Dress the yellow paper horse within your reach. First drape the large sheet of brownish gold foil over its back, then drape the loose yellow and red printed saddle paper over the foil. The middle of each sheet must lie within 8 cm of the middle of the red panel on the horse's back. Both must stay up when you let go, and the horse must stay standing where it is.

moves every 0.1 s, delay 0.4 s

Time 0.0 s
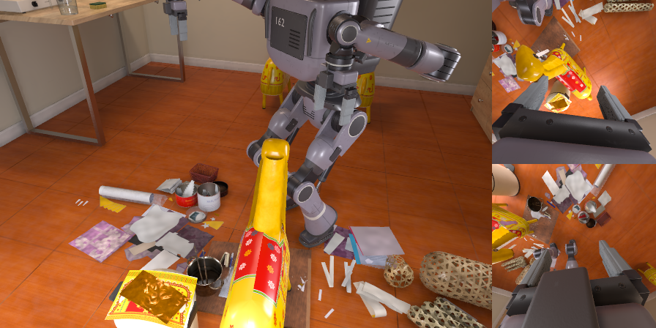C533 R436576606500600499454501589094e464532673 L555594467500600499545500411094e624561478

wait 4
Re500500500 Le498505499
hold
L498501501500500502460
L494507503499497508460e506515505
L489511505498495514483
L486512507499494517500
L485512507499493517500
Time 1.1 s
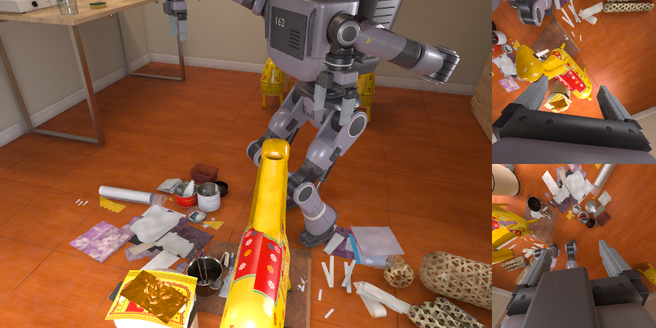C533 R436576606500600499454501589094e464532673 L555593467499600499545500411094e623563478

L485511507499493518500
L485511507499493518500
L484510508500493517500
L482510508501492517500
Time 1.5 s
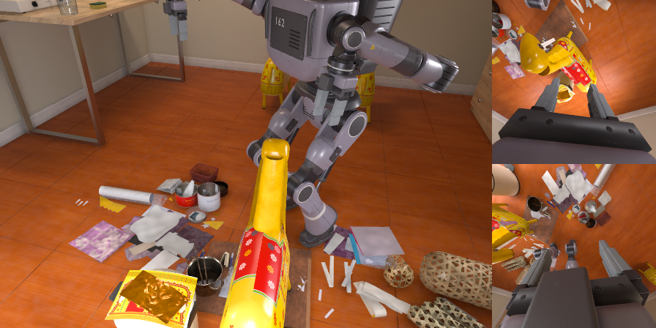C533 R436576606500600499454501589094e464532673 L551597469483598497550507414048e627571481

L481509508501492517500
L481508508501493517500
L480507508501493517500
L479507508502493518500
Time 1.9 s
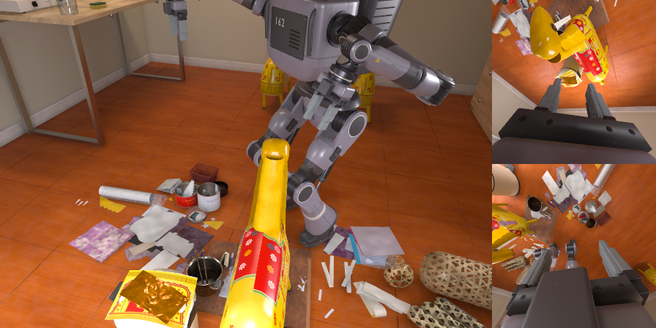C533 R436576606500600499454501589094e464532673 L545602472459591494556520419047e632583488

L477506509503493518500
L476505509504493517500
L474504509504494517500
L473504509504494517500
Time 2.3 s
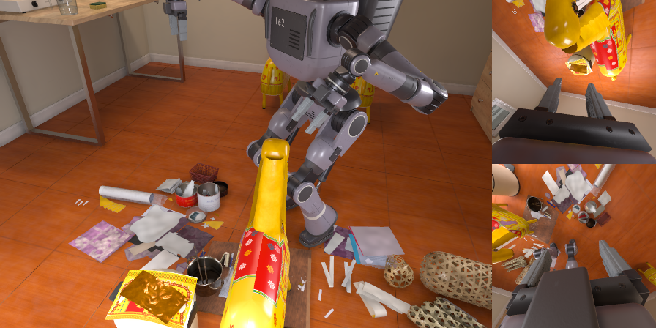C533 R436576606500600499454501589094e464532673 L537606476438578490557536426047e635593497

L471503510505495517500
L468502510506496517500
L464502509506496517500
L460502510506495517500
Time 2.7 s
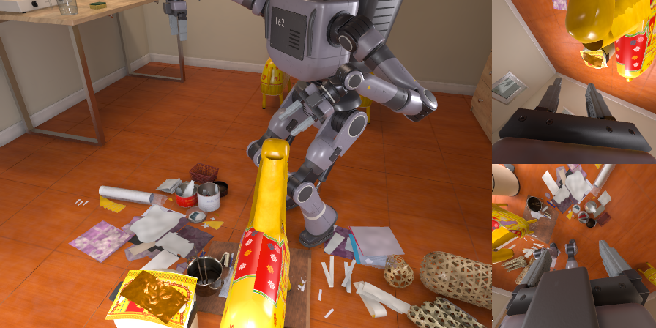C533 R436576606500600499454501589094e464532673 L526608479422561487553554434047e634603505

L455501511507495517500
L451502511507496517500
L448503510507496515500
L447504511507496514500
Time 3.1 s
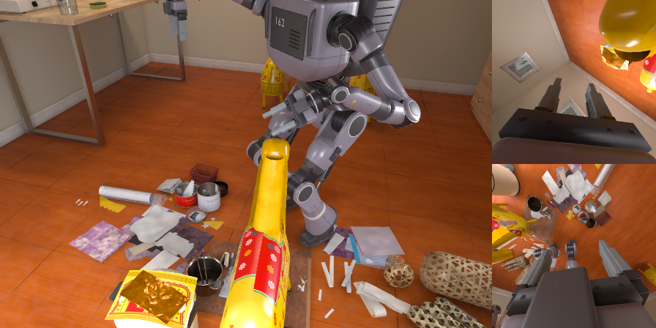C533 R436576606500600499454501589094e464532673 L513609483410541485541571443047e626614512

L447505511507496513500
L448507511506495512500
L448509511506495511500
L449511511507496511500
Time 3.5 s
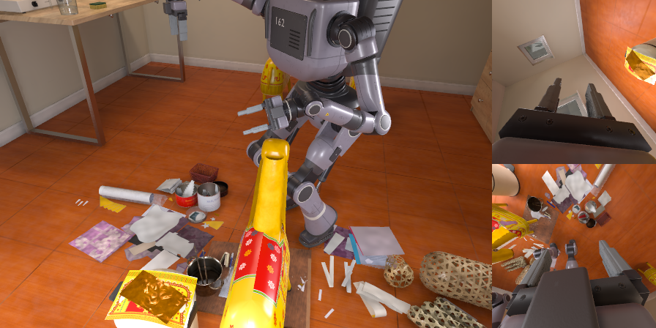C533 R436576606500600499454501589094e464532673 L493610488404520482526585453047e608627522

L449513510507496511500
L450514509506496512500
L451517509506496512500
L453519507506495512500
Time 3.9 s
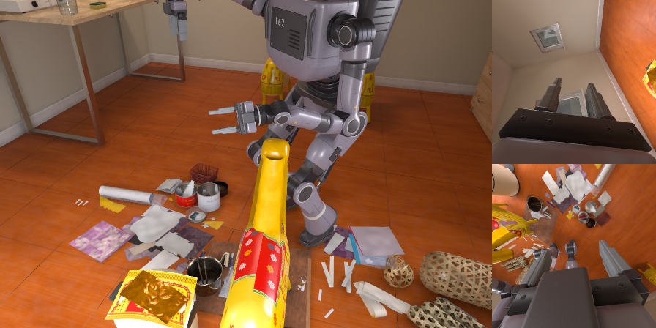C533 R436576606500600499454501589094e464532673 L470612493403503477512592463047e587632534

L456519507506495511500
L459518507506495510500
L466516507507496508500
L474512508507496506500
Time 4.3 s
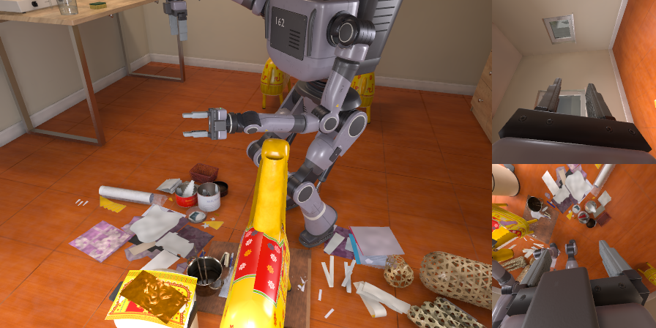C533 R436576606500600499454501589094e464532673 L448617498405488472497596472047e569630537

L479510508507495504500
L481509509507496504500
L488507506505497502500
hold
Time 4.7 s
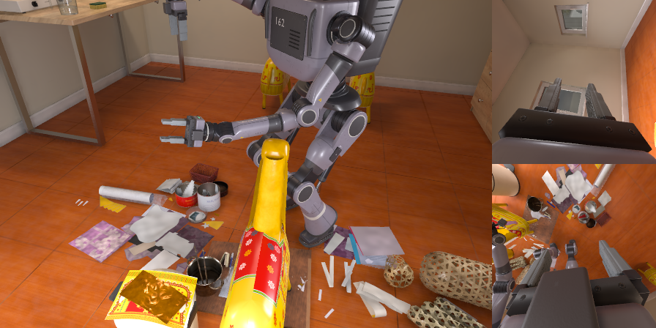C533 R436576606500600499454501589094e464532673 L431624502410477464483597480047e550621534

L500502499
hold
hold
L500501500
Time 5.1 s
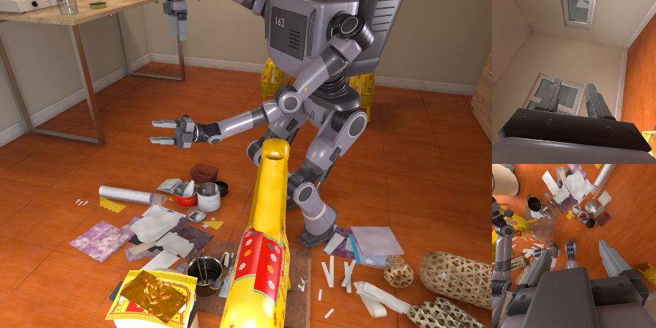C533 R436576606500600499454501589094e464532673 L423627506413475457478597488047e536611537

R500501500 L500501500
R500504500e500504500 L500504500e499502498
R500509500e500509500 L500509500e499507498
R500513500e500513500 L500514500e500514499
R500517500e500518500 L499517500e500518500
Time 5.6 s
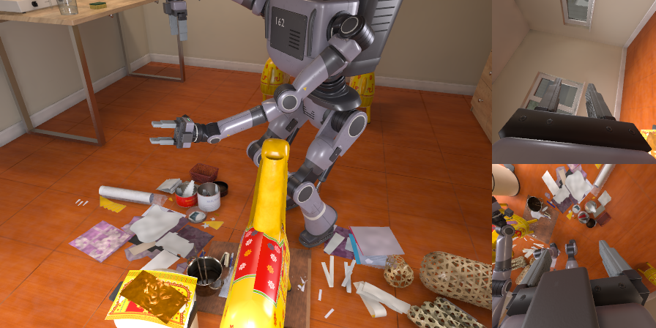C533 R436576606500600499454501589094e464532673 L423627505413476456478597488047e536611537

R500521500e500521500 L500521500e498519500
R500526500e499523501 L500526500e494514500
R500525500e500522501 L500525500e493513500
R500522500e500520500 L499521500e496516500
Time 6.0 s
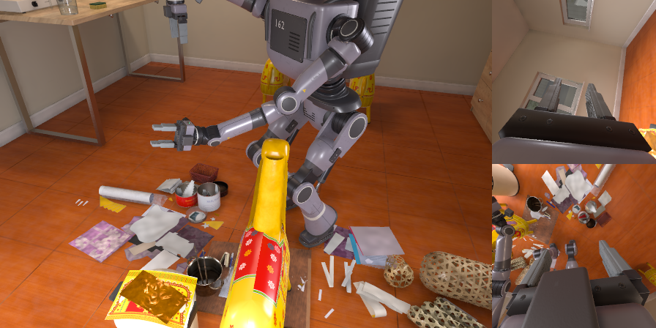C533 R436580606500600499454501589094e463535673 L423631506413476456479597488047e536613537

R500520500e500520500 L500520500e499520500
R500519500e500520500 L500519500e501522500
R500520500e500520500 L500520500e500521500
R500519500e500520500 L500520499e500520500
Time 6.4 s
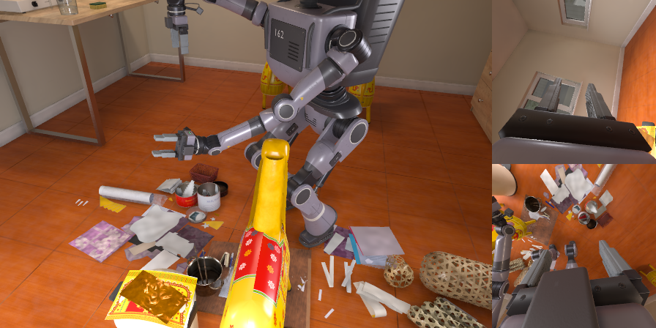C533 R437589606500600499454501589094e463545673 L423640506413476456479597488047e534620537

R500519500e500519500 L500519500e500521500
R500518500e500519500 L500519500e501521500
R500521500e500520500 L500521500e499519500
R500521500e500520500 L500521500e499519500
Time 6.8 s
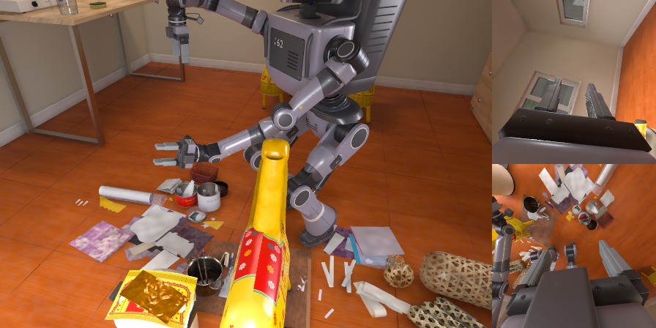C533 R436598606500600499454501589094e463553673 L423649506413476456479597488047e534629537

R500520500e500520500 L499519501e500520500
R500520500e500521500 L500520500e499520500
R500520500e500520500 L500520499e499519500
R500519500e500519500 L500519500e501521500
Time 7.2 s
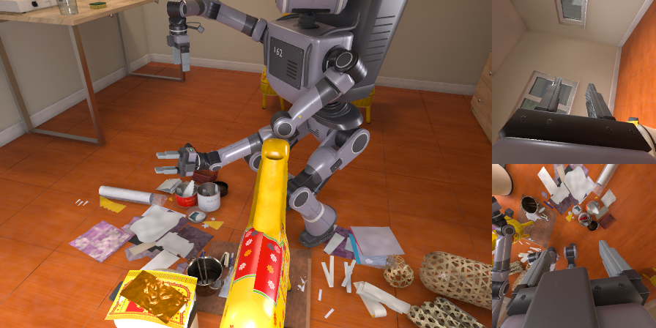C533 R436607606500600499454501589094e463562673 L423658505413476456479597488047e534637537

R500519500e500520500 L500520500e500521500
R500520500e500520500 L500521500e500520499
R500521500e500520500 L500520500e500520500
R500519500e500520500 L500519500e500521500
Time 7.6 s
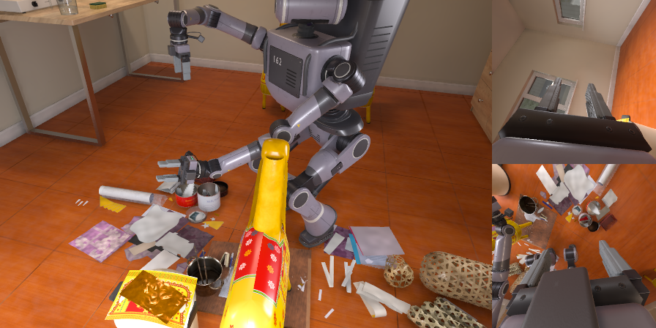C533 R436614606500600499454501589094e463570673 L423666505413476456479597488047e534645537

R500519500e500520500 L500520500e500521500
R500520500e500520500 L500520500e501521500
R500521500e500520500 L500520500e500520500
R500519500e500520500 L500519500e500520500
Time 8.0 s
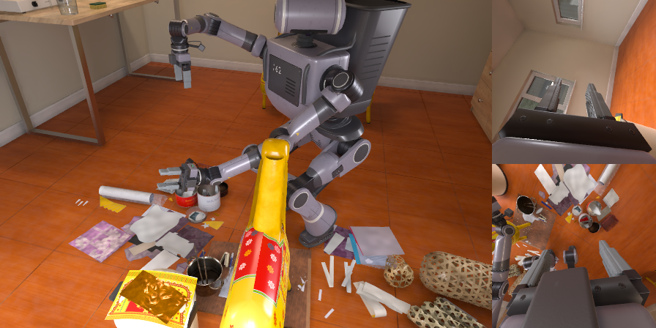C533 R436624606500600499454501589094e463579673 L423675505413476456479597488047e534654537

R500518500e500519499 L500518500e502522500
R500514500e501517499 L500515500e506527500
R500510500e501513499 L500510500e506522500
L500505500e503510500
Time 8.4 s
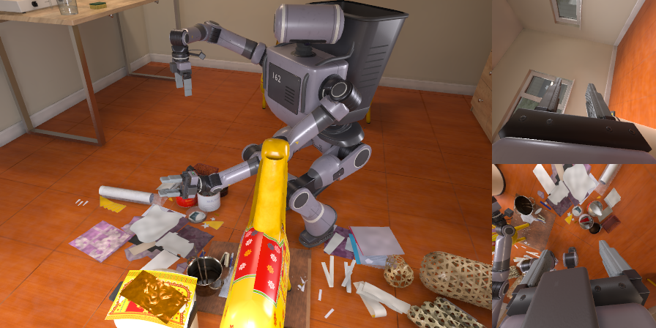C533 R436632606500600499454501589094e463587673 L423684505413476456479597488047e534663537

R500501500 Le500501500
hold
hold
hold
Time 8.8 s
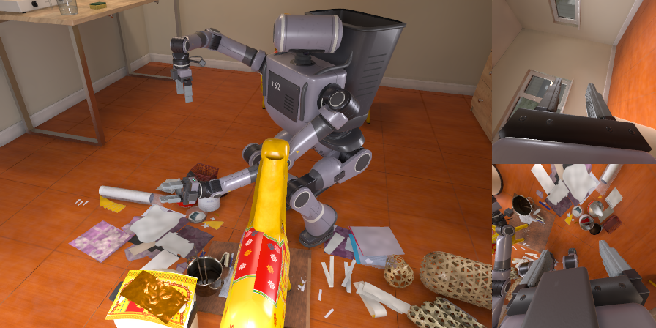C533 R436639606500600499454501589094e464595673 L423690505413476456479597489047e536673537

hold
hold
hold
hold
L509507491500507502540e512508480
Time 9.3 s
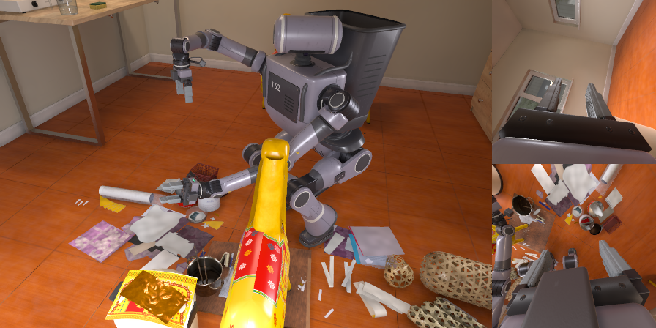C533 R436639606500600499454501589094e464595673 L423690505413476456479597488047e536673537

L517514482500514502540
L519518475501517499540
R500500500 L513513477502516495540
L508512480503512489540
L506512483503507485529
L505511481504499485500
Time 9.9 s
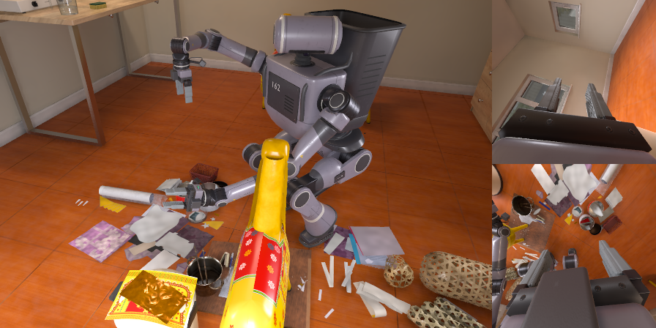C533 R436639606500600499454501589094e464595673 L428694501409474468476597492047e541676529

L506511475504493486500
L506514466503489489500
L506516457502486491500
L507516457502483493500
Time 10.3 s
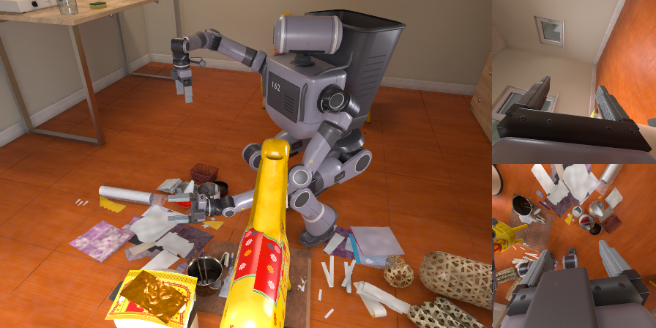C533 R436639606500600499454501589094e464595673 L431698492402491480491600498087e550678515

L509513463502483495500
L515512467502483496500
L521510468502482497500
L527511468502482497500
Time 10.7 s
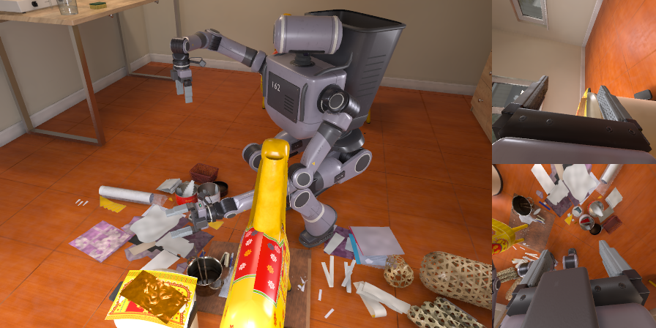C533 R436639606500600499454501589094e464595673 L433704476407507464507600503094e551679517

L531510466502482497500
L532512469502483498500
L530513474502485498500
L527508477501488499500
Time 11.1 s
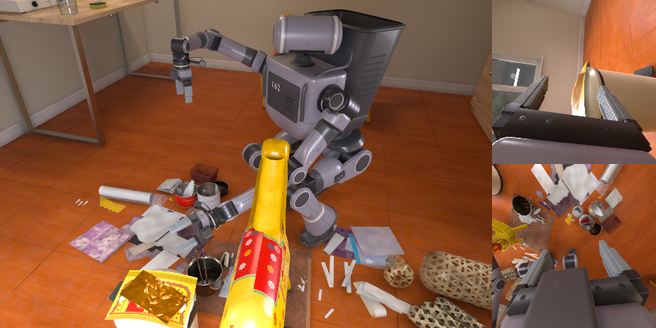C533 R436639606500600499454501589094e464595673 L440709462420513442511599508094e545679525

L521500479499490500500
L512498487
hold
hold
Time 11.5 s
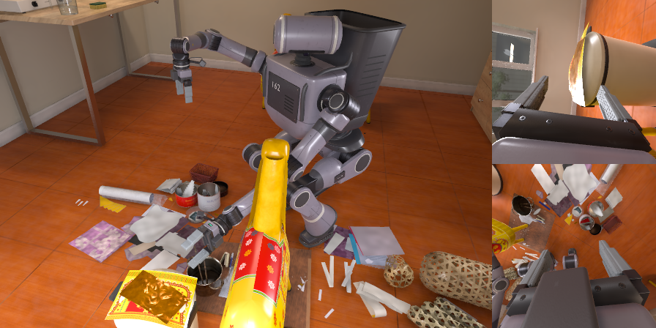C533 R436639606500600499454501589094e464595673 L453714450435518426512598514094e544679530

L500500500
L501500499500499500500
L504500493500497500500
L506499487500496500500
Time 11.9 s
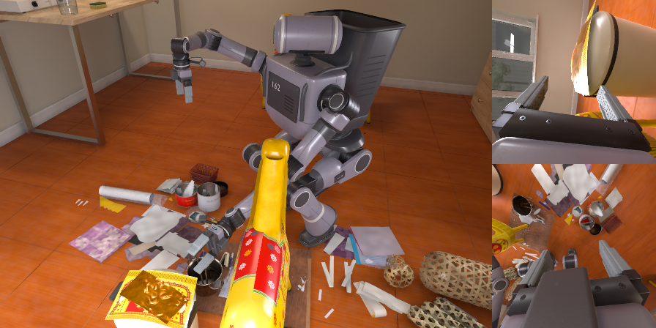C533 R436639606500600499454501589094e464595673 L458713445440517422510599513094e544679530

L506498483501495500500
L503498485501495500500
L501499488500496500500
L500500491
L499500495500499500500
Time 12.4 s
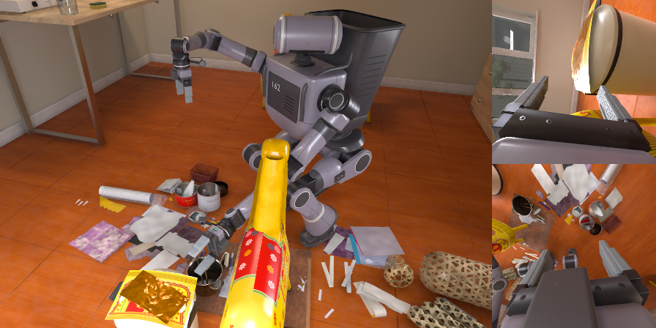C533 R436639606500600499454501589094e464595673 L459713442443517420510599513094e544678528

hold
hold
hold
hold
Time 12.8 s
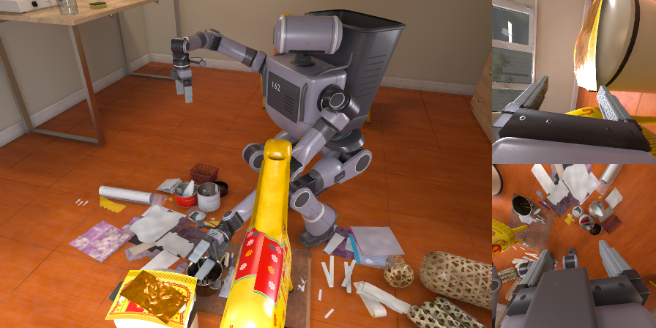C533 R436639606500600499454501589094e464595673 L460713437447517417509599515094e541675523

hold
hold
L500497500
L499495499
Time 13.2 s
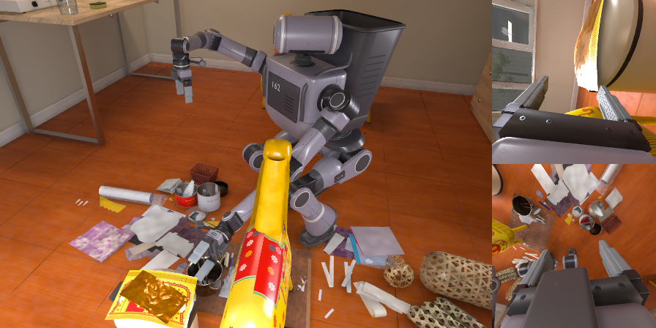C533 R436639606500600499454501589094e464595673 L460713437448517417509598515094e541674522

L498493499498501499500
L497493499496502497500
L495492502494504496500
L493492505493505495500
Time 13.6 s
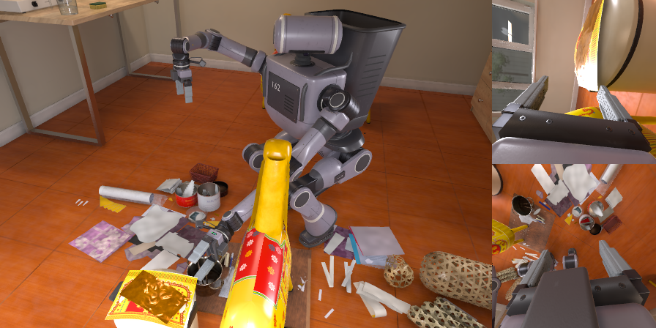C533 R436639606500600499454501589094e464595673 L460713437448517417509598515094e541674523

L492495508494506494500
L490497511495506495500
L490498512497506497500
L491500513499505499500
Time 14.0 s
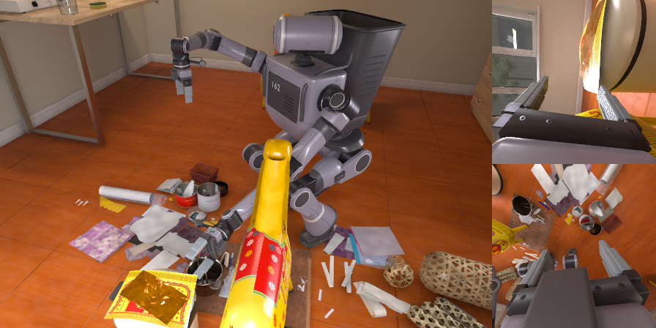C533 R436639606500600499454501589094e464595673 L458709437445514418514599508094e541674523

L492500511499505500500
L492500509499504501500
L495501505500503501500
hold
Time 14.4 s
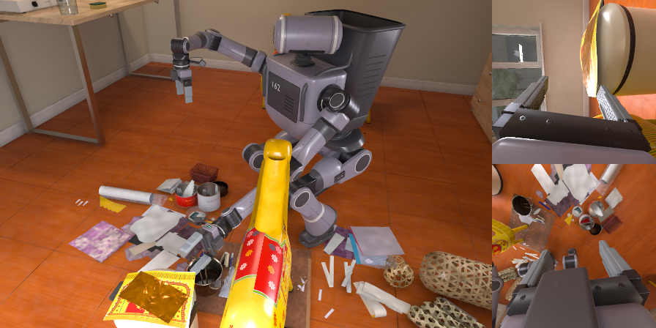C533 R436639606500600499454501589094e464595673 L454708441439513422520598500094e542675525

hold
hold
hold
hold
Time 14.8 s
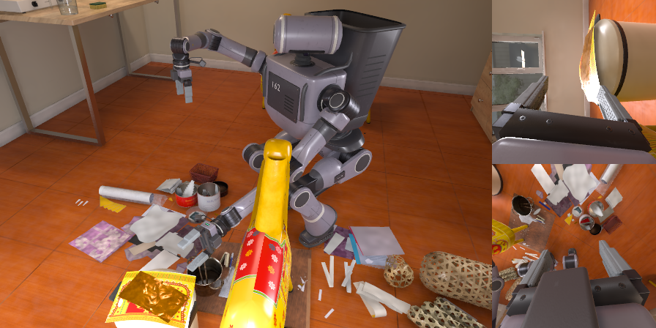C533 R436639606500600499454501589094e464595673 L451708445435512425519598499094e543676525

hold
L507506502505497501500
L514512502510495503500
L515515496512494504500
L511511486510493504500
L506506482506494502500
L502502482502496501500
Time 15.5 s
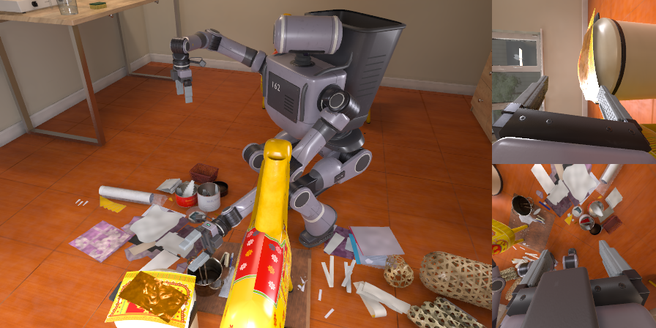C533 R436639606500600499454501589094e464595673 L453710445437515424518598504094e543677526

L500500489501498500500
hold
hold
hold
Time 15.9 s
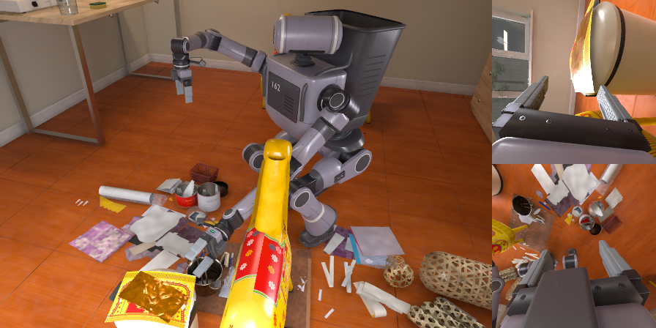C533 R436639606500600499454501589094e464595673 L457714440442521421513598517094e541676526

L500500500500500500480
hold
hold
hold
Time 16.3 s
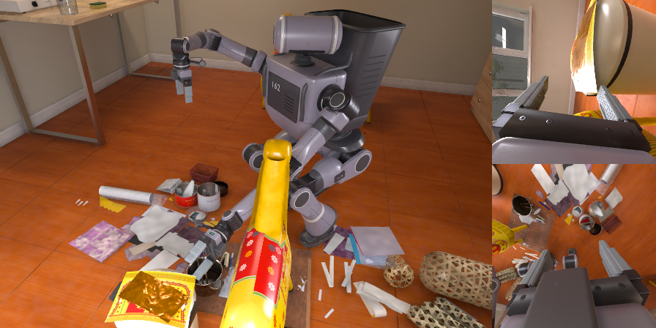C533 R436639606500600499454501589094e464595673 L457713438443522420513598518094e540674523

hold
hold
L500501500500500500479
hold
L500502500500501499479
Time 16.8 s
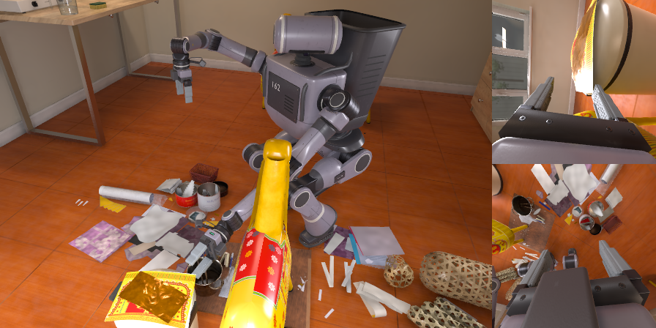C533 R436639606500600499454501589094e464595673 L457713438443522420513598518074e540674523

L500503501501501499500
L500504501502501499481
L499504502502501499500
L499503501502501499500
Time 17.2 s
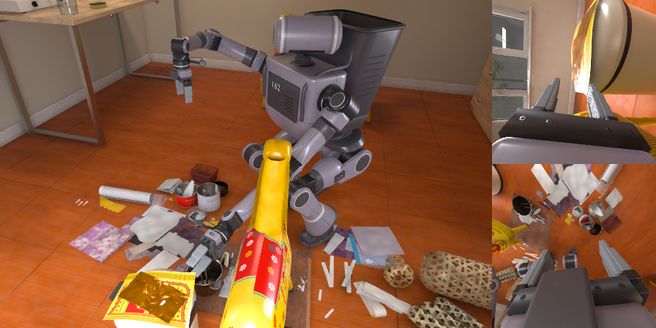C533 R436639606500600499454501589094e464595673 L457714438443522421513598518038e540674523

L500504501502501499500
L500502501501501499500
hold
hold
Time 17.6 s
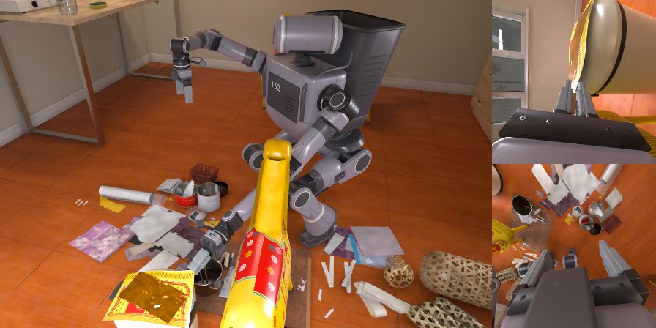C533 R436639606500600499454501589094e464595673 L457715438442525422515597520012e540674523

hold
L500500500500500500497
hold
hold
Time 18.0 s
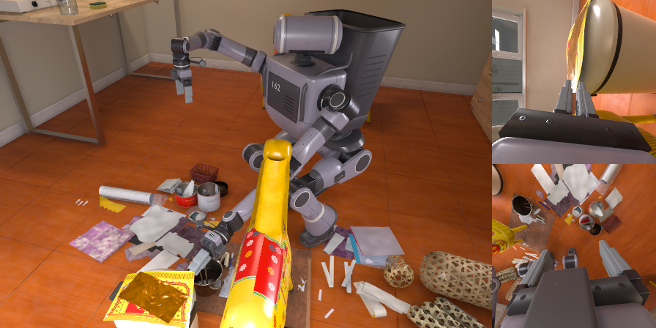C533 R436639606500600499454501589094e464595673 L457716439442526423516596521012e540673524

hold
L500500500500500500497
hold
L500500500500500500497
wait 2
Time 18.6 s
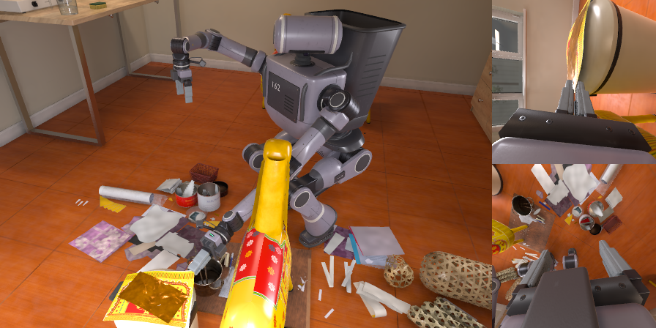C533 R436639606500600499454501589094e464595673 L457716439442526423516596521009e540674524

L500500500500500500506
hold
hold
hold
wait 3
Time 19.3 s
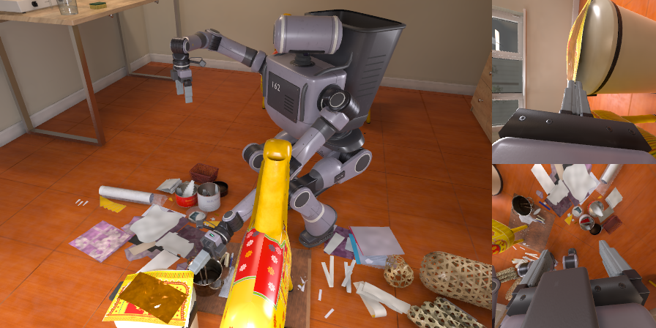C533 R436639606500600499454501589094e464595673 L457716439442526423516596521001e540674524

L501501504500498501500
L502501507499495501500
L503501509499493501500
L503501508499493501500
L502501509499494501500
L502501509498494501500
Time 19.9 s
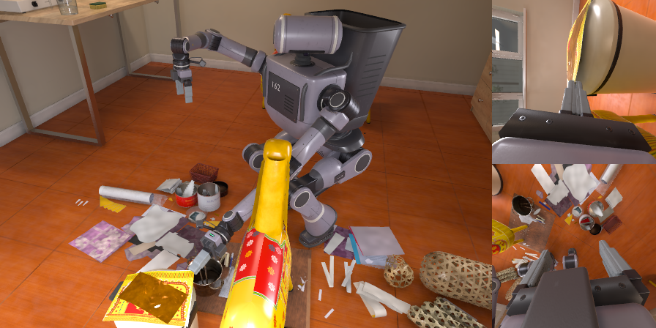C533 R436639606500600499454501589094e464595673 L457716439443526422516597521001e540674524

L502502509498494501500
L503502510498494501500
L503501510498495501500
L503502511497496501500
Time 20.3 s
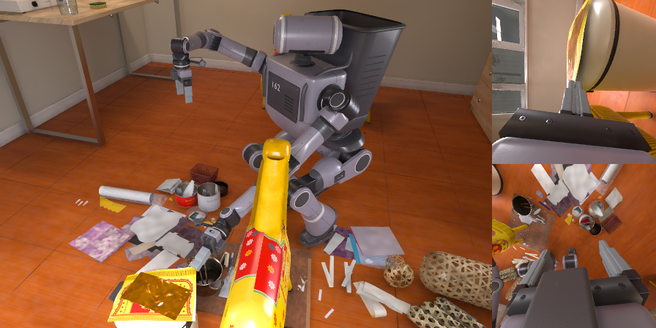C533 R436639606500600499454501589094e464595673 L458717443450524417512597521001e539674528

L504502510497496501500
L504502511497495501500
L504501511496496502500
L504501510496497502500
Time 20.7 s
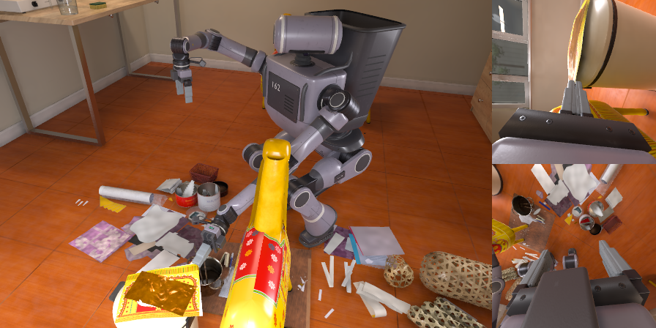C533 R436639606500600499454501589094e464595673 L459717446456521413509598519001e538673530

L503502506
hold
hold
L500500500
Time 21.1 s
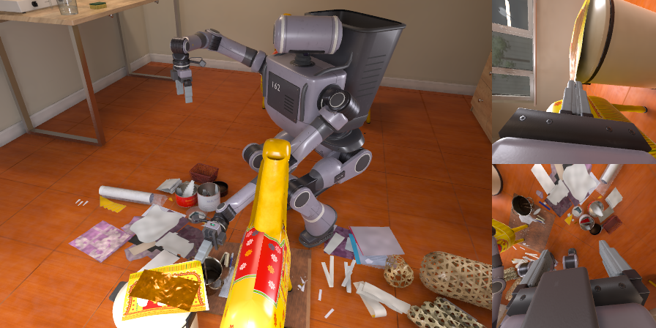C533 R436639606500600499454501589094e464595673 L461718451462515409506599514001e537673531

hold
hold
L500500500499500500520
hold
L500499500500500500500
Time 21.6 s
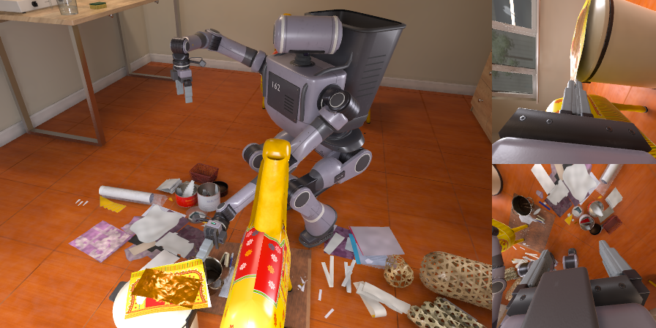C533 R436639606500600499454501589094e464595673 L462718453463514408505599513001e537673531

hold
hold
hold
L500500499499501500500
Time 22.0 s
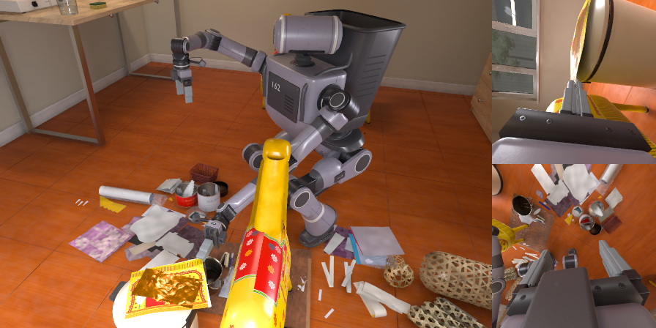C533 R436639606500600499454501589094e464595673 L462718453463513408505599512001e537673530

L498500499496504497500
L496499499494507494500
L492500503494509493500
L488500506495510493500
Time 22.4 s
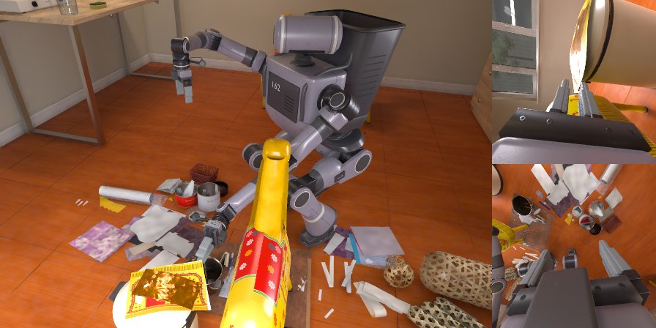C533 R436639606500600499454501589094e464595673 L462718453463513408505599512021e537673531

L485501510497510495500
L484500511499509498500
L484500512501509499500
L483500511502509499500
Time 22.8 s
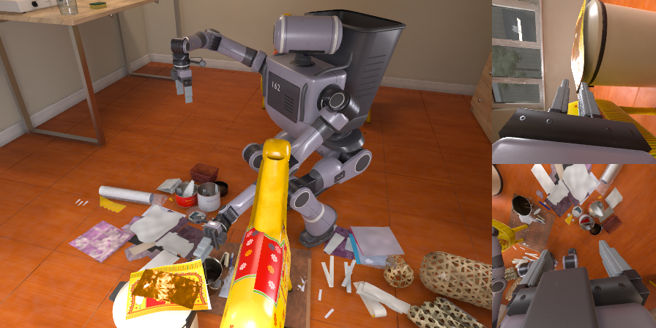C533 R436639606500600499454501589094e464595673 L459718454454509412514599503021e539675530

L483501511503509498500
L483500510503509497500
L484501509503509497500
L485501507503508497500
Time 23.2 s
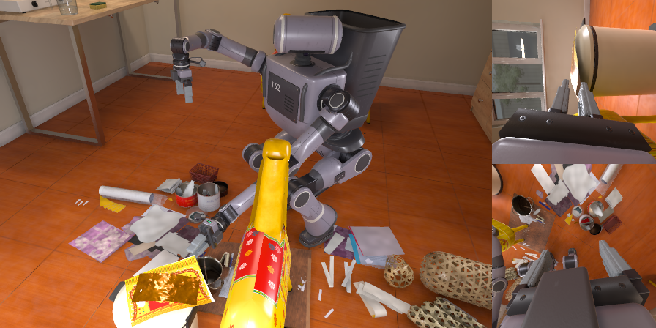C533 R436639606500600499454501589094e464595673 L453718458443511419518598500021e540675530

L487500505503508497500
L489500505503507498500
L494501503502504499500
hold
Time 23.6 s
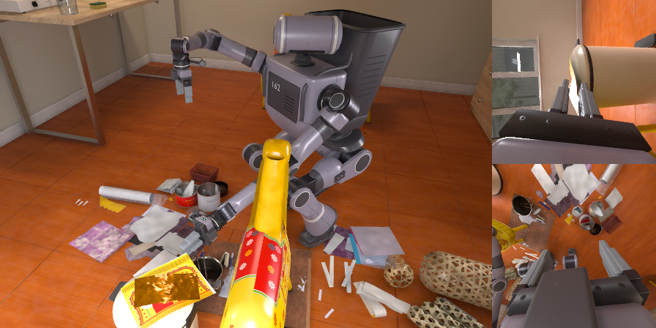C533 R436639606500600499454501589094e464595673 L446719462434516426521598502021e539675531

hold
hold
hold
hold
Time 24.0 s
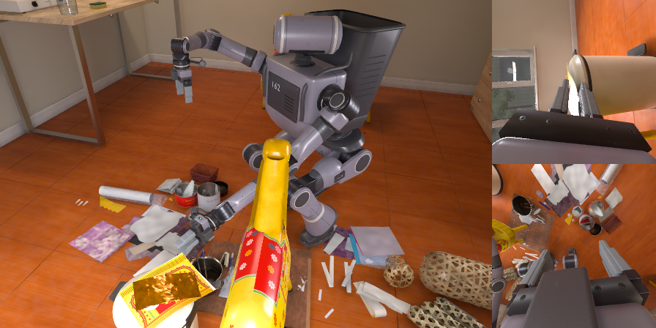C533 R436639606500600499454501589094e464595673 L442719464429520433524597503021e539674530

hold
hold
hold
hold
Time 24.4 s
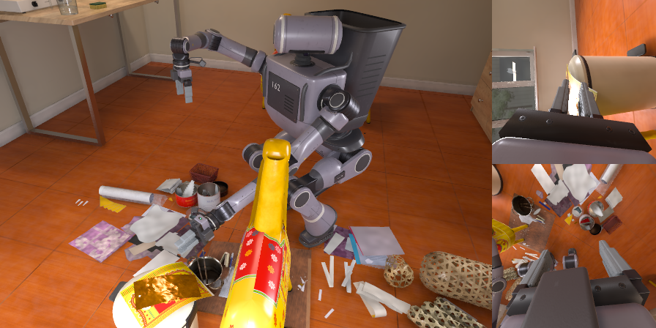C533 R436639606500600499454501589094e464595673 L442719464428520433524597503021e539674530

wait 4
L508498496500496503513
L516497492501492507533
L521498488501490509500
L521497485501490508540
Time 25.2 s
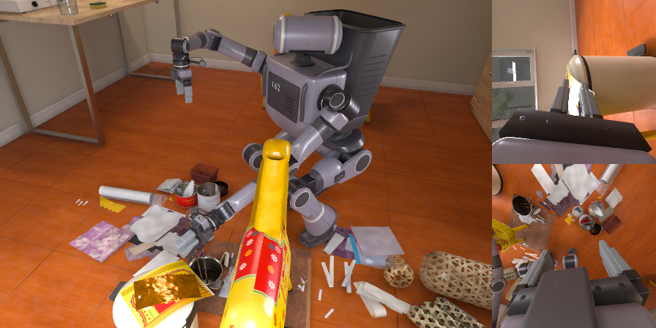C533 R436639606500600499454501589094e464595673 L442719464428520433524597503021e539674530

L522497481502490506540
L521497478502490505534
L518498478501492503500
L515498479501494501500
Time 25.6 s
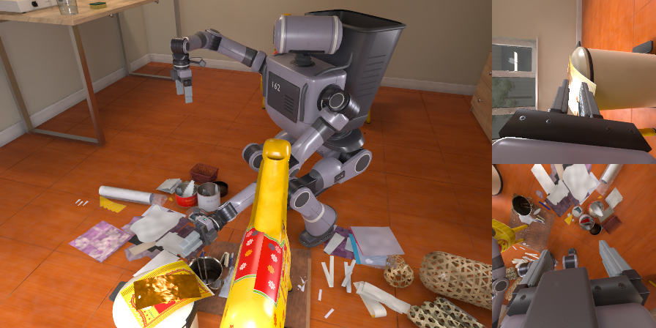C533 R436639606500600499454501589094e464595673 L446718462432517428518598506021e541677532

L509499487
hold
L501500500500499499500
L500500500
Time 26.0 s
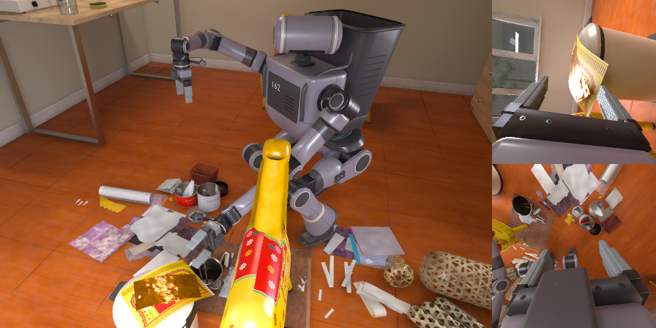C533 R436639606500600499454501589094e464595673 L456717453443513419508599510094e543678531

L499499500500500500500
hold
hold
L502499492505500502500
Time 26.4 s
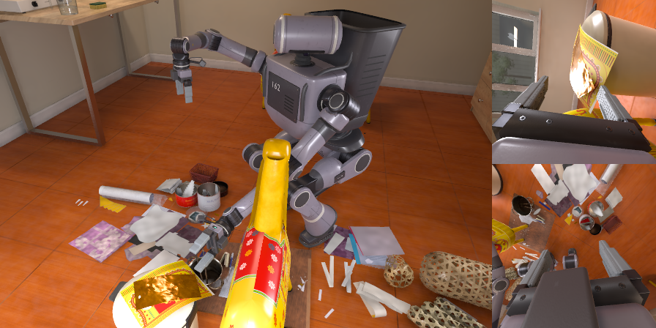C533 R436639606500600499454501589094e464595673 L458717449445514417508599511094e543678531

L503499485510500504500
L499499485509501503500
L495502490505503500500
L496504494503502499500
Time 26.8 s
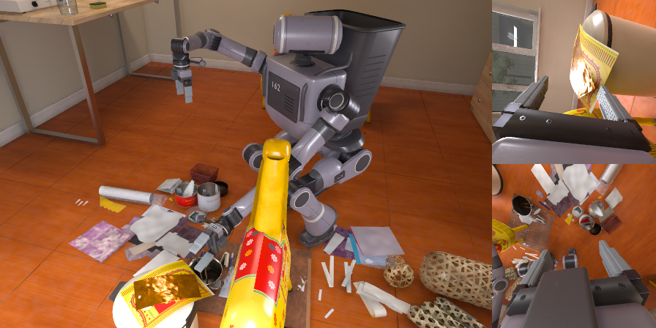C533 R436639606500600499454501589094e464595673 L458716449445514418508599512094e543678531

L498507497502502498500
L498507498502501498500
L499506497502501499500
hold
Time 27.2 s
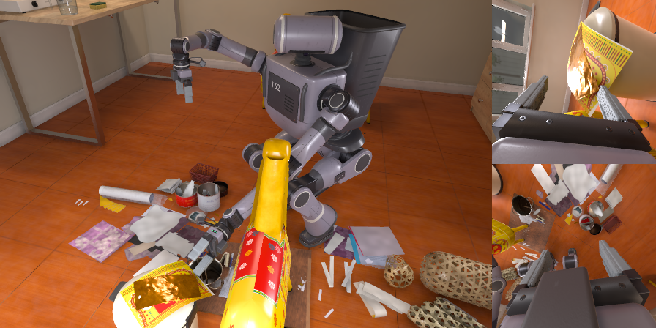C533 R436639606500600499454501589094e464595673 L457716443443522421506597523094e542676528

hold
hold
hold
hold
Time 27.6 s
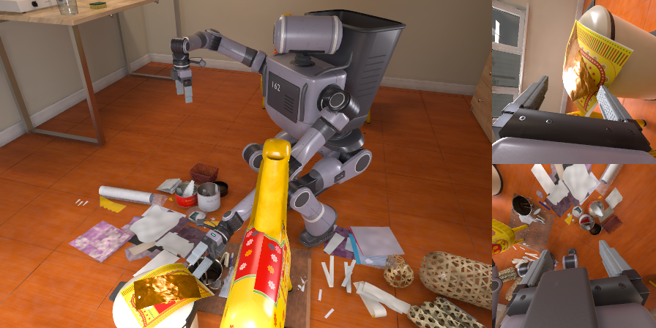C533 R436639606500600499454501589094e464595673 L457719442442525422508596525094e541675525

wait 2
L499501500
hold
L499501498
L498501498
L499501498
hold
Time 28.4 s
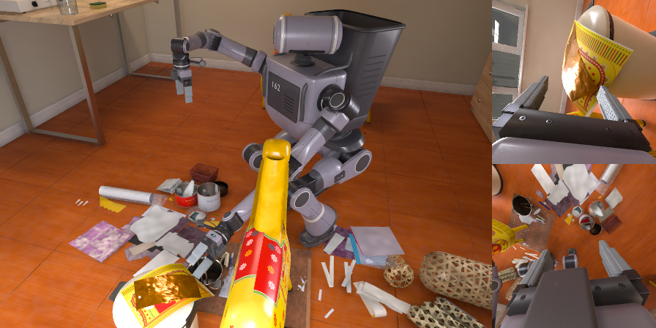C533 R436639606500600499454501589094e464595673 L457719442442525422508596525094e541674524

hold
hold
hold
hold
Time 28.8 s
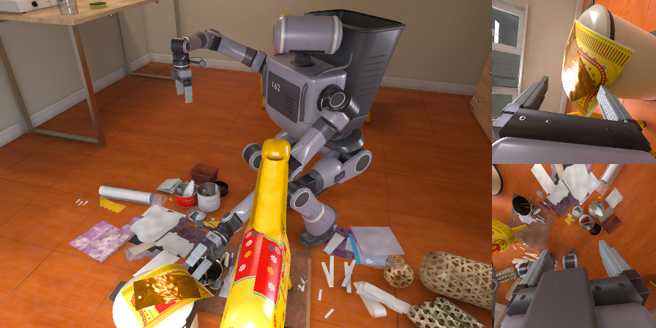C533 R436639606500600499454501589094e464595673 L456720442442525422508596525094e540673522

hold
Le503502498
L500500502
L503501507501501499500
L506502510501502499500
L507503509501502499500
L505504507501502499500
L503502504
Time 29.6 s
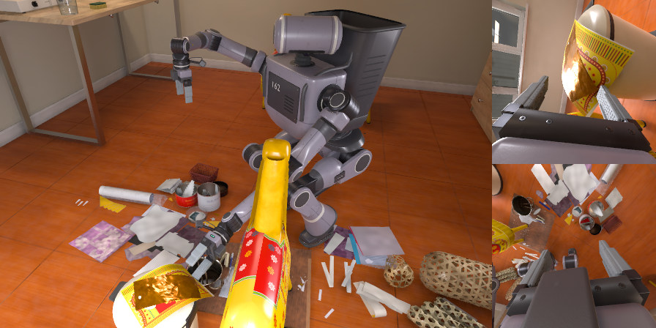C533 R436639606500600499454501589094e464595673 L456720442442525422508596525094e541674522

hold
hold
hold
hold
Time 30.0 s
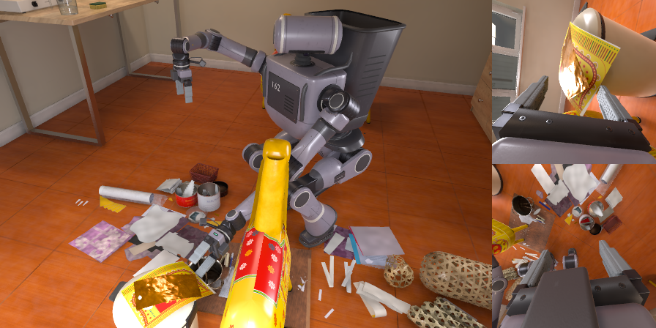C533 R436639606500600499454501589094e464595673 L458721445441527424510596527094e543678529

L496500497501499499500
L494501493
L494501492
L496502494500499499477
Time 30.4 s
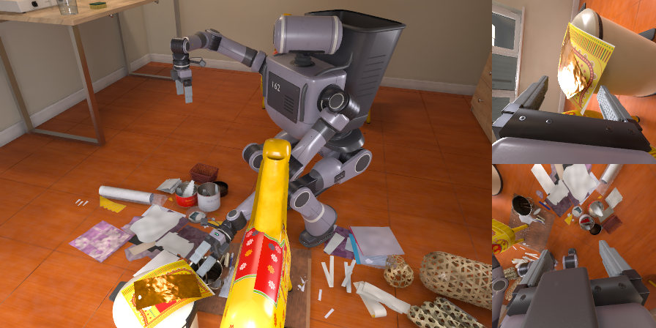C533 R436639606500600499454501589094e464595673 L459721446440528425510596527094e544679530

L496497497
L497493498499500499460
L497491499499501500460
L497491500499501500460
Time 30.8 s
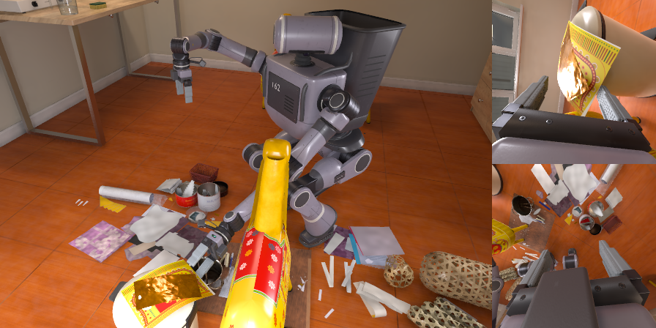C533 R436639606500600499454501589094e464595673 L457722444441529424511595528094e542676525

L498492500499501499470
L498492499498501499500
L498495500
hold
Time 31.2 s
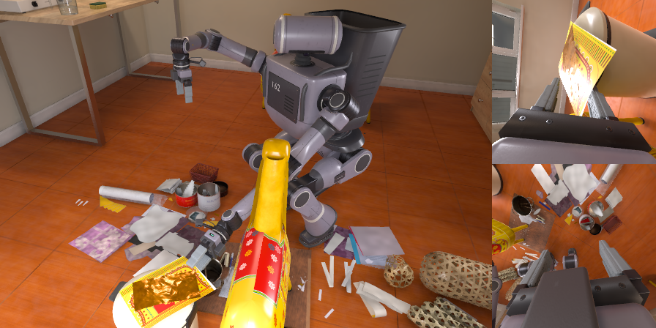C533 R436639606500600499454501589094e464595673 L456719443441528424512596527040e540674525

hold
hold
hold
hold
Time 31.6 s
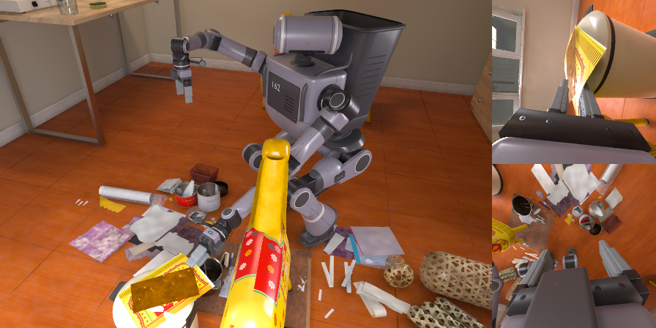C533 R436639606500600499454501589094e464595673 L455716443441528424513596525024e540674527

L500500500500500500497
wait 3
L500500500500500500497
hold
L500500500500500500497
hold
L500500500500500500497
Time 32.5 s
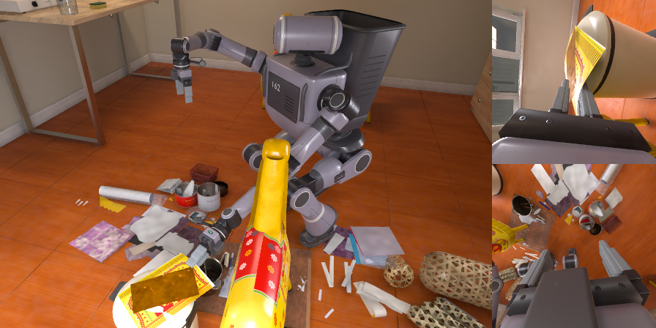C533 R436639606500600499454501589094e464595673 L455716443441528424513596525021e540674527

hold
L500500500500500500497
hold
L500500500500500500497
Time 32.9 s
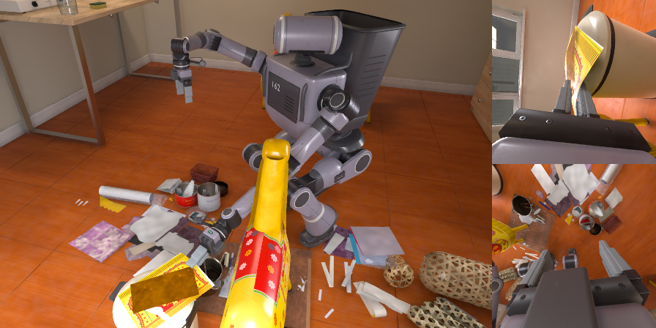C533 R436639606500600499454501589094e464595673 L455716443441528424513596525015e540674527

hold
hold
Le503502498
hold
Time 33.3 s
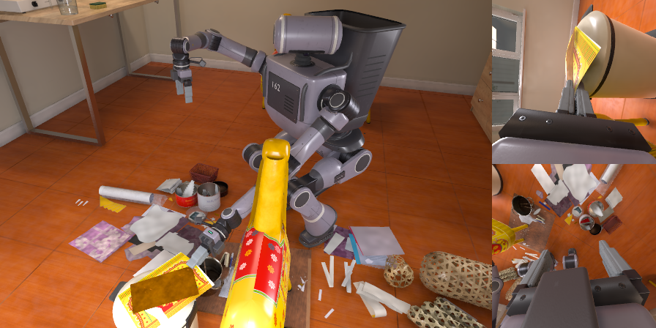C533 R436639606500600499454501589094e464595673 L455716443441528424513596525007e540674527

Le504502497
L501500502
L505502505499499501500
L507504509498499502500
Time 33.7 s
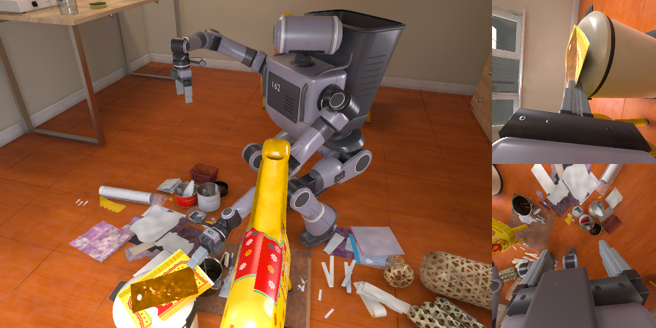C533 R436639606500600499454501589094e464595673 L455716443441528424513596525002e540675526

L507504510498499502500
L506503509498499501500e510509505
L503501505
hold
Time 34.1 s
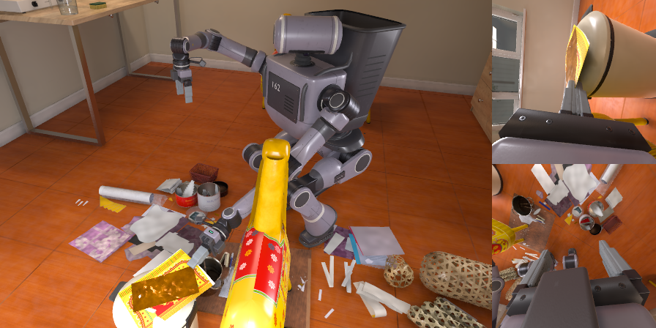C533 R436639606500600499454501589094e464595673 L455716443441527424513596525002e542676527

hold
L500500500
hold
hold
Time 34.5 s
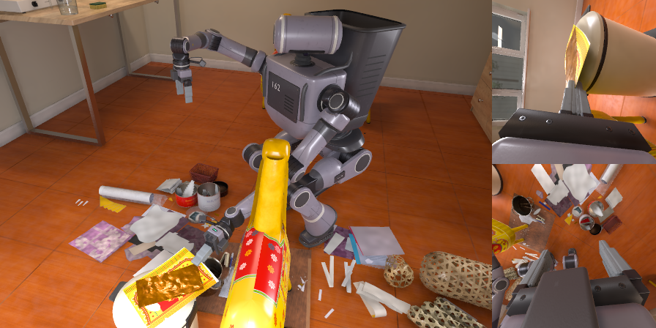C533 R436639606500600499454501589094e464595673 L458718447442524422510597522002e545680529

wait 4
Le504502495
L500498500500500501500
L499492497499499501500
L497485496498499502500
L497483496
L498487497499500501522
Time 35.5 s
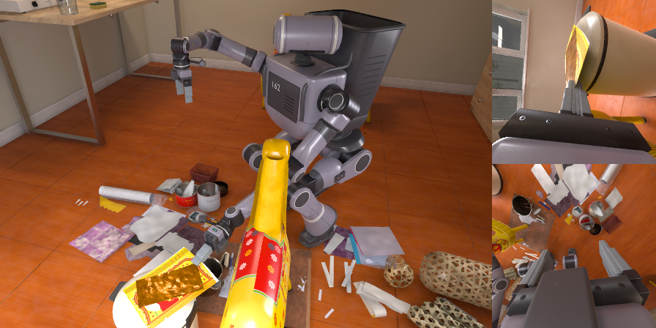C533 R436639606500600499454501589094e464595673 L458718447442524422510597522002e546680529

L499492498
hold
hold
hold
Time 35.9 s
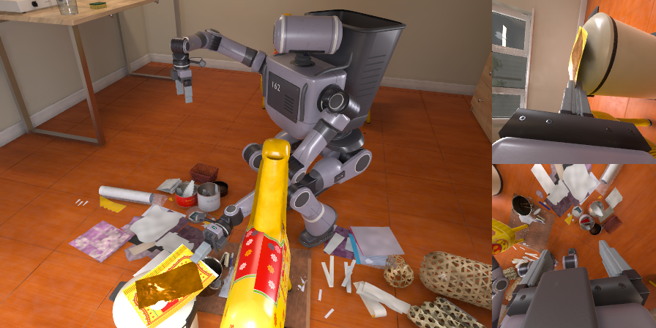C533 R436639606500600499454501589094e464595673 L457713446442521421508598520002e545680529

hold
L499500500
L496500497
L493499495499500500500
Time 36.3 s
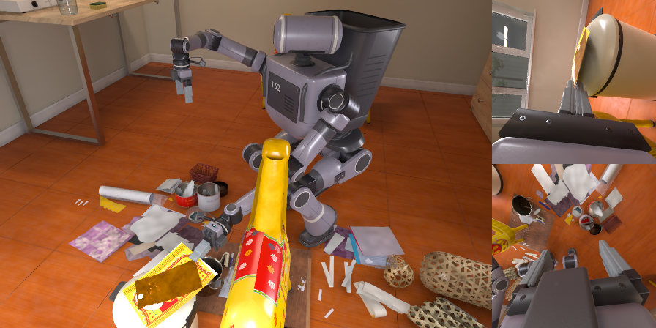C533 R436639606500600499454501589094e464595673 L457711445442520421508598520004e545680530

L492500493
L493500494
L496500496
hold
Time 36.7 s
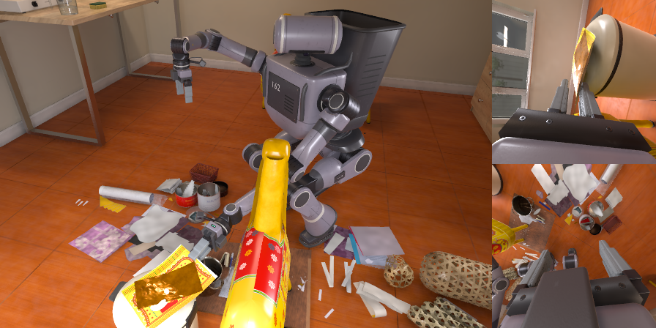C533 R436639606500600499454501589094e464595673 L456711445442520421508598520024e545679529

hold
hold
hold
hold
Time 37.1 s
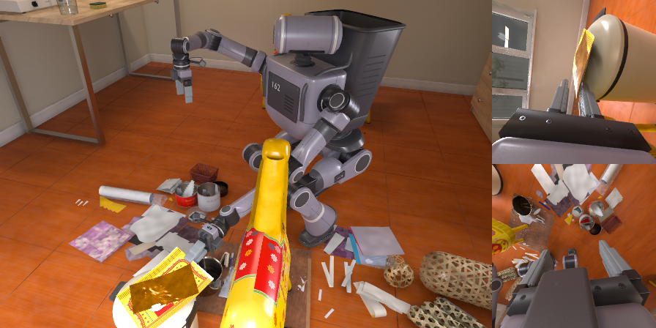C533 R436639606500600499454501589094e464595673 L454711443442520421508598519024e543676523

L500500500500500500497
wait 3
L500500500500500500497
hold
L500500500500500500497
hold
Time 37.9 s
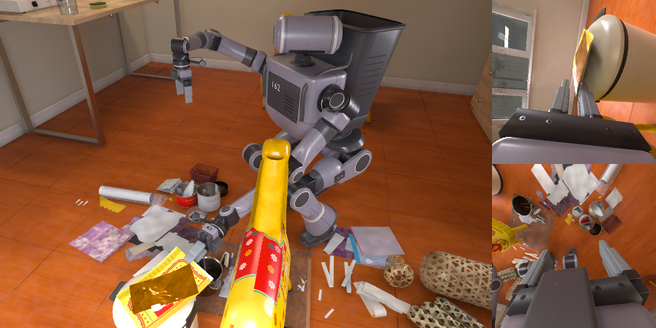C533 R436639606500600499454501589094e464595673 L454711443442520421508598519021e543676523

L500500500500500500497
hold
L500500500500500500497
hold
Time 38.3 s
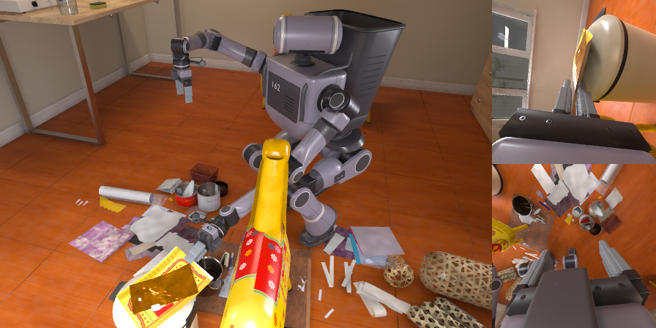C533 R436639606500600499454501589094e464595673 L454711443442520421508598519015e543676523

L500500500500500500497
hold
hold
L503505503499500501500
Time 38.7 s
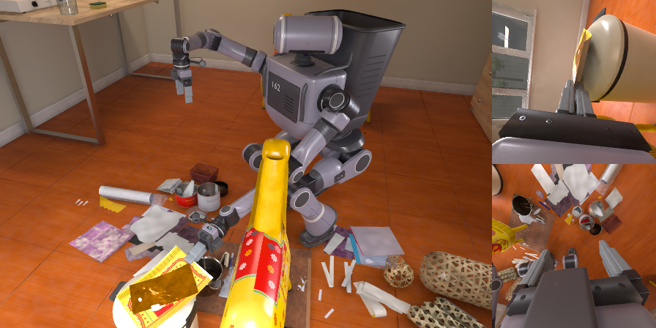C533 R436639606500600499454501589094e464595673 L454711443442520421508598519007e543676523

L506512508498500502500
L509518512498500502500
L510518512497499502500
L510518512497499502500
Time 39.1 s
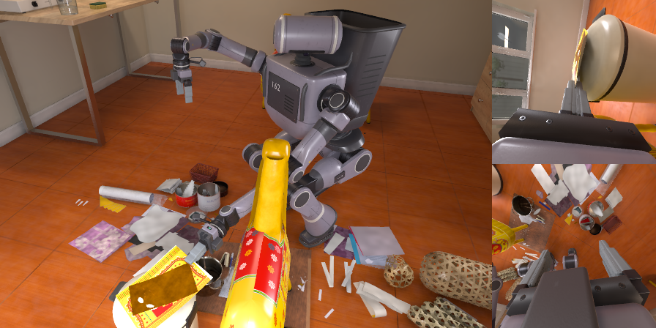C533 R436639606500600499454501589094e464595673 L454711443442520421508598519002e543676523

L509517512497499502528
L507513509
L503505504499500501500
hold
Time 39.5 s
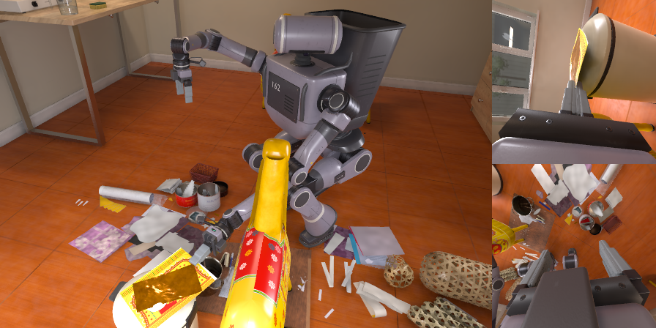C533 R436639606500600499454501589094e464595673 L457717447442516420505599516002e546678523

L500500500
hold
L500500500500500500522
L497498497501500499500
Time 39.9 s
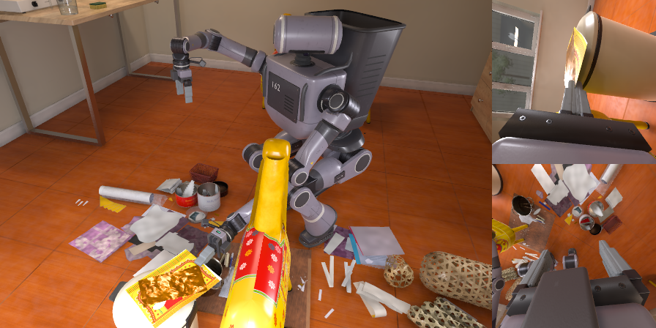C533 R436639606500600499454501589094e464595673 L460722450442512419502599513006e547679523

L494496493503501497521
L491493491505502496500
L491494490506502496521
L492493490505502497500
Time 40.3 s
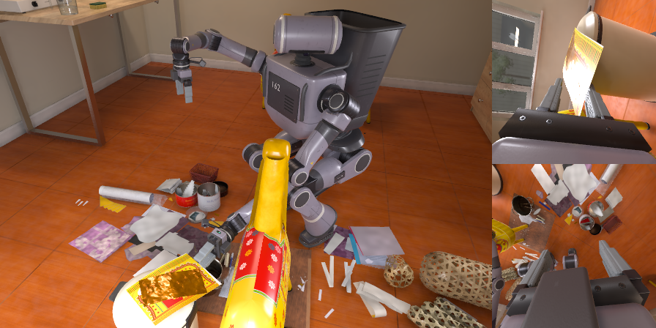C533 R436639606500600499454501589094e464595673 L460722450442512419502599513052e547679523

L492494489505502496500
L494495492504501497500
hold
hold
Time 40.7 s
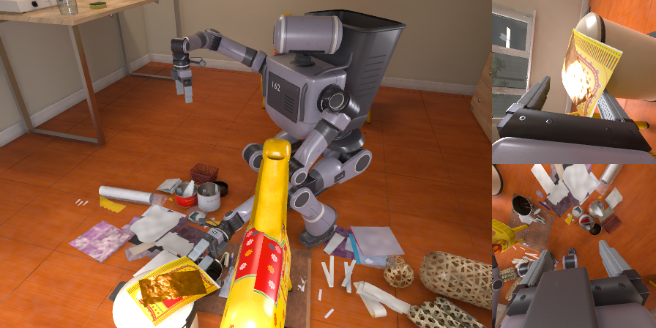C533 R436639606500600499454501589094e464595673 L457720447441519422507598519094e545677522

hold
hold
hold
L500500500500500500473
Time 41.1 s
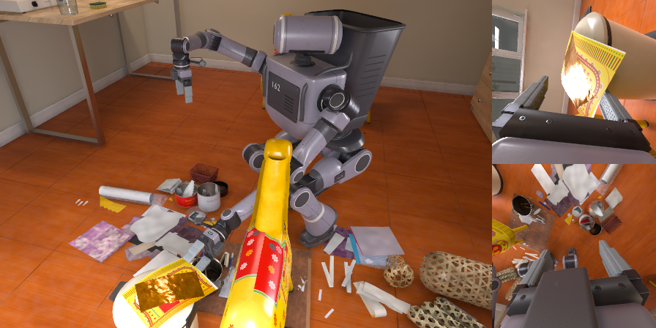C533 R436639606500600499454501589094e464595673 L454718444441526424511596524094e543675521

L500500501
L500501503500499500460
L501501504500499500460
L501500503499499500460
L501500502499499500468
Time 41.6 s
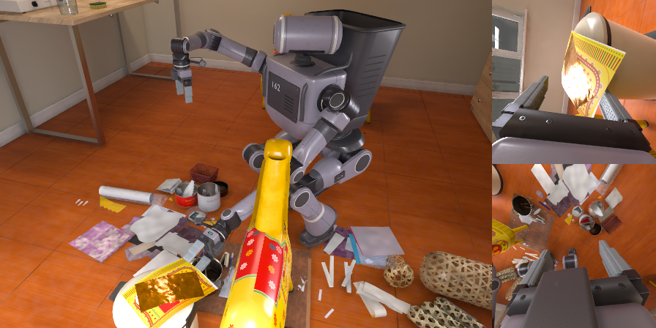C533 R436639606500600499454501589094e464595673 L454718444441526424511596524094e543675522

L501500503
L501500502500499500500
hold
hold
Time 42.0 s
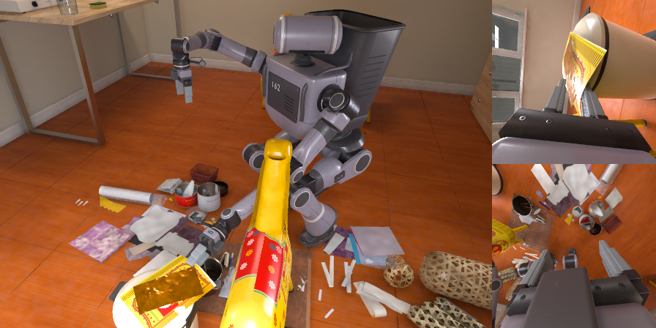C533 R436639606500600499454501589094e464595673 L455718445442525423511597523017e543676523

hold
hold
hold
hold
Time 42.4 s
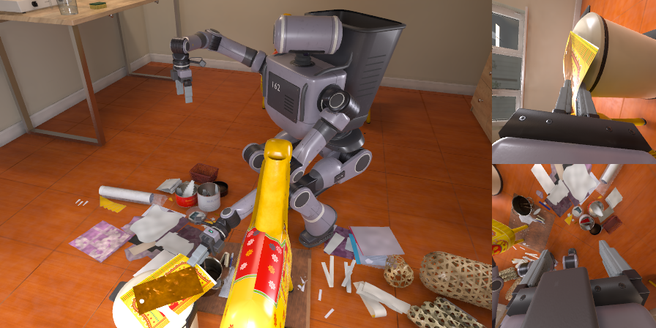C533 R436639606500600499454501589094e464595673 L455718446443525422511597523014e543676524

L500500500500500500496
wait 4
L500500500500500500497
hold
L500500500500500500497
hold
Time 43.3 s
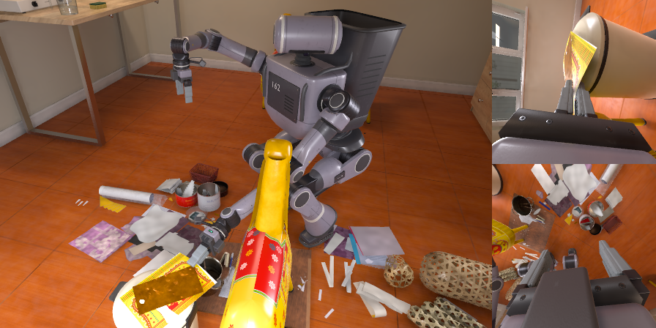C533 R436639606500600499454501589094e464595673 L455718446443525422511597523010e543676524

hold
hold
hold
L500500500500500500506
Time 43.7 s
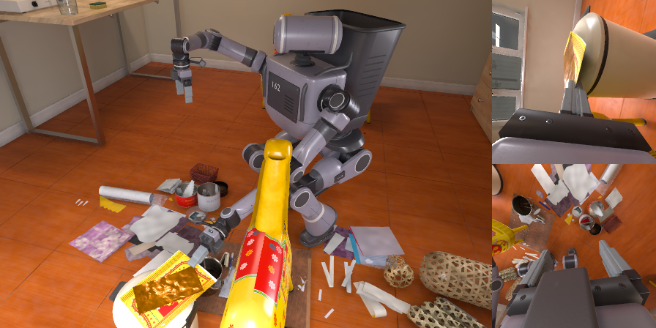C533 R436639606500600499454501589094e464595673 L455718446443525422511597523001e543676524

hold
hold
Le503501495
hold
L500500503499500500500
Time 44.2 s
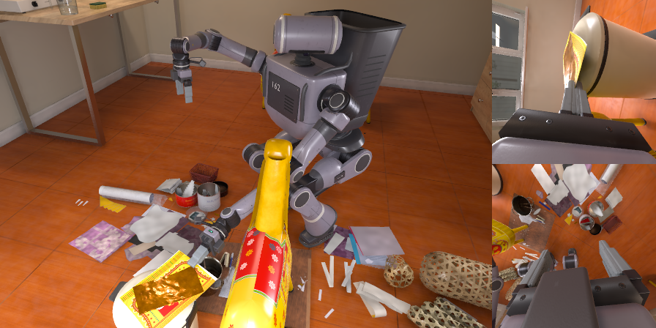C533 R436639606500600499454501589094e464595673 L455718446443525422511597523001e543676524

L498496510497500501500
L496492515496500502500
L494489517495500502500e504506508
L490485518494501502500
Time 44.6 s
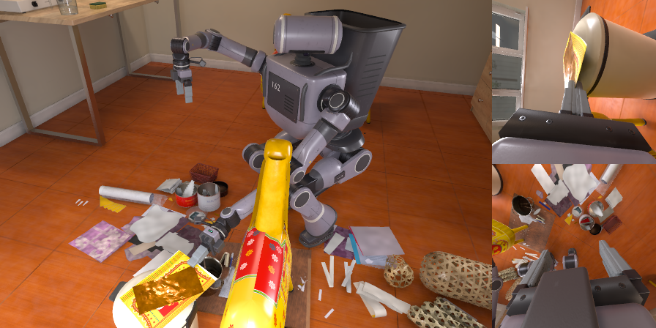C533 R436639606500600499454501589094e464595673 L455718446443525422511597523002e544676523

L485481520493502502500
L479474524492503504500
L474468528491505506500
L472465531491508507500
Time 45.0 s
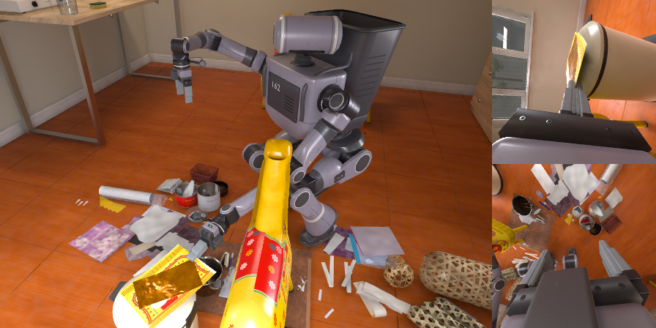C533 R436639606500600499454501589094e464595673 L453716451442520421509598518002e545678526

L472464534491510508500
L474467537493511510500
L475469540496511512500
L478474540500512513500
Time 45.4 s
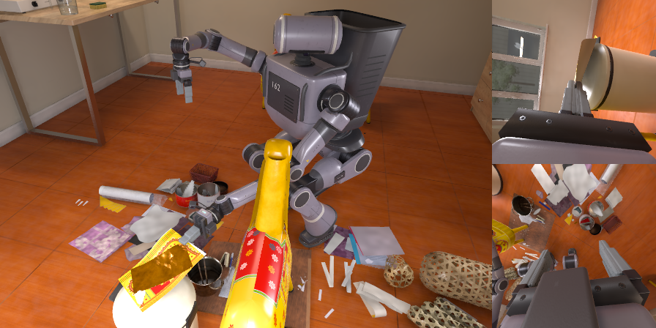C533 R436639606500600499454501589094e464595673 L445705461438508422504600507002e543678529

L480478539502513513500
L482482538504513512500
L483483539506514511500
L485485542507513510500
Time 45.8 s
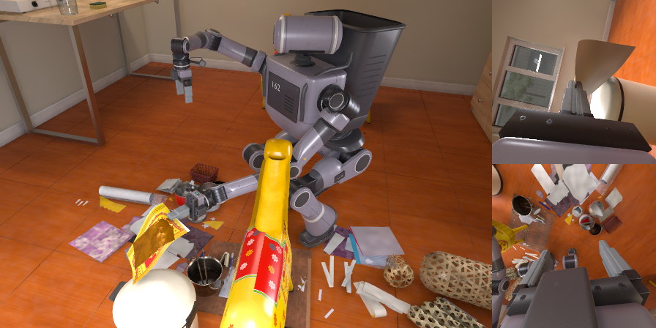C533 R436639606500600499454501589094e464595673 L434691477427491432490599497002e542678532

L487487546509512510500e498499503
L491490538507509508500e498498500
L496495518e499499499
L499498504501501501500e500500499
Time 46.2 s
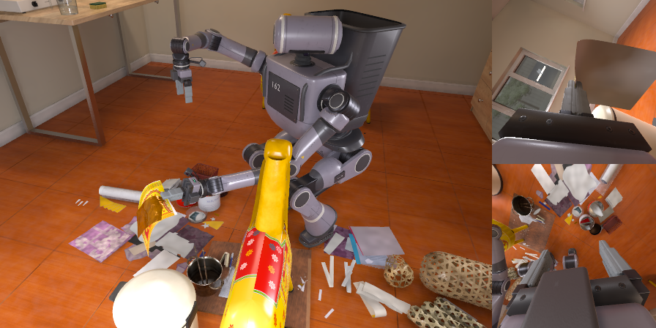C533 R436639606500600499454501589094e464595673 L426682494418480446473596507002e541677533

hold
hold
hold
hold
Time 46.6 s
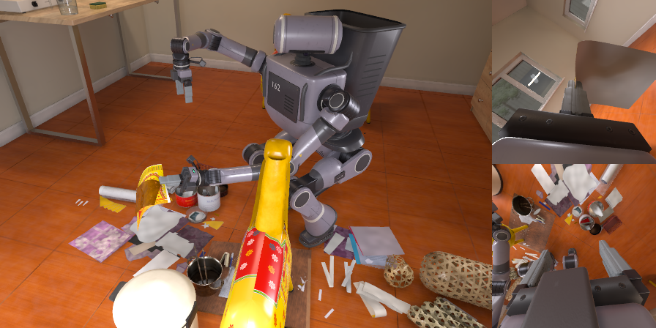C533 R436639606500600499454501589094e464595673 L422679509414476455464591520002e540677534

hold
hold
hold
hold
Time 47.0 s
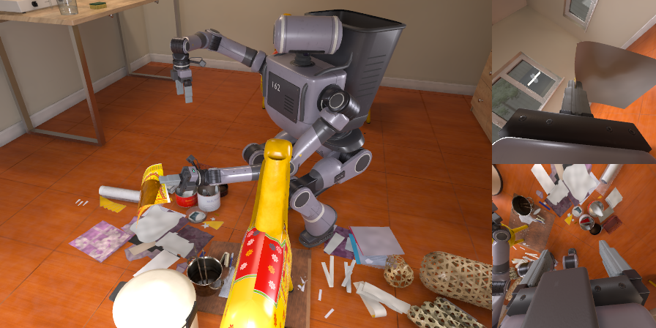C533 R436639606500600499454501589094e464595673 L422678509414476455464591520002e540677534

hold
hold
hold
hold
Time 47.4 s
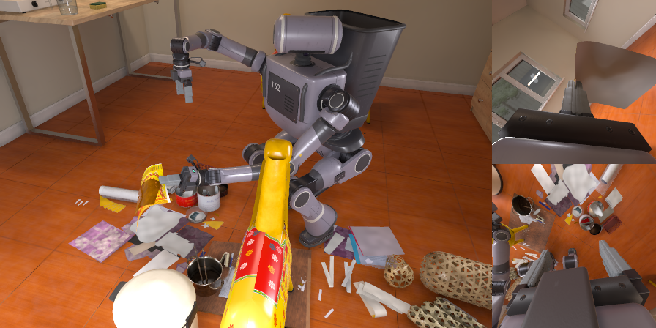C533 R436639606500600499454501589094e464595673 L422678509414476455464591520002e540677534

hold
L497500510501500498500
L494500518502500497500e497499508
L495500515e497498505
L499501504500500499500e499499500
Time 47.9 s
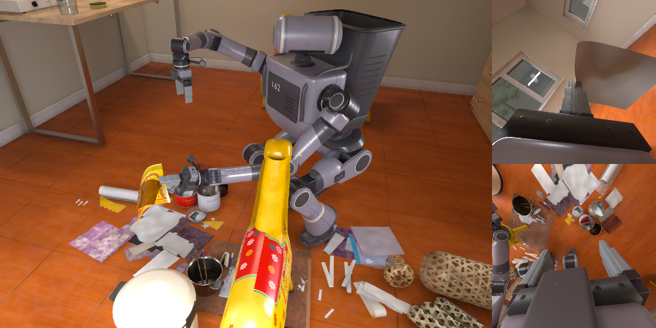C533 R436639606500600499454501589094e464595673 L422678508414476455464591520002e540677534

hold
hold
hold
L500500500
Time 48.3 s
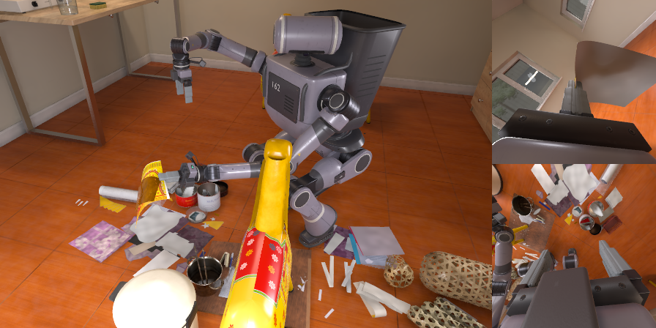C533 R436639606500600499454501589094e464595673 L421678513413479454467592521002e539677536

hold
hold
R500499500 L500499500
R500496500e500496500 L500496500e500496500
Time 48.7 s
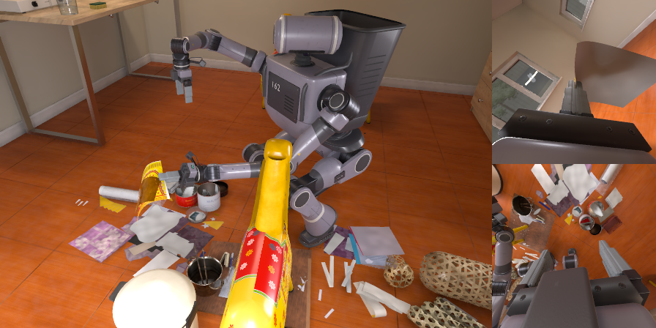C533 R436639606500600499454501589094e464595673 L421678514413480455467592521002e540676536

R500490500e500490500 L500491500e500490500
R500485500e500484500 L500484500e500484500
R500480500e500480500 L500480500e500481500
R500476500e500478499 L500476500e501480501
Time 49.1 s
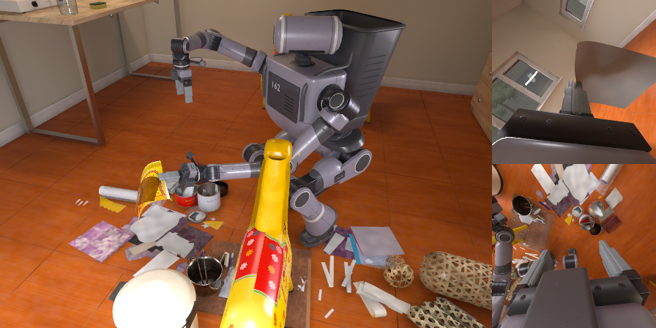C533 R436639606500600499454501589094e464595673 L421678513413480455467592521002e540676536

R500474500e500478499 L500475500e501480501
R500475500e500478499 L500475500e501480501
R500478500e500478500 L500478500e501480500
R500481500e500479500 L500481500e500479500
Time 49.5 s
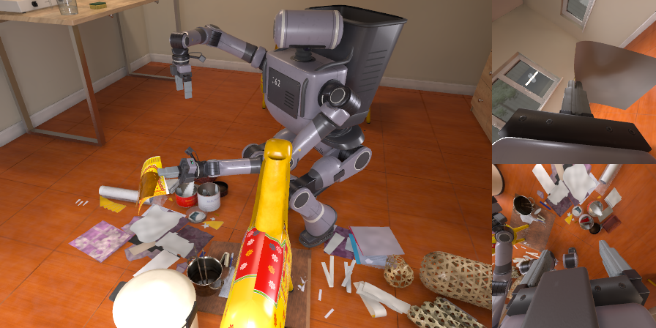C533 R436633606500600499454501589094e464589673 L421672513413479455467592521002e540671536

R500481500e500480500 L500480500e500479499
R500481500e500480500 L500480500e500479500
R500480500e500480500 L500479500e500480500
R500480500e500480500 L500481501e500480500
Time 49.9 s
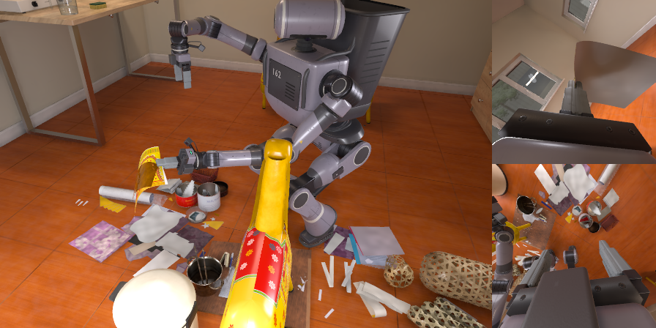C533 R436622606500600499454501589094e464579673 L421662513413480455467592521002e540662536

R500479500e500480500 L500480500e500480500
R500480500e500480500 L500481500e500480500
R500481500e500480500 L500480500e500480500
R500481500e500480500 L500480500e500480500
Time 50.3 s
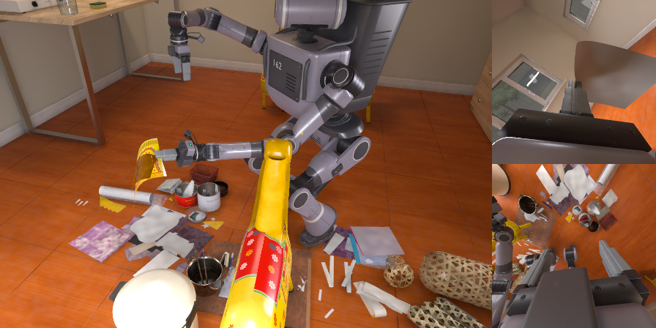C533 R436614606500600499454501589094e464571673 L421653513413480455467592521002e540653536

R500480500e500480500 L500480500e500480500
R500480500e500480500 L500480500e500480500
R500480500e500480500 L500480500e500480500
R500481500e500481500 L500480500e500480500
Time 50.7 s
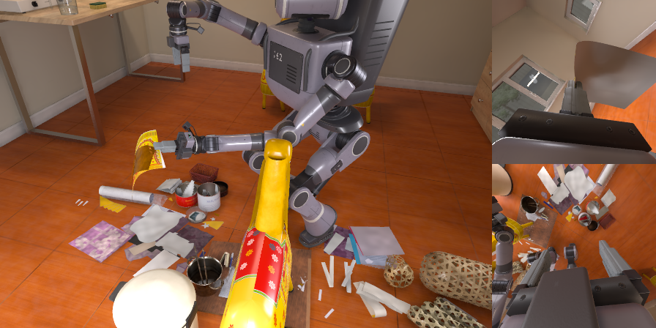C533 R436605606500600499454501589094e464562673 L421645513413480455467592521002e540645536

R500481500e500480500 L500480500e500480500
R500483500e500481500 L500483500e500479499
R500487500e499483501 L500488500e499479499
R500493500e499490501 L500493500e499487499
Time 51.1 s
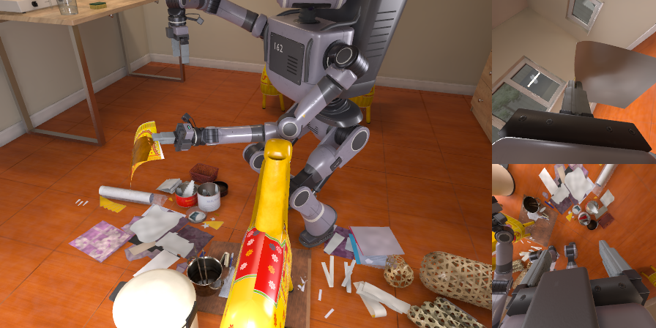C533 R436597606500600499454501589094e464554673 L421636513413480455467592521002e540636536

R500498500 Le500496500
hold
hold
hold
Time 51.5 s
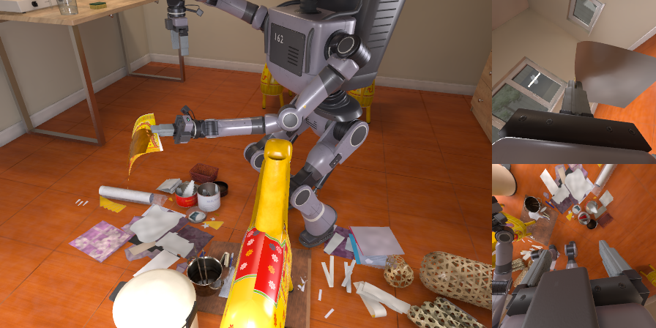C533 R436589606500600499453501589094e464546673 L421629514413480455467592521002e540628536

hold
L500500500
hold
hold
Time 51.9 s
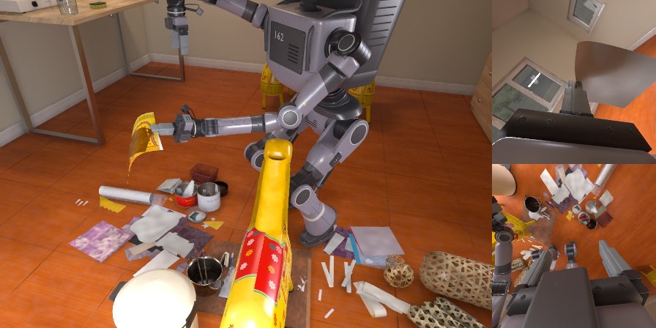C533 R436589606500600499454501589094e464545673 L421628514413480455467592521002e540627536

hold
L492504492499508497500
L485508484499515494500
L483511479500517491500
L485512480501516489500
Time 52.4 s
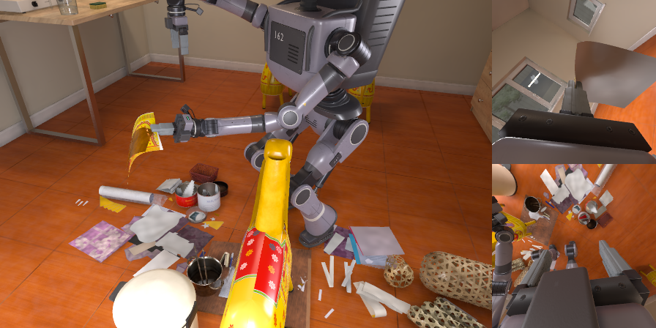C533 R436589606500600499454501589094e464545673 L421629514413480455467592521002e540627536

L487512478502514487500
L491512477503512485500
L495511477504509483500
L498511477504507482500
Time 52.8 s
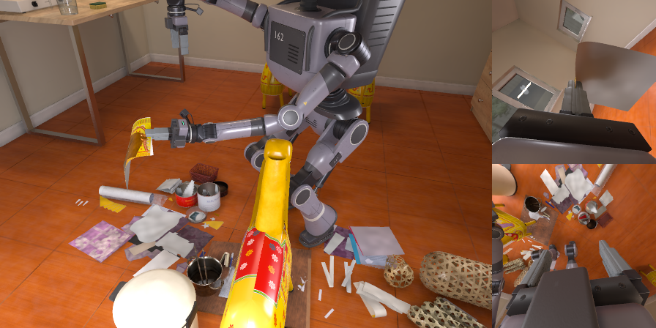C533 R436589606500600499454501589094e464545673 L416631508406486470478594525002e538623527

L502510479504505481500
L506509479504503481500
L510509481504503481500
L512508481504502481500
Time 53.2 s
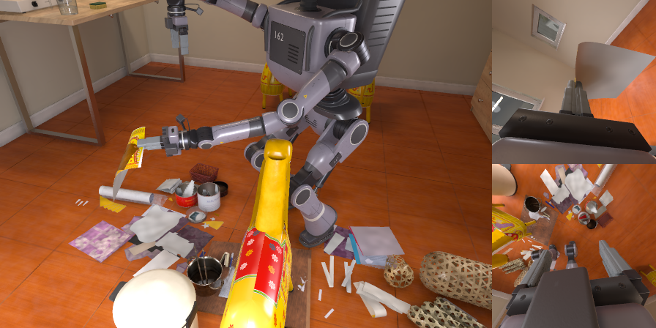C533 R436589606500600499454501589094e464545673 L412636499401507487503595530002e536614515

L516507482504500481500
L518505484504499481500
L521505484505498481500
L523504486506497481500
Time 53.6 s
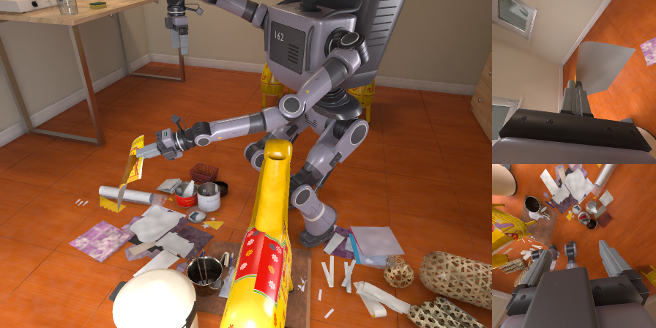C533 R436589606500600499454501589094e464545673 L413640491405531493527590534002e535608508

L525503487506495482500
L525502488507494483500
L526502488508493484500
L527502490508492484500
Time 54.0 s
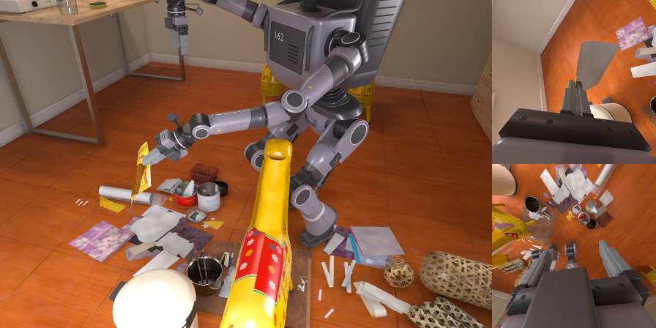C533 R436589606500600499454501589094e464545673 L421642483419559496553575540002e535602503

L528500491508490485500
L528499493509489486500
L528499494510489488500
L527498494510488489500
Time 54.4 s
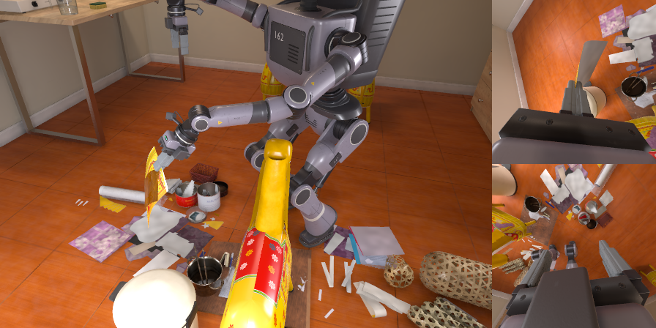C533 R436589606500600499454501589094e464545673 L432644478437578497565555552002e536598499

L527498495510488489500
L526498496511488490500
L525498497511487491500
L526498497512487491500
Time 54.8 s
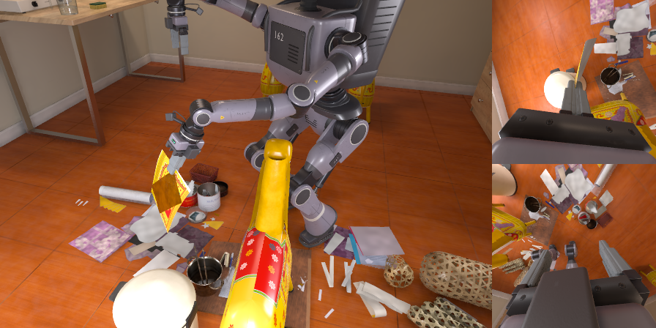C533 R436589606500600499454501589094e464545673 L442644474453588499566536566002e538595495

L525497497512487492500
L522496497512488494500
L513498499508493496500
L505499500
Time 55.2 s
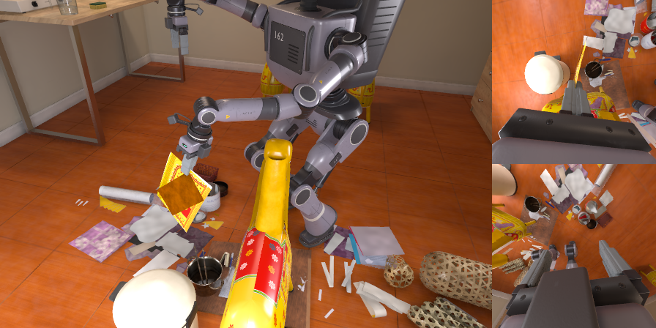C533 R436589606500600499454501589094e464545673 L455643472467594506554513583002e541594492

hold
L500500500
hold
hold
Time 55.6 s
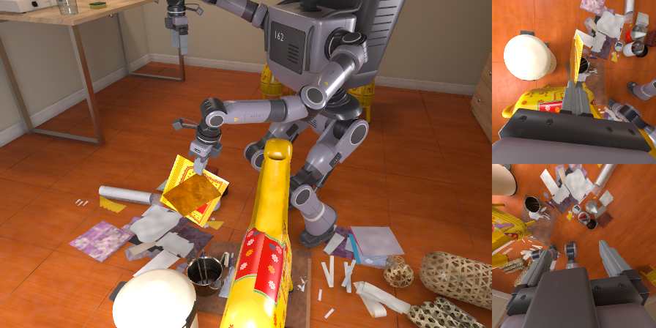C533 R436589606500600499454501589094e464545673 L463641471474595516541496591002e544594489

hold
hold
hold
L510501500505495498500
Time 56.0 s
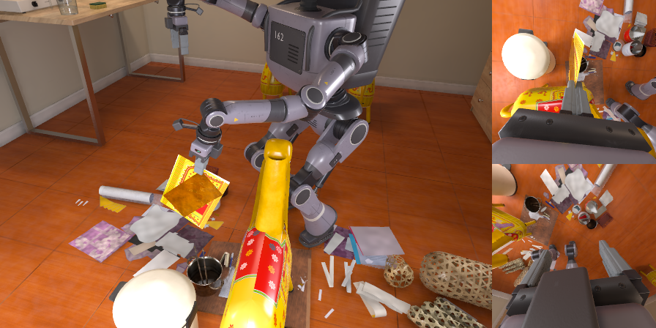C533 R436589606500600499454501589094e464545673 L464641471475595517541494591002e544594489

L520502500511490496500
L523502500514487496500
L521500501515488497500
L519500501515488498500
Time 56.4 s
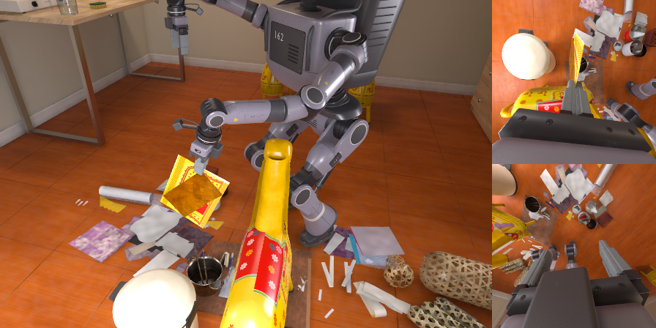C533 R436589606500600499454501589094e464545673 L464641471475595517541495591002e544594489

L517499500515488499500
L515498500514489499500
L513497499515489500500
L511497499515489501500
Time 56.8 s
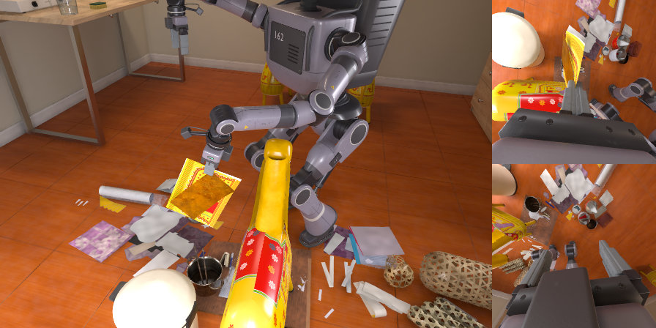C533 R436589606500600499454501589094e464545673 L472642471476592530525476594002e550597486

L510497498515489502500
L509496498515489503500
L509495496515489504500
L509494495514490505500
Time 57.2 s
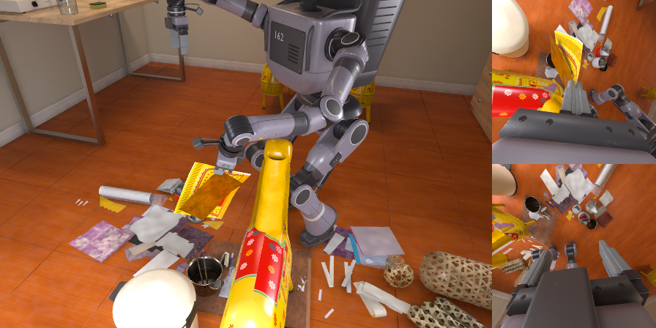C533 R436589606500600499454501589094e464545673 L479641471471584545510456589002e556600484

L509493494514490505500
L509493493515490506500
L509492493514490507500
L509491491514490508500
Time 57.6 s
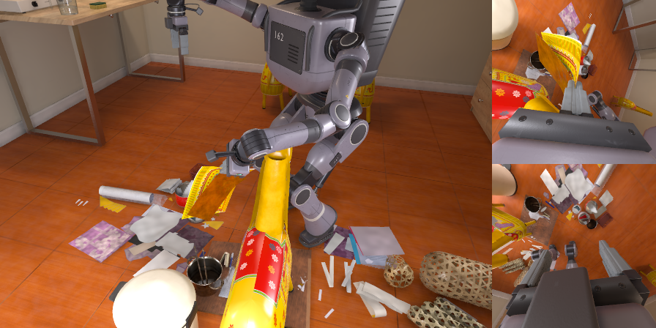C533 R436589606500600499454501589094e464545673 L483639470459572557498437578002e563604483

L509490490513490509500
L508490489513490510500
L508489489512490510500
L508487488511490510500
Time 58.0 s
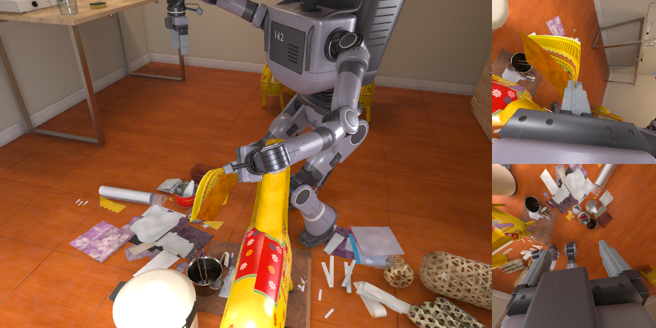C533 R436589606500600499454501589094e464545673 L486637467447557563494424564002e569608482

L507486487511490511500
L506485486510490512500
L505485486509489512500
L505482485508489512500
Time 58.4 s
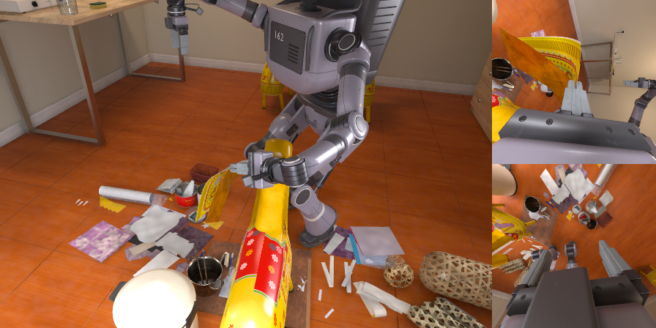C533 R436589606500600499454501589094e464545673 L491632462429534562497411546002e576612483

L505481485508489513500
L505479484507488513500
L505477484506487513500
L505474483505487512500
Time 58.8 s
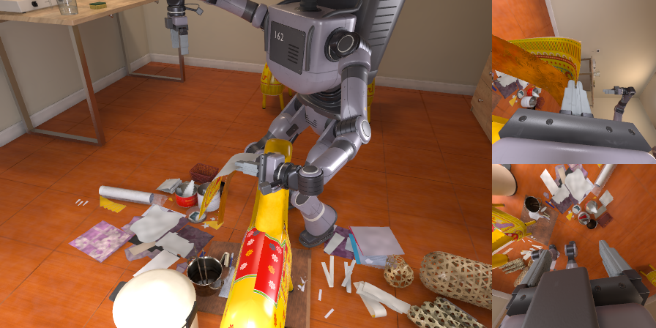C533 R436589606500600499454501589094e464545673 L493625456417512554507406532002e581617486

L505473483505487512500
L505470483505486511500
L505470484506486510500
L504481490504491506500
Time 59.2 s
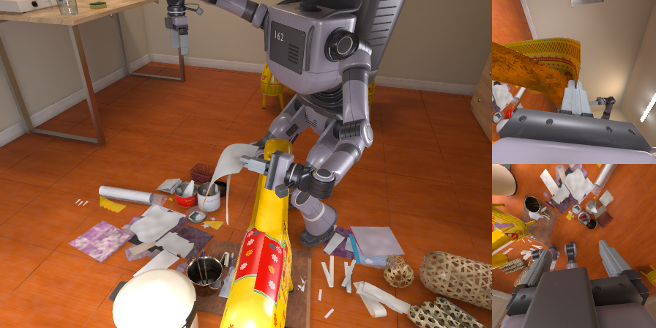C533 R436589606500600499454501589094e464545673 L496616449408491539520405525002e585622489

L502494496
hold
hold
hold
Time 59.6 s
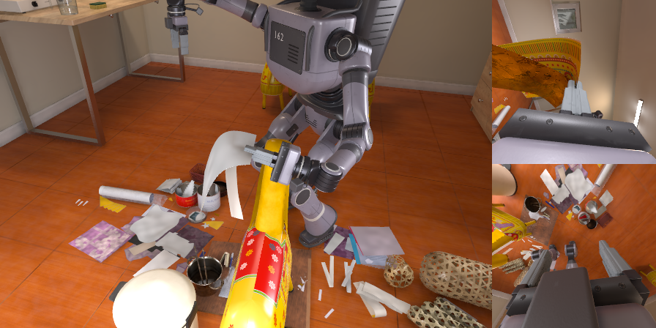C533 R436589606500600499454501589094e464545673 L498604442405474519530407522002e587626494

hold
L499500500
hold
L499500501
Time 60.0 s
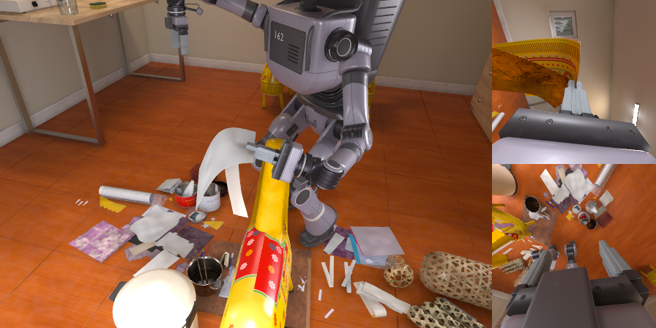C533 R436589606500600499454501589094e464545673 L498602441405472515531408522002e587627494

hold
hold
hold
hold
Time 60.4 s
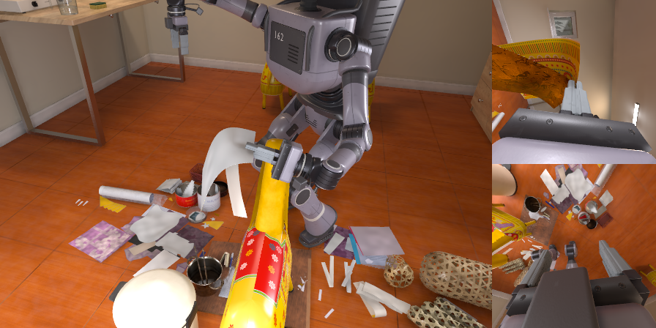C533 R436589606500600499454501589094e464545673 L498602441405472516531407522002e587627494

hold
hold
hold
hold
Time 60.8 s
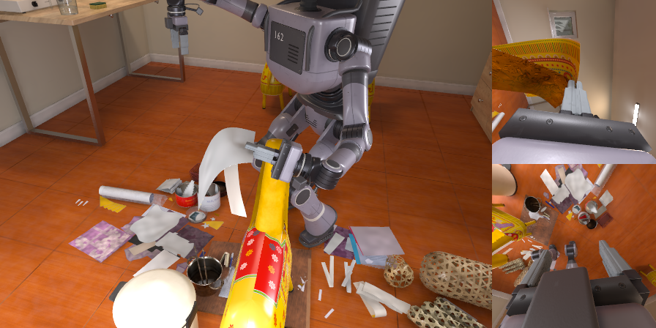C533 R436589606500600499454501589094e464545673 L498602442405472515531407522002e587627494

hold
hold
hold
hold
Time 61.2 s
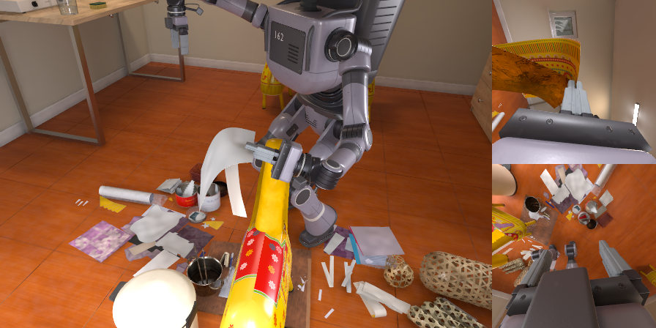C533 R436589606500600499454501589094e464545673 L498602442405472516531407522002e587627494

hold
hold
hold
hold
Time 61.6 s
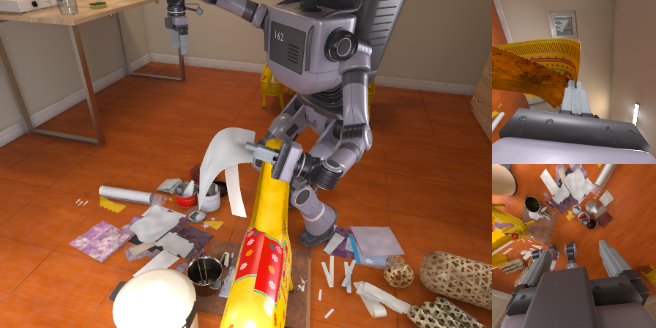C533 R436589606500600499454501589094e464545673 L498602442405472516531407522002e587627494

hold
hold
R500502500 L500502500
R500507500e500507500 L500507500e500506499
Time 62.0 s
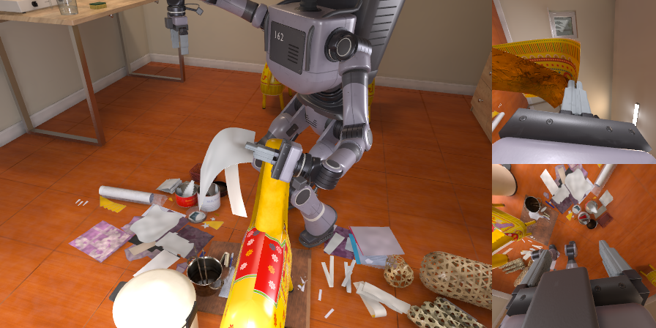C533 R436589606500600499454501589094e464545673 L498602442405472516531407522002e587627494

R500513500e500513500 L500513500e500512499
R500518500e500518500 L500518499e500518499
R500522500e500521500 L500522499e500521500
R500526500e499524501 L500526500e499523501
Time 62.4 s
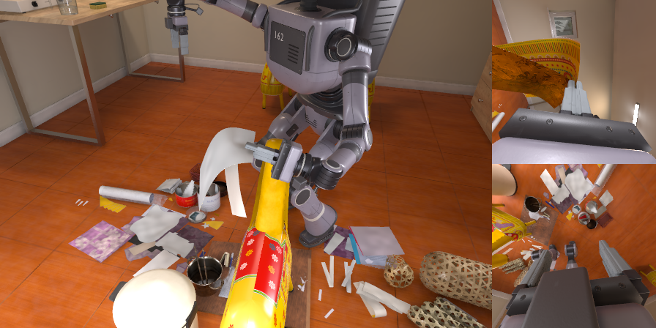C533 R436589606500600499454501589094e464545673 L498602442405472516531407522002e587627495

R500526500e499523501 L500526500e499522501
R500522500e500521500 L500522500e500521500
R500521500e500521500 L500520500e500521500
R500521500e500521500 L500520500e500521500
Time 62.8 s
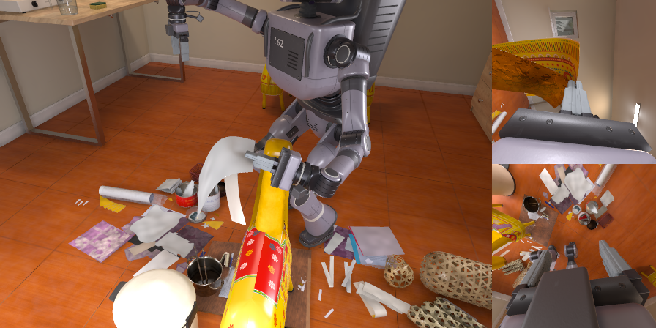C533 R437597606500600499454501589094e463552673 L498610441405472515531407522002e587634494

R500520500e500521500 L500520500e500521500
R500520500e500521500 L500521500e500521500
R500519500e500520500 L500520500e500520500
R500521500e500521500 L500521500e500520500
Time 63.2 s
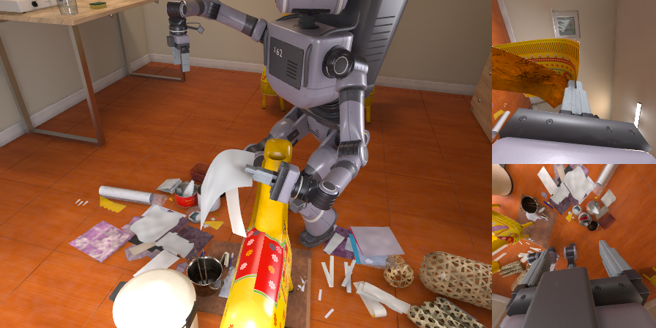C533 R436607606500600499454501589094e463562673 L498620441405472515531407522002e587643495

R500520500e500520500 L500519500e500520500
R500520500e500520500 L500520500e500520500
R500520500e500520500 L500520500e500520500
R500521500e500520500 L500520500e500521500
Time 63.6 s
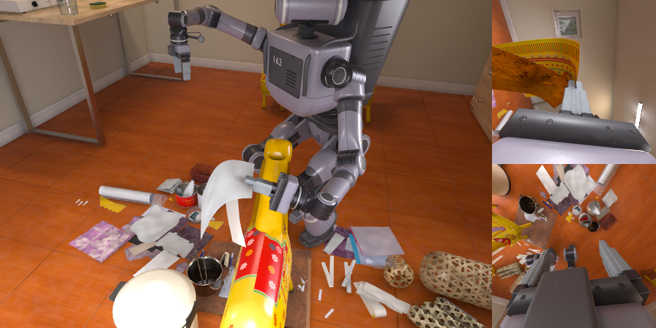C533 R436616606500600499454501589094e463570673 L498629441405472515531407522002e587652495

R500521500e500521500 L500520500e500521500
R500519500e500521500 L500520500e500521500
R500520500e500521500 L500521500e500521500
R500520500e500520500 L500520500e500521500
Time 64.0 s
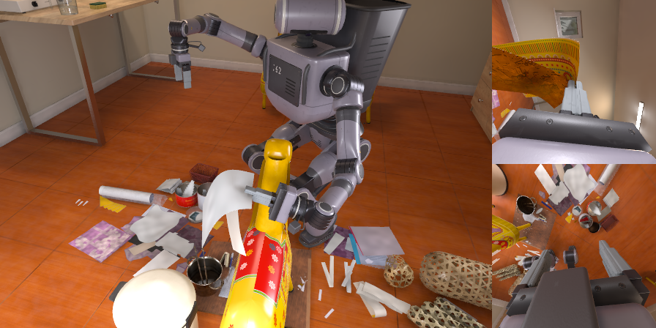C533 R436623606500600499454501589094e463579673 L498637441405472515531407522002e587660495

R500518500e500519499 L500517500e501520499
R500513500e501517499 L500513500e501518498
R500507500 L500507500e501511499
hold
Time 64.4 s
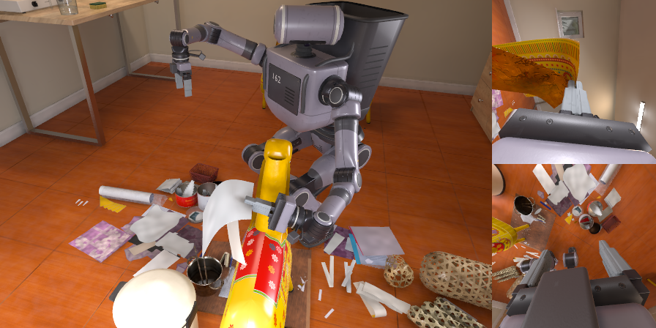C533 R436633606500600499454501589094e463588673 L498646441405472515531407522002e587669495

hold
hold
hold
hold
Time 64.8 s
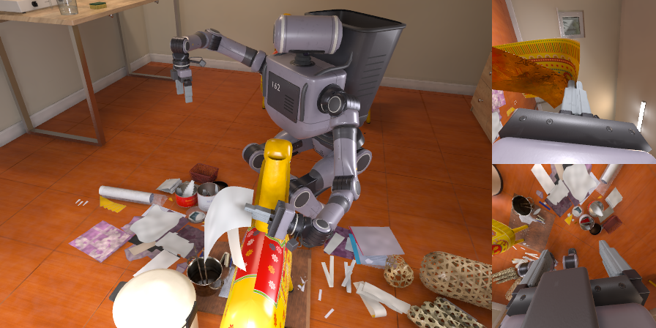C533 R436639606500600499454501589094e464595673 L498652441405472516531407522002e587677494

hold
hold
hold
hold
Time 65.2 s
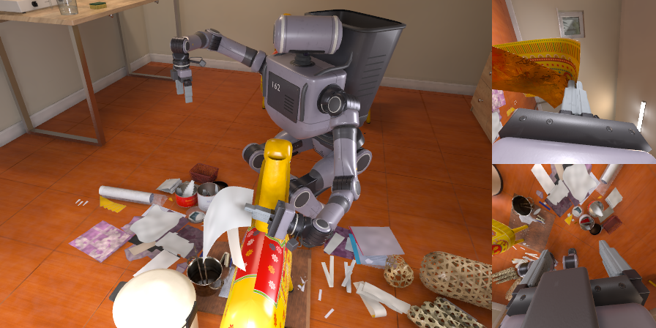C533 R436639606500600499454501589094e464595673 L498652441405472516531407522002e587676494

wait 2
L484509502502501501500
L469520503504501500500
L466531503506501497500
L476536502506500492500
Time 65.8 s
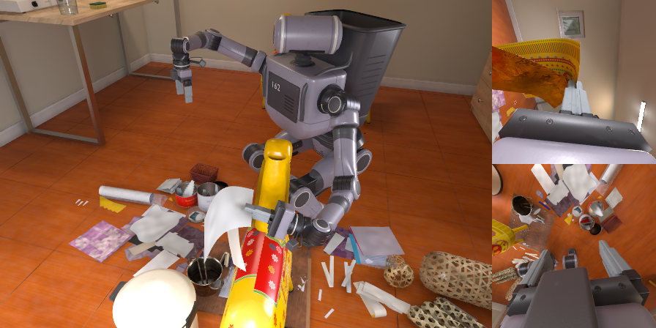C533 R436639606500600499454501589094e464595673 L498652441405472516531407522002e587676494

L492539499504500490500
L509537496502501489500
L526528493501502492500
L537520492501501495500
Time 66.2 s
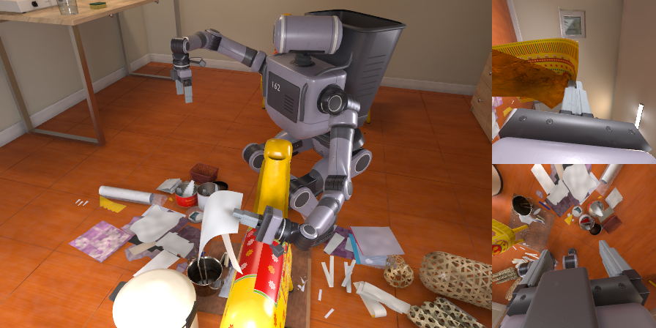C533 R436639606500600499454501589094e464595673 L490657442406471516531407518002e579676495

L542517491503500497500
L541518491504500498500
L540521492505499498500
L539522493506499498500
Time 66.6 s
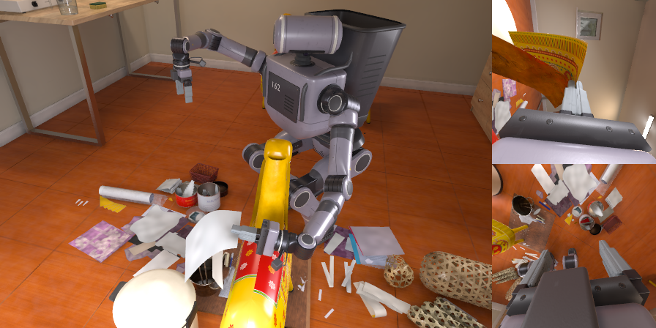C533 R436639606500600499454501589094e464595673 L490674441402485516517402512002e581676494

L538523494506499497500
L537521493505499496500
L532519494503499495500
L527516494502500496500
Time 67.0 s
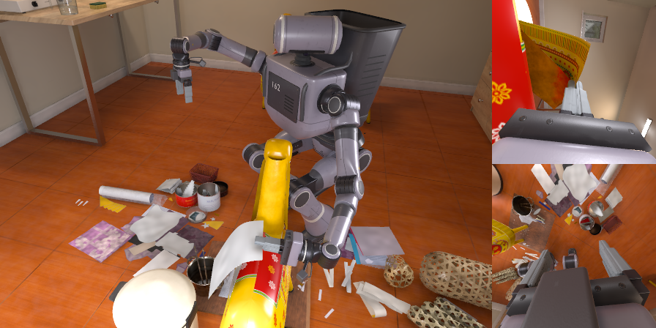C533 R436639606500600499454501589094e464595673 L508682437402488514513401507002e591676494

L521513496501500496500
L517510496
L516510497500499497500
L514509498
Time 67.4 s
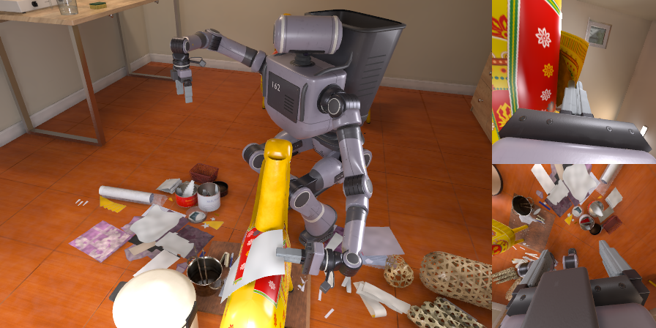C533 R436639606500600499454501589094e464595673 L523691434401493512508400501002e598675494

L508505499500500498500
hold
L500500500
hold
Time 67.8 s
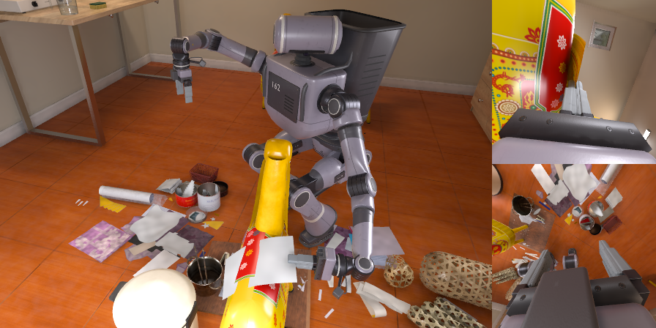C533 R436639606500600499454501589094e464595673 L531696432401497512503400500002e600673492

hold
hold
hold
hold
L503503499
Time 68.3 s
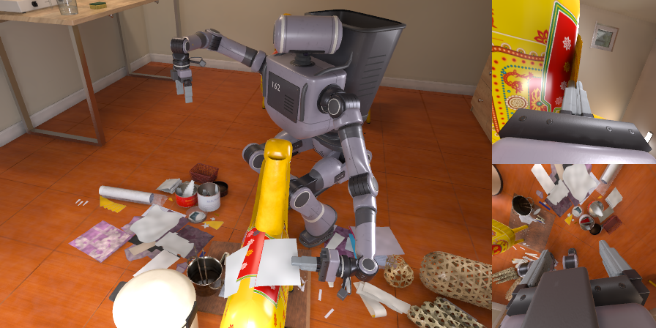C533 R436639606500600499454501589094e464595673 L533697432401499512501400500002e601673492

L506505499500499500510
L505504500
L501502500
L500501500
L500501500
hold
L499500500500500500518
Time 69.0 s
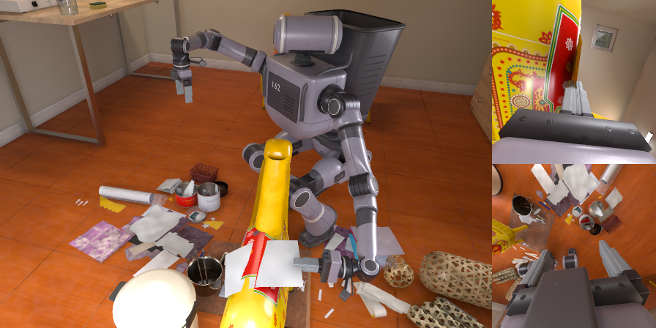C533 R436639606500600499454501589094e464595673 L535699432401499511501400500002e601673492

L499501500500500499500
L499502500500499498520
L498503501
L497503501500498499520
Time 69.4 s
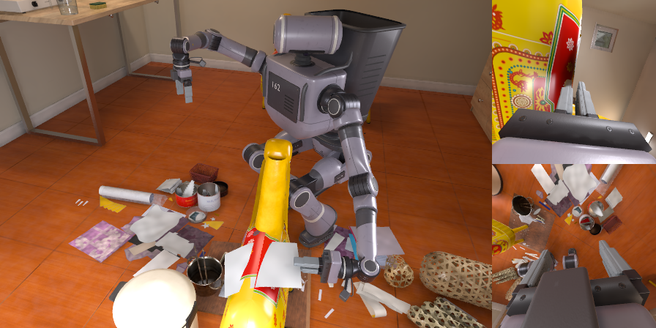C533 R436639606500600499454501589094e464595673 L535699432401498511502400500012e601673492

L497504500500497499500
L498505501500498499520
L498505501500498499500
L499504500500498499500
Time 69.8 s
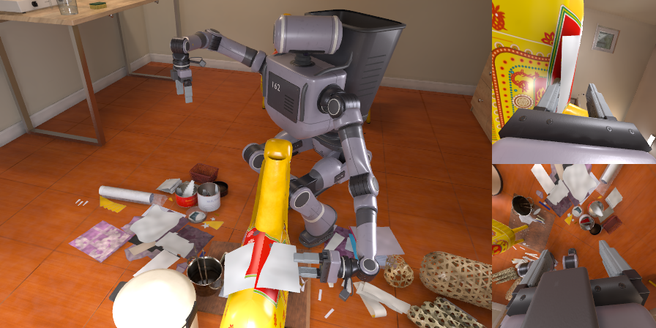C533 R436639606500600499454501589094e464595673 L535699432400500510500400500050e602673493

L500503500500498499500
hold
hold
hold
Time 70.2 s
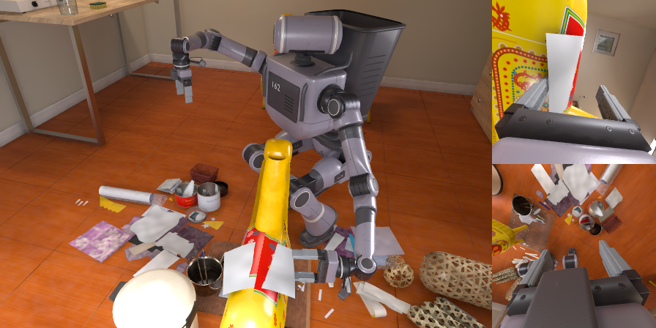C533 R436639606500600499454501589094e464595673 L533701432400502507498400500090e603675495

hold
hold
L500499499
hold
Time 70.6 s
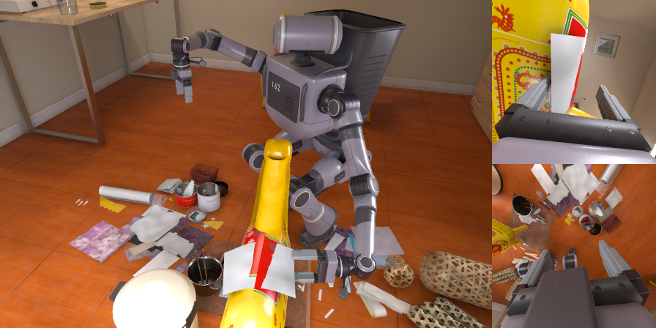C533 R436639606500600499454501589094e464595673 L533702432400503505497400500090e603676496

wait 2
L502500494501495505504
L504501489502489510500
L504502487503486512500
L504501487503487512500
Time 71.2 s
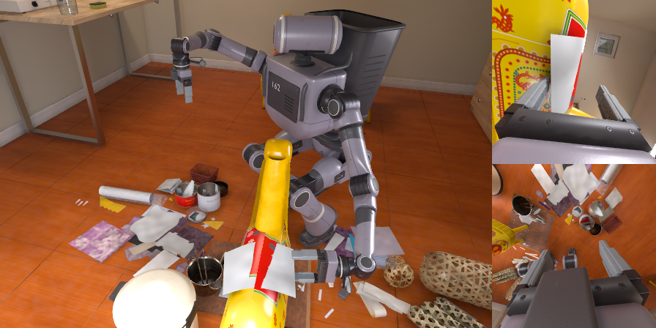C533 R436639606500600499454501589094e464595673 L533702432400503505497400500090e603676495

L503500492502492508500
L501500497
hold
L500500500500500499473
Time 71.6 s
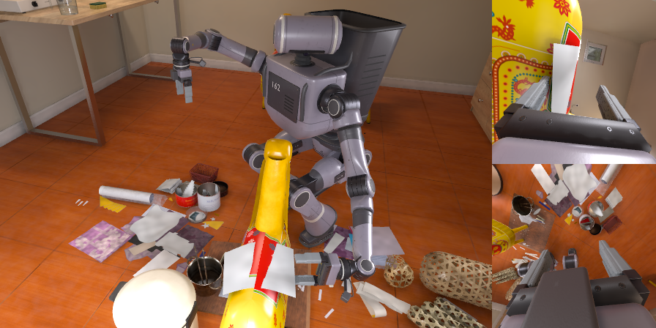C533 R436639606500600499454501589094e464595673 L534702429400493495507400498090e601678498

hold
hold
hold
hold
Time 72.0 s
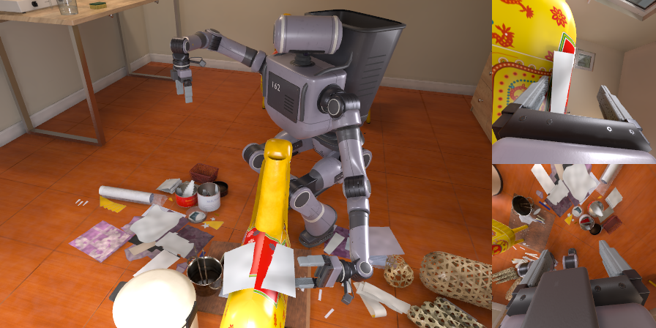C533 R436639606500600499454501589094e464595673 L535702426402484485516401497094e599679499

hold
L500500500500500500473
hold
hold
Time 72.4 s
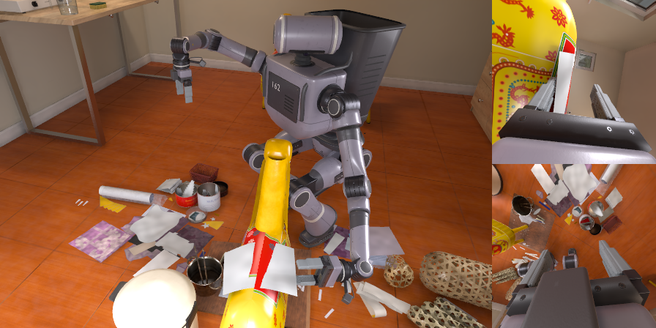C533 R436639606500600499454501589094e464595673 L535702426402485485516401497067e599679499

hold
L500500500500500500473
hold
hold
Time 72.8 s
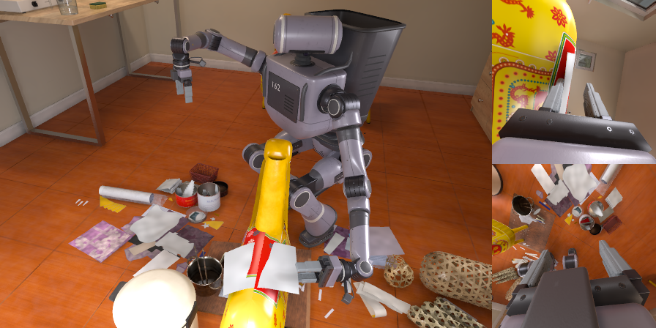C533 R436639606500600499454501589094e464595673 L535702426402485485516401497040e599679499

hold
hold
hold
hold
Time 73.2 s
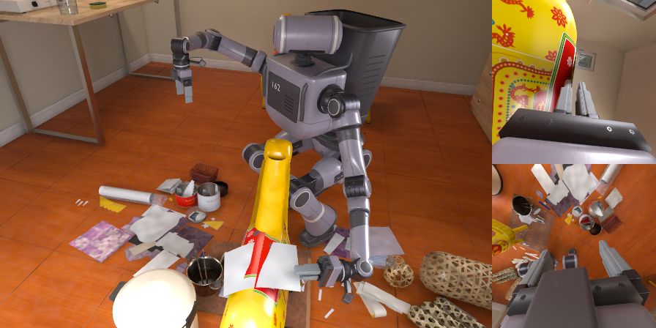C533 R436639606500600499454501589094e464595673 L535702426402485485516401497013e599679499

hold
hold
L500500500500500500497
hold
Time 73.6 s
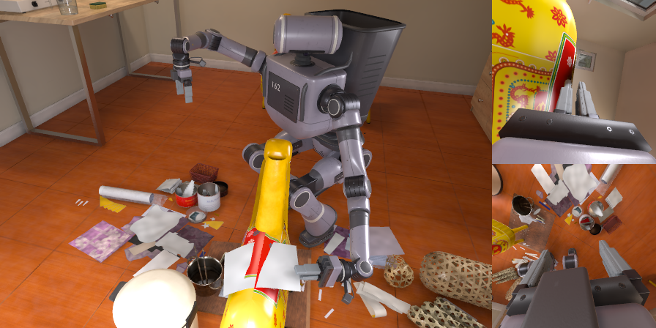C533 R436639606500600499454501589094e464595673 L535702426402485485516401497013e599679499

L500500500500500500497
hold
L500500500500500500497
hold
L500500500500500500497
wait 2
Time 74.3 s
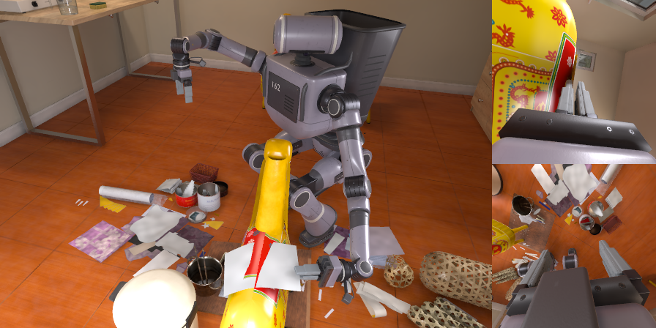C533 R436639606500600499454501589094e464595673 L535702426402485485516401497004e599679499

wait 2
L497493500501501504506
L495485501501501508500
L493479501502500510500
L492475502503500511500
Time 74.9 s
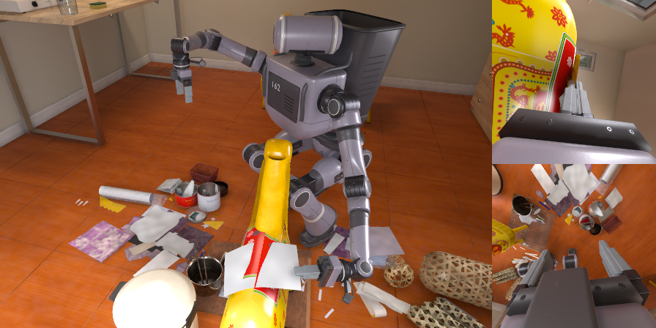C533 R436639606500600499454501589094e464595673 L535702426402485485516401497001e599679499

L488473502503500513500
L484471502503500514500
L480469503503500514500
L478467503503499514500e486506508
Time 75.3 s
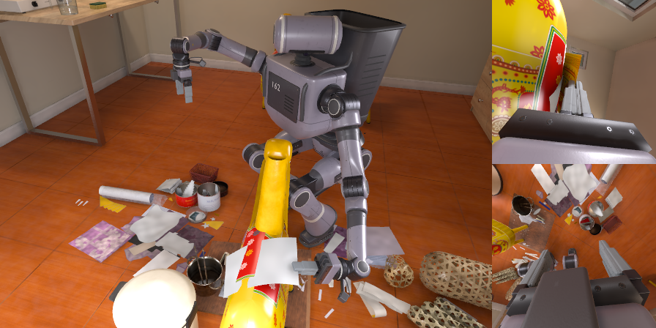C533 R436639606500600499454501589094e464595673 L534697426404476485525403495001e597680500

L476465504502499513500
L475463504502500512500
L476461504502500510500
L477459503502500507500
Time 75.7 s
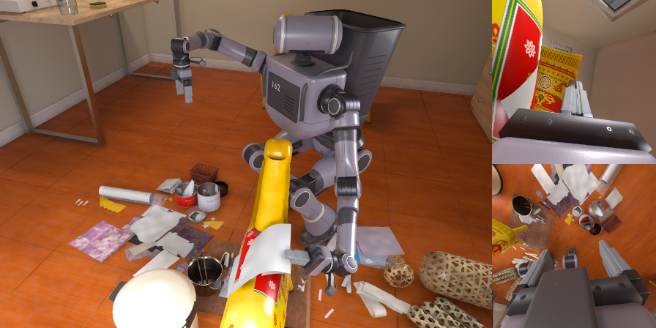C533 R436639606500600499454501589094e464595673 L526683428411457483545411490001e593683503

L482457502501500504500
L487458502e506498496
L494473501e510498495
L498491500e506499497
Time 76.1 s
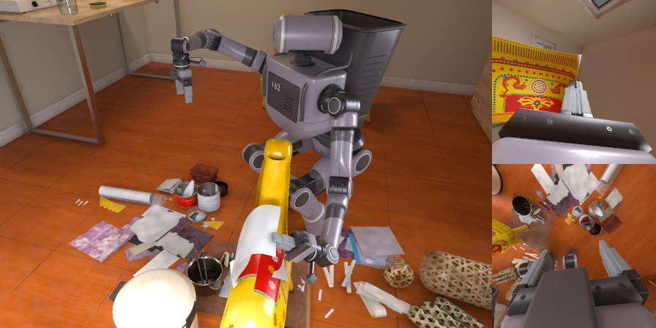C533 R436639606500600499454501589094e464595673 L517669429419445482558419487001e586685506

hold
hold
L500500500
hold
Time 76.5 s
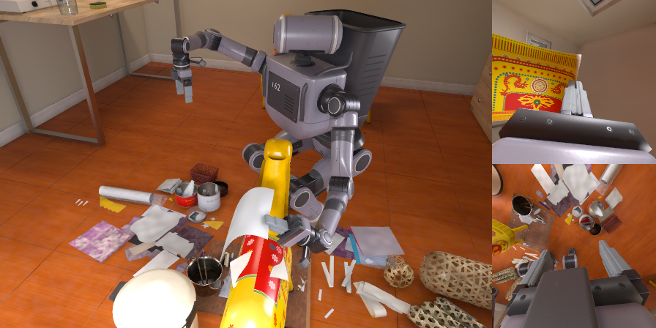C533 R436639606500600499454501589094e464595673 L511653430421442481560421486001e587685506

hold
hold
hold
hold
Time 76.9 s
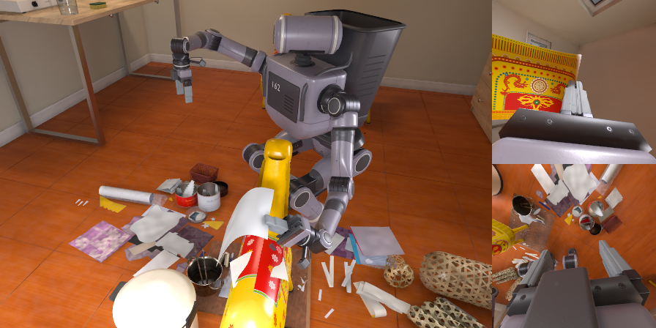C533 R436639606500600499454501589094e464595673 L511653430421442481560421486001e587685505

hold
hold
hold
hold
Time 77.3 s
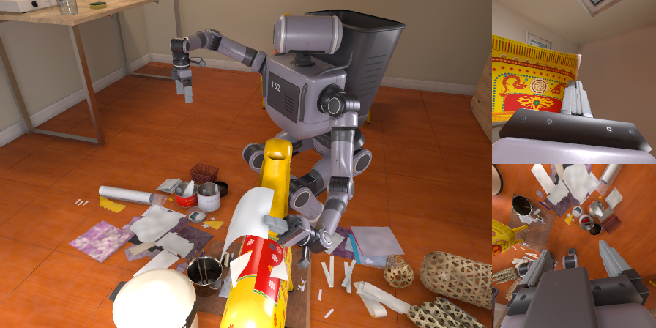C533 R436639606500600499454501589094e464595673 L511653430421442481560421486001e587685505

L500494501495497499500
L499487502490495498500
L499483502488494498500
L499483501487493498500
L499484502487493498500
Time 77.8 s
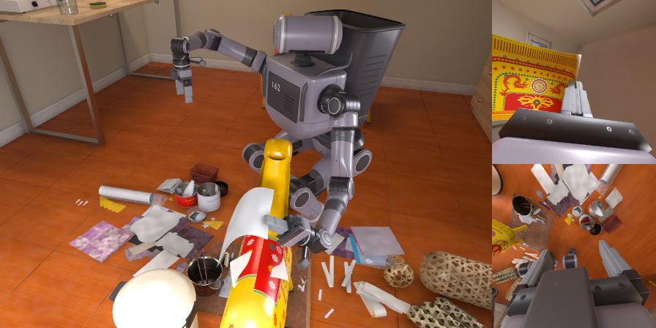C533 R436639606500600499454501589094e464595673 L511653430421442481560421486001e587685505

L499484502488493498500
L499484501488493498500
L499485501487493498500
L500491501482489497500
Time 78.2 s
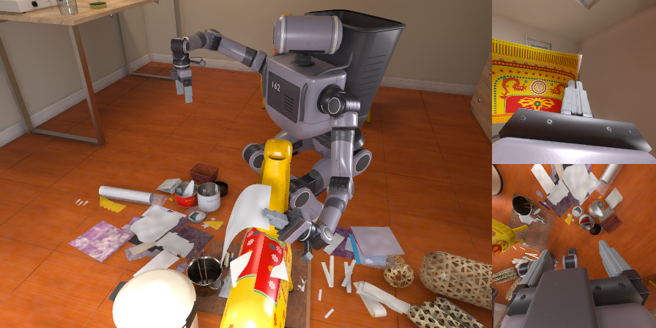C533 R436639606500600499454501589094e464595673 L511647431420442484558419505001e586684505

L500496501476483496500
L500500500471479495500
L500500500467476494500
L500500500464473493500
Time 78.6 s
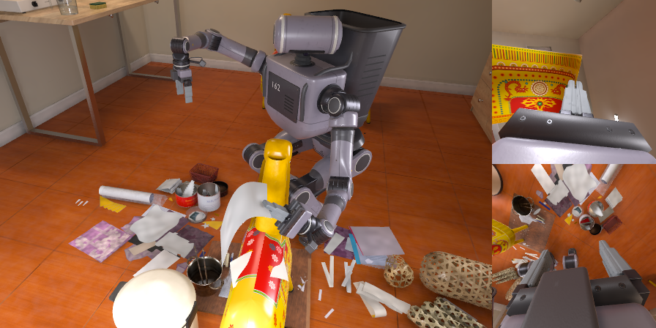C533 R436639606500600499454501589094e464595673 L510641431420441486555420523001e585683503

L500500500462472493500
L500500500461472493500
L499500500461472493500
L499500500461471493500
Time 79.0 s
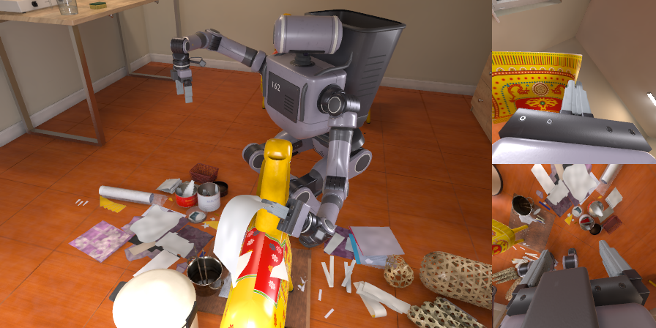C533 R436639606500600499454501589094e464595673 L510639432420441487536437569001e581684505

L500500500461471493500
L500500500463473493500
L500500500466476494500
L500500500470479495500
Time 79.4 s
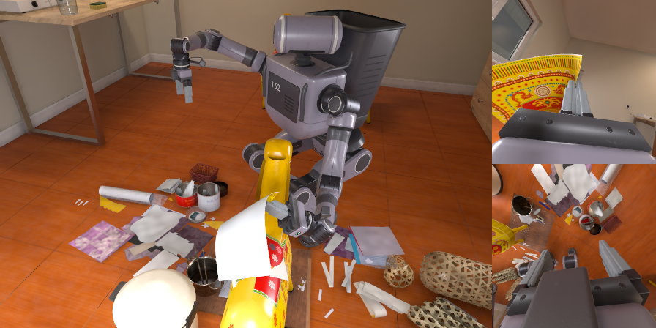C533 R436639606500600499454501589094e464595673 L510639432420441487501478597001e576684507

L500501501475482496500
L501503505480487498500
L503507509483491501500
L504510511485494502500
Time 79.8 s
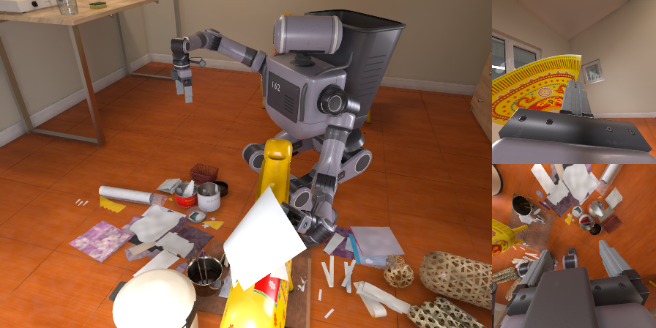C533 R436639606500600499454501589094e464595673 L510639432420441487462532587001e571684508

L504510512485495502500
L504509512485495502500
L504510512485495502500
L503510512485494501500
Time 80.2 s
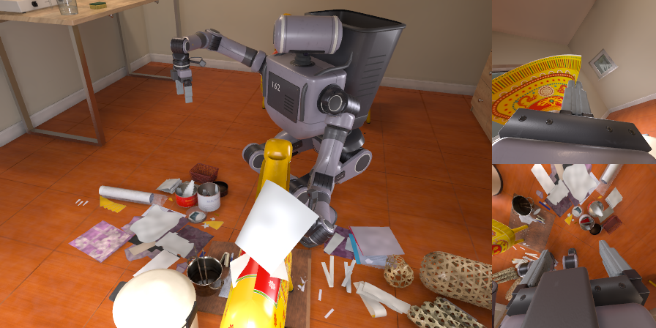C533 R436639606500600499454501589094e464595673 L511641434421439489445561557001e569684510

L503511512485494501500
L504510512485494502500
L504509511486495502500
L502506507491497501500
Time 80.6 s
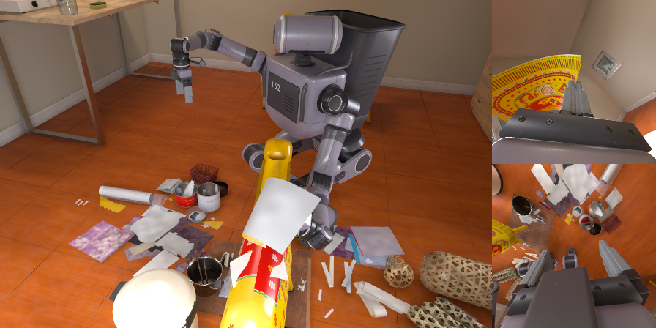C533 R436639606500600499454501589094e464595673 L513645438424435496440568541001e568685511

hold
hold
hold
hold
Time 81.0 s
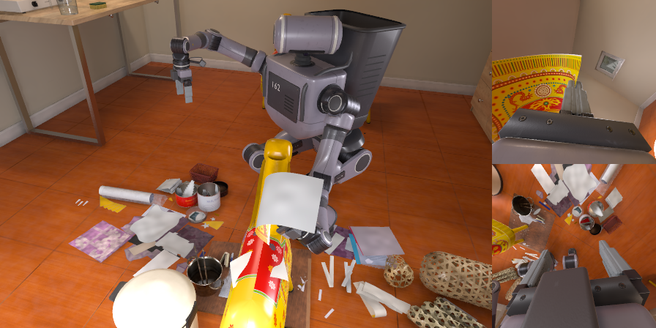C533 R436639606500600499454501589094e464595673 L514650444426433504435574517001e568685513

hold
hold
hold
hold
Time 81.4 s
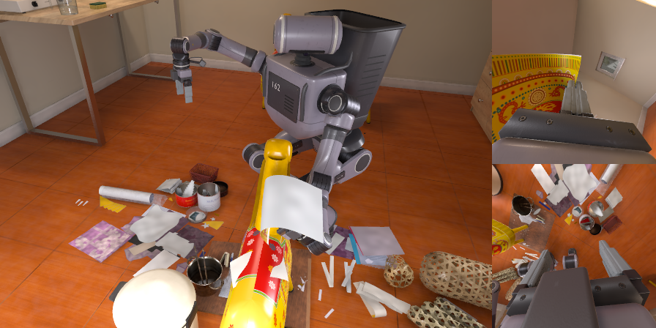C533 R436639606500600499454501589094e464595673 L515650444426433506435574515001e568685512

hold
hold
hold
hold
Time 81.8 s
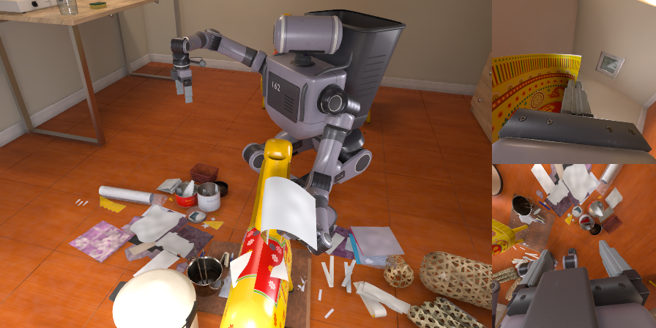C533 R436639606500600499454501589094e464595673 L514650444426433506435574515001e568685512

hold
hold
hold
hold
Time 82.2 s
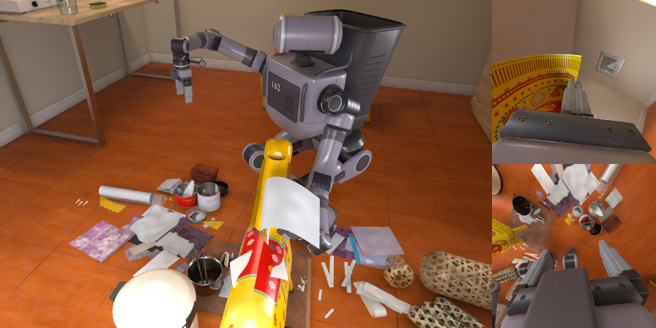C533 R436639606500600499454501589094e464595673 L514650444426433506435574515001e568685512

hold
hold
hold
hold
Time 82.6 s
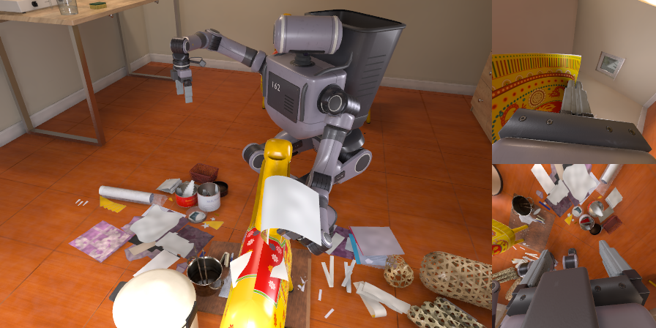C533 R436639606500600499454501589094e464595673 L514650444426433506435574515001e568685512

hold
hold
L499496500498500492500
L498493500496500484500
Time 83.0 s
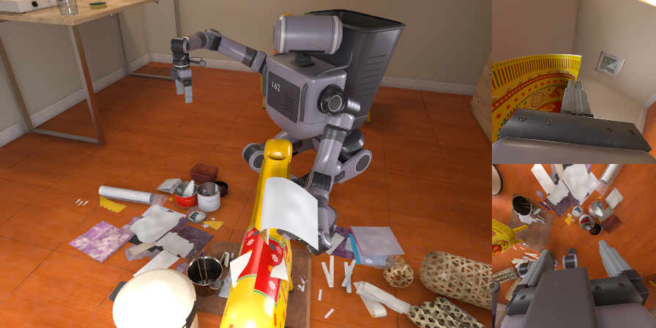C533 R436639606500600499454501589094e464595673 L514650444426433506435574515001e568685512

L498491500495500480500
L498492500496500481500
L498492500496500481500
L499492500496500481500
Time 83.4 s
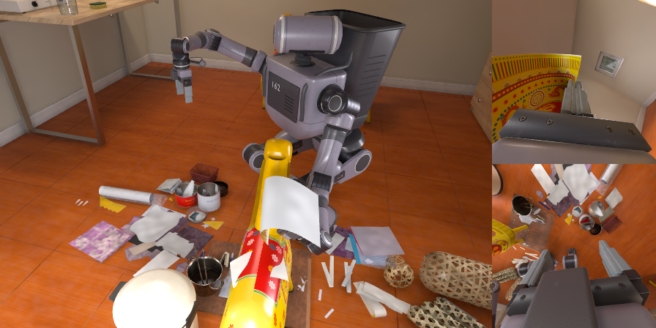C533 R436639606500600499454501589094e464595673 L514650444423436506437577514001e569685512

L500492500496500481500
L499493500497500482500
L500496500498500488500
hold
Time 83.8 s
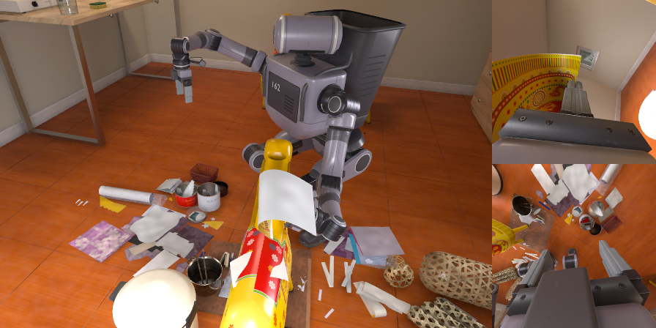C533 R436639606500600499454501589094e464595673 L513646444410458509458590509001e578685508

hold
hold
hold
hold
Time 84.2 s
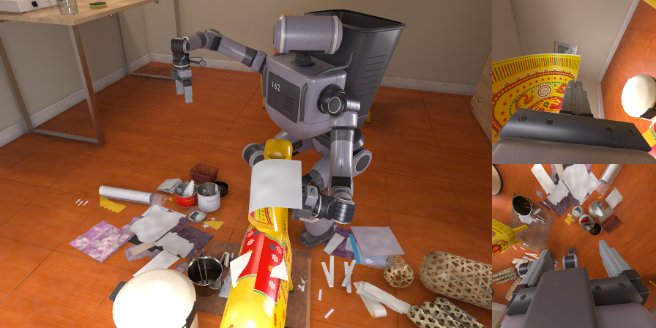C533 R436639606500600499454501589094e464595673 L513643444402485511485599503001e586682501

hold
hold
hold
hold
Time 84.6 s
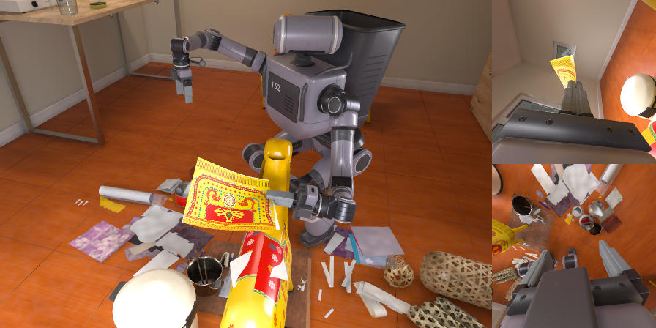C533 R436639606500600499454501589094e464595673 L513643444402485511485599503001e586682501

hold
hold
hold
hold
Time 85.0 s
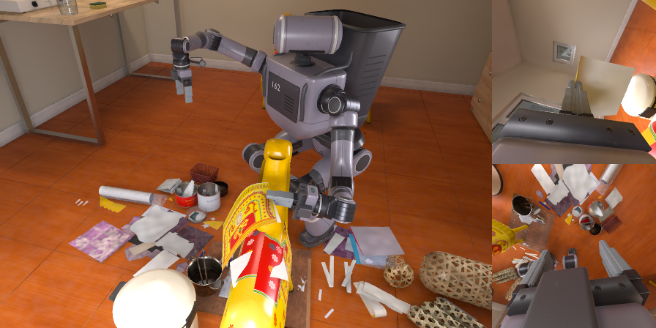C533 R436639606500600499454501589094e464595673 L513643444402485511485599503001e586682501

hold
hold
hold
hold
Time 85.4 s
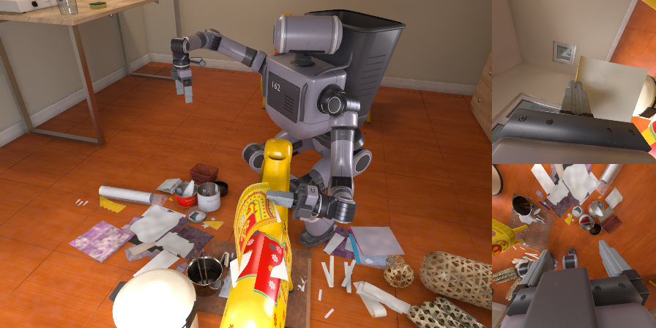C533 R436639606500600499454501589094e464595673 L513643444402485511485599503001e586682501

hold
hold
hold
hold
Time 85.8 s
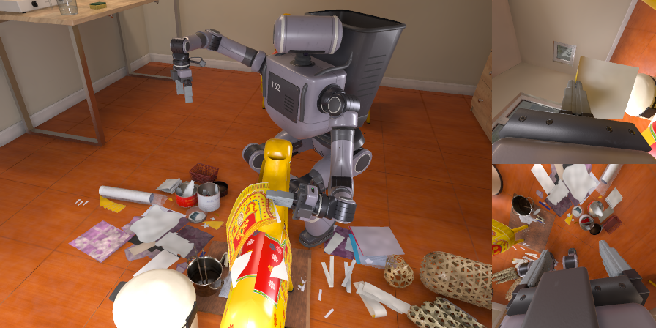C533 R436639606500600499454501589094e464595673 L513643444402485511485599503001e586682501

hold
hold
hold
hold
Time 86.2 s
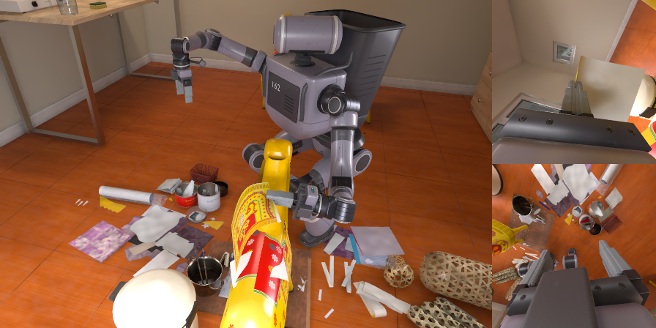C533 R436639606500600499454501589094e464595673 L513643444402485511485599503001e586682501

L498506501501501508500
L498512502503502516500
L498517504504501520500
L499517504504500519500
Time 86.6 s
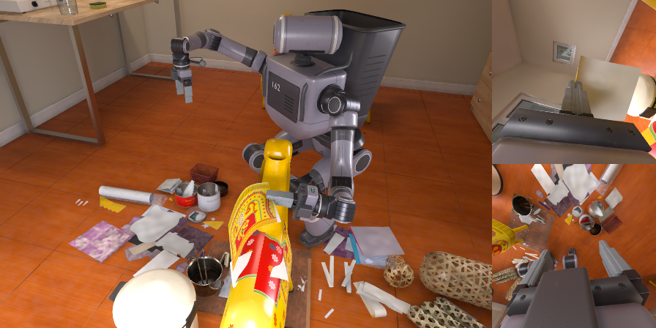C533 R436639606500600499454501589094e464595673 L513643444402485511485599503001e586682501

L500520504503501517500
L502523503503502516500
L504526503502501514500
L507529502501501510500
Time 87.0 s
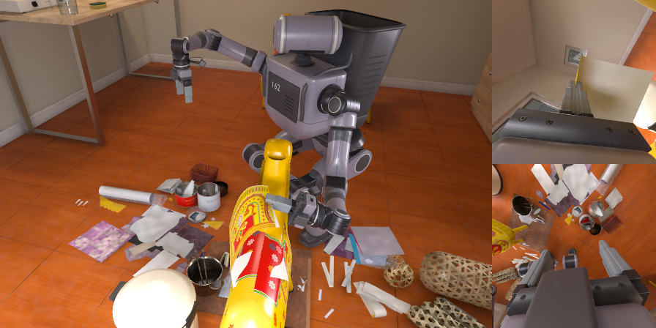C533 R436639606500600499454501589094e464595673 L513646445405470512471595507001e580685507

L512531501500501505500
L516533500499502500500
L519535498499501496500
L520534496498501493500
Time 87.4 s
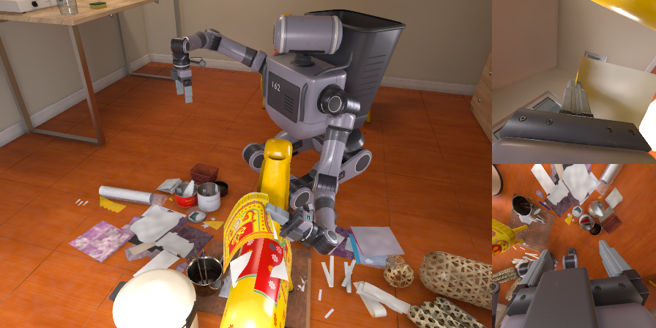C533 R436639606500600499454501589094e464595673 L513657446417445511446583512001e573686511

L520532496498500492500
L520530496498500491500
L519529496498500490500
L517527496498500489500
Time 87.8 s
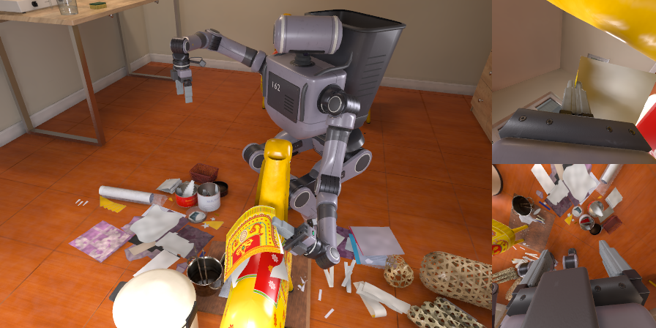C533 R436639606500600499454501589094e464595673 L520671446419443513444582512001e577685508

L515525497498500488500
L513523498497500487500
L511521498497500486500
L507518498497500486500
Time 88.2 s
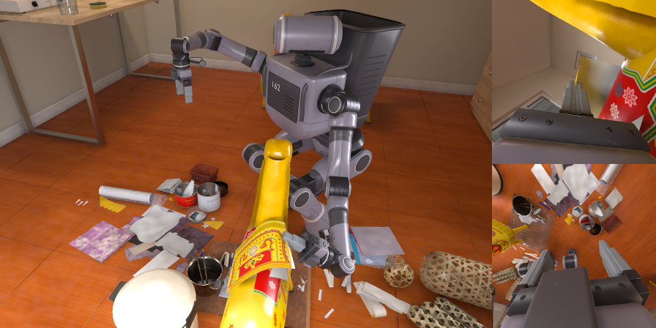C533 R436639606500600499454501589094e464595673 L528684444412454514455589510001e584683503

L505515499497500485500
L503511499497500486500
L501506499498500491500
L500502500
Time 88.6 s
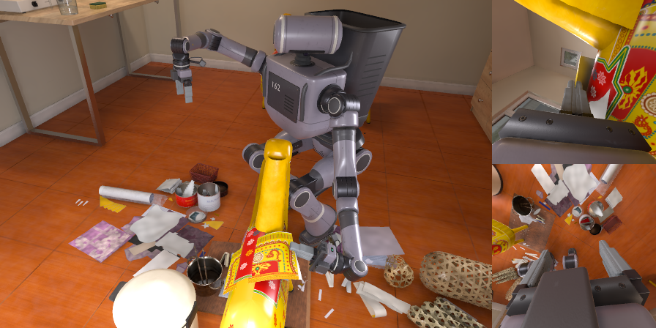C533 R436639606500600499454501589094e464595673 L533693443406469516470595506001e591682501

hold
hold
hold
hold
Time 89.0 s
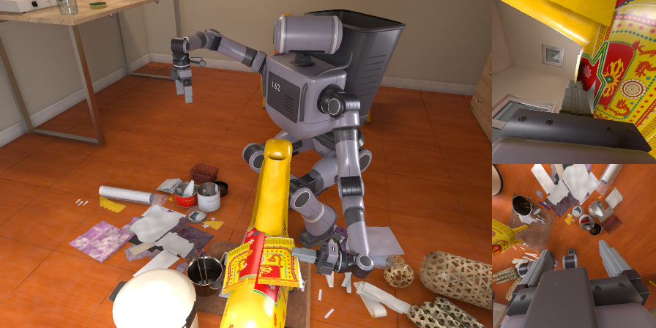C533 R436639606500600499454501589094e464595673 L535699443402490517491600502001e595682502

hold
hold
hold
L500502500500500500510
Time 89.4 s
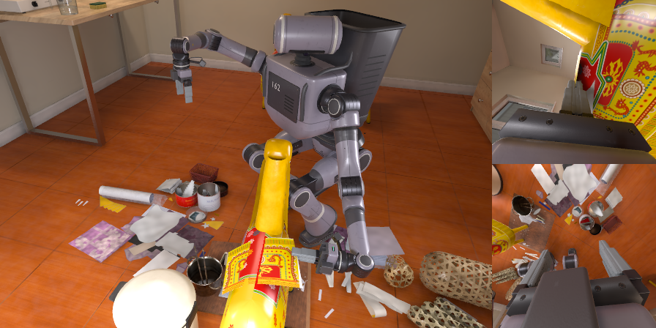C533 R436639606500600499454501589094e464595673 L535699443402491517491600502001e595682502

L500503500500500500528
L500503500
L501503500500500500540
L501503500500500500540
L500503499500500499536
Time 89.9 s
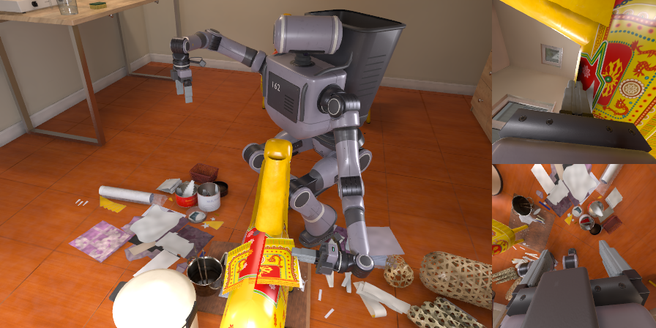C533 R436639606500600499454501589094e464595673 L535699443402491517491600502001e595682502

L500503500
L500503500500500500520
L500504500
L500503500
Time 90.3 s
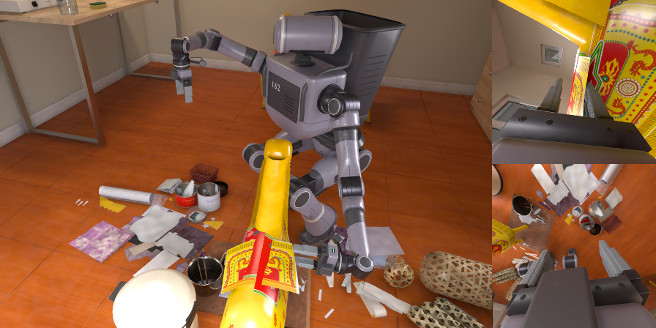C533 R436639606500600499454501589094e464595673 L535701443402491517491600502057e595682502

hold
hold
L509501498500500499500
L518500497500499497500
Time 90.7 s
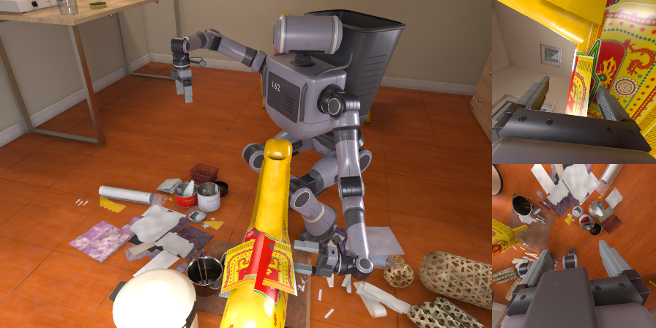C533 R436639606500600499454501589094e464595673 L535702443402491517491600502090e594682501

L528498495500498496500
L535495494499496495500
L540489493498494494500
L541482493498493492500
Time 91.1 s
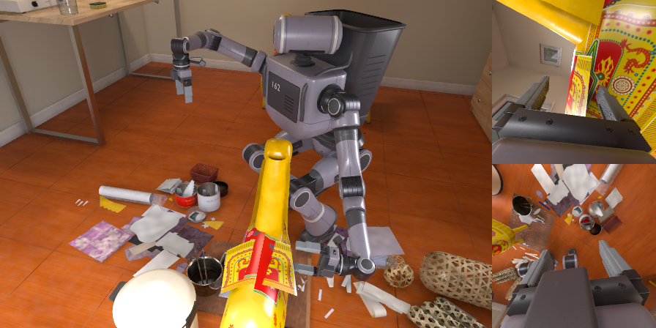C533 R436639606500600499454501589094e464595673 L537703442402491517492600502090e595681501

L538474493498493491500
L531467494498494491500
L523465496498494492500
L516467498498495494500e521494508
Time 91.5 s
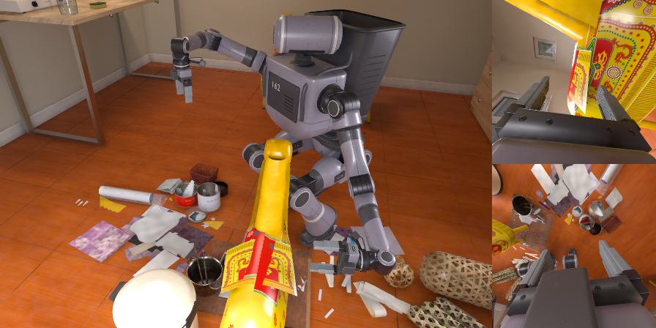C533 R436639606500600499454501589094e464595673 L553699439400501510501600500090e604682504

L508479499499497497500e513496504
hold
hold
hold
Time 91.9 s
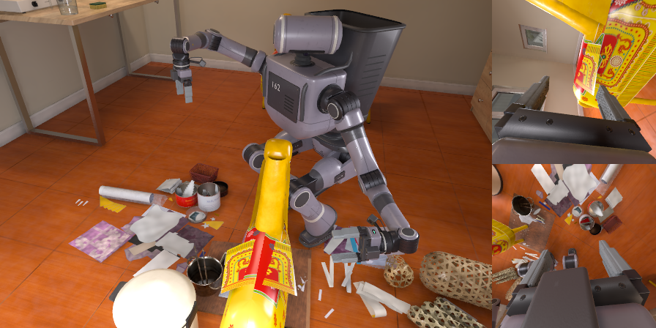C533 R436639606500600499454501589094e464595673 L564687437401513501513599497090e616681509

hold
hold
L500500500
hold
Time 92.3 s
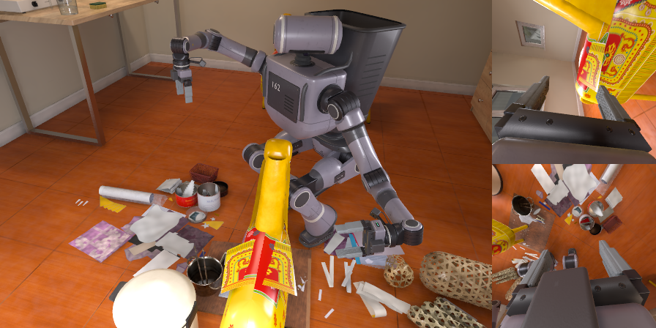C533 R436639606500600499454501589094e464595673 L566682437401516499516599497090e620680510

hold
hold
hold
hold
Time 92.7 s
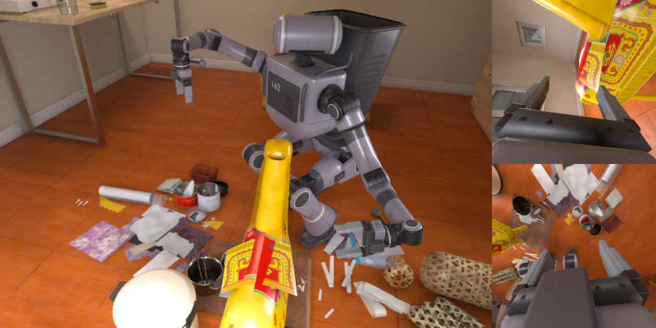C533 R436639606500600499454501589094e464595673 L566682437401515499515599497090e620680510

hold
hold
hold
hold
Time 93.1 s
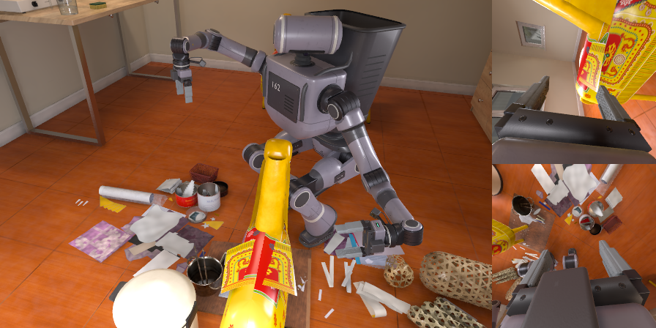C533 R436639606500600499454501589094e464595673 L566682437401515499515599497090e620680510

done
